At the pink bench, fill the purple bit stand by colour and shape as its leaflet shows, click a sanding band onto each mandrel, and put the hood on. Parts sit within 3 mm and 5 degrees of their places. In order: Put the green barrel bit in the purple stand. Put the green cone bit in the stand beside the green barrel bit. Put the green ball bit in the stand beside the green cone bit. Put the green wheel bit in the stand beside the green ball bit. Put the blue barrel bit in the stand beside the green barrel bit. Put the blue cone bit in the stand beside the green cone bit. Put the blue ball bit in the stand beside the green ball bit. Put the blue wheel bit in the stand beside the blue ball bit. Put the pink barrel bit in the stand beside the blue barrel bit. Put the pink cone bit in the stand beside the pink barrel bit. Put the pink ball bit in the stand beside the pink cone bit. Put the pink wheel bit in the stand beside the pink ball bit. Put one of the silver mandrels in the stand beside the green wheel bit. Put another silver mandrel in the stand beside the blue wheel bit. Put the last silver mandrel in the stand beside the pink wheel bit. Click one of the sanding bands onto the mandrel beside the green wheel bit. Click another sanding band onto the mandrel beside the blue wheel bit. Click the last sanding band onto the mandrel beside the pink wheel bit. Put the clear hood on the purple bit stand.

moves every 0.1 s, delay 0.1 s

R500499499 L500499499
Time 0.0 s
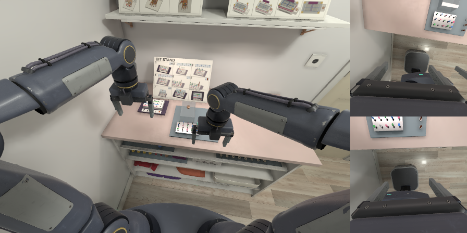C547 R532619325500600500600500490110e572536263 L462596342500600500600500490110e427537272 E505546

E510500
E535501
R500500499 E569503
E600504
E617505
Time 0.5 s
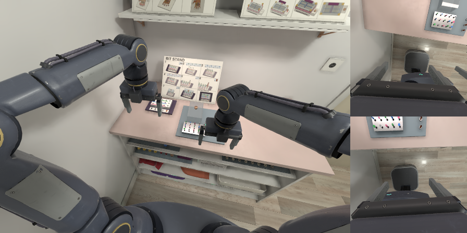C547 R547619319500600500597500475110e576536251 L480595346500600500597500475110e435537283 E514547

E613505
E589504
E555502
hold
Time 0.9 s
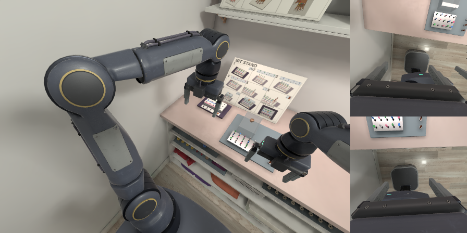C548 R580619290500600500577500436110e578536215 L532595343500600500577500436110e463536305 E540548

hold
hold
hold
hold
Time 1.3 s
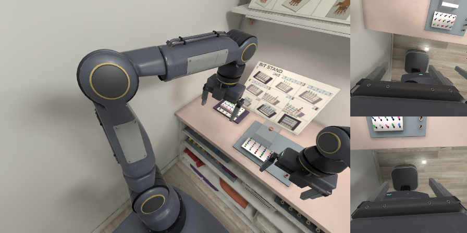C548 R583619285500600500573500431110e577536211 L538595341500600500573500431110e468536307 E543548

hold
B501500498
B508498489
B520494474
B532490457
B542486443
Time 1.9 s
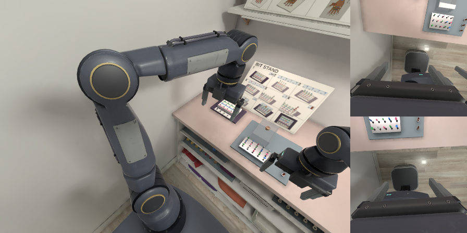C548 R584619285500600500573500431110e580536211 L539595341500600500573500431110e472536309 E543548

B548484434
B552482428
B552482428
B548484434
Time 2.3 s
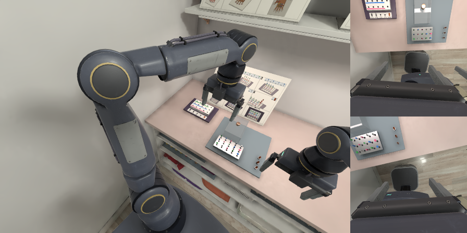C548 R584619285500600500573500431110e579536210 L538595341500600500573500431110e472536309 E543548

B542486442
B534489453
B521494472
L497499498 B509498488
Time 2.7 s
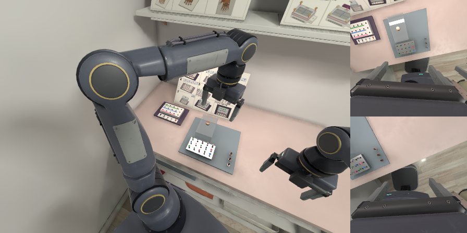C548 R583619285500600500573500431110e576536210 L538595341499600500573500431110e467536307 E543548

hold
hold
hold
hold
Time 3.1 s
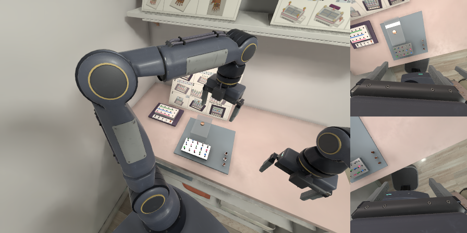C548 R583619285500600500573500431110e577536211 L538595341500600500573500431110e468536307 E543548

hold
hold
L499500499
L497505498500499500500
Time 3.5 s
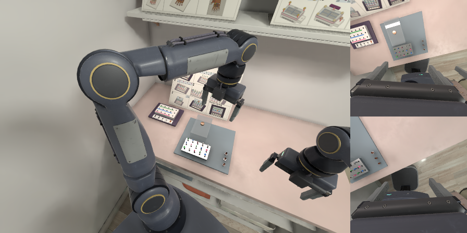C548 R583619285500600500573500431110e577536211 L538595341500600500573500431110e468536307 E543548

L494512497500498500500
L490523496500495500500
L485535494500492500500
L482544493500488500500
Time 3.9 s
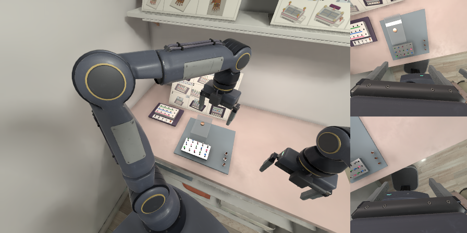C548 R583619285500600500573500431110e577536211 L535605340500600500577500436110e465536306 E543548

L480548492500486500500
L479551492500485500500
L479550492501486499500
L481548493501489499500
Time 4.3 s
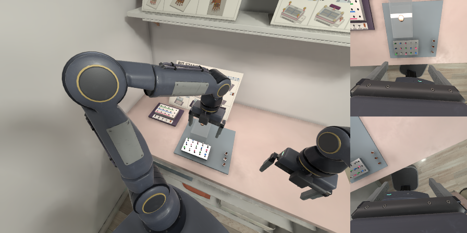C548 R583619285500600500573500431110e577536211 L527625337500600500588500453110e462537304 E543548

L482547493500493500500
L487540494
L491533496500499500500
L495521497
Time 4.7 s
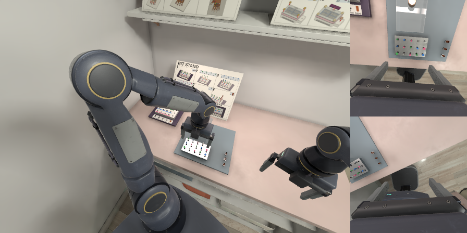C548 R584619285500600500573500431110e577536211 L521642335500600500591500459110e465537307 E543548

L496513498
L499505499
L499502499
hold
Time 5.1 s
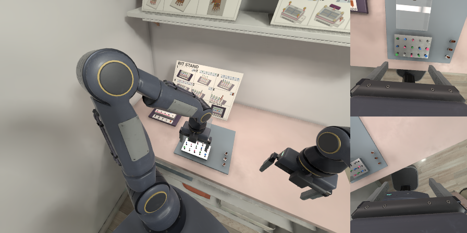C548 R583619285500600500573500431110e577536211 L520646335500600500591500459110e467537308 E543548

hold
hold
hold
hold
L500499499
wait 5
L500499499
hold
hold
L505501498500500500460
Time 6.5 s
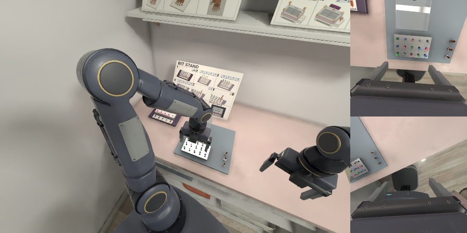C548 R583619285500600500573500431110e577536211 L520646335500600500591500459110e467537308 E543548

L512503497500500500460
L521509496500499500460
L525515496
L519522497501500500460
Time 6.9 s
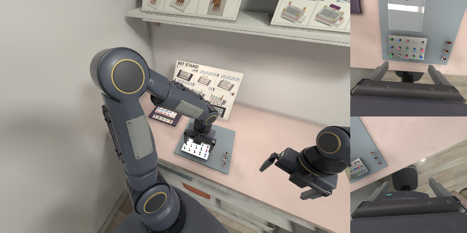C548 R584619285500600500573500431110e577536211 L528650334500600500592500460094e475538313 E543548

L509525498501500499460
L502521499500500499460
L500513500500500500460
L500506500500500500466
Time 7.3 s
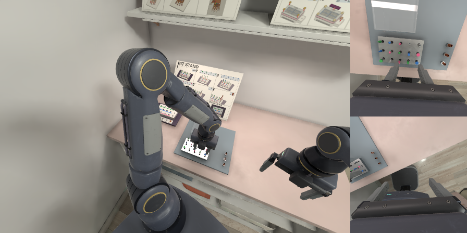C548 R583619285500600500573500431110e577536211 L531658333500600500592500460037e482540317 E543548

hold
hold
L499499499
L499500499
L499503499
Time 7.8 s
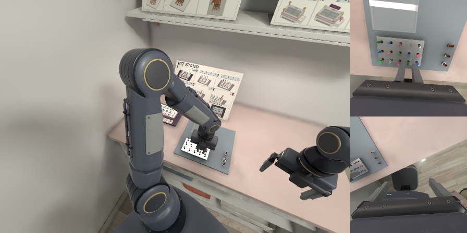C548 R583619285500600500573500431110e577536211 L531659334500600500592500460017e483540317 E543548

L499506499
L499511499
L499514500
L499511500
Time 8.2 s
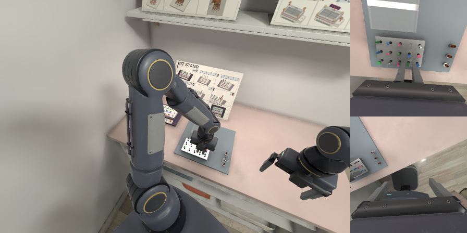C548 R583619285500600500573500431110e577536211 L530662333500600500592500460017e486541319 E543548

L499507499
L499503499
L500501499
hold
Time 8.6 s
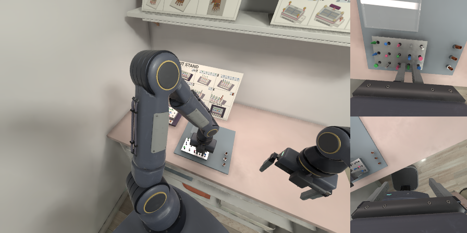C548 R583619285500600500573500431110e577536211 L530665334500600500592500460017e488542320 E543548

L500499499501500500483
hold
hold
hold
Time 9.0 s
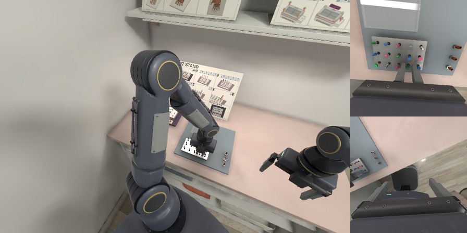C548 R583619285500600500573500431110e577536211 L530665334500600501592500460011e488542320 E543548

hold
hold
hold
L499494499
L499486500
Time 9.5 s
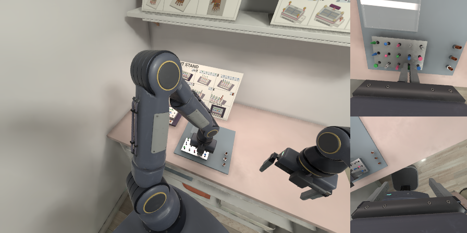C548 R583619285500600500573500431110e577536211 L530665333500600501592501460005e487542319 E543548

L499473500
L497464503
L489466516
L480473531
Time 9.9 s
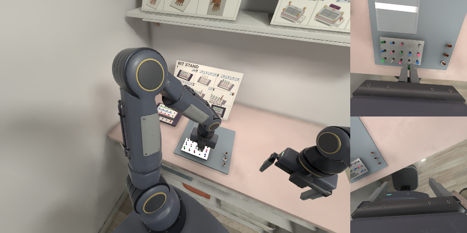C548 R583619285500600500573500431110e577536211 L529652336500600501592500460005e477539314 E543548

L473485540499501500500
L471493544
L469498546
L469499546501501500500
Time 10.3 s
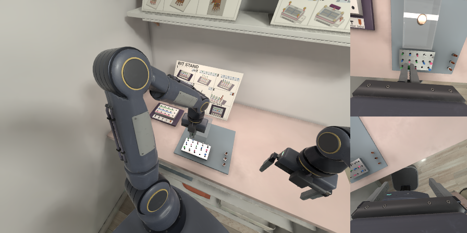C548 R583619285500600500573500431110e577536211 L518648354501600500591499459005e471539315 E543548

L469499545
L470499545
L471499544500501500500
L470499545
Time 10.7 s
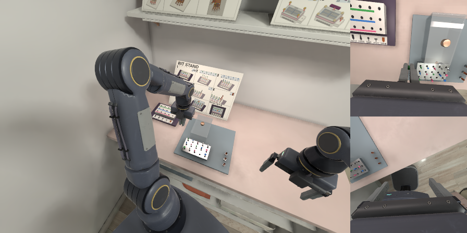C548 R583619285500600500573500431110e577536211 L505648373501600500591499458005e471542320 E543548

L469499545501501500500
L470499545
L471499543501501501500
L473499540
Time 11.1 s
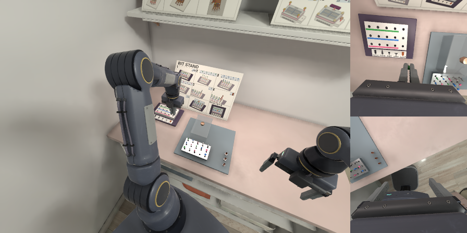C548 R583619285500600500573500431110e577536211 L493648392500600500590500457005e472547329 E543548

L477499534
L481499528
L488499518
L493499511
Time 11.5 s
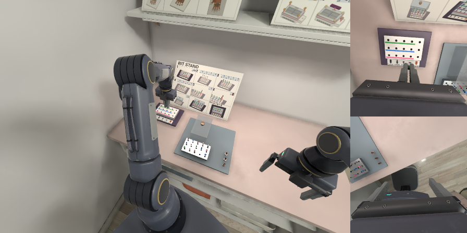C548 R583619285500600500573500431110e577536210 L485648404500600500590500456005e472552335 E543548

L497499505
hold
hold
hold
hold
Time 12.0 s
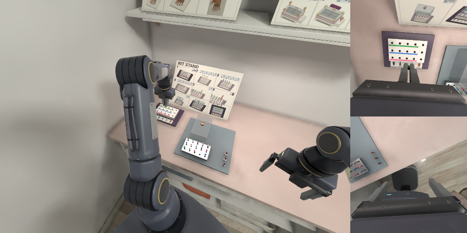C548 R583619285500600500573500431110e577536210 L484648405500600500590500456005e472553336 E543548

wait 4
L498499503
L495499509
L489500519
L485502528500499499500
L482506534
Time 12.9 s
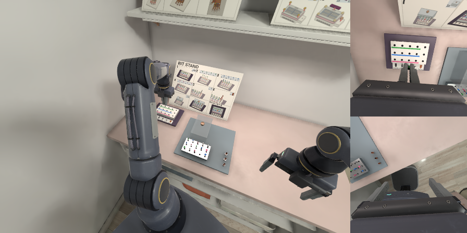C548 R583619285500600500573500431110e577536211 L481648411500600500590500456005e472558342 E543548

L483510533500499500500
L488517523
L494521511
L498518502
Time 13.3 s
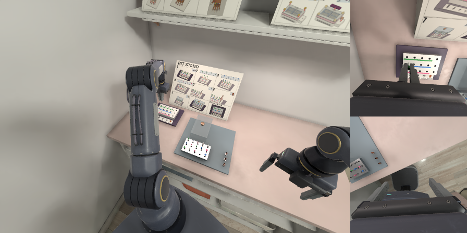C548 R583619285500600500573500431110e577536210 L476654423500600499590499457005e472568350 E543548

L500511499
hold
hold
L500499499
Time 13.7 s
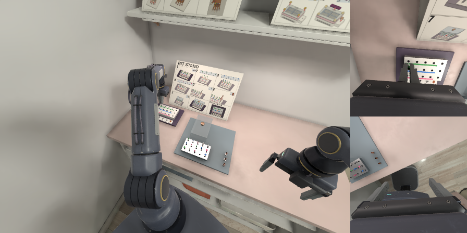C548 R583619285500600500573500431110e577536210 L475658423500600500590500457005e472569351 E543548

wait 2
L500500500
L501502501
L501504500
L500505500
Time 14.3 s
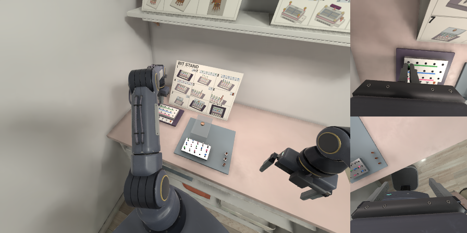C548 R583619285500600500573500431110e577536210 L475660424500600500590500457005e472571351 E543548

L500505499
L500505499
L500505499
L500505499
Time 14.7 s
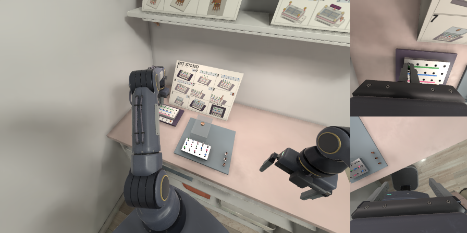C548 R583619285500600500573500431110e577536210 L475662424500600500590500457005e472572352 E543548

L500504499
hold
hold
L500499499500499500512
hold
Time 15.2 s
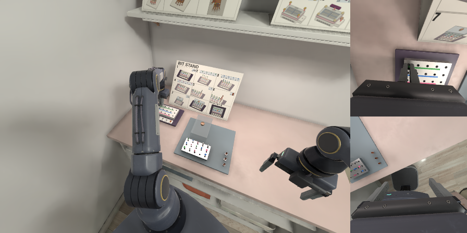C548 R583619285500600500573500431110e577536211 L475663424500600500591500458005e472572353 E543548

hold
hold
hold
hold
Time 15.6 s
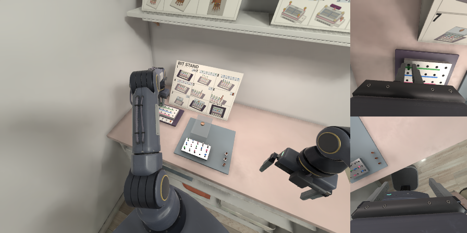C548 R583619285500600500573500431110e577536210 L475663424500600500591500458017e472572353 E543548

L500498499
L500493499
L501486498
L502474496
L505467491
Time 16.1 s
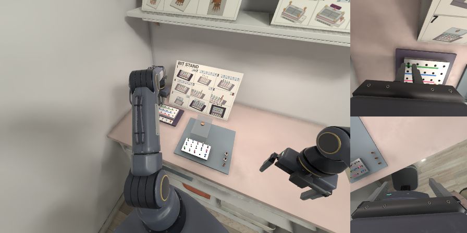C548 R583619285500600500573500431110e577536210 L476658423500600500591500458017e472570351 E543548

L513471477
L522481462
L527491454
L528496452
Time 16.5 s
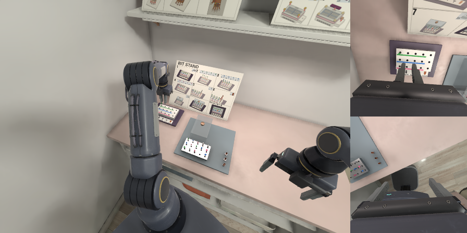C548 R583619285500600500573500431110e577536210 L483650411500600500591500458017e473557341 E543548

L529499452
L528499453500499500500
L528498453
L528498453
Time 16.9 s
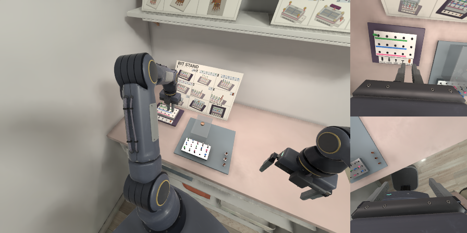C548 R583619285500600500573500431110e577536211 L495650392500600500591500459017e473548330 E543548

L528499453
L527499453500499500500
L527499453
L528500453
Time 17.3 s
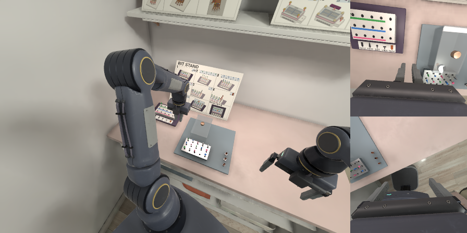C548 R583619285500600500573500431110e577536211 L506650373500600501592500460017e473542321 E543548

L527504455
L524508458
L517515469
L511519481
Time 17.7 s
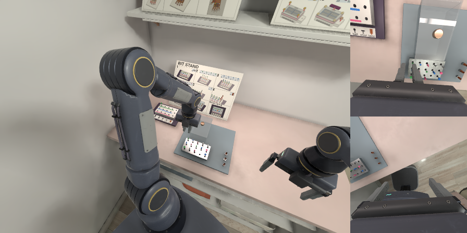C548 R583619285500600500573500431110e577536211 L516653357500600501592500460017e475540318 E543548

L505518492
L501512497
L499505499
hold
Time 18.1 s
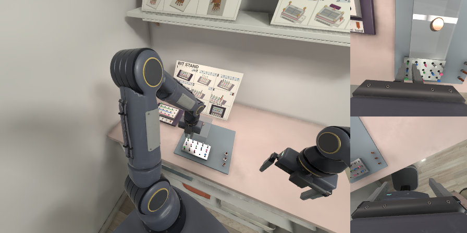C548 R583619285500600500573500431110e577536211 L517659355500600500592500460017e478541320 E543548

hold
L500503500
L500507500
L499511499
L499513499
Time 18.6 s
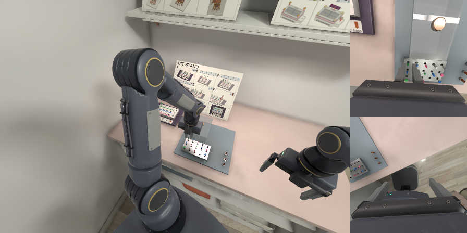C548 R583619285500600500573500431110e577536211 L517661355500600500592500460017e480542322 E543548

L499511499
L499507499
L499503499
hold
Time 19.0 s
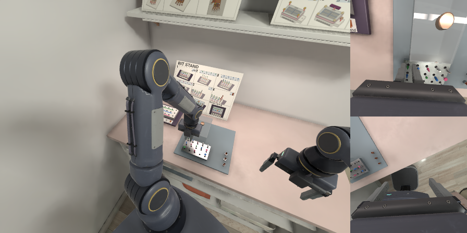C548 R583619285500600500573500431110e577536211 L517665355500600500592500460017e481544324 E543548

hold
L500499499499500500483
hold
hold
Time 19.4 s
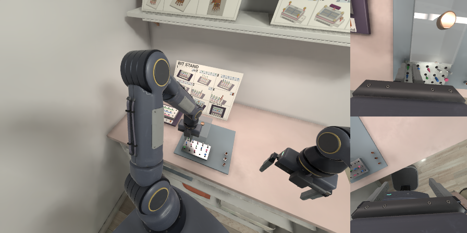C548 R583619285500600500573500431110e577536211 L517665355500600499592500460017e481544324 E543548

hold
hold
hold
L500498499
L500493499
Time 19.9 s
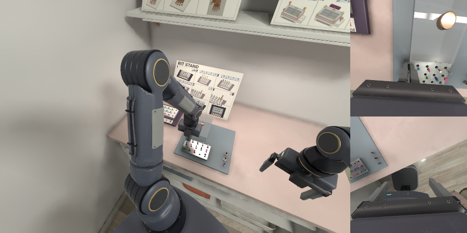C548 R583619285500600500573500431110e577536211 L517665355500600499592500460005e481544324 E543548

L499485500
L498471501
L496461506
L488465521
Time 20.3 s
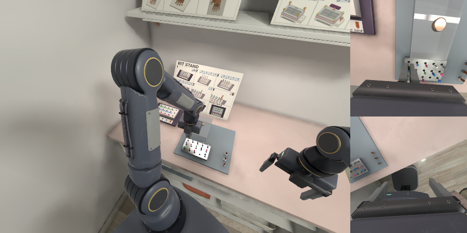C548 R583619285500600500573500431110e577536211 L516655356500600500592500460005e475541318 E543548

L480477536500500500500
L474489547
L472495551
L471498551
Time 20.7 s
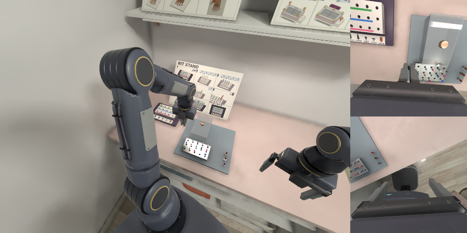C548 R583619285500600500573500431110e577536211 L507648374500600499592499460005e473542321 E543548

L472499550501501500500
L471499551
L471500551
L472500549
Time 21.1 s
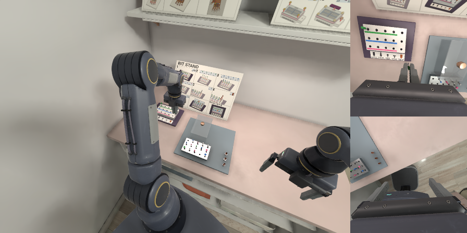C548 R583619285500600500573500431110e577536211 L496648395501600499591499459005e474549331 E543548

L472500549501501500500
L473503549
L475508545
L481516534
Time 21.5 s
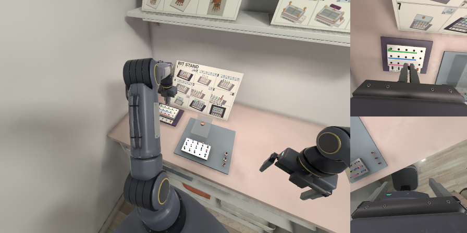C548 R583619285500600500573500431110e577536210 L485650415501600499591499458005e474560344 E543548

L488521521
L496518508
L499513502
L501505499
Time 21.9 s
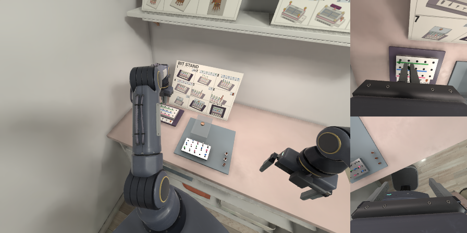C548 R583619285500600500573500431110e577536210 L481658421501600500591499458005e475567349 E543548

L500501498
L500499498
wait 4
L501498499
hold
hold
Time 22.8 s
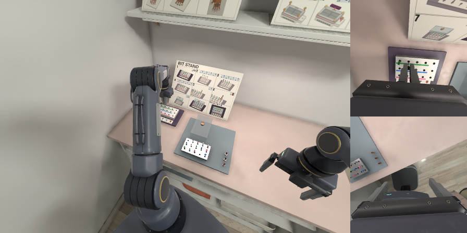C548 R583619285500600500573500431110e577536210 L482658421501600500591500458005e475567349 E543548

L500499498
hold
L500500499
L501502500
L501504500
L501505500
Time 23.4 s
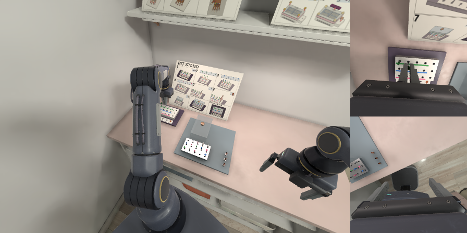C548 R583619285500600500573500431110e577536210 L482659421500600500591499458005e475568350 E543548

L500505499
L500505499
L500505498
L500505499
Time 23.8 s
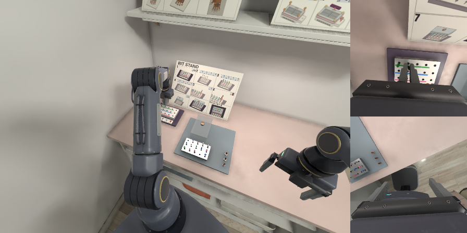C548 R583619285500600500573500431110e577536210 L482662421500600500591500458005e475569351 E543548

L500504499
L500502499
hold
hold
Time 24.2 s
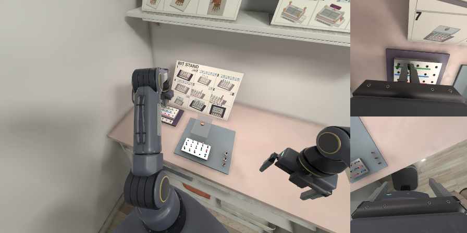C548 R583619285500600500573500431110e577536210 L482663421500600500591500458005e475570351 E543548

L500499498500500500512
hold
hold
hold
L500497499
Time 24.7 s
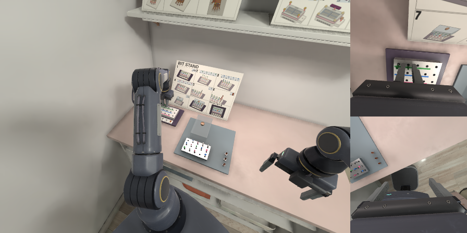C548 R583619285500600500573500431110e577536210 L482663421501600500591499458017e475570351 E543548

L500491499
L501483498
L502471492
L506465482
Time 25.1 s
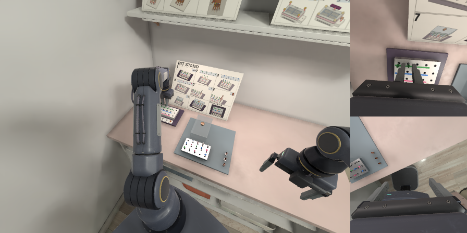C548 R583619285500600500573500431110e577536210 L482659421500600500591500458017e475566348 E543548

L512473466
L517485451
L519494444
L519497443
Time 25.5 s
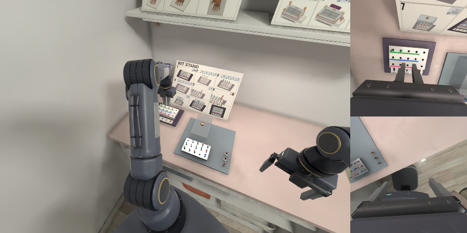C548 R583619285500600500573500431110e577536211 L487650406501600500591500458017e474552336 E543548

L520499444499499501500
L522499444
L524499446
L526499447
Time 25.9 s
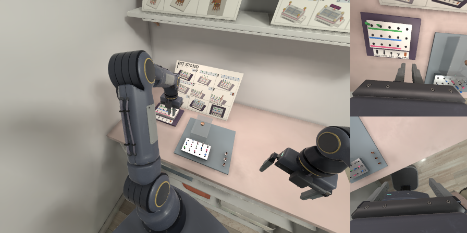C548 R583619285500600500573500431110e577536211 L496650383500600500591500459017e472544323 E543548

L530499447
L532499449
L535499453500499500500
L538500456
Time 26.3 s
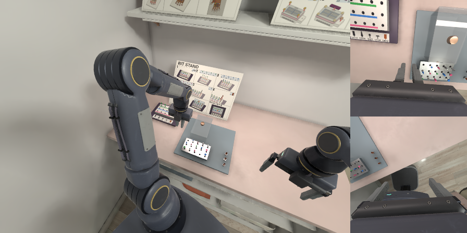C548 R583619285500600500573500431110e577536211 L508650362499600500591500459017e471540316 E543548

L540502458
L537507461
L528515470
L518520481
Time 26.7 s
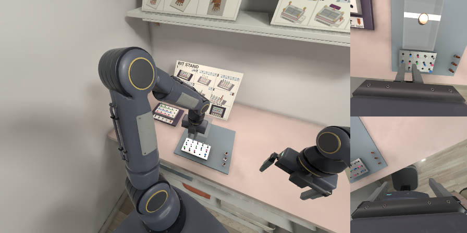C548 R583619285500600500573500431110e577536211 L524652346499600500592501460017e478539316 E543548

L508518491
L502513497
L499506499
hold
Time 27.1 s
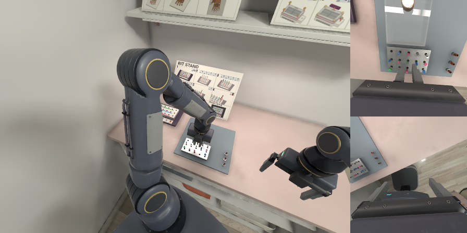C548 R583619285500600500573500431110e577536211 L527659343499600500592501460017e483541318 E543548

hold
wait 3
L499500500
hold
L499500500
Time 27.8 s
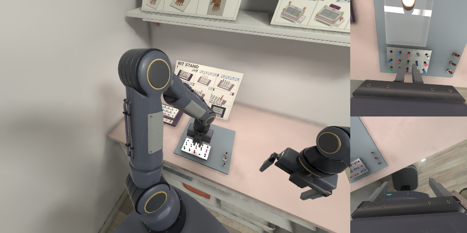C548 R583619285500600500573500431110e577536211 L527659343500600500592500460017e482541318 E543548

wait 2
L500503500
L500506500
L500511499
L499513499e506506509
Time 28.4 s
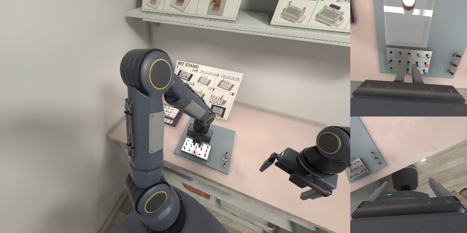C548 R583619285500600500573500431110e577536211 L527661343500600500592500460017e484542320 E543548

L499512499e505505509
L499507499
L500503499
hold
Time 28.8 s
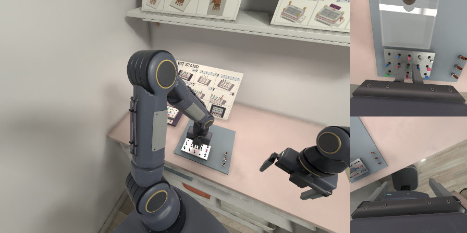C548 R583619285500600500573500431110e577536211 L527665343500600500592500460017e486543322 E543548

hold
L499499499500500499483
hold
hold
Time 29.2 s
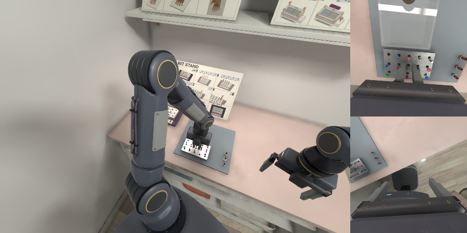C548 R583619285500600500573500431110e577536211 L527665343500600500592500460017e486543322 E543548

L500499500
hold
hold
L500498500
L500493500
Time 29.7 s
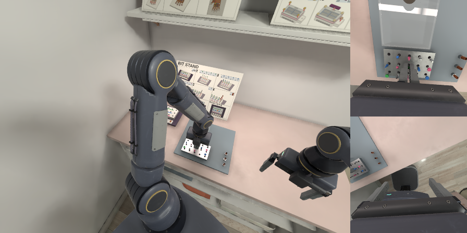C548 R583619285500600500573500431110e577536211 L527665343500600500592500460004e486543322 E543548

L500485500
L499472501
L497462504
L489464519
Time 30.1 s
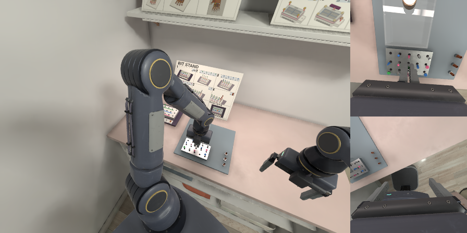C548 R583619285500600500573500431110e577536211 L527657343501600500592499460004e478540317 E543548

L480475535
L475488547
L473495549500501501500
L472499551
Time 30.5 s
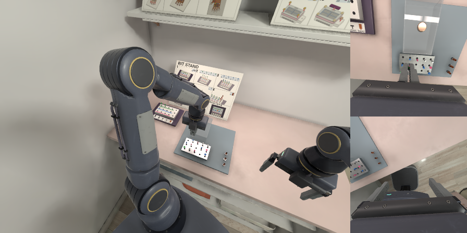C548 R583619285500600500573500431110e577536211 L519648358501600499592499460004e474541318 E543548

L472499550
L472499551501500500500
L473499550
L473500549
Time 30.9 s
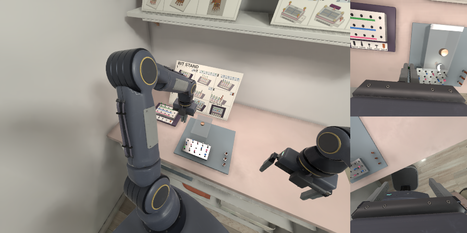C548 R583619285500600500573500431110e577536211 L508648379500600499591500459004e475545326 E543548

L473500550501501500500
L473500551
L474500548
L474503548
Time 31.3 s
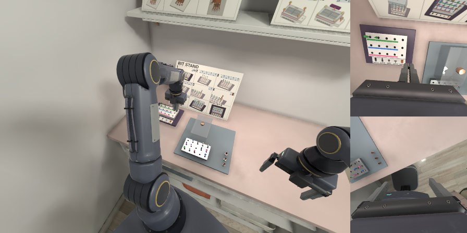C548 R583619285500600500573500431110e577536210 L497648400500600500591500458004e475553337 E543548

L476508544
L483516532
L490521518
L496519508
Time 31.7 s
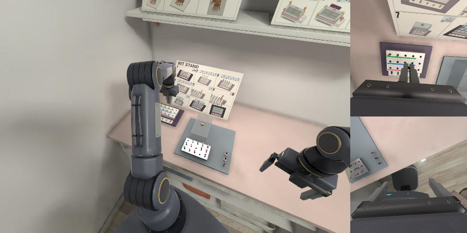C548 R583619285500600500573500431110e577536210 L489653416500600500591499458004e476563346 E543548

L498512502
L500506499
hold
hold
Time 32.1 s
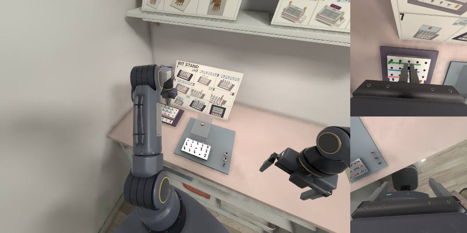C548 R583619285500600500573500431110e577536210 L488658418500600500591500458004e476565348 E543548

hold
hold
hold
L501498498
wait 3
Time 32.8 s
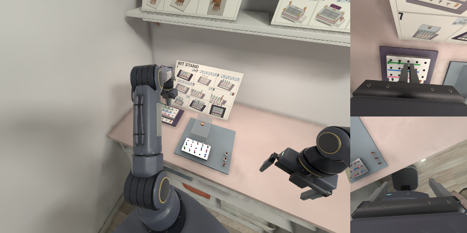C548 R583619285500600500573500431110e577536210 L488658418500600500591500458004e476565348 E543548

L500500499
L500502500
L500504501
L500505501
L500504500
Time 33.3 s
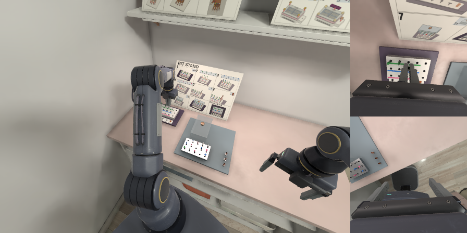C548 R583619285500600500573500431110e577536210 L488660418500600500591500458004e476566349 E543548

L500504499
L500505498
L500506498
L500504499
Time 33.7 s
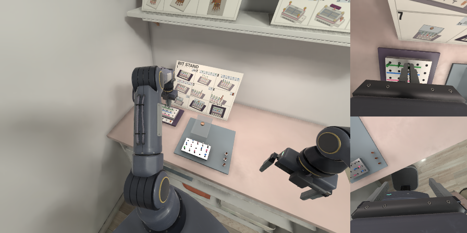C548 R583619285500600500573500431110e577536210 L488662418500600500591500458004e476567349 E543548

L500502499
hold
hold
L500499499500500500513
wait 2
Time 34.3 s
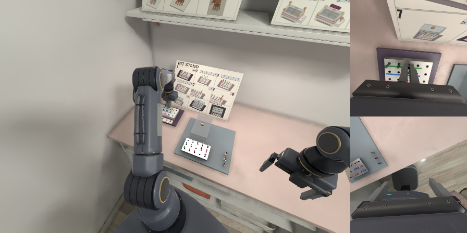C548 R583619285500600500573500431110e577536210 L488663418500600500591500458004e476568350 E543548

hold
hold
hold
L500497498
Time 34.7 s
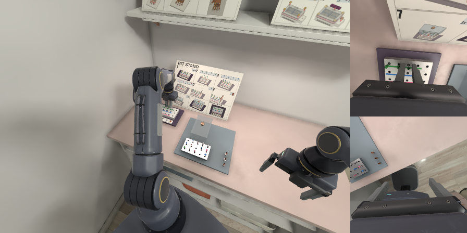C548 R583619285500600500573500431110e577536210 L488663418500600500591500458017e476568350 E543548

L500492498
L500483497
L502472492
L505465482
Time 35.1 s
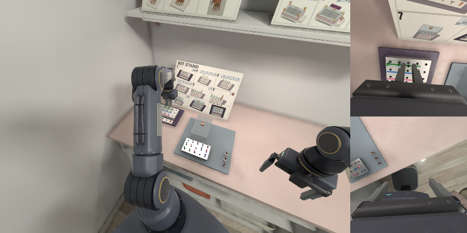C548 R583619285500600500573500431110e577536210 L488657417500600500591500458017e476564347 E543548

L511472465
L515485451
L517495443
L517498442
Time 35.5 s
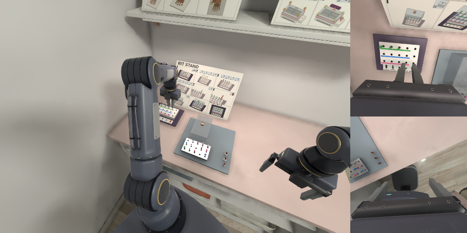C548 R583619285500600500573500431110e577536211 L494650400500600500591500458017e474552335 E543548

L518499441
L517499442
L517499444499499500500
L518499442
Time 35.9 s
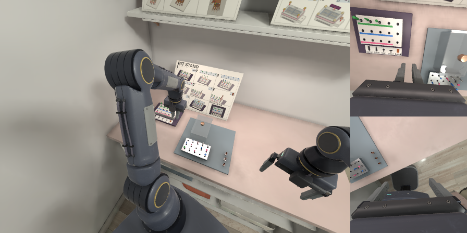C548 R583619285500600500573500431110e577536211 L501650377500600500591500459017e471543322 E543548

L518499442
L517499443
L516502445
L515507448500499500500
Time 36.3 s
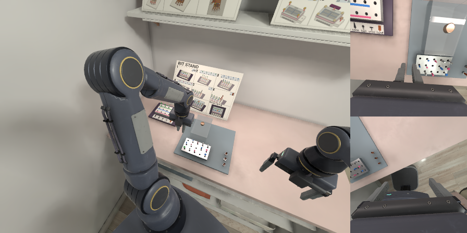C548 R583619285500600500573500431110e577536211 L508650353500600500591500459017e467538312 E543548

L511515461
L507520475
L503518489
L501512496
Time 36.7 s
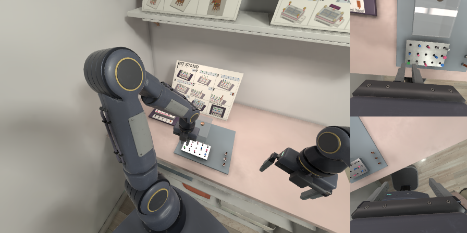C548 R584619285500600500573500431110e577536211 L511657342500600500592500460017e470539313 E543548

L500506499
L499502499
hold
hold
hold
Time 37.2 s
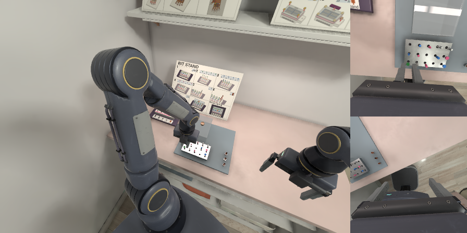C548 R583619285500600500573500431110e577536211 L511659342500600500592500460017e471539314 E543548

hold
hold
L499500500
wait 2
L500500499
L500502499
L500506499
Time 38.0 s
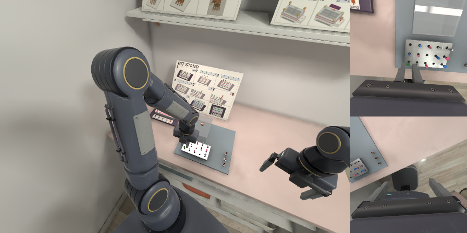C548 R583619285500600500573500431110e577536211 L511659342500600500592500460017e471539315 E543548

L500510499
L500513499
L500511499
L500507499
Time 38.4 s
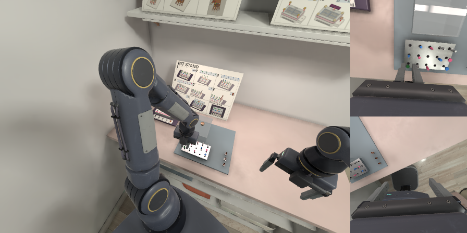C548 R583619285500600500573500431110e577536211 L512664342500600500592500460017e475540318 E543548

L499503499
L499500499500500500500
hold
L500499500500500500483
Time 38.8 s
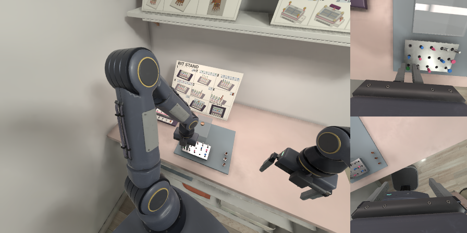C548 R583619285500600500573500431110e577536211 L511665342500600500592500460017e476541319 E543548

hold
hold
hold
hold
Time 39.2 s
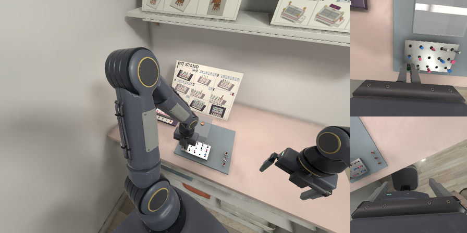C548 R583619285500600500573500431110e577536211 L511665342500600500592500460008e476541319 E543548

hold
L500499499
L500493499
L500485499
L499471501
L498461506
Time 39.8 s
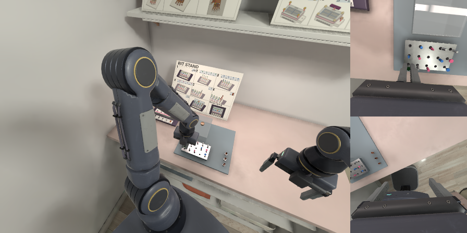C548 R583619285500600500573500431110e577536211 L511661342500600500592500460008e471539315 E543548

L494464523
L490476540
L487488553
L486495556500501500500
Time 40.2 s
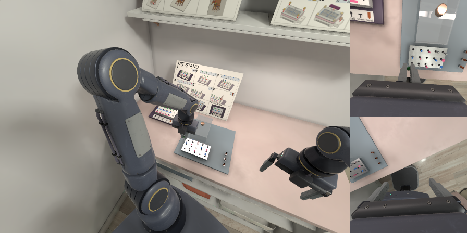C548 R584619285500600500573500431110e577536211 L509649354500600500591500460008e468539313 E543548

L485499557
L485500556
L486500556
L486499556501501500500
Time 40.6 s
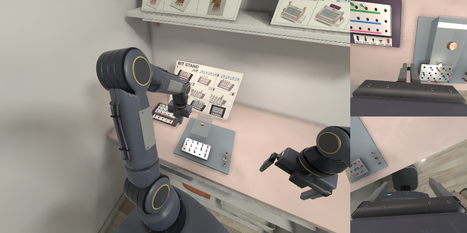C548 R583619285500600500573500431110e577536211 L503648377500600499591499459008e473544324 E543548

L486499555
L486500555
L487503554
L488508550
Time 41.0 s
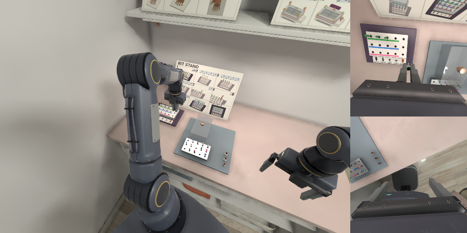C548 R583619285500600500573500431110e577536211 L497648401500600499591499458008e477553337 E543548

L491516537
L494521523
L497519510
L499513502
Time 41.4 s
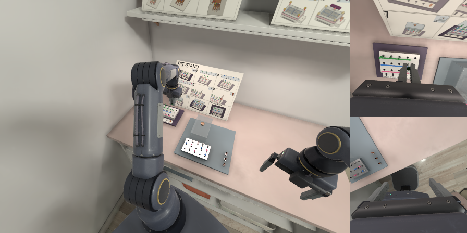C548 R583619285500600500573500431110e577536210 L494656414500600499591500458008e479563346 E543548

L500506498
hold
hold
hold
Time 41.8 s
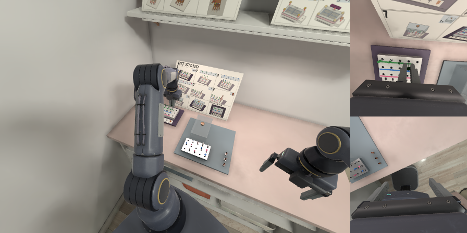C548 R583619285500600500573500431110e577536210 L494658415500600500591500458008e479563347 E543548

hold
hold
L501498499
hold
hold
L500499498
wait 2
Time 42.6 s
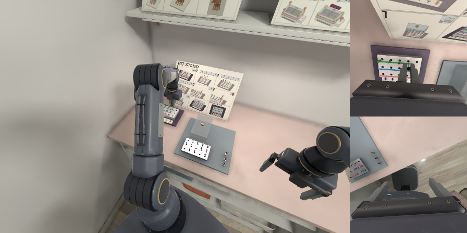C548 R583619285500600500573500431110e577536210 L494658414500600500591500458008e479563346 E543548

L500501500
L500503501
L501505501
L501505500
L500505500
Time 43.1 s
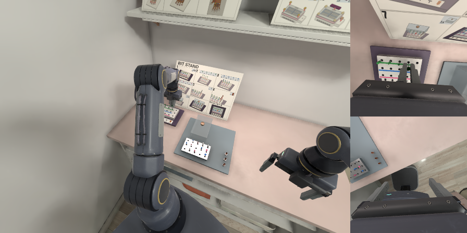C548 R583619285500600500573500431110e577536210 L495660415500600500591500458008e479565347 E543548

L500505499
L500505499
L500505498
L500504498
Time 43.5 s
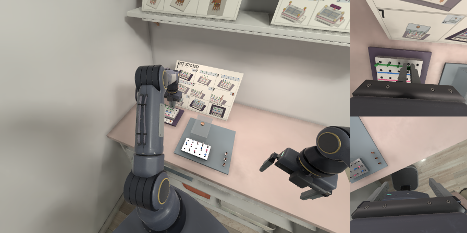C548 R583619285500600500573500431110e577536210 L495662415500600500591500458008e479566348 E543548

hold
hold
hold
L500500498500501500510
L500500498500501500509
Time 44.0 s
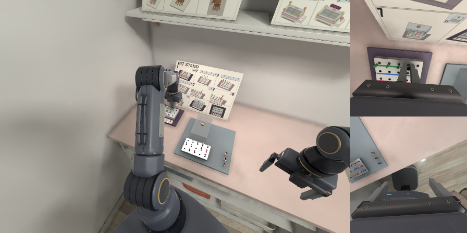C548 R583619285500600500573500431110e577536210 L495663415500600500591500458008e479566348 E543548

hold
hold
L500499499
hold
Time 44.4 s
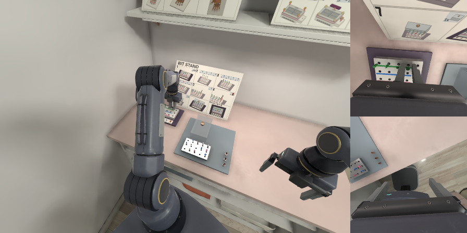C548 R583619285500600500573500431110e577536210 L495663415500600500590500457017e479566348 E543548

L500496499
L500491499
L500482497
L501470493
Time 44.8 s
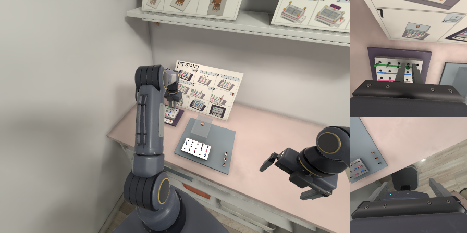C548 R583619285500600500573500431110e577536210 L495660415500600500590500457017e479564347 E543548

L505466483
L510474465
L514487451500499501500
L516494444
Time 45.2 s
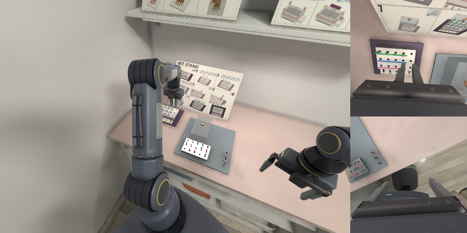C548 R583619285500600500573500431110e577536210 L498650403500600500591500458017e478553337 E543548

L517497444
L517499445499500500500
L518499446
L520499446
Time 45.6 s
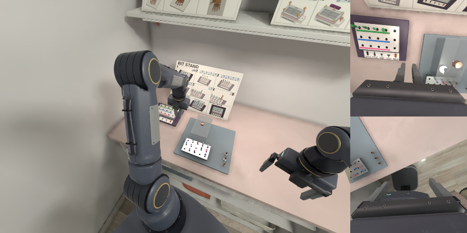C548 R583619285500600500573500431110e577536211 L505650381499600500591501458017e475545325 E543548

L523499446
L526499449500499500500
L530499451
L533499454
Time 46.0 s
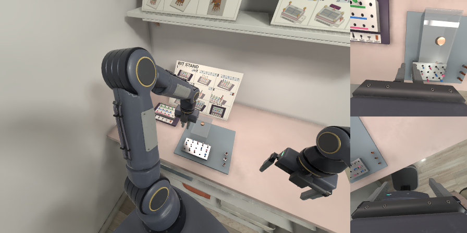C548 R583619285500600500573500431110e577536211 L516650360499600501591501459017e474540317 E543548

L535501457
L536504459
L531509464499500500500
L523516474
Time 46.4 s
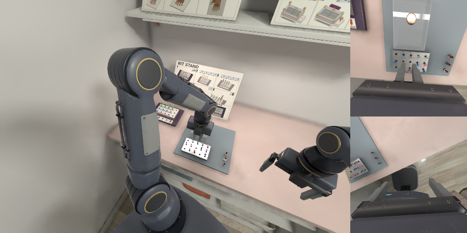C548 R583619285500600500573500431110e577536211 L530652344499600500591501459017e480539316 E543548

L513520485
L505518494
L501511497
L499504499
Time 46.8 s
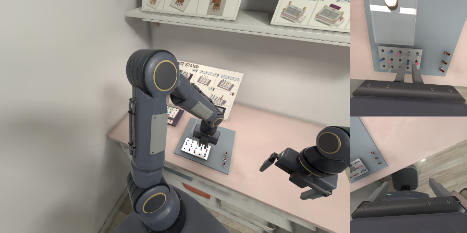C548 R583619285500600500573500431110e577536211 L534659340499600500591501459017e487541318 E543548

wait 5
L499500500
hold
L499500500
hold
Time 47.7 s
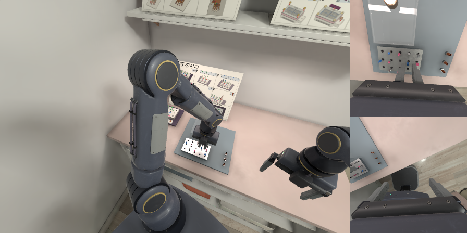C548 R583619285500600500573500431110e577536211 L533659340499600500591501459017e487541319 E543548

hold
L499503500
L499506500
L499511499500499499500e505505508
L500513499
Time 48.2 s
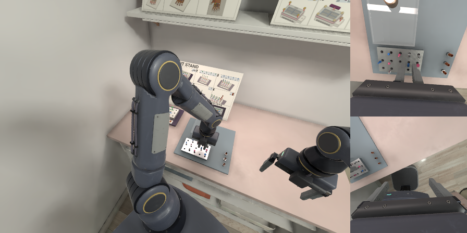C548 R583619285500600500573500431110e577536211 L533662340500600500591500459017e488542320 E543548

L500511499
L500507499
hold
hold
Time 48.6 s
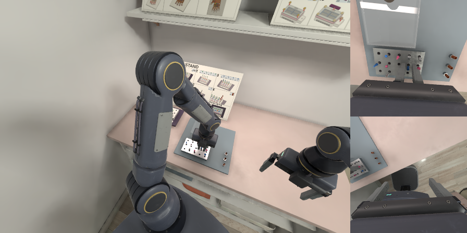C548 R583619285500600500573500431110e577536211 L533665340500600500592500460017e490544322 E543548

hold
L500500500501500500483
hold
L499499499
hold
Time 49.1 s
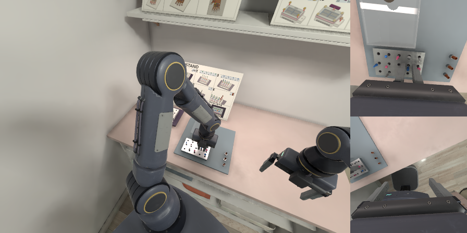C548 R583619285500600500573500431110e577536211 L533666340500600500592500460017e491543322 E543548

hold
hold
hold
hold
L500496499
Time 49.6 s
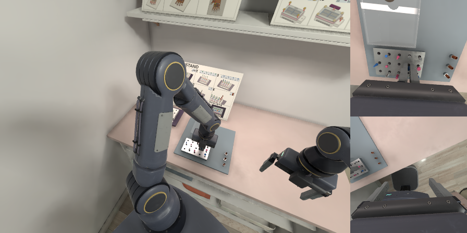C548 R583619285500600500573500431110e577536211 L533665340500600500592500460005e490543322 E543548

L500490499
L499478500
L498465502
L490462511
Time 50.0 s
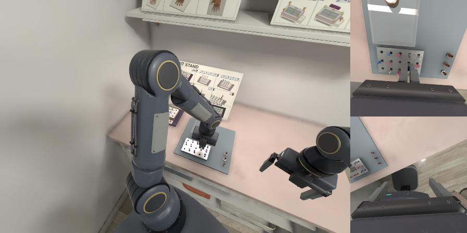C548 R583619285500600500573500431110e577536211 L533657341500600501592500460005e484541318 E543548

L478470526
L468482539
L465492544
L464497544500500500500
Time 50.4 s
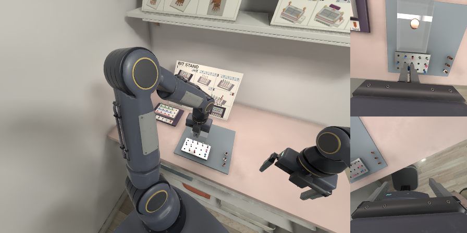C548 R583619285500600500573500431110e577536211 L522648354500600500592500460005e475540316 E543548

L463499545
L463500544
L463500545
L464499545501501500500
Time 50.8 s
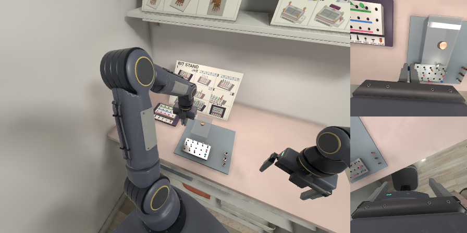C548 R583619285500600500573500431110e577536211 L507649373501600500592499460005e473542321 E543548

L464499544
L464499544
L464499544
L463499546
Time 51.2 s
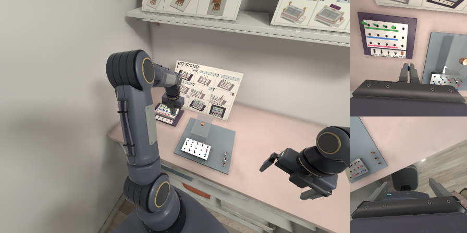C548 R583619285500600500573500431110e577536211 L492648392501600500591499459005e472547329 E543548

L464500545500501501500
L464502544
L466505542
L470511535
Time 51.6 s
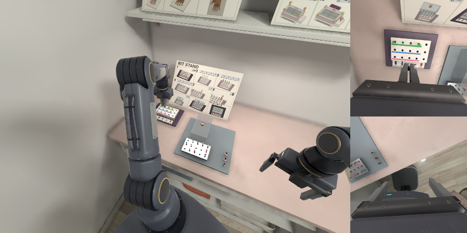C548 R583619285500600500573500431110e577536210 L478649410500600499591500458005e471557340 E543548

L480519524
L490521511
L497516504
L499509500
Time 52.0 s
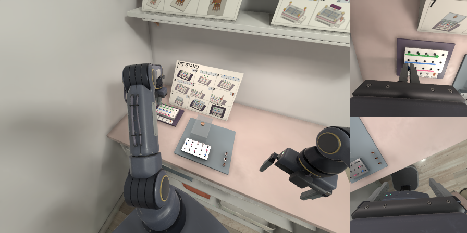C548 R583619285500600500573500431110e577536210 L472657417500600500591500458005e470564347 E543548

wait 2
L501499499
hold
L501500499
L501502500
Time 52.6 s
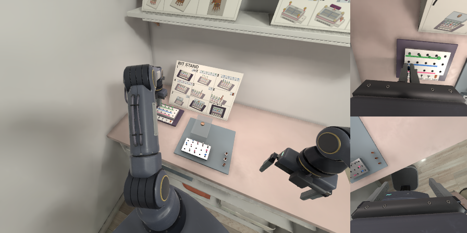C548 R583619285500600500573500431110e577536210 L472659417500600500591500458005e470565347 E543548

L502504500
L502504500
L501504499
L500505499
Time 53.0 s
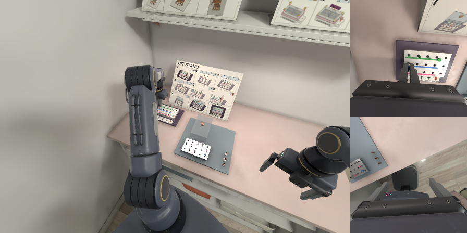C548 R583619285500600500573500431110e577536211 L473660418500600500591500458005e471566348 E543548

L500507499
L501509499500500499500
L501505499
L501502499
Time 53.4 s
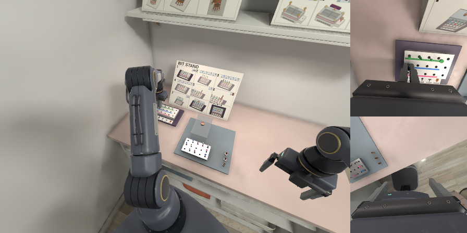C548 R584619285500600500573500431110e577536211 L473663418500600500591500458005e471567349 E543548

hold
hold
L501500499500500500512
hold
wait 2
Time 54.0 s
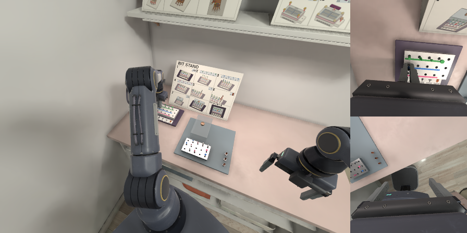C548 R584619285500600500573500431110e577536211 L473663418500600500591500458012e471567349 E543548

L500499499
hold
L499495498
L500490498
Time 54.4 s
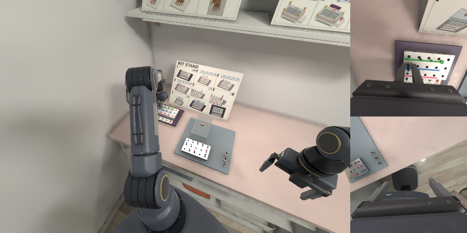C548 R583619285500600500573500431110e577536210 L473663418500600500591500458017e471567349 E543548

L501480497
L503469495
L509468485
L518476469
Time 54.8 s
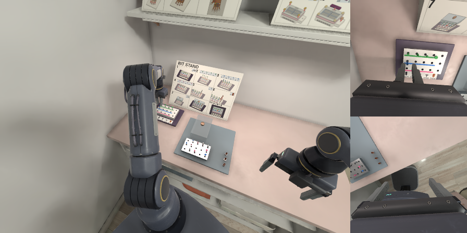C548 R583619285500600500573500431110e577536210 L474653415500600500591500458017e471561344 E543548

L525487457
L527494453
L528498452
L528499452500499500500
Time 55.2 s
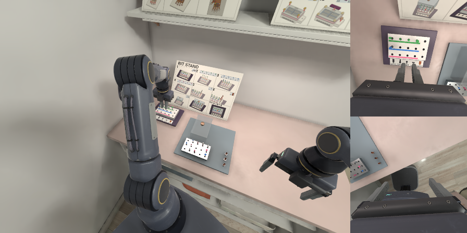C548 R583619285500600500573500431110e577536211 L485650397500600500591500458017e471550332 E543548

L528499453
L529499452
L528499453
L528499453
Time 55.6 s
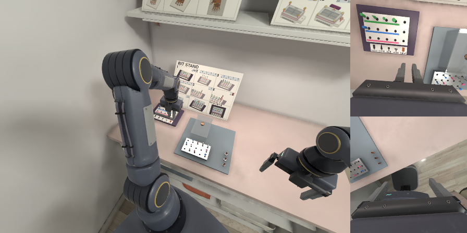C548 R583619285500600500573500431110e577536211 L497650379500600500591500459017e471543322 E543548

L527499452
L528499452500499500500
L527501454
L526505456
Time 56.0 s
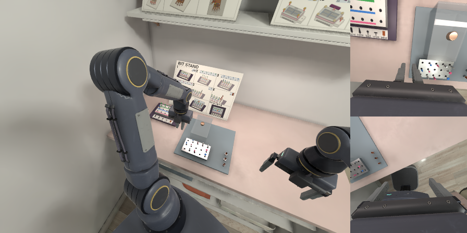C548 R583619285500600500573500431110e577536211 L508650359500600501592500460017e470539315 E543548

L521511464
L514518476
L507520487
L502516495
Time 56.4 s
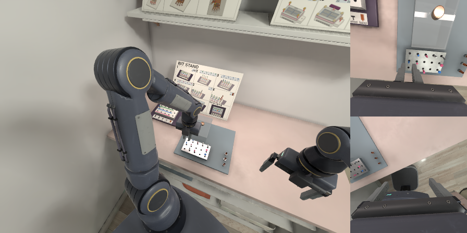C548 R583619285500600500573500431110e577536211 L514657349500600501592501460017e474540316 E543548

L500509498
hold
hold
hold
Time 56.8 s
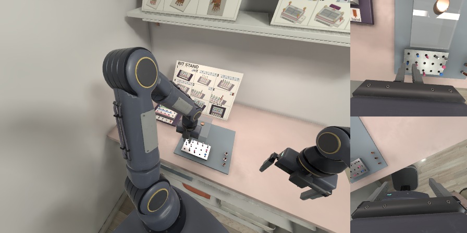C548 R583619285500600500573500431110e577536211 L515659348500600500592500460017e475540317 E543548

L499502500
L499506500
L499511499
L499513499
L498511499
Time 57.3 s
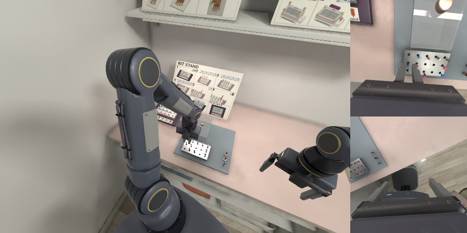C548 R583619285500600500573500431110e577536211 L514663348500600500592500460017e478541320 E543548

L498507499
hold
hold
hold
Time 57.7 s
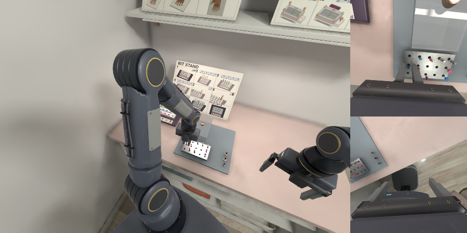C548 R583619285500600500573500431110e577536211 L514665348500600500592500460017e479542321 E543548

L500499500500500500483
hold
hold
hold
hold
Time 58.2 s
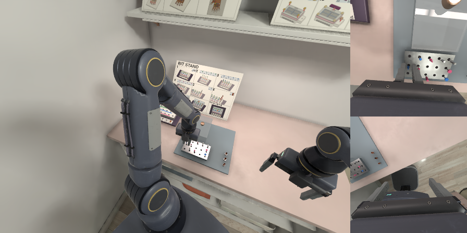C548 R583619285500600500573500431110e577536211 L514665349500600500592500460008e479542321 E543548

hold
L500496499
L500490499
L499478500
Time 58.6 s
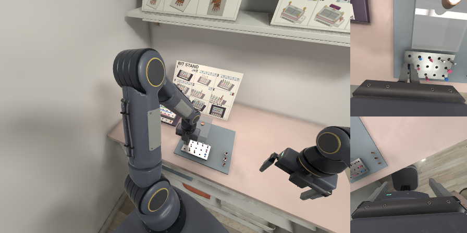C548 R583619285500600500573500431110e577536211 L514664349500600500592500460005e478541320 E543548

L498464502
L492461512
L484470529
L476482544
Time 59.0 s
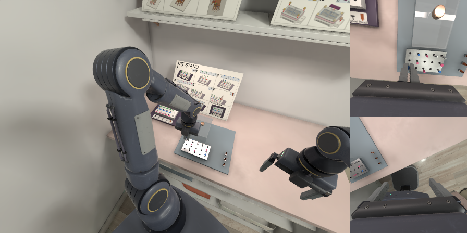C548 R583619285500600500573500431110e577536211 L512651352500600501592500460005e469539314 E543548

L473492550500501500500
L471498550500501500500
L471499550
L471499551
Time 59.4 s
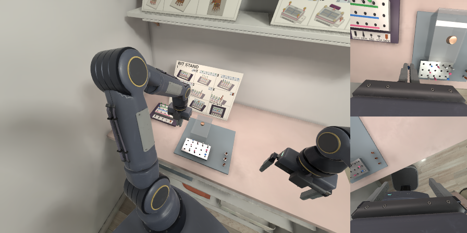C548 R584619285500600500573500431110e577536211 L501648372500600499591500459005e471542320 E543548

L472500551501501500500
L472500549
L471499550
L472501550
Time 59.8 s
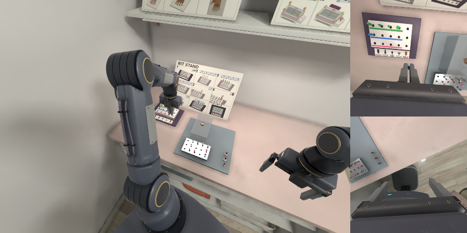C548 R583619285500600500573500431110e577536211 L490648393501600500591499458005e472549331 E543548

L473505549
L478512540
L485519526
L492521513
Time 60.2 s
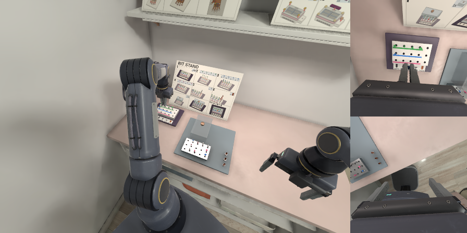C548 R583619285500600500573500431110e577536210 L480652412500600499591499458005e473560343 E543548

L498516504
L500509500
hold
L500500498
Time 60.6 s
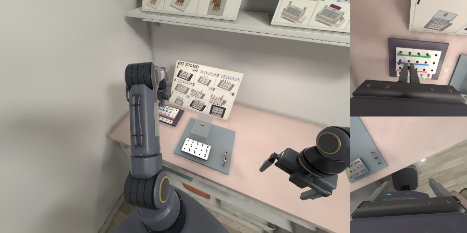C548 R583619285500600500573500431110e577536210 L478658414500600500591500458005e473562345 E543548

hold
L500499499
L501500500
L501502500
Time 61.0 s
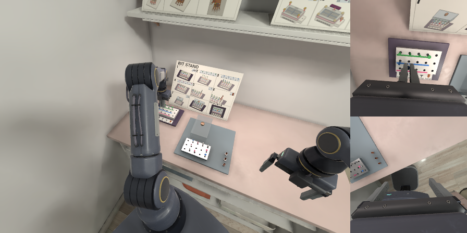C548 R583619285500600500573500431110e577536211 L478658414500600500591500458005e473562345 E543548

L502503501
L501504501
L501505500
L500505499
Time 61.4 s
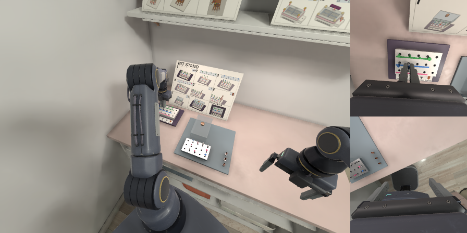C548 R583619285500600500573500431110e577536210 L479660415500600500591500458005e473564347 E543548

L500505499
L500505499
L501505499
L501503499
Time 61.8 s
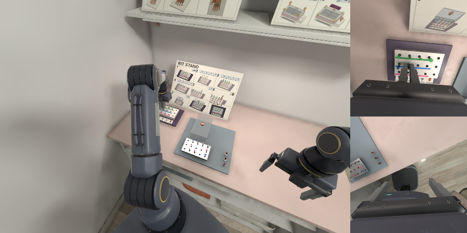C548 R583619285500600500573500431110e577536211 L479663415500600500591500458005e474565347 E543548

hold
hold
L500500499500501500512
hold
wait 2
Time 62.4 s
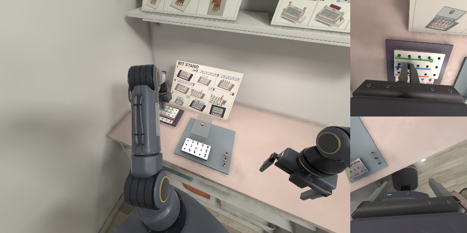C548 R583619285500600500573500431110e577536211 L479663415500600500591500458005e474565348 E543548

hold
hold
L500496499
L500490499
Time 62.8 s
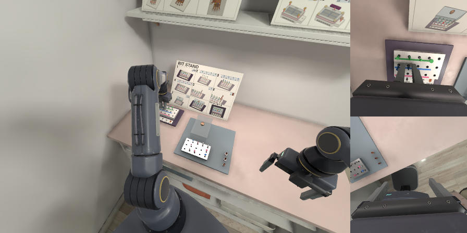C548 R583619285500600500573500431110e577536210 L479664415500600500590500457017e474565348 E543548

L501480497
L503469491
L508467479
L514475463
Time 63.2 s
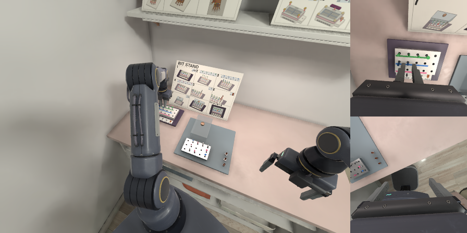C548 R583619285500600500573500431110e577536210 L480655413500600500590500457017e473558342 E543548

L520487450
L522495445500499500500
L523498444
L524499446
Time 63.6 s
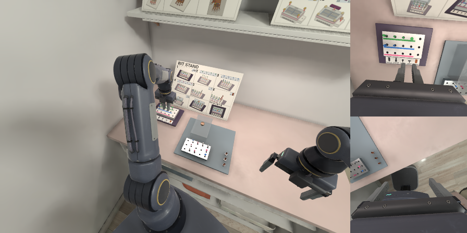C548 R583619285500600500573500431110e577536211 L488650394500600501591500458017e472547328 E543548

L528499447
L532499449
L536499451
L539499456499499500500
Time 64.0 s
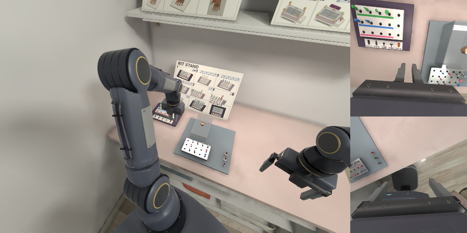C548 R583619285500600500573500431110e577536211 L500650373500600501591500458017e471541318 E543548

L542501460
L545503463
L541508469500500500500
L530516477
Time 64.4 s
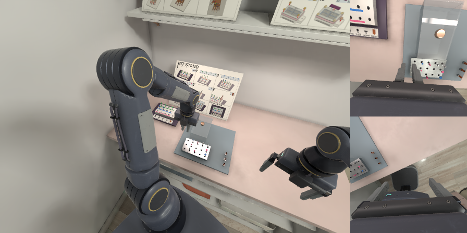C548 R583619285500600500573500431110e577536211 L517651357500600500591500459017e476540317 E543548

L517521486
L507518494
L501511498
hold
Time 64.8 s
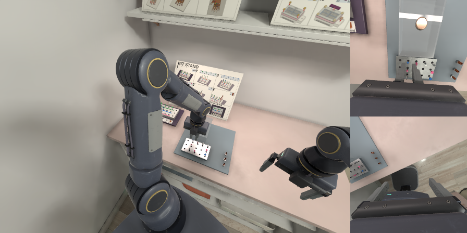C548 R583619285500600500573500431110e577536211 L524658352500600500591500459017e482542320 E543548

hold
hold
L500503499
L500507499
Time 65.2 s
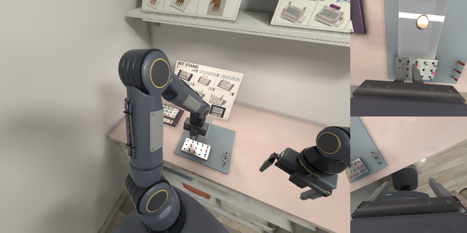C548 R583619285500600500573500431110e577536211 L524659352500600500591500459017e482542321 E543548

L499511500
L499513500e505506509
L499511499
L500507499
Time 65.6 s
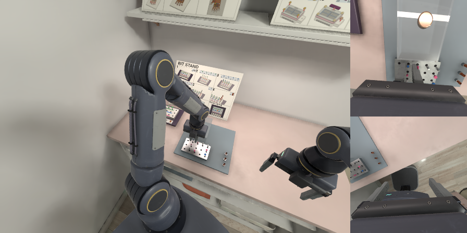C548 R583619285500600500573500431110e577536211 L523664352500600500591500459017e484544324 E543548

hold
hold
hold
L499500499500499500483
hold
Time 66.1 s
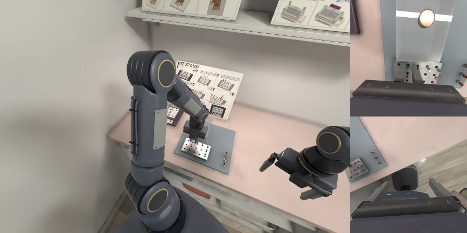C548 R583619285500600500573500431110e577536211 L523665352500600500591500460017e485544324 E543548

hold
hold
hold
hold
L500496499
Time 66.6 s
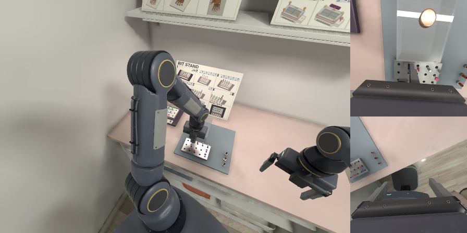C548 R583619285500600500573500431110e577536211 L523665352500600500592500460004e485544324 E543548

L500490499
L499479500
L499466501
L493462510
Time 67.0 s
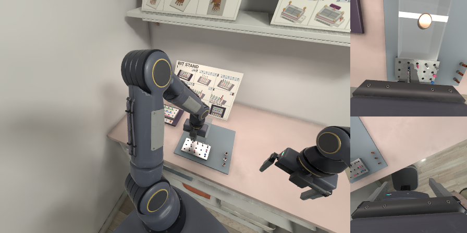C548 R583619285500600500573500431110e577536211 L523657352500600500592500460004e480541320 E543548

L483469525
L474481539
L470491544500501500500
L468497546
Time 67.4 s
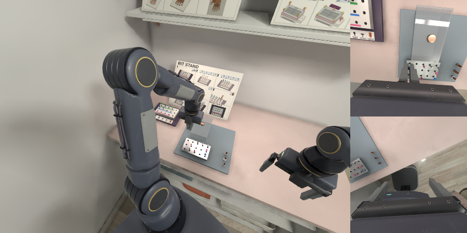C548 R583619285500600500573500431110e577536211 L514648366500600500591500459004e474541319 E543548

L468499546
L468499547
L469499547501501500500
L470500546
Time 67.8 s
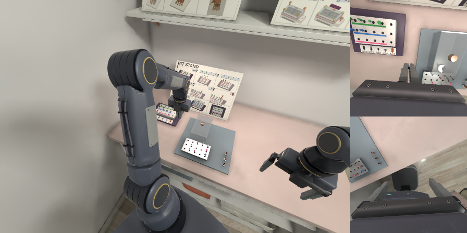C548 R583619285500600500573500431110e577536211 L502648386500600500591500459004e474546327 E543548

L469500545
L469502546
L471505544
L477512535
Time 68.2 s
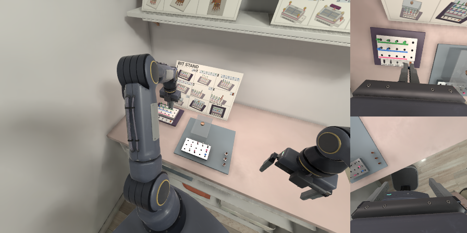C548 R583619285500600500573500431110e577536210 L489649405500600500591500458004e474554337 E543548

L484519523
L492521511
L497516503
L500508499
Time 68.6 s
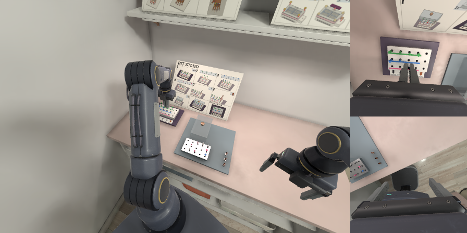C548 R583619285500600500573500431110e577536210 L485657411500600500591500458004e474560343 E543548

L500503498
L500500499
hold
hold
hold
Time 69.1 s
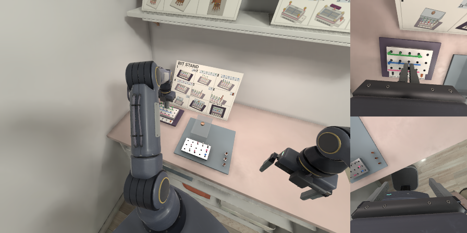C548 R583619285500600500573500431110e577536210 L485658411500600500591500458004e474560344 E543548

hold
L501498498
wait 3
L500500499
L501502500
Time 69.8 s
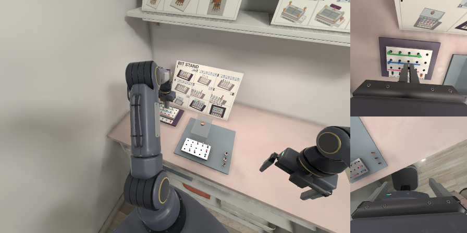C548 R583619285500600500573500431110e577536210 L485658411500600500591500458004e474560344 E543548

L501504501
L500505501
L500505500
L500505499
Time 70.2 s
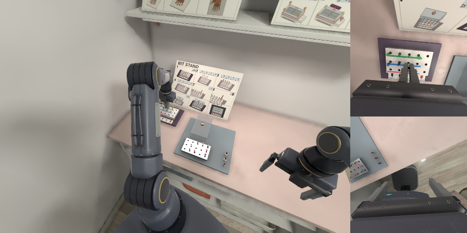C548 R583619285500600500573500431110e577536210 L485660412500600500591500458004e475562345 E543548

L500505499
L500505499
L500504499
L500502499
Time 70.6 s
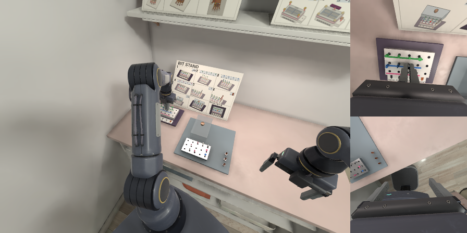C548 R583619285500600500573500431110e577536210 L485663412500600500591500458004e475563346 E543548

hold
hold
L500499499500501500513
hold
L500499499500500500500
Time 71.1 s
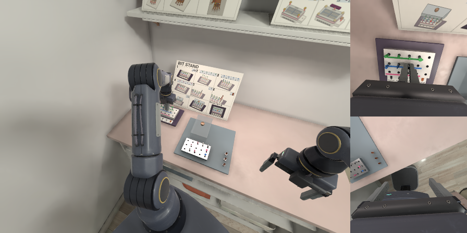C548 R583619285500600500573500431110e577536210 L485663412500600500591500457005e475563346 E543548

hold
L500498499
L500493499
L501485498
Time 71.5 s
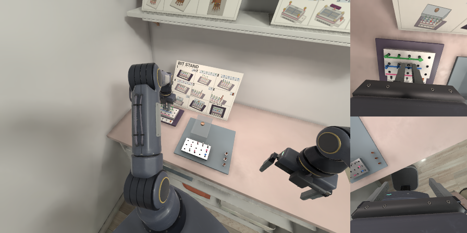C548 R583619285500600500573500431110e577536210 L485663412500600500591500458017e475563346 E543548

L502473494
L504466487
L511471472
L517483456
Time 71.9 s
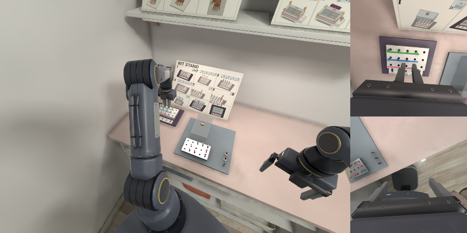C548 R583619285500600500573500431110e577536210 L487652407500600500591500458017e474555339 E543548

L521492448
L521496446
L522498446
L522499446
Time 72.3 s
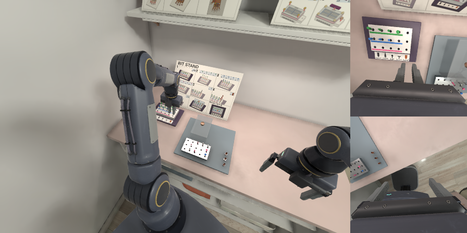C548 R583619285500600500573500431110e577536211 L496650386500600501591500458017e472545326 E543548

L524499447
L525499448499499500500
L528499450
L530500451
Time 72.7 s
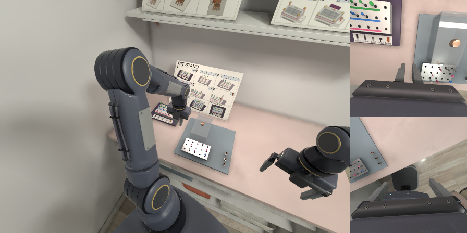C548 R583619285500600500573500431110e577536211 L506650365500600500591500459017e470540317 E543548

L533500453
L535499455
L537499458
L540500459
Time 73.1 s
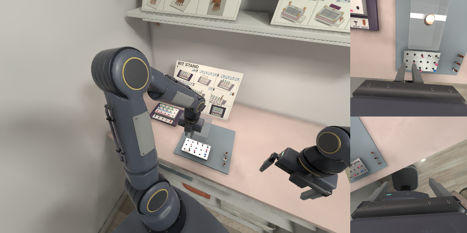C548 R583619285500600500573500431110e577536211 L521650347500600500591500459017e473538314 E543548

L540503461
L536507464500499500500
L527514473
L517520483
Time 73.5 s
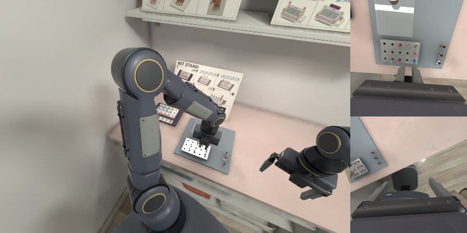C548 R583619285500600500573500431110e577536211 L535653333499600500591501459017e483539315 E543548

L507519492
L501513497
L499506499
hold
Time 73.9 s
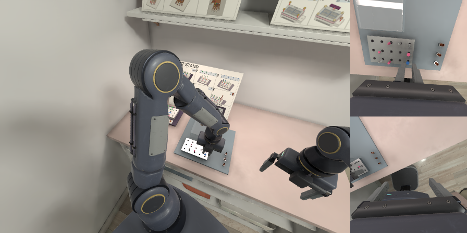C548 R583619285500600500573500431110e577536211 L537659331499600500591501460017e488541317 E543548

L500499500
hold
hold
hold
L499500500
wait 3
L499503499
L499507499
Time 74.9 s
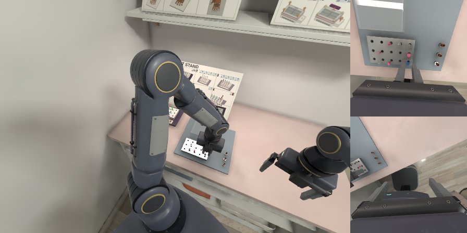C548 R583619285500600500573500431110e577536211 L537659331500600500591500459017e489541317 E543548

L499511500
L499513500
L499511499
L499507499500500499500
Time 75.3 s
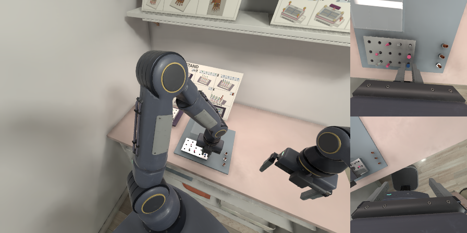C548 R583619285500600500573500431110e577536211 L537664331499600500591500459017e492542319 E543548

hold
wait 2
L500499499500500500483
hold
hold
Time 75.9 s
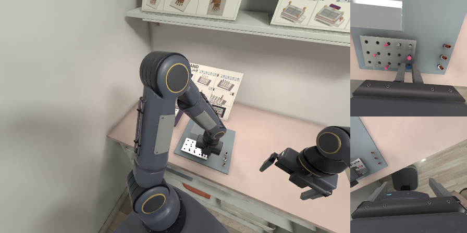C548 R583619285500600500573500431110e577536211 L537665331500600500591500459017e493543319 E543548

hold
hold
hold
L499497500
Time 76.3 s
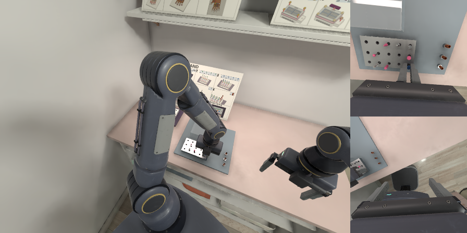C548 R583619285500600500573500431110e577536211 L537665331500600500591500459008e493543319 E543548

L499491499
L499480500
L499468500
L494464509
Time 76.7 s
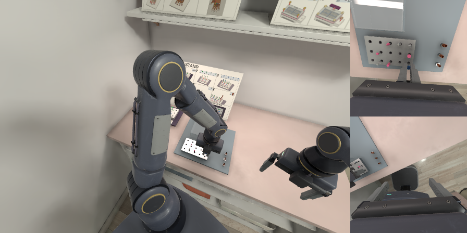C548 R583619285500600500573500431110e577536211 L537658331500600500591500460008e487540316 E543548

L485468524
L477479537
L473489545
L472496546
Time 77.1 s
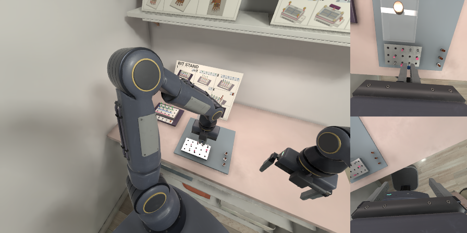C548 R583619285500600500573500431110e577536211 L529648345501600499591499459008e477539315 E543548

L472499546
L472500546
L472500546501501500500
L471499546
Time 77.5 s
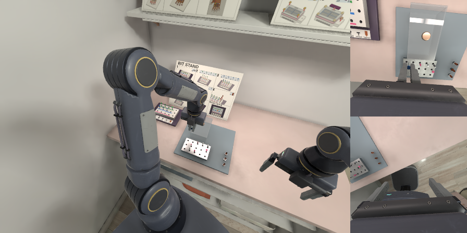C548 R583619285500600500573500431110e577536211 L518648364500600499591499459008e475541319 E543548

L471499546
L472500546
L472500546
L472499545500501501500
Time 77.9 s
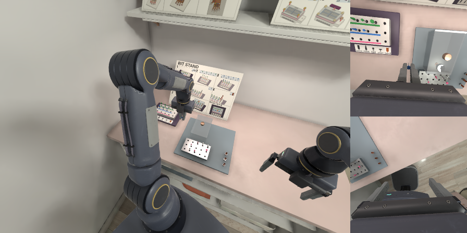C548 R583619285500600500573500431110e577536211 L506648383501600500591499459008e475545326 E543548

L472499546
L473502545
L474506543
L479513534
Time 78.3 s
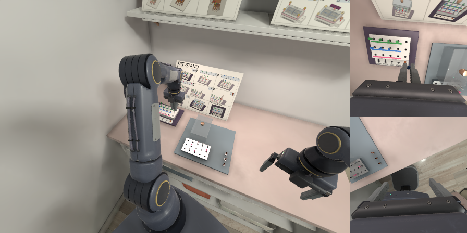C548 R583619285500600500573500431110e577536210 L495650402500600499591500458008e476553336 E543548

L486520522
L493520511
L498515503
L500508499
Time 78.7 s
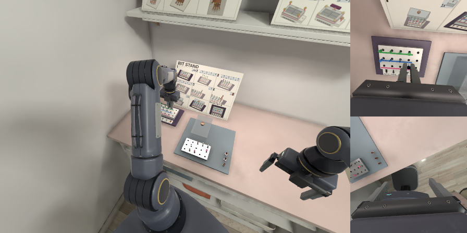C548 R583619285500600500573500431110e577536210 L491657408500600499591500458008e476559343 E543548

L500503498
hold
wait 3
L501498498
hold
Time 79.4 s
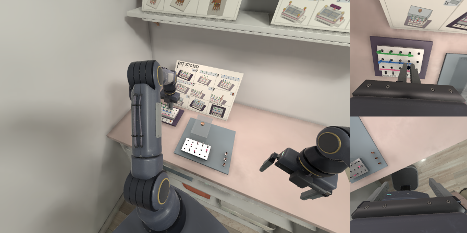C548 R583619285500600500573500431110e577536210 L491658408500600499591500458008e476559343 E543548

hold
hold
L500500499
L501502500
L501504501
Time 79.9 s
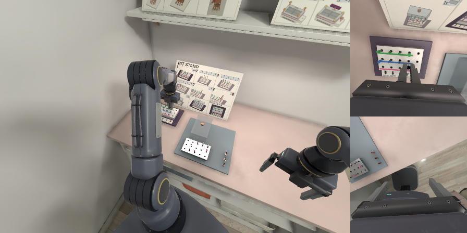C548 R583619285500600500573500431110e577536210 L491658408500600499591500458008e476559343 E543548

L501505501
L501505500
L500505499
L500505499
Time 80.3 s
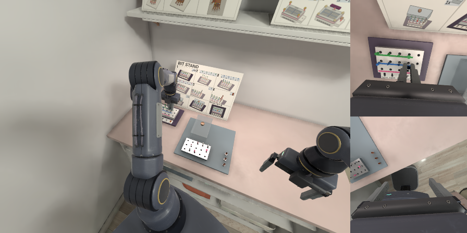C548 R583619285500600500573500431110e577536210 L492661409500600499591500458008e477561344 E543548

L500505499
L500504499
L500503499
hold
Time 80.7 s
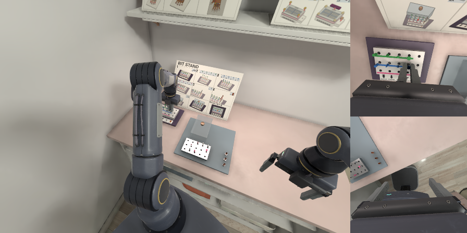C548 R583619285500600500573500431110e577536211 L492663409500600499591500458008e477562345 E543548

hold
L500500499500500500510
L500500499500500499509
hold
L500500499501500500500
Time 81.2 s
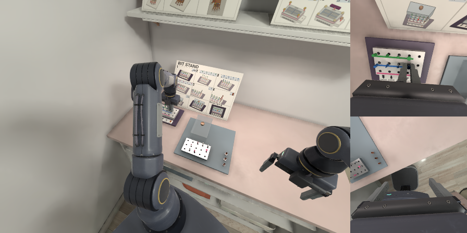C548 R583619285500600500573500431110e577536211 L492663409501600499591499458018e477562345 E543548

L500499499
hold
L500496499
L500490499
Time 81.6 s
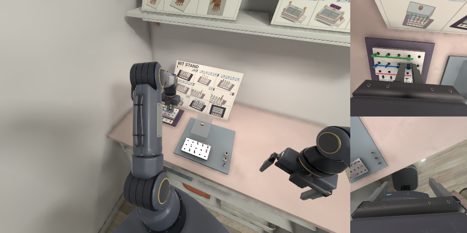C548 R583619285500600500573500431110e577536210 L492663409500600500591500458017e477561345 E543548

L501480497
L503469491
L508467480
L516475464
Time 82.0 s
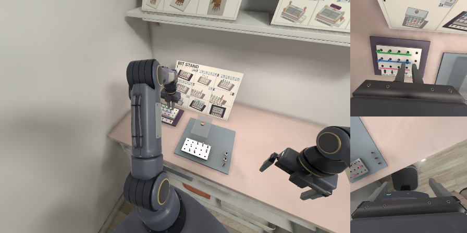C548 R583619285500600500573500431110e577536210 L493653406500600500591500458017e476555339 E543548

L522487451
L525495445
L524498445
L524499445500499500500
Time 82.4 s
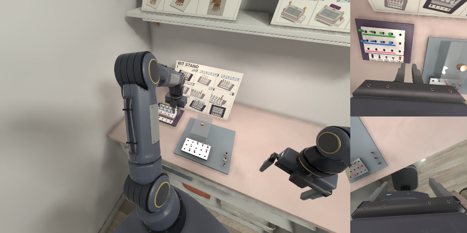C548 R583619285500600500573500431110e577536211 L503650385500600500591500458017e475546327 E543548

L524499445
L525499445
L524499446
L524499445499499499500
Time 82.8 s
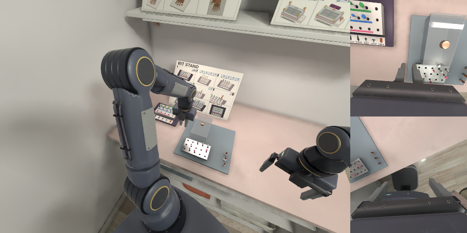C548 R583619285500600500573500431110e577536211 L513650363500600501591501459017e473540318 E543548

L524500446
L523503447
L520508454500500500500
L514516466
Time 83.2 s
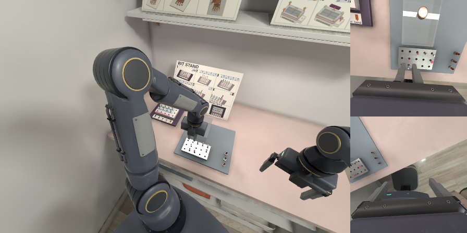C548 R583619285500600500573500431110e577536211 L522651342500600501591500459017e473538313 E543548

L509520480
L504518491
L500512496
L499505499
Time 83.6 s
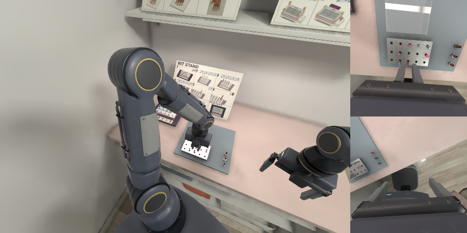C548 R583619285500600500573500431110e577536211 L524659336500600501591500459017e479539315 E543548

hold
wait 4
L499500500
hold
hold
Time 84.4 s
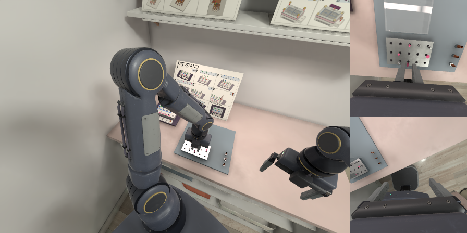C548 R583619285500600500573500431110e577536211 L524659337500600500591500459017e479539316 E543548

hold
L500502499
L500506499
L499511499e507505509
L499513499
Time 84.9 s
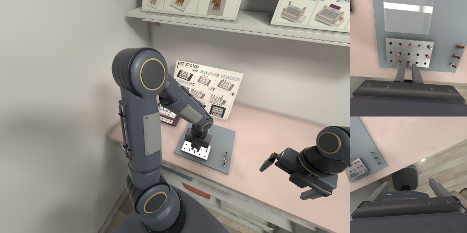C548 R583619285500600500573500431110e577536211 L524661337500600500591500459017e481540317 E543548

L499511499
L499507499500500500500
L499503499
hold
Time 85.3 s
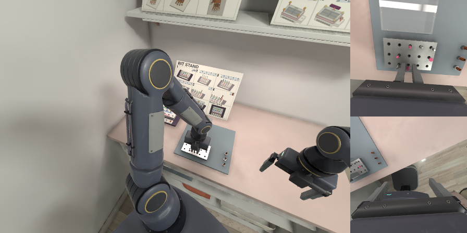C548 R583619285500600500573500431110e577536211 L524665337500600500591500460017e484541320 E543548

hold
L500499499500500500483
hold
hold
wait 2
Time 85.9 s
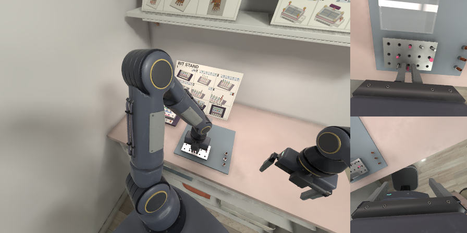C548 R583619285500600500573500431110e577536211 L524665336500600500591500460006e484541320 E543548

hold
hold
L499493499
L499486500
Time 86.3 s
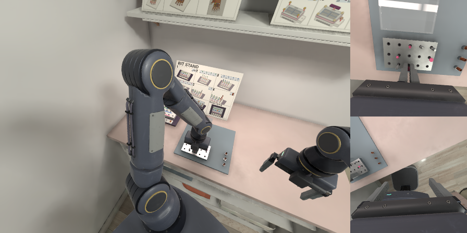C548 R583619285500600500573500431110e577536211 L524664336500600500591500460005e483541319 E543548

L499473500
L497464503
L487465516
L477474531
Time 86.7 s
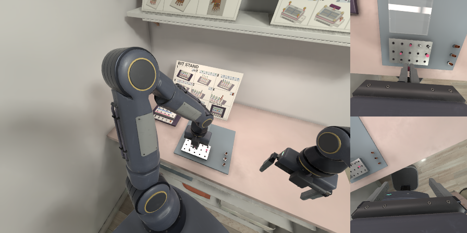C548 R583619285500600500573500431110e577536211 L522652339500600500591500459005e473538313 E543548

L470486541
L467494544
L467498543
L466499543
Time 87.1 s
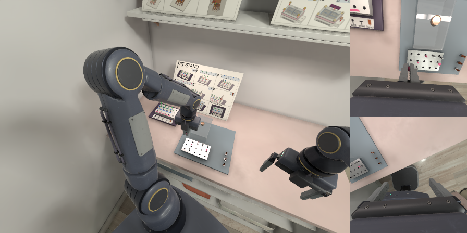C548 R584619285500600500573500431110e577536211 L510648357500600500591499460005e468539313 E543548

L466500544
L466500545
L467499544500501500500
L466499544
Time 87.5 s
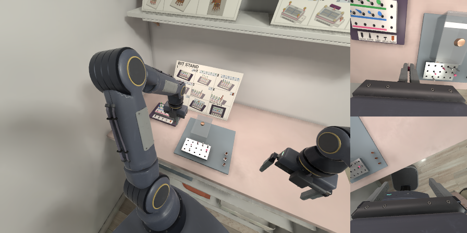C548 R583619285500600500573500431110e577536211 L496648375501600499591499459005e469542319 E543548

L466499544
L466499544
L466499545501501501500
L466501544
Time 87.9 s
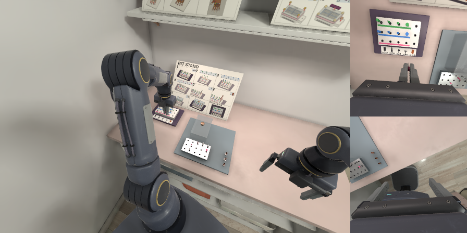C548 R583619285500600500573500431110e577536211 L482648394500600499591499458005e469547329 E543548

L469504541
L471508537
L478516528
L487521516
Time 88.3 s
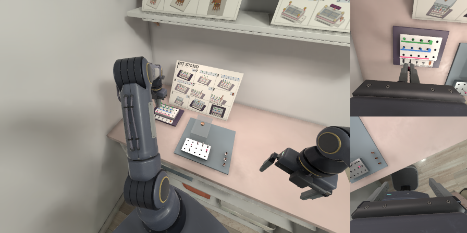C548 R583619285500600500573500431110e577536210 L470652409500600499591500458005e469557340 E543548

L496519506
L500511501
L500505498
L500501498
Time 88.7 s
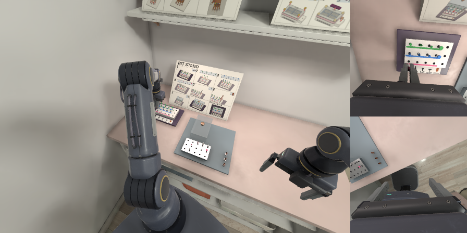C548 R583619285500600500573500431110e577536210 L469658411500600500591500458005e469560343 E543548

hold
L500499499
L500499499
L501501500
L502503501
L501504501
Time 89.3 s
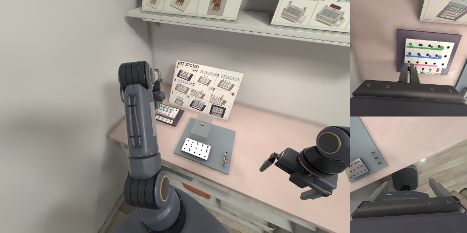C548 R583619285500600500573500431110e577536211 L469659411500600500591500458005e469561344 E543548

L500504500
L500504499
L501505498
L500507499
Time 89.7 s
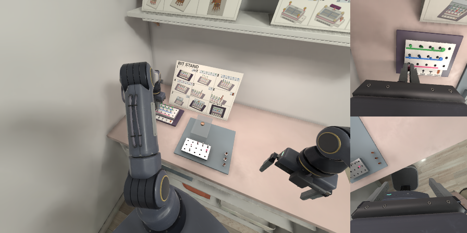C548 R583619285500600500573500431110e577536211 L470661412500600500591500458005e469562345 E543548

L500506499
L500503499
hold
hold
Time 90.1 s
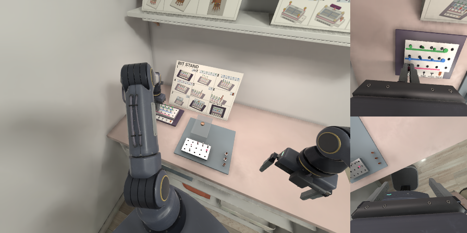C548 R583619285500600500573500431110e577536211 L470663412500600500591500458005e470562345 E543548

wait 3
L501499499
hold
hold
L501499499501500499512
hold
hold
L500499499500500500500
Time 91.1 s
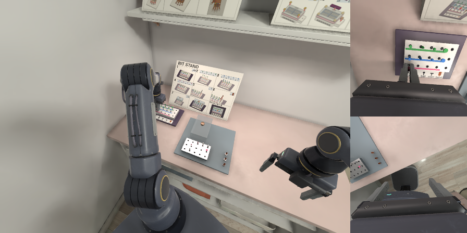C548 R584619285500600500573500431110e577536211 L470663412500600500591500458005e469562345 E543548

hold
L500499498
L500497498
L500491498
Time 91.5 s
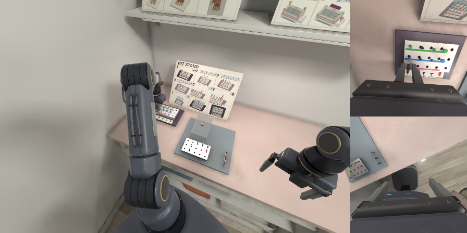C548 R583619285500600500573500431110e577536210 L470663411500600500591500458017e469562345 E543548

L500484498
L503472494
L507466486
L517471470
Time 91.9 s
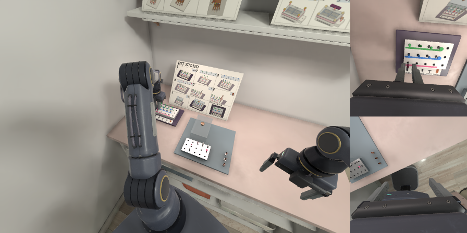C548 R583619285500600500573500431110e577536210 L471655410500600500591500458017e469557340 E543548

L525484457
L529494450
L529498450500499500500
L531499449
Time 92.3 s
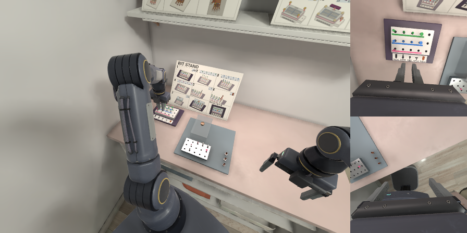C548 R583619285500600500573500431110e577536211 L480650393500600500591500458017e469546327 E543548

L532499451
L536499452
L538499456
L541499460
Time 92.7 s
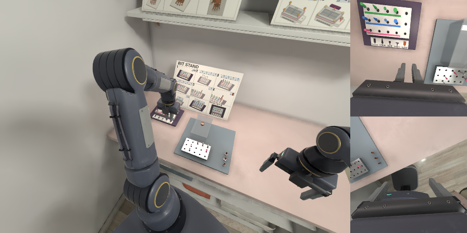C548 R583619285500600500573500431110e577536211 L494650374500600501591500459017e469541318 E543548

L544499461499499499500
L547499465
L547500469500499500500
L549503471
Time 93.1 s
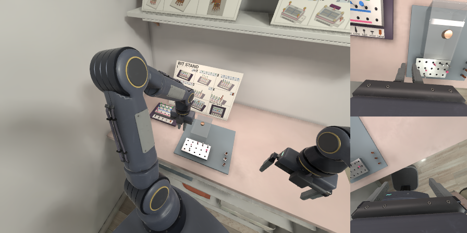C548 R584619285500600500573500431110e577536211 L513650359500600500591500460017e473540316 E543548

L544507474
L532515480
L520520487
L509518494
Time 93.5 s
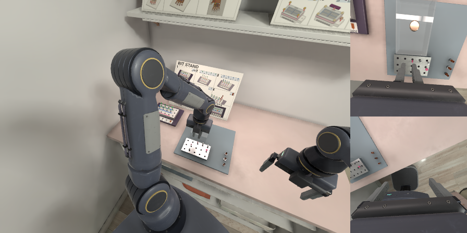C548 R583619285500600500573500431110e577536211 L529654350500600501592501460017e482541319 E543548

L503512498
L499506500
hold
hold
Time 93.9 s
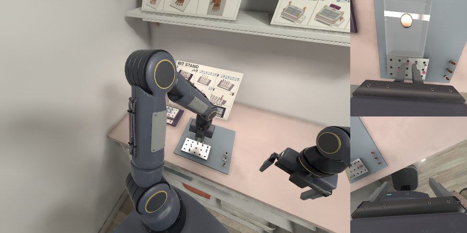C548 R583619285500600500573500431110e577536211 L530659349500600500592500460017e485542321 E543548

L500499499
L500500499
L500503499
L499506499
L499511500
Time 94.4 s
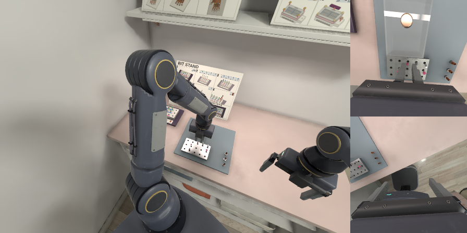C548 R583619285500600500573500431110e577536211 L530660349500600500592500460017e486543322 E543548

L499513500
L499511499
L499507499
hold
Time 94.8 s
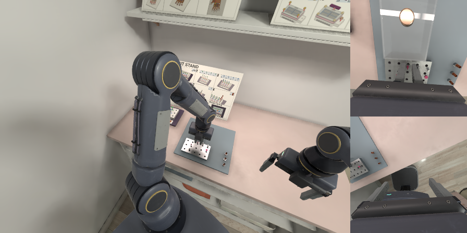C548 R583619285500600500573500431110e577536211 L530665349500600500592500460017e488544324 E543548

hold
L500499499500501500483
hold
hold
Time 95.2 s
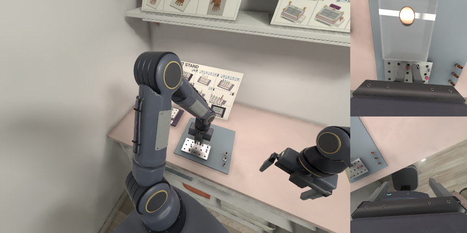C548 R583619285500600500573500431110e577536211 L530665349500600500591500459017e489544324 E543548

hold
hold
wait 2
L499496499
L499490499
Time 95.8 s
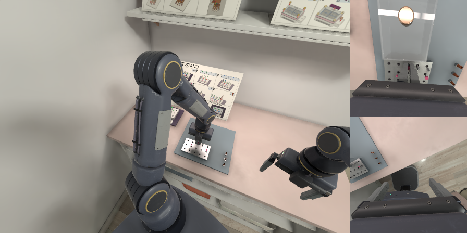C548 R583619285500600500573500431110e577536211 L530665349500600500591500459005e488544324 E543548

L499478500
L499466501
L491464509
L479470522
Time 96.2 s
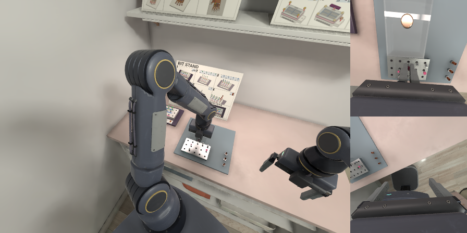C548 R583619285500600500573500431110e577536211 L530655350500600500591500459005e481541319 E543548

L468481533
L463490538
L462496540500500500500
L462499540
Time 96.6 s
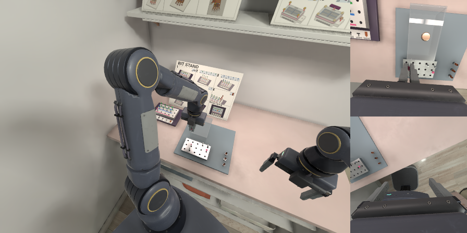C548 R583619285500600500573500431110e577536211 L517648363500600500591500459005e474541319 E543548

L462500540
L462500540
L462499540500501500500
L462499539
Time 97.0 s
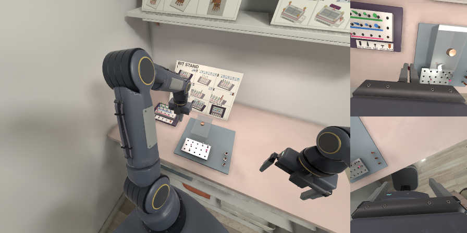C548 R583619285500600500573500431110e577536211 L501648380501600500591499459005e472544324 E543548

L462499540
L463500539
L464503538
L465506537
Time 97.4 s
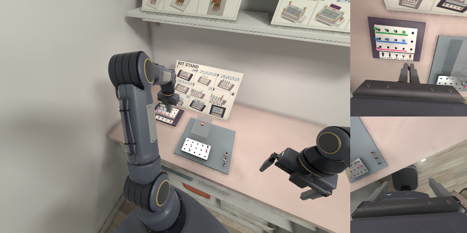C548 R583619285500600500573500431110e577536211 L486648397501600499591499458005e471550333 E543548

L473513528501501500500
L483519517
L491520508
L497515502
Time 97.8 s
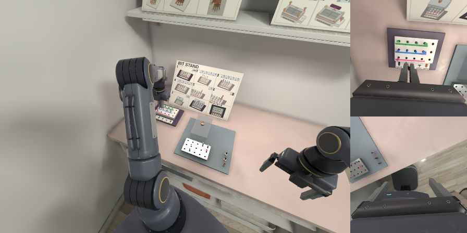C548 R583619285500600500573500431110e577536210 L476655407501600499590499457005e470557340 E543548

L500508499
hold
hold
hold
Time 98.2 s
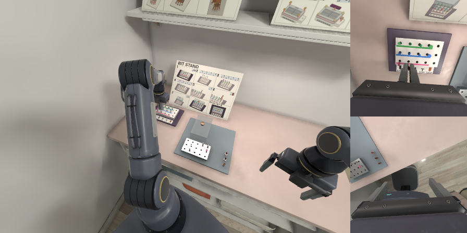C548 R583619285500600500573500431110e577536210 L476658408501600500590499457005e470558341 E543548

L500500499
L501501500
L501503501
L501504501
L501505500
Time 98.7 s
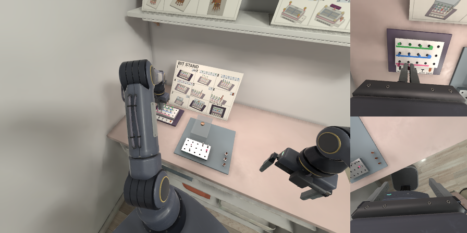C548 R583619285500600500573500431110e577536210 L476659408501600500590499457005e471559342 E543548

L501505499
L500505499
L500505499
L500505499
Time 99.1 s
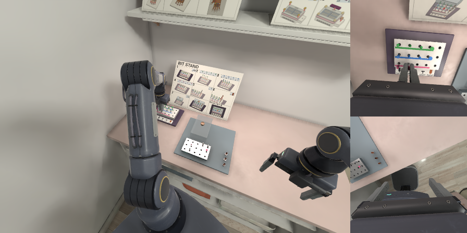C548 R583619285500600500573500431110e577536211 L476662409501600500590499457005e471560343 E543548

L500504499
hold
hold
L500500499500500500512
hold
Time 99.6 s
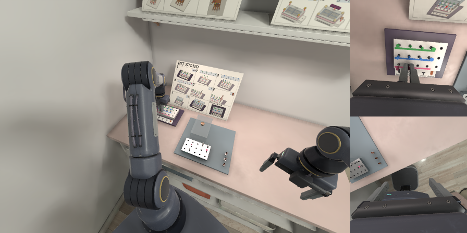C548 R583619285500600500573500431110e577536211 L476663409500600500590499457005e471560344 E543548

hold
hold
L500497498
L500492498
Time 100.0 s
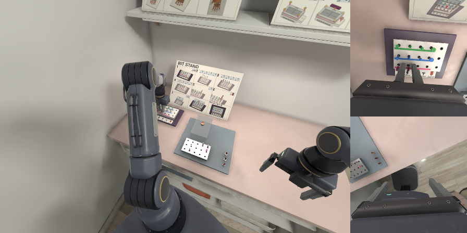C548 R583619285500600500573500431110e577536210 L476663408501600500590499457017e471560344 E543548

L500485498
L503473495
L508465488
L519471473
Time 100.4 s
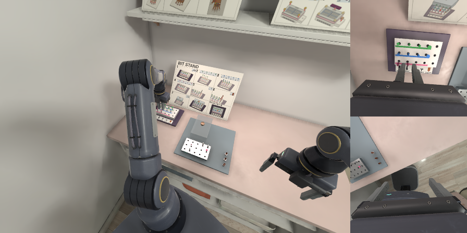C548 R583619285500600500573500431110e577536210 L478654406501600500590499457017e471555339 E543548

L527484459500499500500
L533494453
L533498452
L534499451
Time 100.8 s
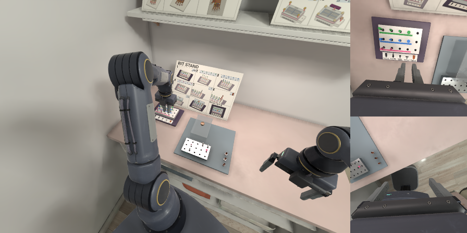C548 R583619285500600500573500431110e577536211 L490650389500600500591500458017e471546327 E543548

L533499452500499500500
L534499452
L534499452500499500500
L533499452
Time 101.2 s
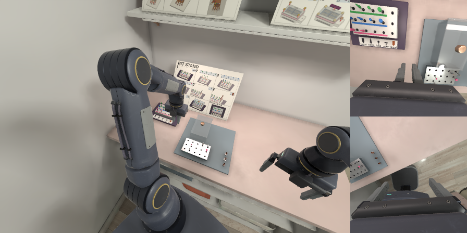C548 R583619285500600500573500431110e577536211 L504650370500600501591500459017e471541319 E543548

L533500451
L532502453499499500500
L531506456
L522514468
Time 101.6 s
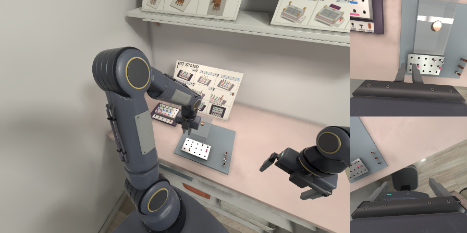C548 R583619285500600500573500431110e577536211 L517651351500600500592500460017e473539315 E543548

L514520478
L506519489
L502513496
L499507499500500500500
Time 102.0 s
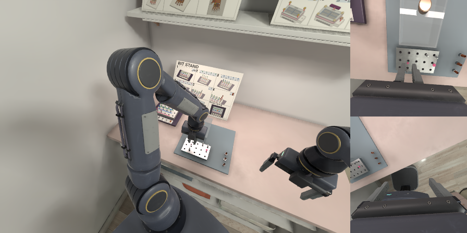C548 R583619285500600500573500431110e577536211 L521658345500600500592500460017e478540317 E543548

hold
hold
hold
L500502500
L500506500
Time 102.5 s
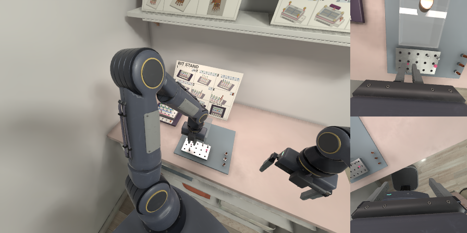C548 R583619285500600500573500431110e577536211 L521659345500600500592500460017e479540318 E543548

L500510500
L500512500
L499511499
L499507499500501499500
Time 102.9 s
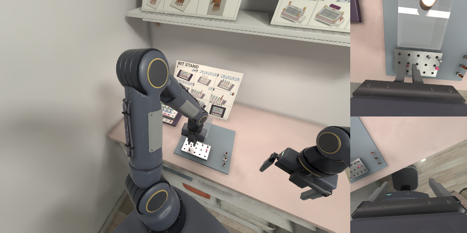C548 R583619285500600500573500431110e577536211 L521664346500600500592500460017e482542321 E543548

hold
hold
hold
L500500499501500500483
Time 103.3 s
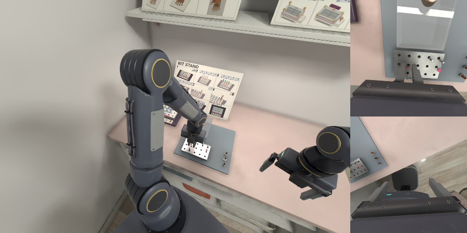C548 R583619285500600500573500431110e577536211 L521665346500600500591499459017e482542321 E543548

hold
hold
hold
hold
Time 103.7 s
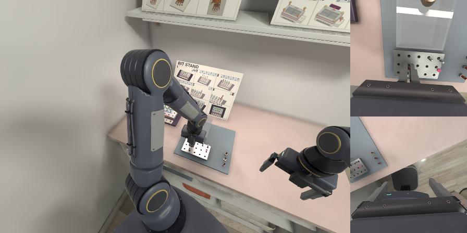C548 R583619285500600500573500431110e577536211 L521665346500600501591500459005e483542321 E543548

hold
L499496500
L499490500
L499479500
L499466500
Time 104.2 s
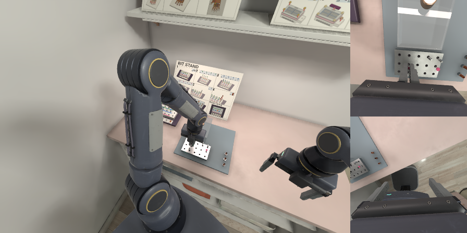C548 R583619285500600500573500431110e577536211 L520661346501600501591500460004e480541319 E543548

L493462510
L483469526
L474481539
L469491545
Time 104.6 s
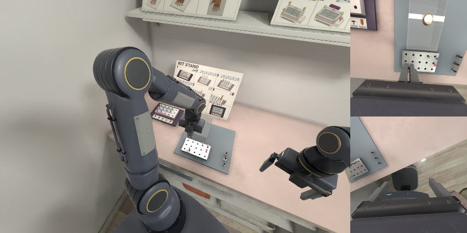C548 R583619285500600500573500431110e577536211 L515649355501600500591499459004e471539314 E543548

L468497546
L469499546500501501500
L469499546
L469499547
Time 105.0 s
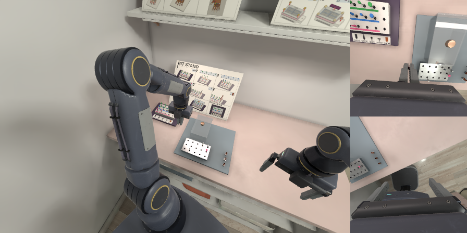C548 R583619285500600500573500431110e577536211 L502648375500600500591500459004e471542320 E543548

L469500546
L469500546501501500500
L470502545
L470505544
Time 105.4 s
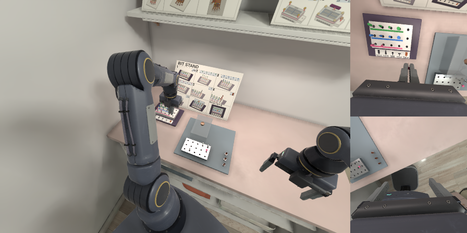C548 R583619285500600500573500431110e577536211 L490648394500600500591500458004e472548330 E543548

L475512535
L484519523
L493520511
L497516503
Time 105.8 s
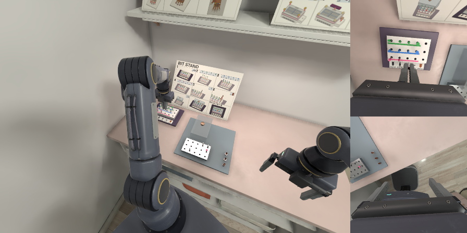C548 R583619285500600500573500431110e577536210 L482655405500600500591500458004e473555339 E543548

L499509500
hold
hold
hold
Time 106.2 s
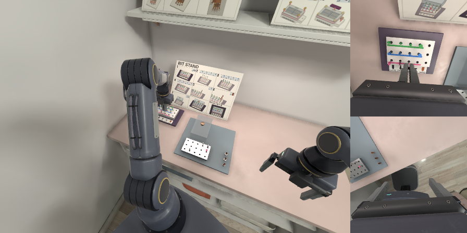C548 R583619285500600500573500431110e577536210 L482658405500600500591500458004e473556340 E543548

L501500499
L502502500
L502504501
L502504500
L501505499
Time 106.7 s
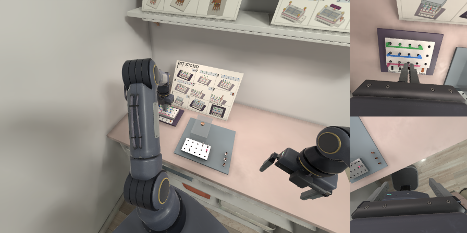C548 R583619285500600500573500431110e577536210 L483660406500600500591500458004e474557341 E543548

L500505499
L500506499
L500506499
L500504499
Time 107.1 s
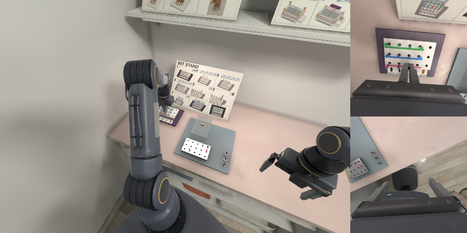C548 R583619285500600500573500431110e577536210 L483662406500600500591500458004e474558342 E543548

L500502499
hold
hold
L500499499500500500513
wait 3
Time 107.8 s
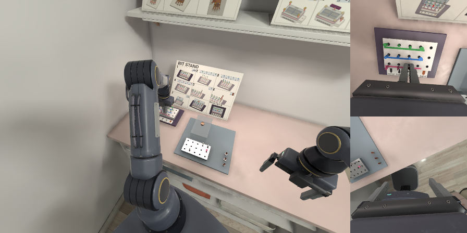C548 R583619285500600500573500431110e577536210 L483663406500600500591500458004e474559342 E543548

hold
hold
hold
L500494498
L501487498
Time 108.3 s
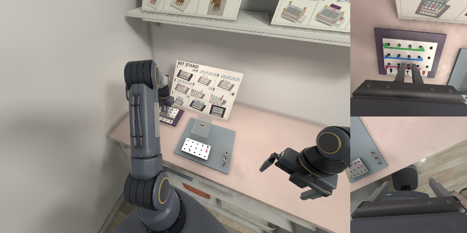C548 R583619285500600500573500431110e577536210 L483663406500600500591500458017e474558342 E543548

L503475494
L506465488
L513469473
L521481457
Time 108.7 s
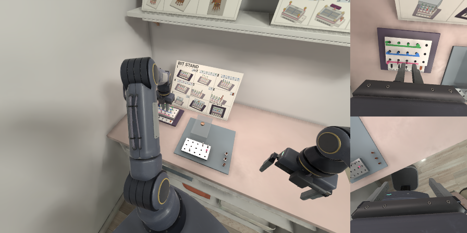C548 R583619285500600500573500431110e577536210 L484653403500600500591500458017e473551335 E543548

L526493448
L527497446
L528499447
L530499448499499499500
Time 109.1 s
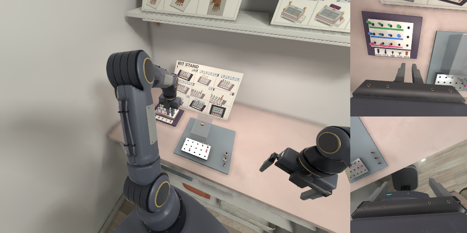C548 R583619285500600500573500431110e577536211 L495650382500600501591500458017e471543322 E543548

L533499449
L534499452500499500500
L537499454
L539500457
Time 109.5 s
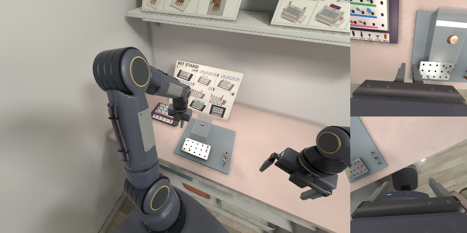C548 R583619285500600500573500431110e577536211 L508650363500600501591500459017e471539315 E543548

L544499459
L546500463
L547502466499499500500
L545505468
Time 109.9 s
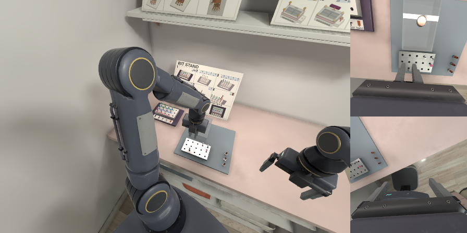C548 R583619285500600500573500431110e577536211 L526650346500600501591500459017e479539315 E543548

L536512475e527505508
L524519483500500499500
L512520491
L503514496
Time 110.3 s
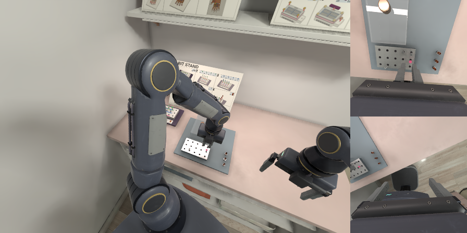C548 R583619285500600500573500431110e577536211 L540656337500600500592500460017e489541318 E543548

L499508499
hold
hold
hold
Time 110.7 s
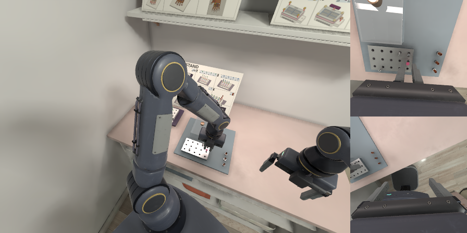C548 R583619285500600500573500431110e577536211 L540659337500600500592500460017e491542319 E543548

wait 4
L499503500
L499506500
L499511500
L499513500
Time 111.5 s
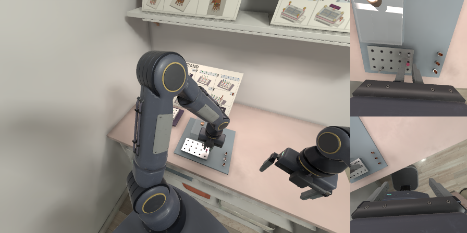C548 R583619285500600500573500431110e577536211 L540661337500600500592500460017e492543320 E543548

L499512499
L499507499
L499503499
hold
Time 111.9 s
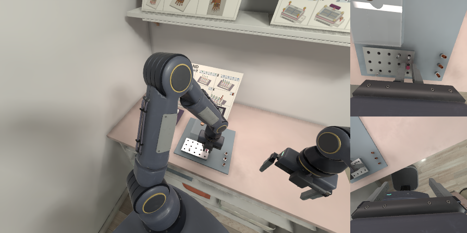C548 R583619285500600500573500431110e577536211 L540665337500600500592500460017e495544321 E543548

hold
L500499499500501500483
hold
hold
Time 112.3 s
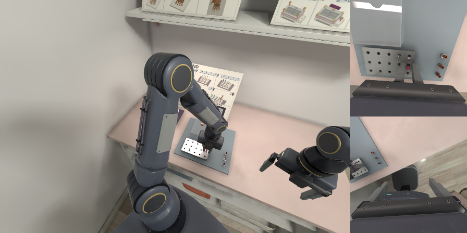C548 R583619285500600500573500431110e577536211 L540665337500600500591500459017e495544321 E543548

hold
hold
hold
L499498500
L499493500
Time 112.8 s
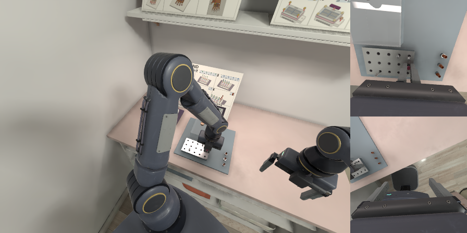C548 R583619285500600500573500431110e577536211 L540665337500600500591500459008e495544321 E543548

L499485500
L498472500
L494462503
L480465512
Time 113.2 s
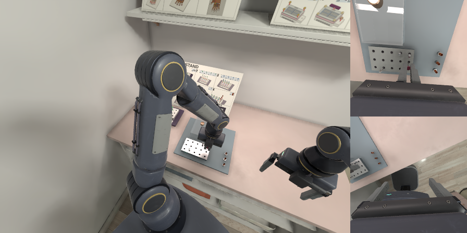C548 R583619285500600500573500431110e577536211 L539655338500600500591500459008e487541317 E543548

L466476522
L456488529
L453495533
L455499535
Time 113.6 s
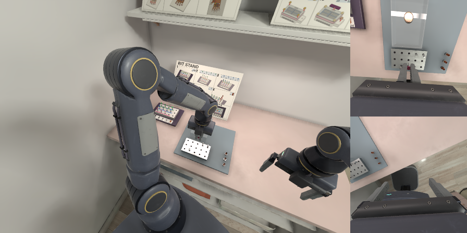C548 R583619285500600500573500431110e577536211 L523648349501600499591499459008e474539315 E543548

L458499538
L462499541
L465499544501501500500
L467499547
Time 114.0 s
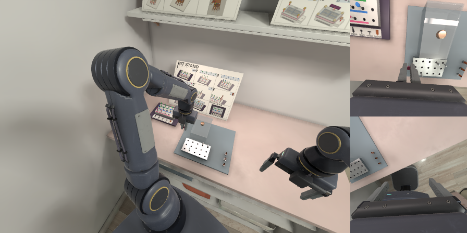C548 R583619285500600500573500431110e577536211 L507648366501600500591499459008e470540317 E543548

L470499548
L473500550
L475501550
L476504550
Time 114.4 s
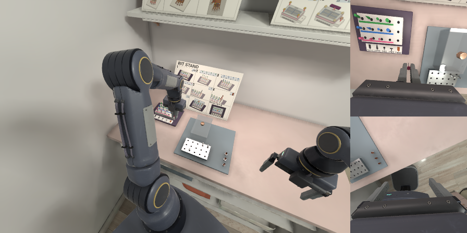C548 R583619285500600500573500431110e577536211 L495648387501600500591499458008e472545327 E543548

L478508545
L484515533
L490521520
L496519508501501500500
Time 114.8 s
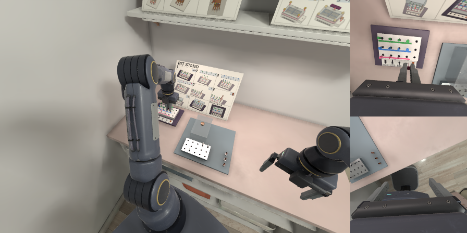C548 R583619285500600500573500431110e577536210 L489654401501600500591499458008e474553337 E543548

L498513502
L500505499
L500502498
hold
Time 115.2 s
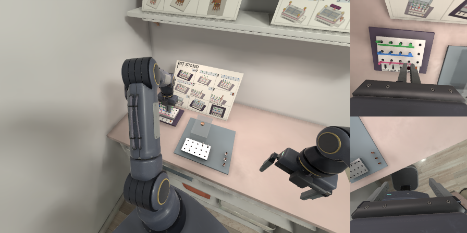C548 R583619285500600500573500431110e577536210 L488658402501600500590500457008e474555339 E543548

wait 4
L501498498
hold
hold
hold
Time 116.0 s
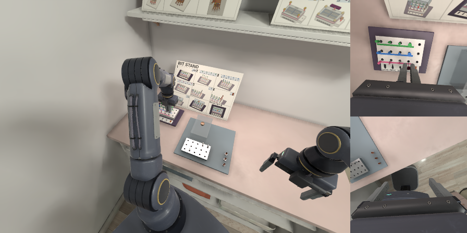C548 R583619285500600500573500431110e577536211 L488658402501600500590500457008e475555339 E543548

L500500500
L501503501
L501504501
L501505500
L500505500
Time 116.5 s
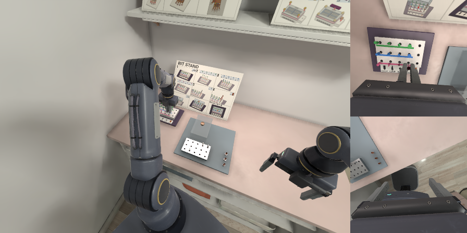C548 R583619285500600500573500431110e577536210 L489660403501600500590500457008e475556340 E543548

L500505499
L500505499
L500505499
L499505499
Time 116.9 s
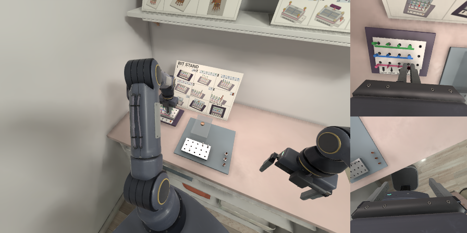C548 R583619285500600500573500431110e577536211 L489662403500600500590500457008e475557341 E543548

hold
L500501499
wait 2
L500500499500500500510
L500500499500500500509
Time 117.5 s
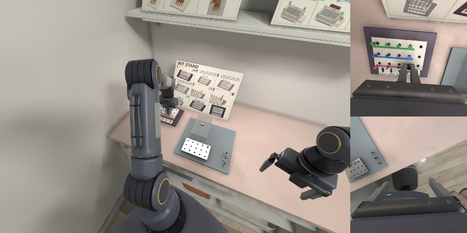C548 R583619285500600500573500431110e577536211 L489663403500600500591500457008e475557341 E543548

hold
hold
L500495499
L500489499
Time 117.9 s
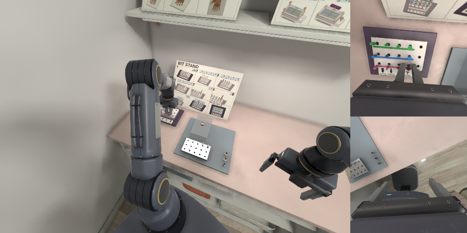C548 R583619285500600500573500431110e577536210 L489663403500600500591500457017e475557341 E543548

L501480497
L503469492
L508467481
L516476465
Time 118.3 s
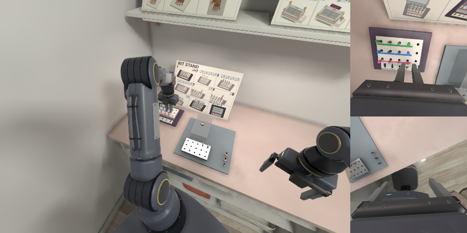C548 R583619285500600500573500431110e577536210 L490653400501600500591500458017e474552335 E543548

L522488452
L525495447500499501500
L526498448
L529499448499499500500
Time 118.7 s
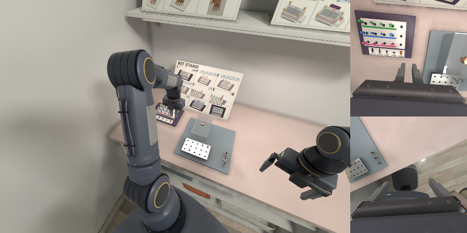C548 R583619285500600500573500431110e577536211 L500650380500600501591501458017e473543323 E543548

L531499451
L534499454
L538500458
L543500462500499500500
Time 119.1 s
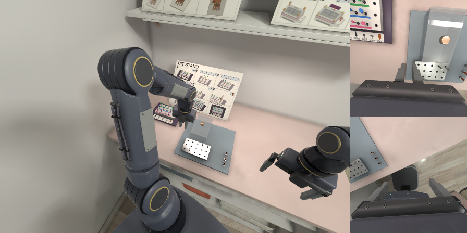C548 R583619285500600500573500431110e577536211 L514650361500600500591500459017e474540317 E543548

L546501467
L547503469
L540509475499500500500
L528517482
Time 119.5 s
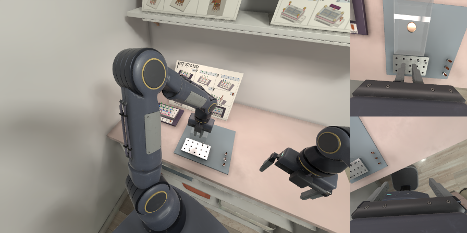C548 R583619285500600500573500431110e577536211 L532652349499600500592501460017e483541318 E543548

L515520490
L506517496
L501510499
hold
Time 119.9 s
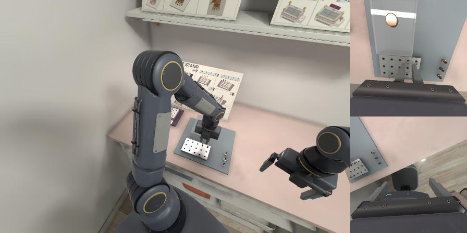C548 R583619285500600500573500431110e577536211 L536659346499600500592501460017e490543321 E543548

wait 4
L499500500
hold
hold
hold
L500503499
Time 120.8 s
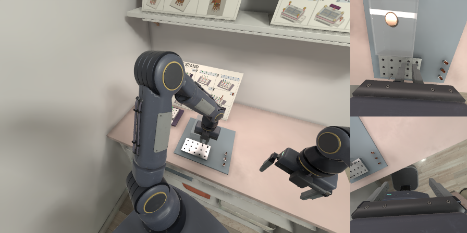C548 R583619285500600500573500431110e577536211 L536659347499600500591500460017e490543321 E543548

L500506499
L499511499
L499513499501500499500
L499511499
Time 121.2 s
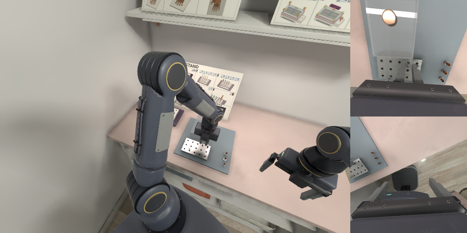C548 R583619285500600500573500431110e577536211 L536663346500600500592500460017e492544322 E543548

L499507499
hold
hold
L500499499
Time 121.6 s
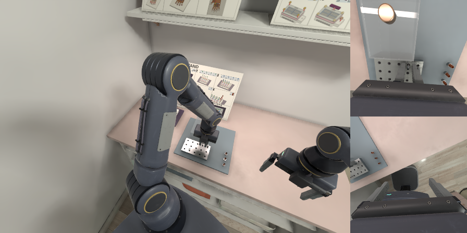C548 R583619285500600500573500431110e577536211 L536665346500600500591500460017e493545323 E543548

L500499499500500500483
hold
hold
hold
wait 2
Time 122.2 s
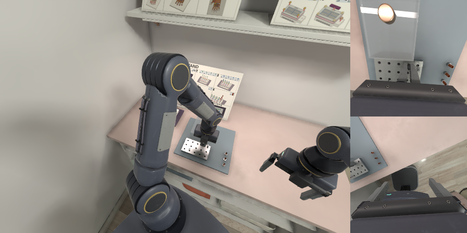C548 R583619285500600500573500431110e577536211 L536665346500600500591500460006e493545323 E543548

L499496499
L499491499
L500481499
L500468500
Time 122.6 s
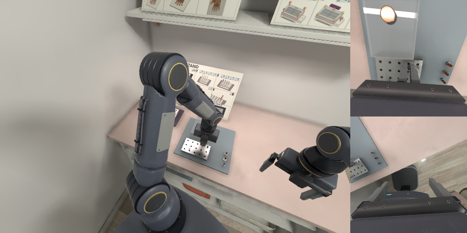C548 R583619285500600500573500431110e577536211 L536662346500600500592500460006e491544322 E543548

L491463503
L476467508
L465478518
L464490531
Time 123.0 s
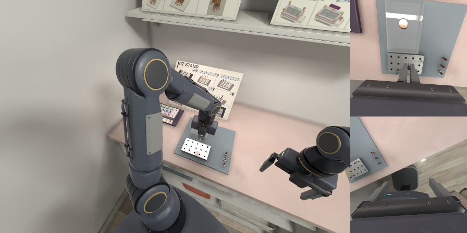C548 R583619285500600500573500431110e577536211 L528649350501600500591500460006e479539316 E543548

L468497541
L472499547
L475500549
L478500549501501500500
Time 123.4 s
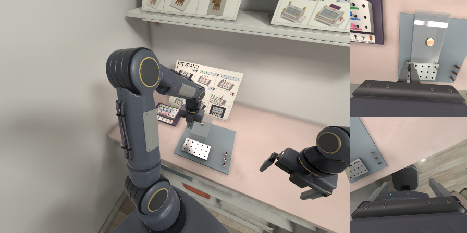C548 R583619285500600500573500431110e577536211 L516648369500600500591500460006e477542321 E543548

L480500550
L481499550
L481499550
L481499551
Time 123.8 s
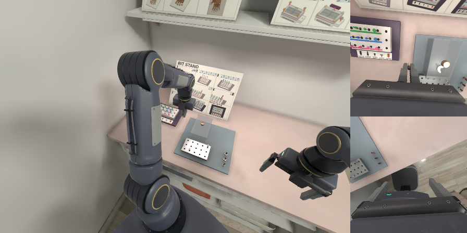C548 R583619285500600500573500431110e577536211 L508648390500600500591500459006e479548330 E543548

L482502548500501500500
L482507546
L486513537
L491519524
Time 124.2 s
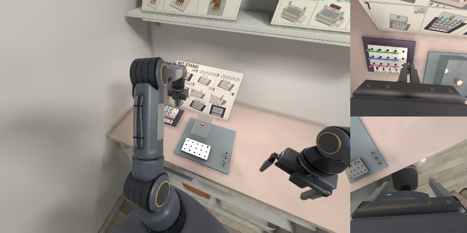C548 R583619285500600500573500431110e577536210 L501651408500600499591499458006e481558341 E543548

L496520511
L499515503
L500508500
hold
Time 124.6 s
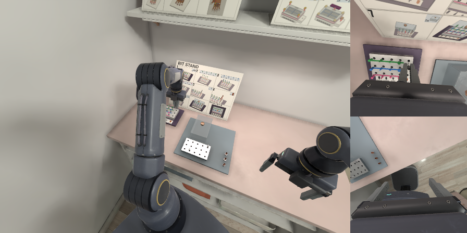C548 R583619285500600500573500431110e577536210 L500658412500600500591500458006e482562345 E543548

L500500498
L500499498
hold
hold
hold
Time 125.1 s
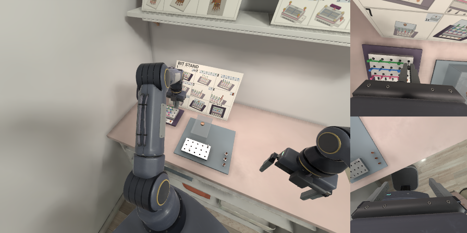C548 R583619285500600500573500431110e577536210 L500658412500600500591500458006e482562345 E543548

L501498498
hold
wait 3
L500501500
L500503501
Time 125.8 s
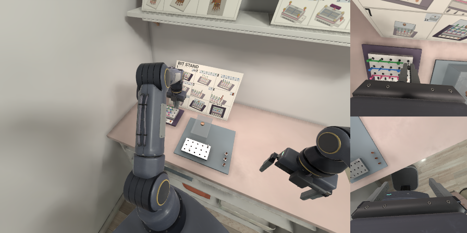C548 R583619285500600500573500431110e577536210 L501658412500600500591500458006e482562345 E543548

L500505502
L500505501
L501505499
L500505498
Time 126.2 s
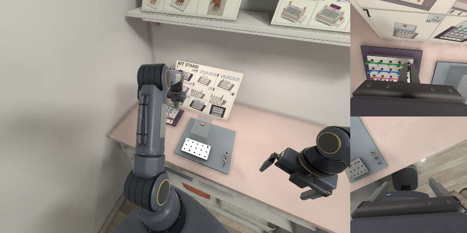C548 R583619285500600500573500431110e577536210 L501660412500600500591500458006e482563346 E543548

L500506499
L500505499
L500504499
hold
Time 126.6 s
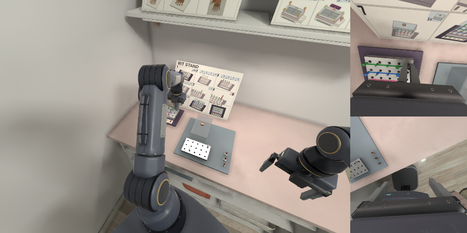C548 R583619285500600500573500431110e577536210 L501663412500600500591500458006e482564347 E543548

hold
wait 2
L500499499501500500511
hold
hold
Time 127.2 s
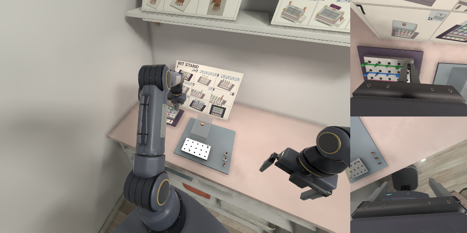C548 R583619285500600500573500431110e577536210 L501663412500600501591500458006e482564347 E543548

hold
hold
hold
L500497499
L500491499
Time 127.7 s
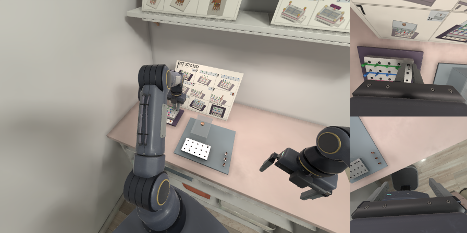C548 R583619285500600500573500431110e577536210 L501663412500600501591500458017e482564347 E543548

L500481498
L501468497
L505463490
L515468475
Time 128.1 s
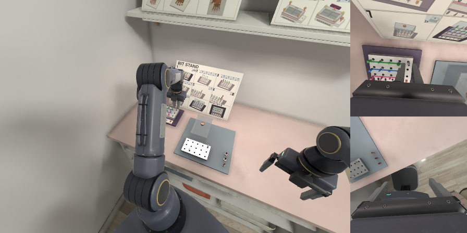C548 R583619285500600500573500431110e577536210 L501654412500600501591500458017e481559343 E543548

L523479460
L528489453
L528496452499499501500
L530499451
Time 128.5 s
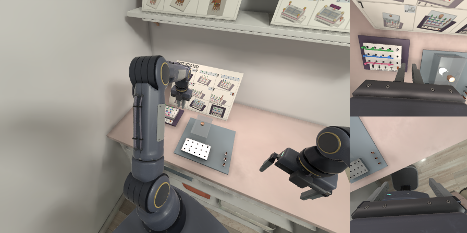C548 R583619285500600500573500431110e577536211 L511647396500600501591500458017e482549332 E543548

L530499450
L529499450
L529499451500499499500
L529499451
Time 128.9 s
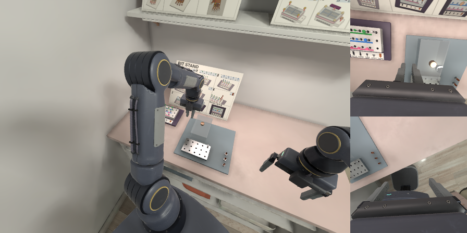C548 R583619285500600500573500431110e577536211 L523647377499600500591501459017e483544324 E543548

L529499451
L529500450
L528503452
L527508455
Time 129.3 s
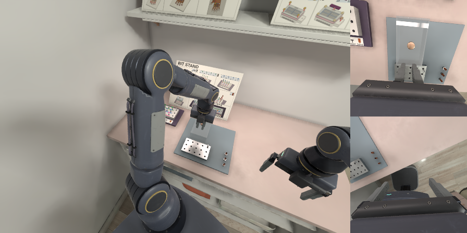C548 R583619285500600500573500431110e577536211 L534647357500600501592500460017e485541318 E543548

L523516462
L514523476
L506525488
L501519496500499500500
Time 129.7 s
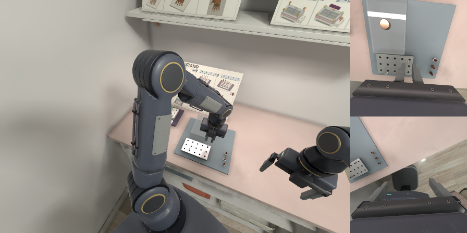C548 R583619285500600500573500431110e577536211 L543655344500600501592500460017e493542318 E543548

L499511499
L499505500500500500500
hold
hold
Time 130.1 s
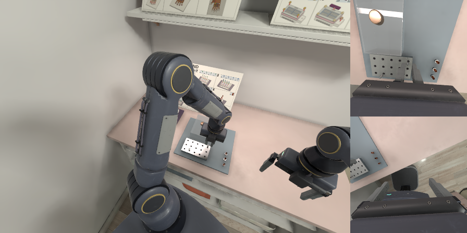C548 R583619285500600500573500431110e577536211 L543659344500600500592500460017e495543319 E543548

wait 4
L499500500
hold
hold
hold
L499502499
L499506499
L499510499
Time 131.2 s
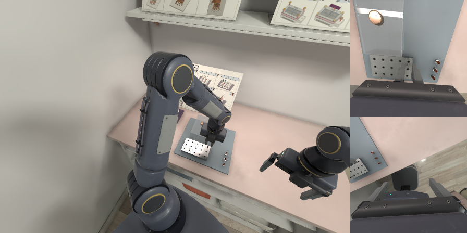C548 R583619285500600500573500431110e577536211 L542660344500600500592500460017e495544320 E543548

L500512499
L500511499
L500507499
L499503499
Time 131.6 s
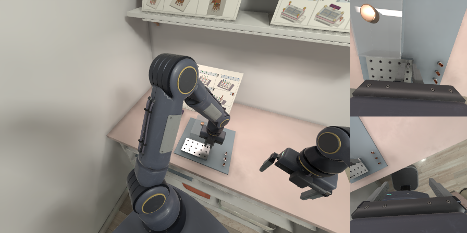C548 R583619285500600500573500431110e577536211 L543665344500600500592501460017e498545321 E543548

hold
hold
L500499499500501499483
hold
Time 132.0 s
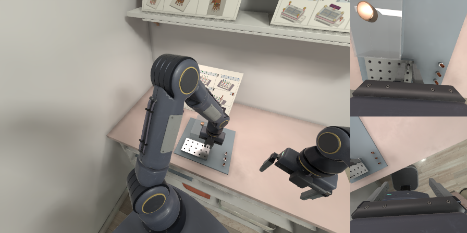C548 R583619285500600500573500431110e577536211 L542665344500600500592500460017e498545322 E543548

hold
hold
hold
L499493500e495499501
L499486499e490496499
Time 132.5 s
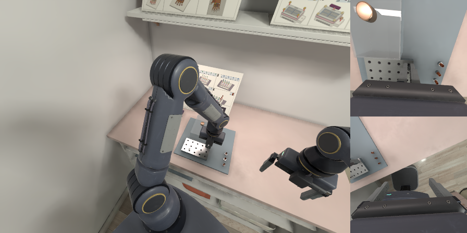C548 R583619285500600500573500431110e577536211 L542665344500600500591500459006e497545322 E543548

L499473500e483492493
L496464500
L482464504
L466471510
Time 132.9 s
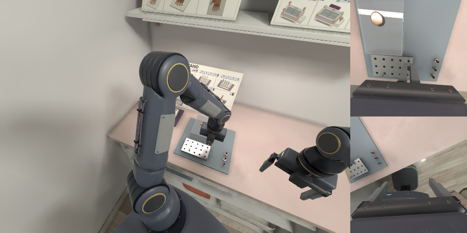C548 R583619285500600500573500431110e577536211 L541653344501600500591500459006e487541317 E543548

L458486521
L458495531
L464499540
L467499545
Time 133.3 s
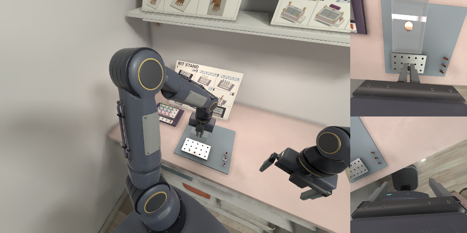C548 R583619285500600500573500431110e577536211 L525648354501600500591499459006e477540317 E543548

L471499546500501501500
L472500547
L474500547
L474499549
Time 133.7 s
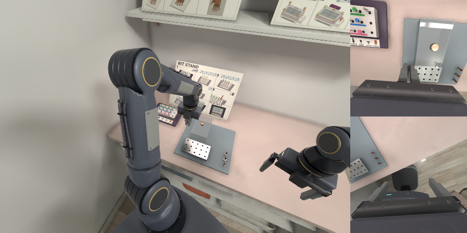C548 R583619285500600500573500431110e577536211 L513648374500600499591500458006e477543324 E543548

L475499548
L475501549501501500500
L476504547
L478509543
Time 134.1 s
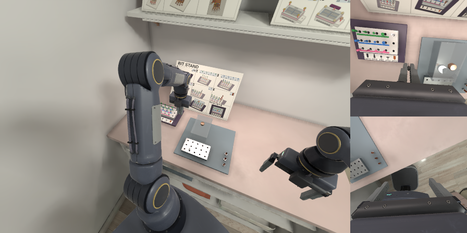C548 R583619285500600500573500431110e577536211 L503649394500600500591500458006e478550333 E543548

L485516530
L491521517
L496519506
L499512502
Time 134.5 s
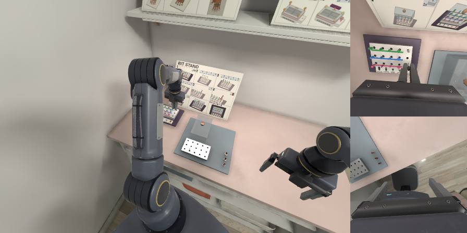C548 R583619285500600500573500431110e577536210 L498656405500600500591500458006e479557341 E543548

L500505499
hold
hold
L500499499
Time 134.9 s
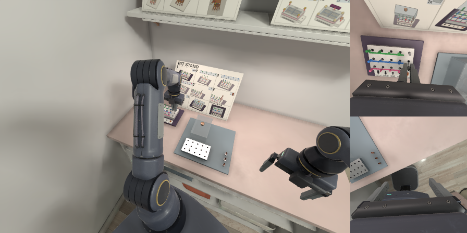C548 R583619285500600500573500431110e577536210 L497658405500600500591500458006e479557341 E543548

hold
hold
hold
L501499498
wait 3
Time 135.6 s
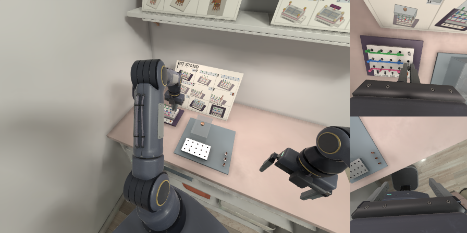C548 R583619285500600500573500431110e577536210 L498658405500600500591500458006e480557341 E543548

L500500500
L500502501
L501504501
L501504500
L500504499
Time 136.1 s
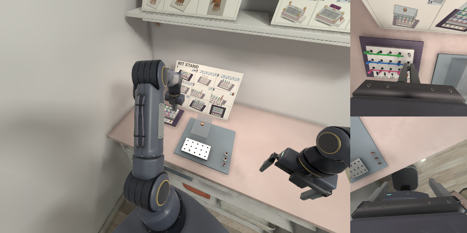C548 R583619285500600500573500431110e577536210 L498660406500600500591500458006e480559342 E543548

L499505499
L500506499
L500506499
L500504499
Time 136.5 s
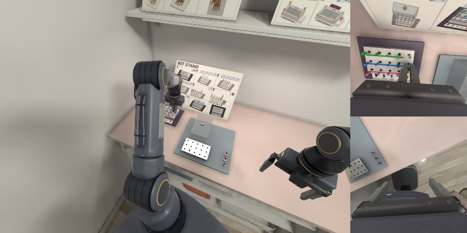C548 R583619285500600500573500431110e577536210 L498663406500600500591500458006e480560343 E543548

L500502499
hold
hold
L500499499500500500511
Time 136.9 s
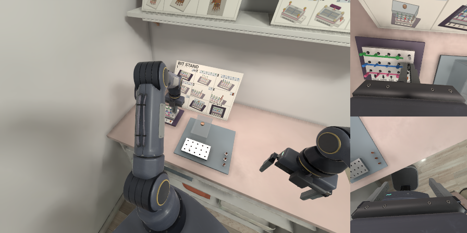C548 R583619285500600500573500431110e577536211 L498663406500600500591500458006e480560344 E543548

hold
hold
hold
hold
hold
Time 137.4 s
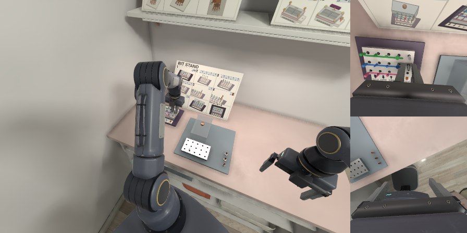C548 R583619285500600500573500431110e577536210 L498663406500600500591500458017e481560344 E543548

L500498499
L500493499
L500485498
L501473495
L503467489
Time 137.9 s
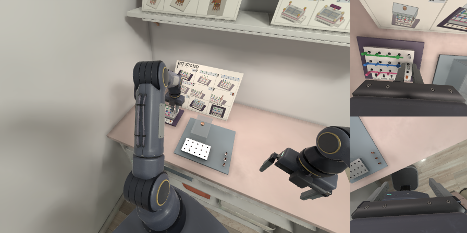C548 R583619285500600500573500431110e577536210 L498660406500600500591500458017e480558341 E543548

L508472473
L512483457
L515492448
L515496447500499500500
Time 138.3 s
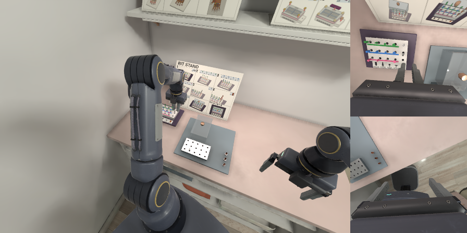C548 R583619285500600500573500431110e577536211 L502650394500600500591500458017e477548330 E543548

L516499446
L516499447
L515499447
L515499447499499500500
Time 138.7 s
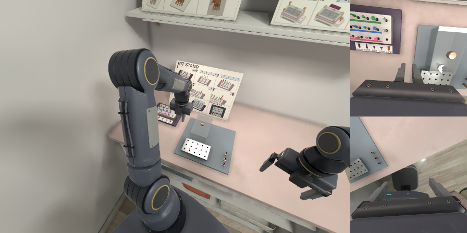C548 R583619285500600500573500431110e577536211 L508650372500600501591500459017e474541320 E543548

L515500446
L516501447
L514504450
L513508456
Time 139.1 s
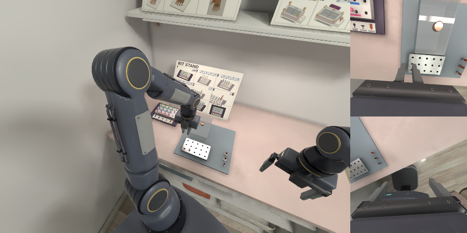C548 R583619285500600500573500431110e577536211 L515650351500600500591500459017e471538312 E543548

L509515469
L505519481
L502518491
L500511497
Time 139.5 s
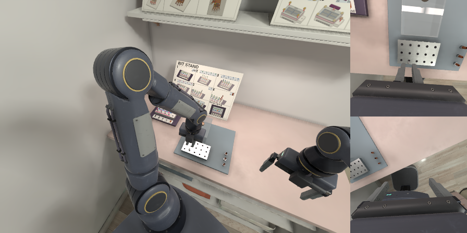C548 R584619285500600500573500431110e577536211 L518657339500600500591500459017e475538314 E543548

L499505499
hold
hold
L499500500
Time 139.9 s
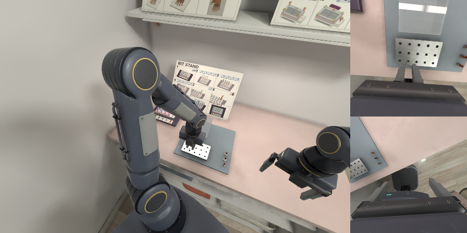C548 R583619285500600500573500431110e577536211 L518659339500600500591500459017e476539315 E543548

L499503500
L500506500
L500510500501499500500
L499513500
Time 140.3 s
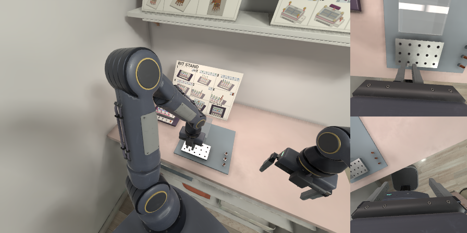C548 R583619285500600500573500431110e577536211 L518662339500600500592500460017e478539316 E543548

L499511499
L499507499
L500503499
hold
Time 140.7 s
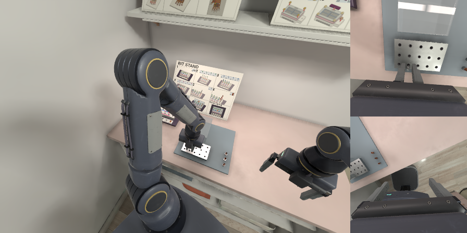C548 R583619285500600500573500431110e577536211 L518665339500600500592500460017e481541318 E543548

hold
L499499500500500500483
hold
hold
hold
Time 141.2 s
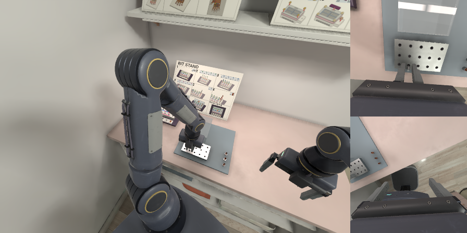C548 R583619285500600500573500431110e577536211 L518665340500600500592500460008e481541318 E543548

hold
hold
L500499499
L500493499
L500484499
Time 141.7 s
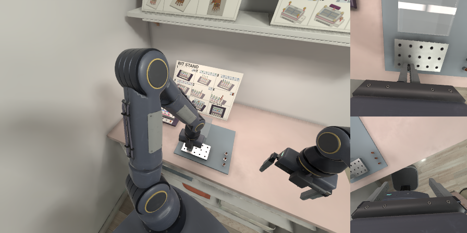C548 R583619285500600500573500431110e577536211 L518664339500600500592500460006e480540318 E543548

L499470501
L497461507
L490465523
L483477540
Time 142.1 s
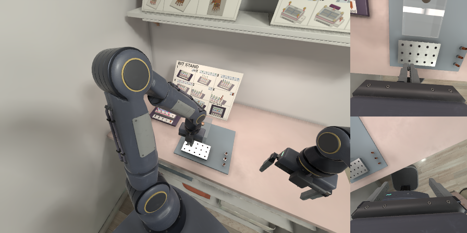C548 R583619285500600500573500431110e577536211 L516651344500600501592500460006e470538311 E543548

L479489551500500500500
L478496554500501500500
L478499555
L478499555
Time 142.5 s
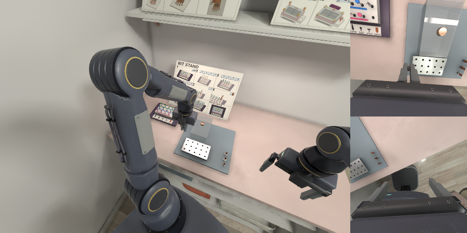C548 R584619285500600500573500431110e577536211 L508648365500600500591499459006e472540317 E543548

L478499555501501500500
L478500555
L478503553
L480507549
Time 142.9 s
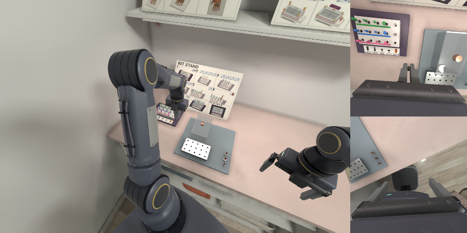C548 R583619285500600500573500431110e577536211 L499649388501600500591499459006e475546328 E543548

L485515536
L491522523
L496520509
L499514502
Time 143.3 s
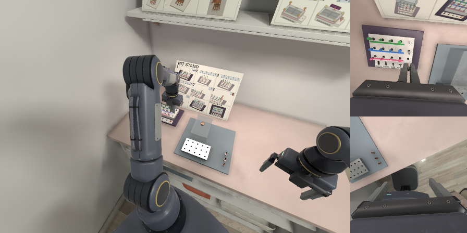C548 R583619285500600500573500431110e577536210 L494657399500600500591500459006e478553337 E543548

L500506499
hold
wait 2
L501500499
L502502500
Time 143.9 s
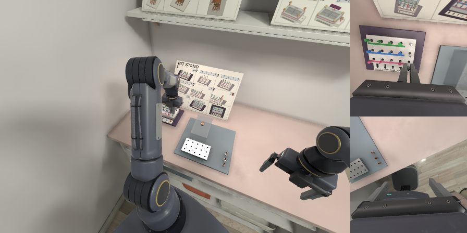C548 R583619285500600500573500431110e577536211 L494658399500600500591500459006e478554338 E543548

L502503501
L501504501
L500505500
L500505499
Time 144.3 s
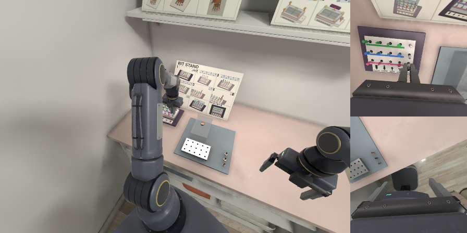C548 R583619285500600500573500431110e577536211 L495660400500600500591500459006e479555339 E543548

L500505498
L500505498
L500505499
hold
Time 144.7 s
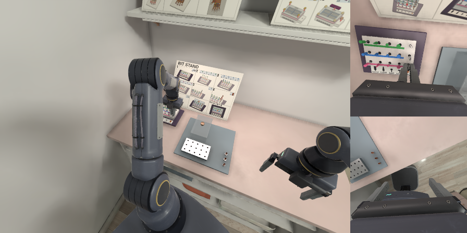C548 R583619285500600500573500431110e577536211 L495663400500600500591500459006e479556340 E543548

hold
L500499499500500500511
hold
hold
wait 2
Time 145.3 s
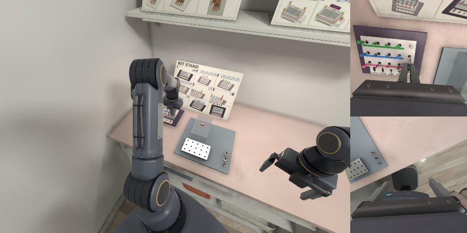C548 R583619285500600500573500431110e577536211 L495663400500600500591500459013e479556340 E543548

hold
hold
L500495499
L500489498
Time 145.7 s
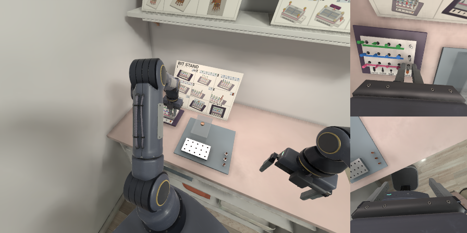C548 R583619285500600500573500431110e577536210 L495663400500600500591500459017e479556340 E543548

L501479496
L503469492
L510469481
L519478465
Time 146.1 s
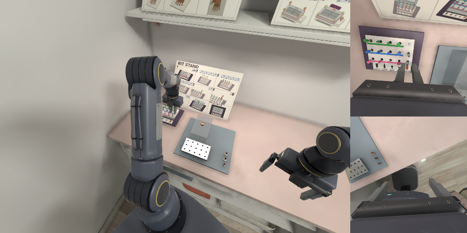C548 R583619285500600500573500431110e577536210 L496654398501600500591500459017e477550334 E543548

L525489453
L526495449
L526498449
L526499449
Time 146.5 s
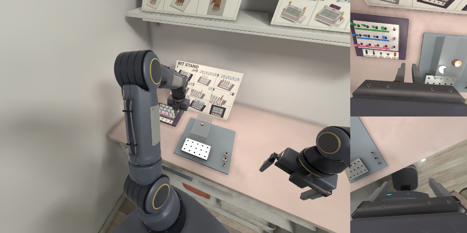C548 R583619285500600500573500431110e577536211 L506650380500600500591500459017e476543323 E543548

L528499450
L530499451
L531500453
L533500453
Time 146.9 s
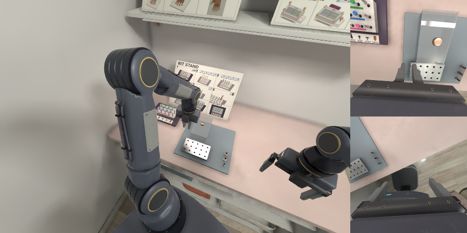C548 R583619285500600500573500431110e577536211 L518650360500600501591500459017e476540316 E543548

L535499455
L537499457
L540499459500499500500
L541500462
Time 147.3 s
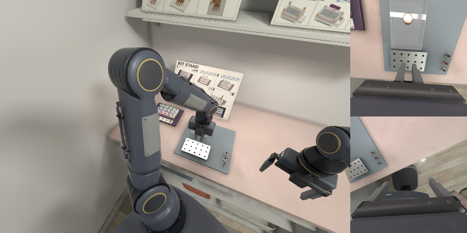C548 R583619285500600500573500431110e577536211 L532650342500600501591500459017e482539314 E543548

L543500463
L544501465
L541507467
L537516471
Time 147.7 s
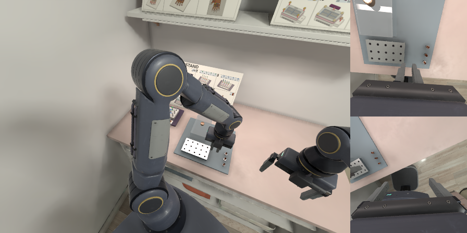C548 R583619285500600500573500431110e577536211 L550650328500600501591501460017e496540312 E543548

L527524478
L515529488
L504525497
L499518500
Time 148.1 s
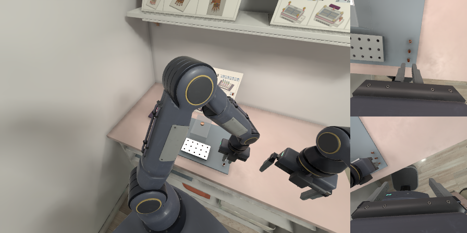C548 R583619285500600500573500431110e576536211 L560661320500600501591501459017e508544312 E543548

L499509500
hold
hold
hold
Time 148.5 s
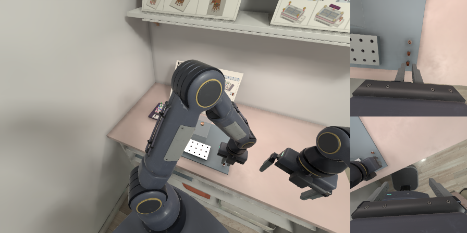C548 R583619285500600500573500431110e577536211 L560664320500600501591500460017e510545312 E543548

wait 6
L498500500
hold
hold
hold
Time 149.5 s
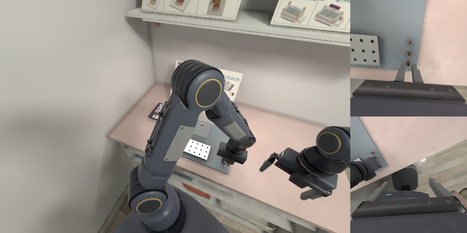C548 R583619285500600500573500431110e577536211 L559664320500600501591500459017e510545312 E543548

L499504499
L498508500499500500500
L498511500
L499509500
hold
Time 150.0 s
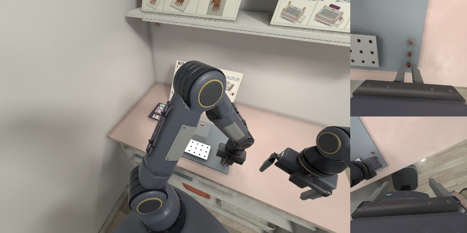C548 R583619285500600500573500431110e577536211 L559668320500600500591500459017e512547314 E543548

L499501500
hold
L499500499500500500483
hold
hold
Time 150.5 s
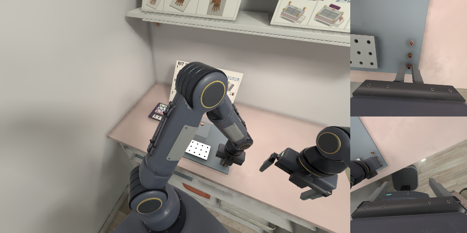C548 R583619285500600500573500431110e577536211 L559669321500600500591500459017e513547314 E543548

hold
hold
hold
L499496500
L499490500
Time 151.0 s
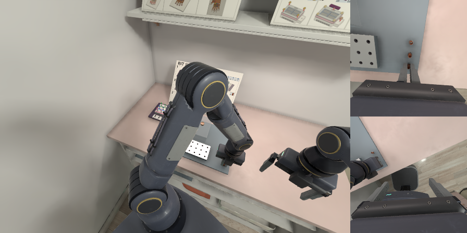C548 R583619285500600500573500431110e576536211 L559668321500600499591500459007e512547314 E543548

L499479500
L498466502
L493459510
L485459522
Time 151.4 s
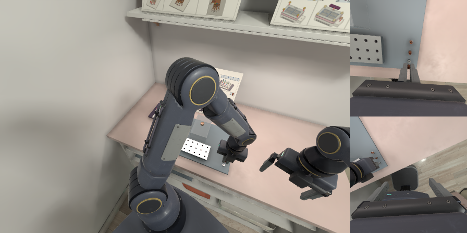C548 R583619285500600500573500431110e577536211 L558656322500600500591500459007e503542312 E543548

L477470535
L472484543
L469494547
L469498547
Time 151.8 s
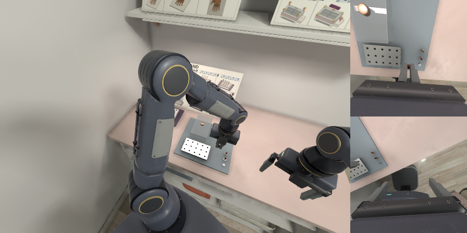C548 R583619285500600500573500431110e577536211 L548648339500600499591499459007e491540315 E543548

L469499547
L469499548
L468499547
L469500547501501500500
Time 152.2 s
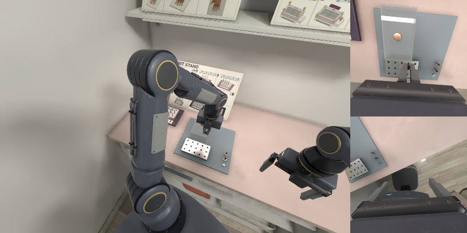C548 R583619285500600500573500431110e577536211 L535648358500600499591500459007e485542320 E543548

L469500547
L470500547
L469499548
L469499547
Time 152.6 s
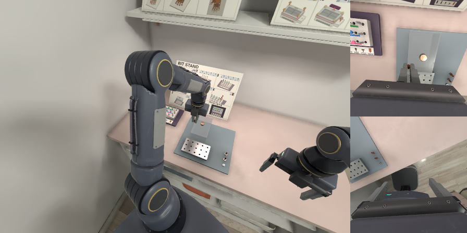C548 R583619285500600500573500431110e577536211 L523648378500600499591500458007e483545327 E543548

L469499547
L469499546500501500500
L469500547
L471501545
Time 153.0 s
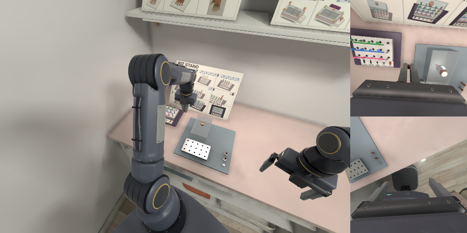C548 R583619285500600500573500431110e577536211 L510648398500600499591499458007e482552335 E543548

L475503539
L479508532
L487511520
L493511509
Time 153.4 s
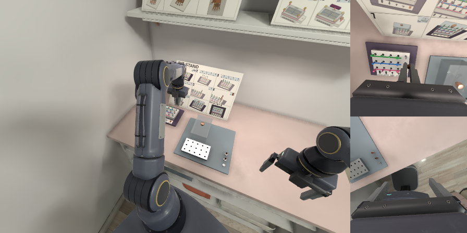C548 R583619285500600500573500431110e577536210 L501651412500600499591499458007e481560343 E543548

L499507501
hold
hold
hold
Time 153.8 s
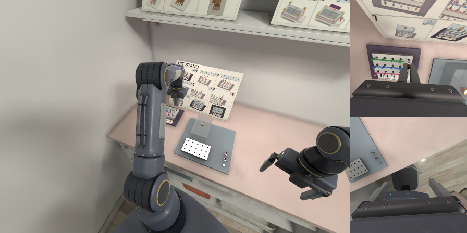C548 R583619285500600500573500431110e577536210 L501653412500600499591500458007e482561344 E543548

hold
hold
L500499498
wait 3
L501500499
L501502499
L501504499
L500505499
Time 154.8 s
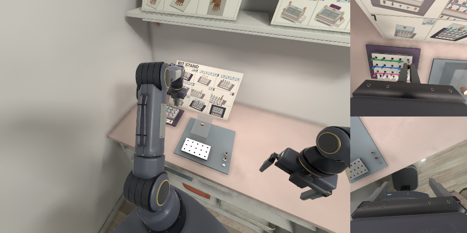C548 R583619285500600500573500431110e577536210 L501654412500600499591500458007e482561345 E543548

L500505499
L500505499
L500505499
L500505499
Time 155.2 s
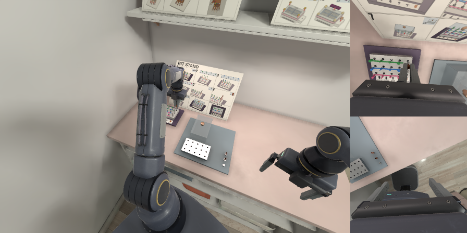C548 R583619285500600500573500431110e577536210 L501657412500600499591500458007e482562345 E543548

L500505499
L500505498
L499505498
L499504498
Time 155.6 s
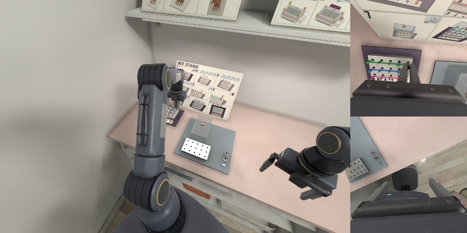C548 R583619285500600500573500431110e577536210 L501659412500600499591500458007e482563346 E543548

L499504499
L500505499
L500505499
L500506498
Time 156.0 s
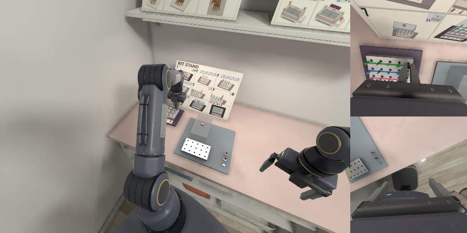C548 R583619285500600500573500431110e577536211 L501661412500600500591500458007e482564347 E543548

L500508498
L499509498
hold
hold
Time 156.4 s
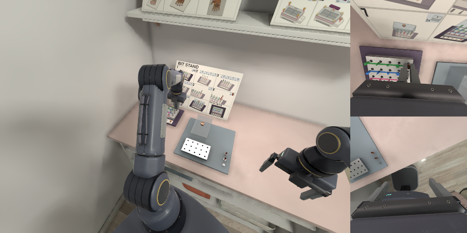C548 R583619285500600500573500431110e577536211 L501661413500600500591500458007e482564347 E543548

L499504498
L499500498500500500510
hold
L500500498500500500500
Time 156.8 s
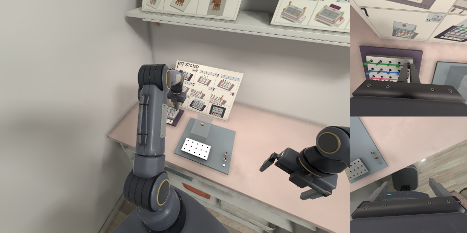C548 R584619285500600500573500431110e577536211 L501661412500600500591500458015e482564346 E543548

hold
L500497499
L500492499
L501484498
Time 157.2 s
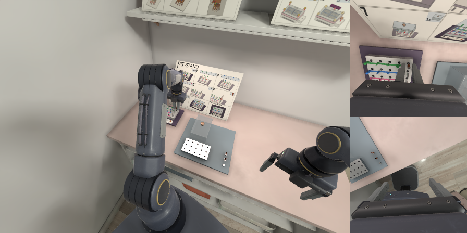C548 R583619285500600500573500431110e577536210 L501660412500600500591500458017e482563346 E543548

L503472494
L507465488
L517471475
L528481462
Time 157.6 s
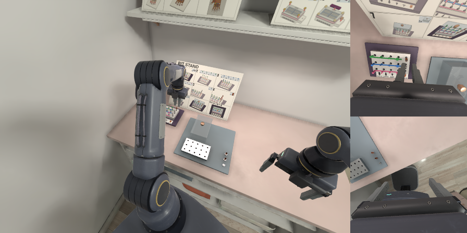C548 R583619285500600500573500431110e577536210 L504649407500600500591500458017e482556340 E543548

L533492455
L533496453
L533498453
L533499453499499500500
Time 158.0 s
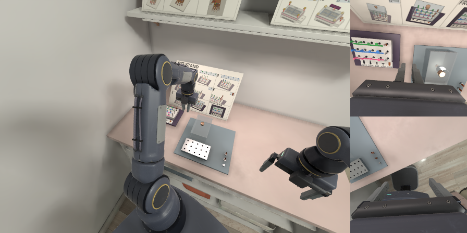C548 R583619285500600500573500431110e577536211 L518647389500600500591500458017e483548331 E543548

L534499452
L534499452
L534499452
L534499453
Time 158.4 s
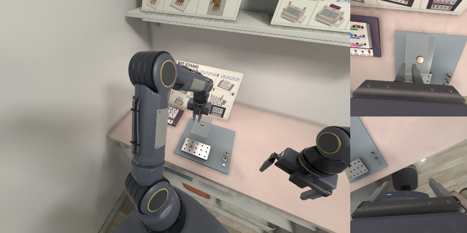C548 R583619285500600500573500431110e577536211 L532647370500600500591500459017e486544324 E543548

L533500454500499500500
L534500452
L533499453
L534499452
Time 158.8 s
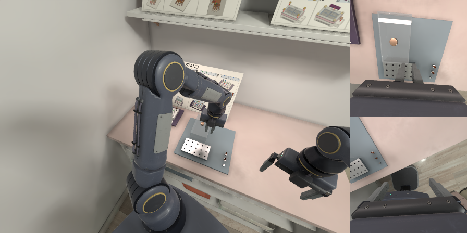C548 R583619285500600500573500431110e577536211 L546647351500600500591500459017e491542318 E543548

L533501453
L532506454
L528516460
L523527467
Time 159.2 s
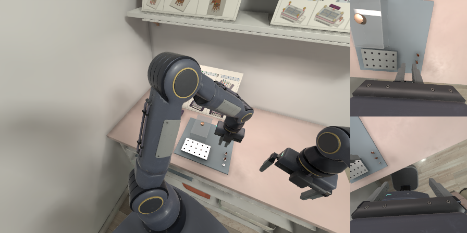C548 R583619285500600500573500431110e577536211 L559650332500600500591500459017e501542314 E543548

L513533481
L505532492
L500524498
L499515500
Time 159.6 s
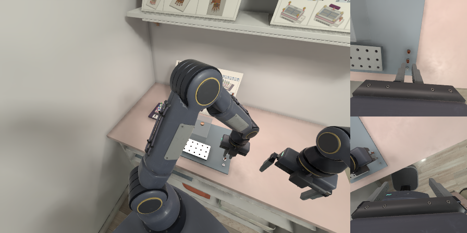C548 R583619285500600500573500431110e576536211 L563662327499600500591500459017e511547315 E543548

L499506500
hold
hold
hold
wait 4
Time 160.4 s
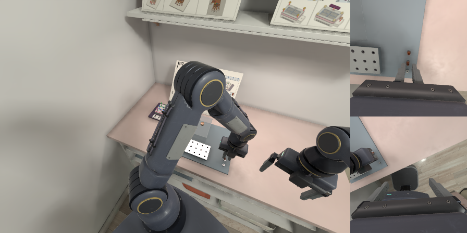C548 R583619285500600500573500431110e577536211 L563664327500600500591500459017e512547315 E543548

hold
L499500501
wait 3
L499504500
L498509500500499500500
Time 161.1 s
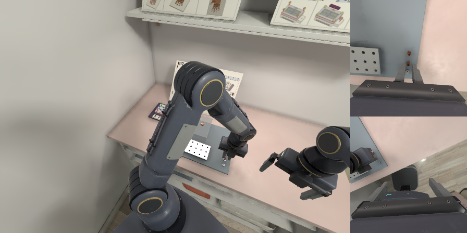C548 R583619285500600500573500431110e577536211 L563664328500600500591500459017e512548315 E543548

L498511500
L499508500e504505505
L499505500
hold
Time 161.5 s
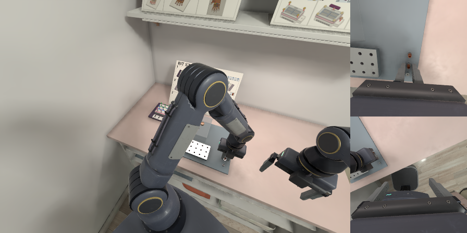C548 R583619285500600500573500431110e577536211 L562668328500600499592500460017e514549317 E543548

hold
L499499500501500500483
hold
L499499499500500500500
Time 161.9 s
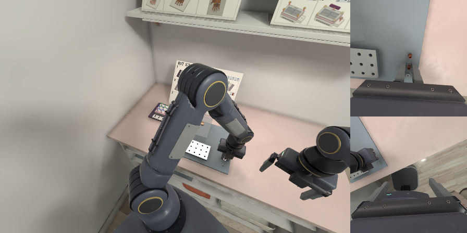C548 R583619285500600500573500431110e577536211 L562669328500600500592500460017e514549317 E543548

hold
hold
hold
hold
hold
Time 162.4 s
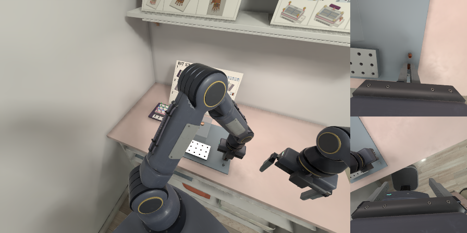C548 R583619285500600500573500431110e577536211 L562669328500600500592500460007e514549317 E543548

L500498500
L500493500
L499485500
L498471501
L495459504
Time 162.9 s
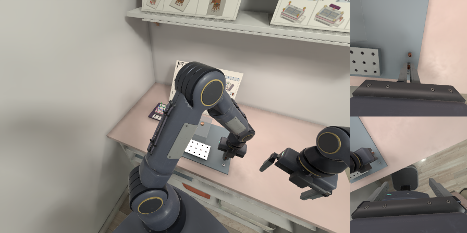C548 R583619285500600500573500431110e576536211 L562663328500600500592500460007e510547316 E543548

L486458516
L475465528
L467479538
L463490543
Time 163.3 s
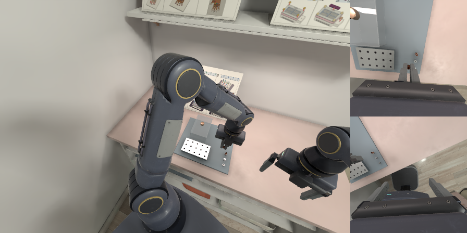C548 R583619285500600500573500431110e577536211 L554649339500600500592500460007e496542316 E543548

L462497545
L462499545
L462499545501501500500
L461499545
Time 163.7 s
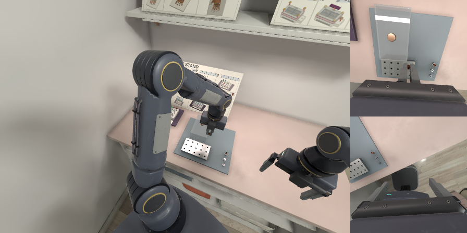C548 R583619285500600500573500431110e577536211 L538648357500600500592500460007e487542320 E543548

L462500544
L462499544500500500500
L463499543
L462499544
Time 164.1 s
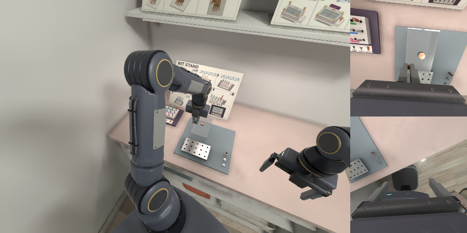C548 R583619285500600500573500431110e577536211 L523648376500600499591500459007e482545325 E543548

L462500544501501500500
L462500545
L464500543
L465501541
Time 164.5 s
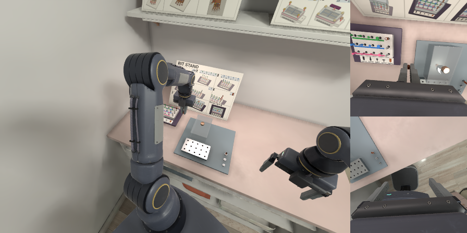C548 R583619285500600500573500431110e577536211 L507648394500600500591500458007e480550333 E543548

L470506534
L477510525
L487511514
L496510505
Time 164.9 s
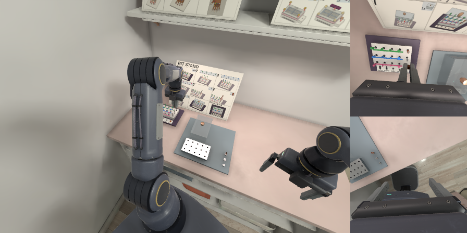C548 R583619285500600500573500431110e577536210 L498652406500600500591500458007e479556339 E543548

hold
L500501498
hold
hold
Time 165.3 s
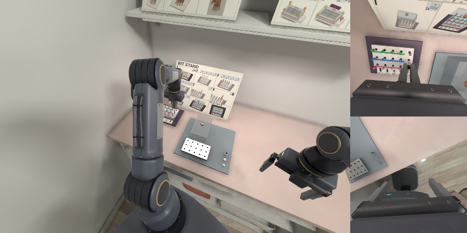C548 R583619285500600500573500431110e577536210 L498653406500600500591500458007e479556340 E543548

hold
hold
hold
L501499499
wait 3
L500499498
L500501498
L500503498
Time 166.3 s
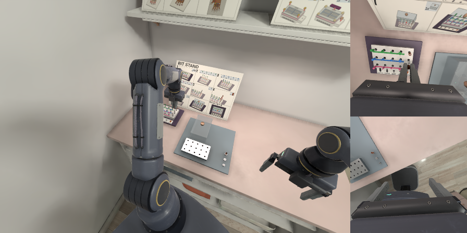C548 R583619285500600500573500431110e577536210 L498654406500600500591500458007e479556340 E543548

L500505498
L500505498
L500505498
L500505498
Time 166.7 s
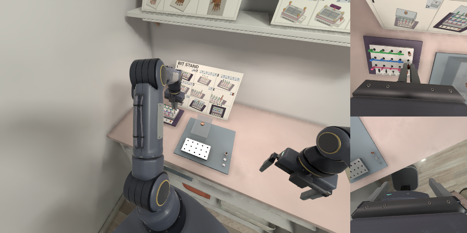C548 R583619285500600500573500431110e577536210 L498656406500600500591500458007e479557341 E543548

L500505499
L500505499
L500505500
L500505500
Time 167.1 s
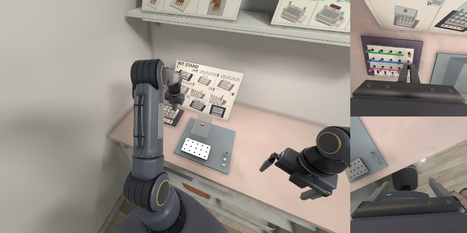C548 R583619285500600500573500431110e577536210 L498658405500600500591500458007e480558342 E543548

L500505500
L500504500
L499504499
L500504499
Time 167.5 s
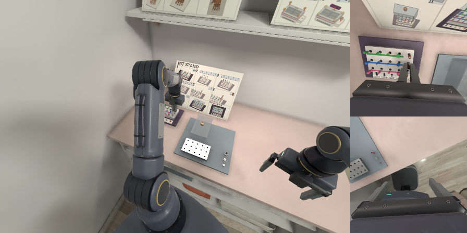C548 R583619285500600500573500431110e577536210 L498661406500600500591500458007e480559343 E543548

L500506498
L500508499
L499508498
L499508498
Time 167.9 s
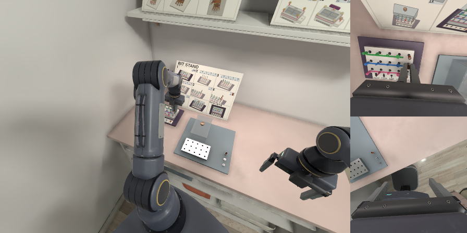C548 R583619285500600500573500431110e577536211 L498661407500600501591500458007e480559343 E543548

hold
hold
hold
L499504498
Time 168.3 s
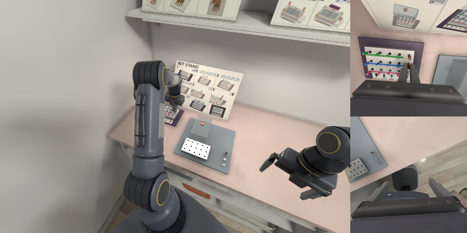C548 R584619285500600500573500431110e577536211 L498661407500600501591500458007e480559344 E543548

L499500498499500500510
L499499498
hold
hold
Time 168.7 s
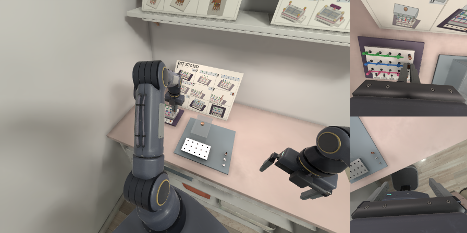C548 R583619285500600500573500431110e577536210 L498661406500600500591500458007e480559343 E543548

hold
hold
L500498499
L500493499
L501486498
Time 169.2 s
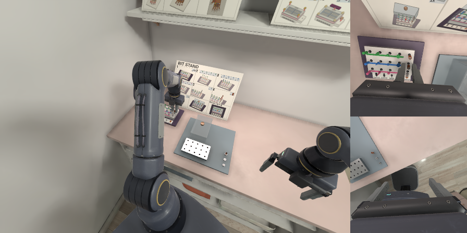C548 R583619285500600500573500431110e577536210 L498661406500600500591500458017e480559342 E543548

L503474496
L507466492
L518470480
L529480467
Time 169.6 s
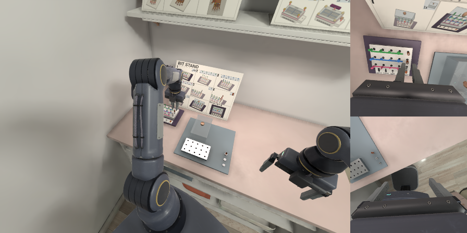C548 R583619285500600500573500431110e577536210 L500650404500600500591500458017e479553337 E543548

L536490461
L538495460
L539498459
L538499458
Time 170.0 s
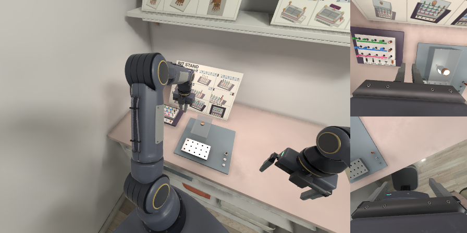C548 R583619285500600500573500431110e577536211 L514647389500600500591500458017e482547329 E543548

L538499459
L537500459499499500500
L538500459
L537500459
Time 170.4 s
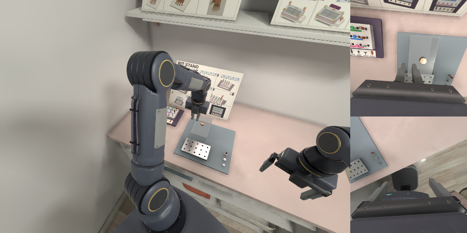C548 R583619285500600500573500431110e577536211 L530647372500600500591500459017e486544324 E543548

L537499460
L538499459
L537499460
L537500459
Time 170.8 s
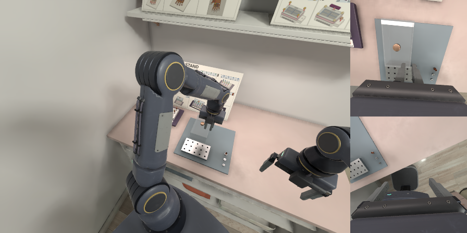C548 R583619285500600500573500431110e577536211 L546647356500600500591500459017e493543320 E543548

L537502459
L536507461499500500500
L532518467
L524528475
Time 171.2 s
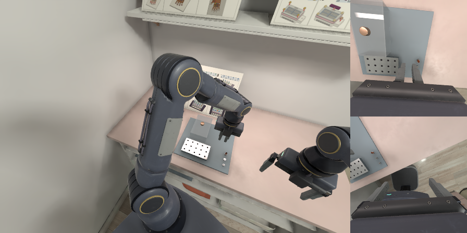C548 R583619285500600500573500431110e577536211 L561649340500600499591500459017e504545317 E543548

L513532485
L504530493
L499522499
L498514500
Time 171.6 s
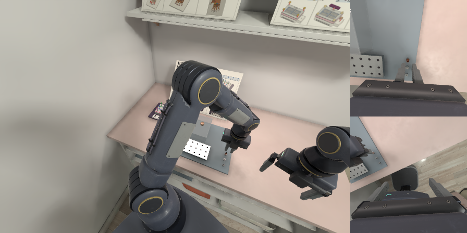C548 R583619285500600500573500431110e576536211 L566661334499600499591500459017e512549318 E543548

L499506500
hold
hold
hold
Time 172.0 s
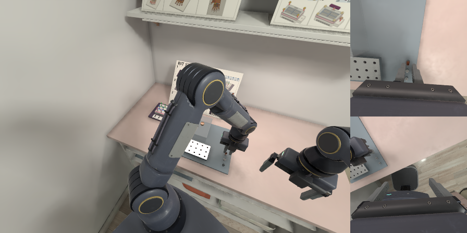C548 R583619285500600500573500431110e577536211 L566664335500600499591500459017e513550318 E543548

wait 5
L499500500
hold
hold
hold
L498504500501500500500
L498509500
L498511500501499500500
L499509501
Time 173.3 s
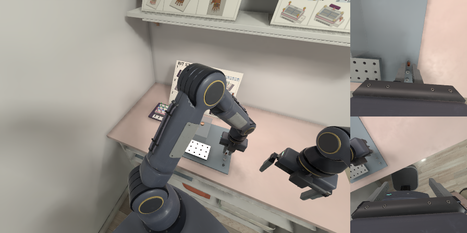C548 R583619285500600500573500431110e577536211 L565667335500600499591500459017e515551319 E543548

hold
hold
hold
L499500499501500500483
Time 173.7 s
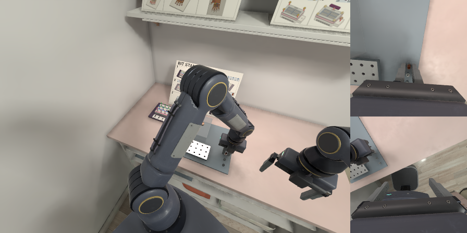C548 R583619285500600500573500431110e577536211 L565669335500600500592500460017e515551319 E543548

hold
hold
L500499500
hold
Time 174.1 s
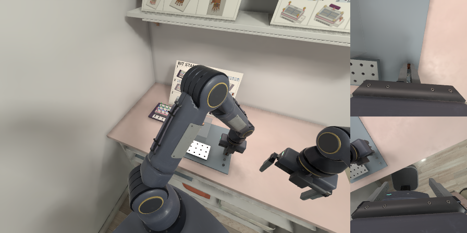C548 R583619285500600500573500431110e576536211 L565669335500600501592501460007e516551318 E543548

hold
L499496499
L499490499
L499479500
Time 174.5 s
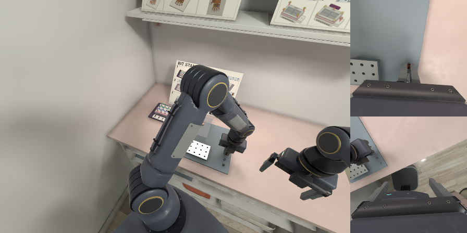C548 R583619285500600500573500431110e576536211 L565667335500600501592501460007e515551318 E543548

L498466501
L491458507
L480460517
L469470528
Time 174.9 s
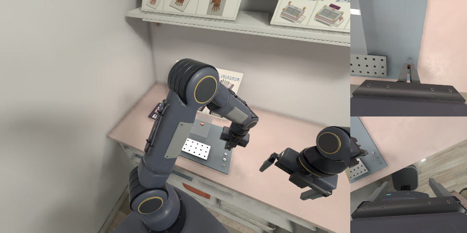C548 R583619285500600500573500431110e576536211 L561652339500600501592500460007e504544316 E543548

L462484533
L458493536
L458498537500501500500
L457499538
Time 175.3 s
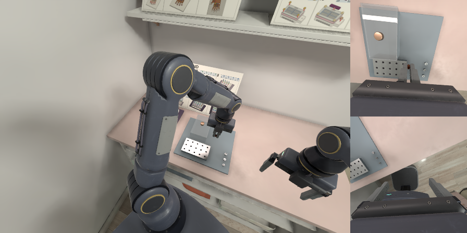C548 R583619285500600500573500431110e577536211 L546648353500600500592500460007e492543319 E543548

L457500538
L458499537
L458499537
L457499538
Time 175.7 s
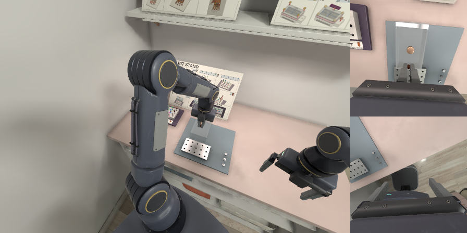C548 R583619285500600500573500431110e577536211 L528648369500600500591500459007e484543323 E543548

L458499538500501500500
L459499537
L459500537
L458500536
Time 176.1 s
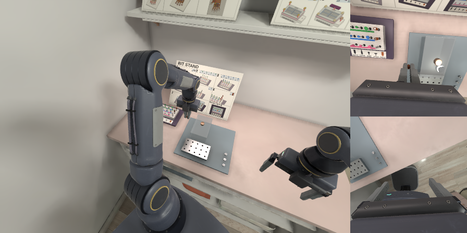C548 R583619285500600500573500431110e577536211 L511648385500600500591500458007e479546327 E543548

L460500535
L464503531
L471509525
L482511515
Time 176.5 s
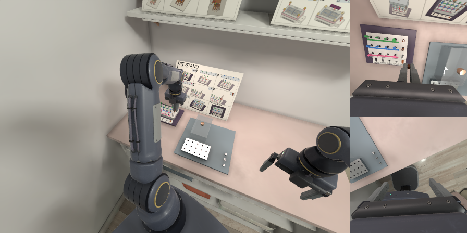C548 R583619285500600500573500431110e577536210 L497650398500600500591500458007e477550334 E543548

L492511507
L498508501
hold
hold
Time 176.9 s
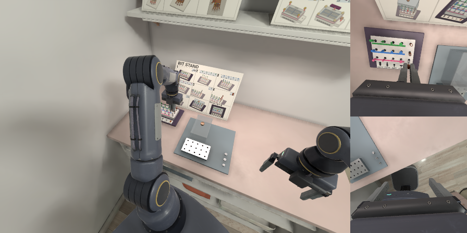C548 R583619285500600500573500431110e577536210 L495654400500600500591500458007e477552336 E543548

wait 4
L501499498
hold
hold
hold
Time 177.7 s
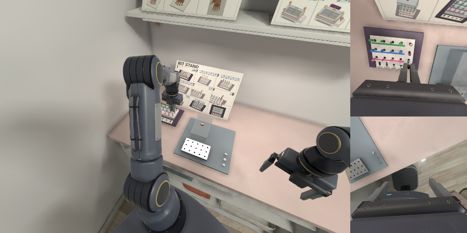C548 R583619285500600500573500431110e577536211 L495654400500600500591500459007e477552336 E543548

L500500499
L500502499
L499504500
L499505500
L499505499
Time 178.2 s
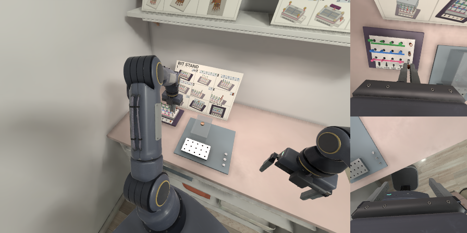C548 R583619285500600500573500431110e577536211 L495655400500600500591500459007e477553337 E543548

L500505499
L500505499
L500505499
L500505498
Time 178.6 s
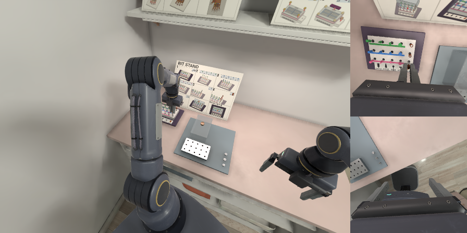C548 R583619285500600500573500431110e577536211 L495657400500600500591500459007e478554338 E543548

L500505498
L501505498
L501505499
L500505499
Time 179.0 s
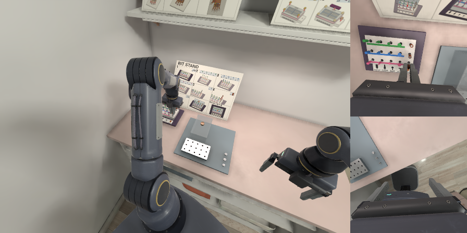C548 R583619285500600500573500431110e577536211 L495660400500600500591500459007e478555339 E543548

L500504499
L500504499
L500507499
L500508499
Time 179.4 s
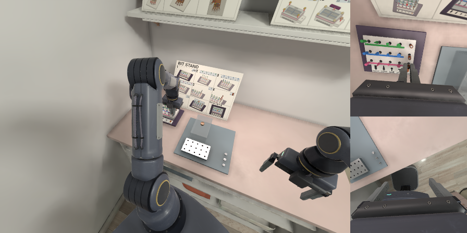C548 R583619285500600500573500431110e577536211 L495661400500600501591500459007e478555339 E543548

L499508498
hold
hold
hold
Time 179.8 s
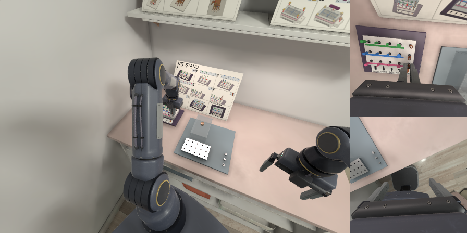C548 R584619285500600500573500431110e577536211 L495661400500600501591500459007e478555340 E543548

L499504498
L499500498499501501510
hold
L500499499500500500500
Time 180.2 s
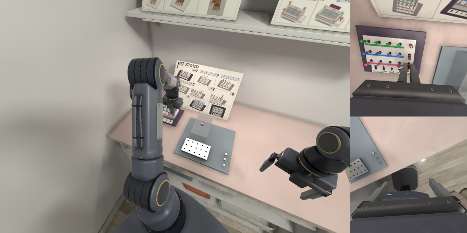C548 R584619285500600500573500431110e577536211 L495661400500600500591500458007e479555339 E543548

hold
hold
hold
L500498499
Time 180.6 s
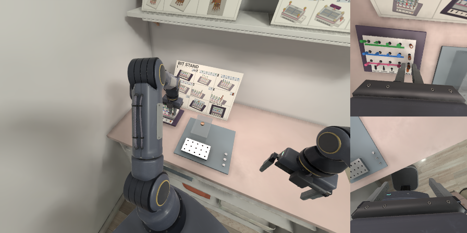C548 R583619285500600500573500431110e577536210 L495661400500600500591500458017e478555339 E543548

L500493499
L500486499
L503473497
L507464494500501500500
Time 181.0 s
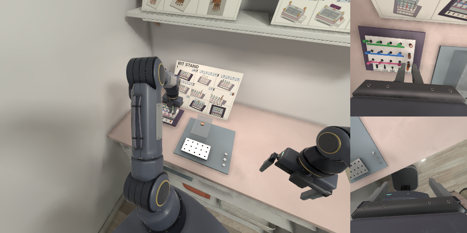C548 R583619285500600500573500431110e577536210 L495656399500600500591500458017e478553337 E543548

L516466489500504500500
L523476485500509500533
L523487485500513500500
L519492487500517500500
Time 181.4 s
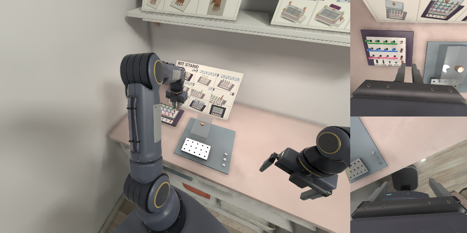C548 R583619285500600500573500431110e577536211 L503645395500600500586500448021e478548331 E543548

L515497489500518500500
L514498490500518500500
L513499492500518500500
L512499492500519500500
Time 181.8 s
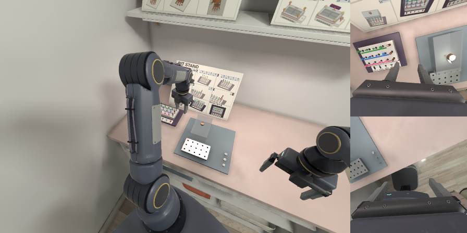C548 R583619285500600500573500431110e577536211 L509645391500600500569500428050e478548330 E543548

L511499492500518500500
L512499492500518500500
L511499492500518500500
L511500492500518500500
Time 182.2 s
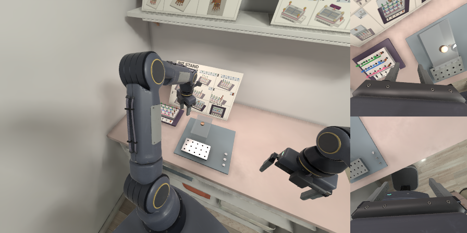C548 R583619285500600500573500431110e577536211 L514645388500600500548500412050e478547330 E543548

L511499492500518500500
L512499492500519500500
L511499492500518500500
L511499492500518500500
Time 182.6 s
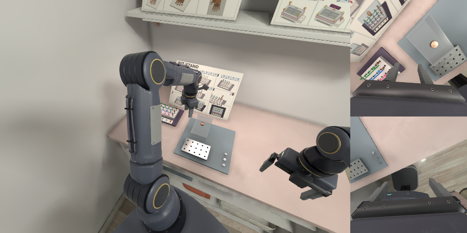C548 R583619285500600500573500431110e577536211 L519645385500600500524500403050e478547330 E543548

L511499492500518500500
L511500492500519500500
L512500492500518500500
L512499492500518500500
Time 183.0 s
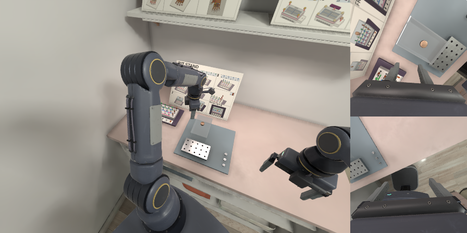C548 R583619285500600500573500431110e577536211 L523645383500600500498500400050e479548330 E543548

L513498491500518500500
L513499491500518500500
L516500489500518500500
L517500488500517500500
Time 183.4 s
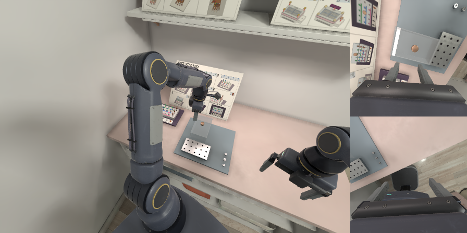C548 R583619285500600500573500431110e577536211 L529645379499600500472500404050e480548331 E543548

L520502487500513500500
L521504487500508500500
L517506489
L510506493
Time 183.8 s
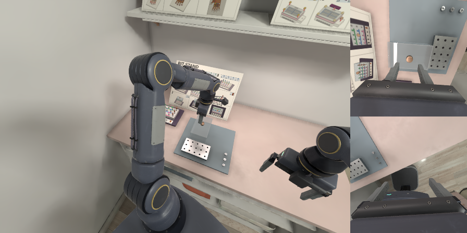C548 R583619285500600500573500431110e577536211 L537646374499600500459500409050e484549332 E543548

hold
hold
L499499499
hold
hold
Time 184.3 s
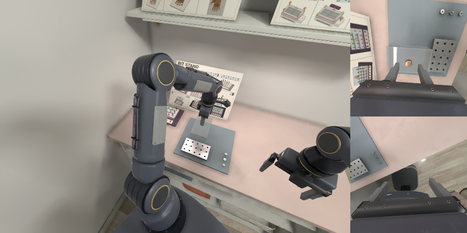C548 R583619285500600500573500431110e577536211 L538648374500600500460500409050e485549332 E543548

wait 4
L500504499501500500490
L500509499
L499515499
L499518500500499499500
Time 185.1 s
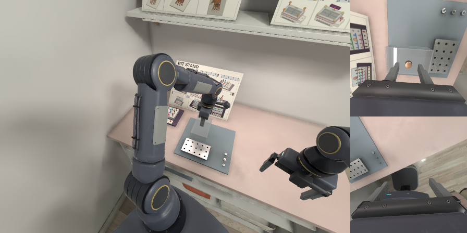C548 R583619285500600500573500431110e577536211 L538651374499600501460500409050e486550333 E543548

L499516499
L499510499
L499504499
hold
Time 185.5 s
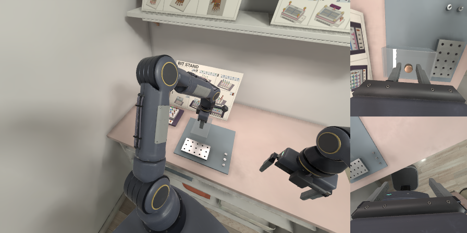C548 R583619285500600500573500431110e577536211 L538656374500600500460501408040e487552335 E543548

hold
L500499499500500500468
hold
hold
hold
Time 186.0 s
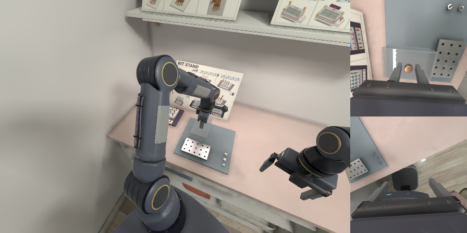C548 R583619285500600500573500431110e577536211 L538656374500600500460500408022e487552335 E543548

hold
hold
L500498499
L500492499
L499484500
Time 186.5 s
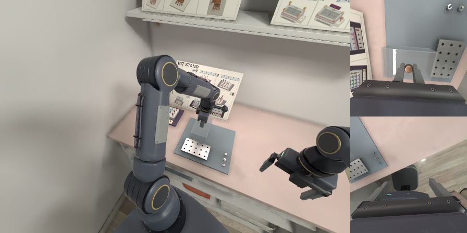C548 R583619285500600500573500431110e577536210 L538655374500600500460500408021e486552334 E543548

L496471502
L490461505500499500500
L481465512500495500500
L472477519500489500500
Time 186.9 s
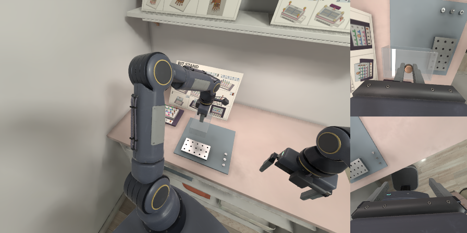C548 R583619285500600500573500431110e577536211 L534642377500600501463501407021e481548330 E543548

L471490520500485500500
L475495517500482500500
L479498514500481500500
L482499513500481501500
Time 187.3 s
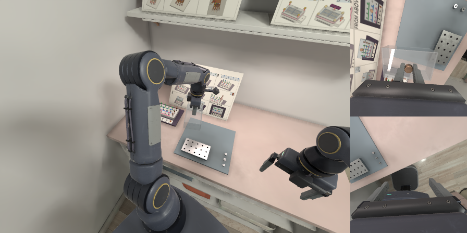C548 R583619285500600500573500431110e577536211 L523640384500600500486500401021e478547329 E543548

L482499511500481501500
L483499511501481500500
L483499511501481500500
L484499510500481500500
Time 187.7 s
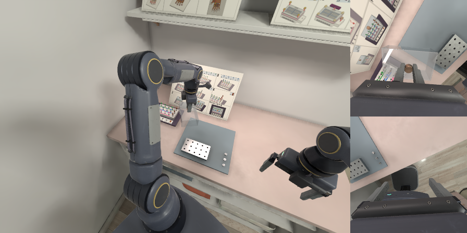C548 R583619285500600500573500431110e577536211 L516640389500600501514501401021e477548330 E543548

L484499510500481500500
L484498510500481500500
L484498510500481500500
L485499510500481500500
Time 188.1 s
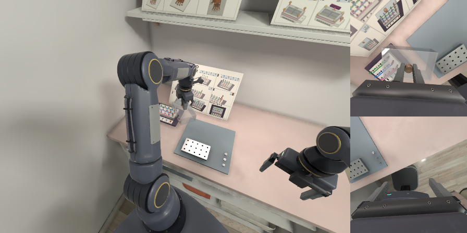C548 R583619285500600500573500431110e577536210 L510640394500600500540500408021e476548331 E543548

L484499510500480500500
L485499510500481500500
L483498511501481500500
L483499511501481500500
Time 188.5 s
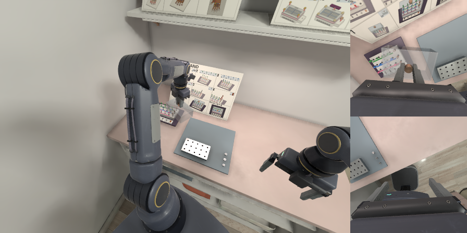C548 R583619285500600500573500431110e577536210 L504640399500600500563500423021e476549332 E543548

L482498512500480500500
L482498512500481500500
L479499514500481500500
L477500515500481500500
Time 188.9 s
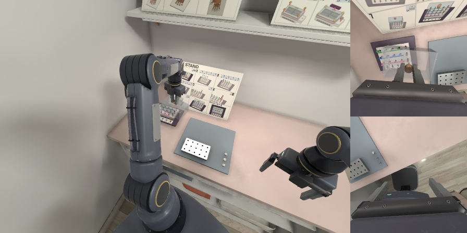C548 R583619285500600500573500431110e577536210 L496640404500600500582500443021e476551334 E543548

L475500517500485500500
L475501517501490500500
L481503512501495500500
L488503507
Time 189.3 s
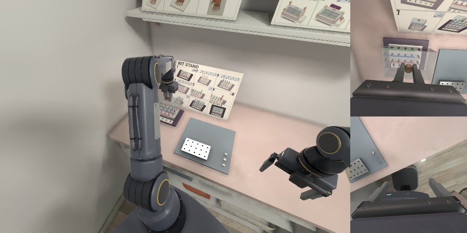C548 R583619285500600500573500431110e577536210 L486641411500600500590500457021e475554338 E543548

L495502502
hold
hold
hold
L500500499
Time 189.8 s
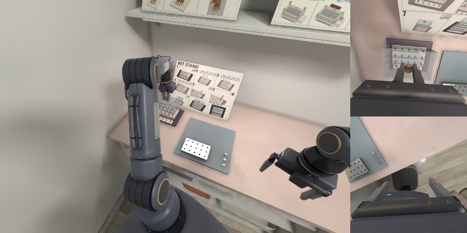C548 R583619285500600500573500431110e577536210 L485642412500600500591500458021e475555339 E543548

L500502499
L501504499
L501504498
L500504499
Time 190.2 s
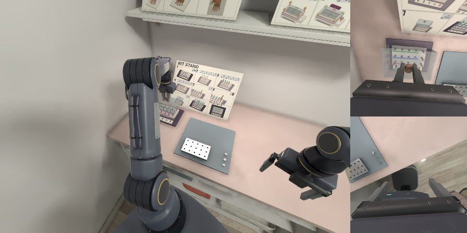C548 R583619285500600500573500431110e577536210 L485644412500600500591500458021e475556339 E543548

L500504499500499500500
L500505499
L500505499
L500505499
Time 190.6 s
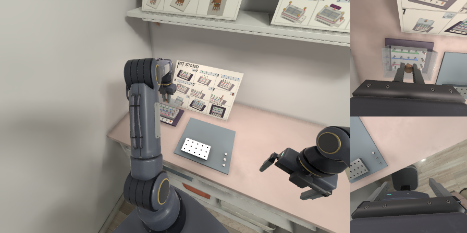C548 R583619285500600500573500431110e577536210 L485646412500600500591500458021e475557340 E543548

L500504498
L500505498
L500504499
L500504499
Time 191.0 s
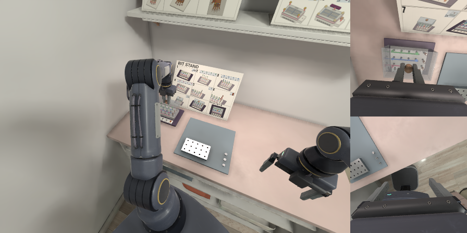C548 R583619285500600500573500431110e577536210 L485649412500600500591500458021e475557341 E543548

L500504499
L500505498
L500505498
L500504499
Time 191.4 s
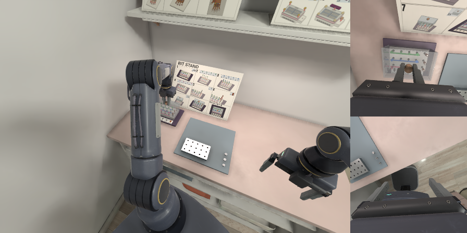C548 R583619285500600500573500431110e577536210 L485651412500600500591500458021e476558342 E543548

L500504499
L501504499
L501505499
L500505499
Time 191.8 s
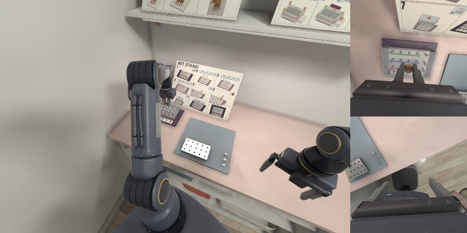C548 R583619285500600500573500431110e577536210 L486654412500600500591500458021e476559343 E543548

L500503499
hold
hold
L500501498500500500529
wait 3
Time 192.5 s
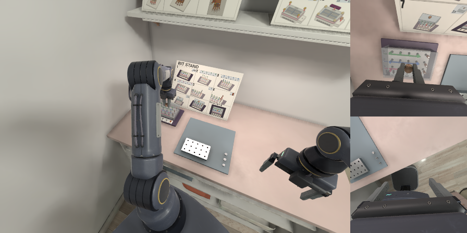C548 R583619285500600500573500431110e577536211 L486655412500600500591500458021e476560343 E543548

L500500499
hold
hold
hold
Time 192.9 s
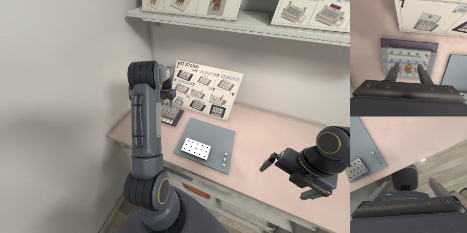C548 R583619285500600500573500431110e577536210 L486655412500600500591500458050e476560343 E543548

L500496499500500500520
L500491499
L500481498
L499470498
L498466496
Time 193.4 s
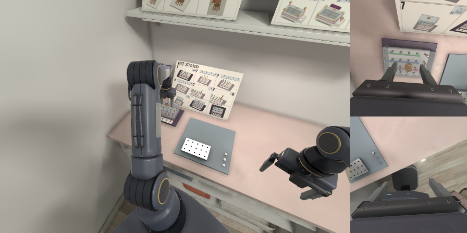C548 R583619285500600500573500431110e577536210 L486650412500600500591500458070e475557341 E543548

L497468492
L496477490
L497484491
L498491494
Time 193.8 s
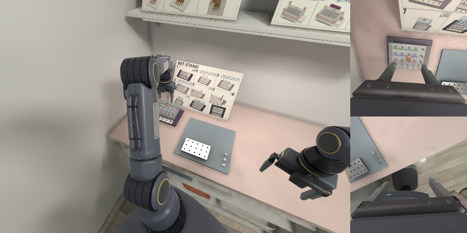C548 R583619285500600500573500431110e577536211 L484639410500600500591500458070e474553336 E543548

L499496497
hold
hold
hold
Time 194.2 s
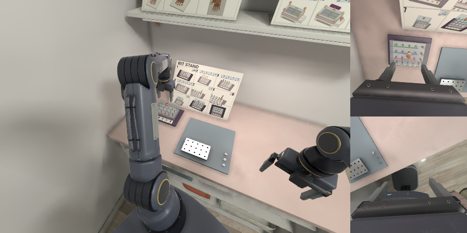C548 R583619285500600500573500431110e577536211 L484638409500600500591500458070e473552336 E543548

hold
hold
hold
hold
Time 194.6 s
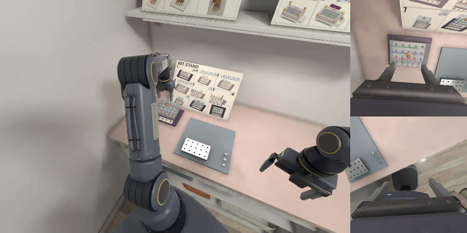C548 R583619285500600500573500431110e577536211 L484638409500600500591500458070e473552336 E543548

hold
hold
hold
hold
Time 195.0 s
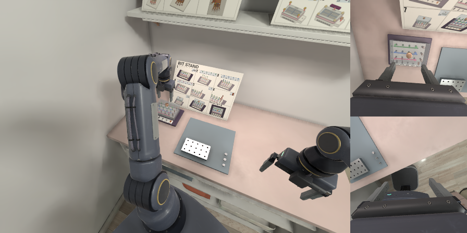C548 R583619285500600500573500431110e577536210 L484638409500600500591500458070e473552336 E543548

done
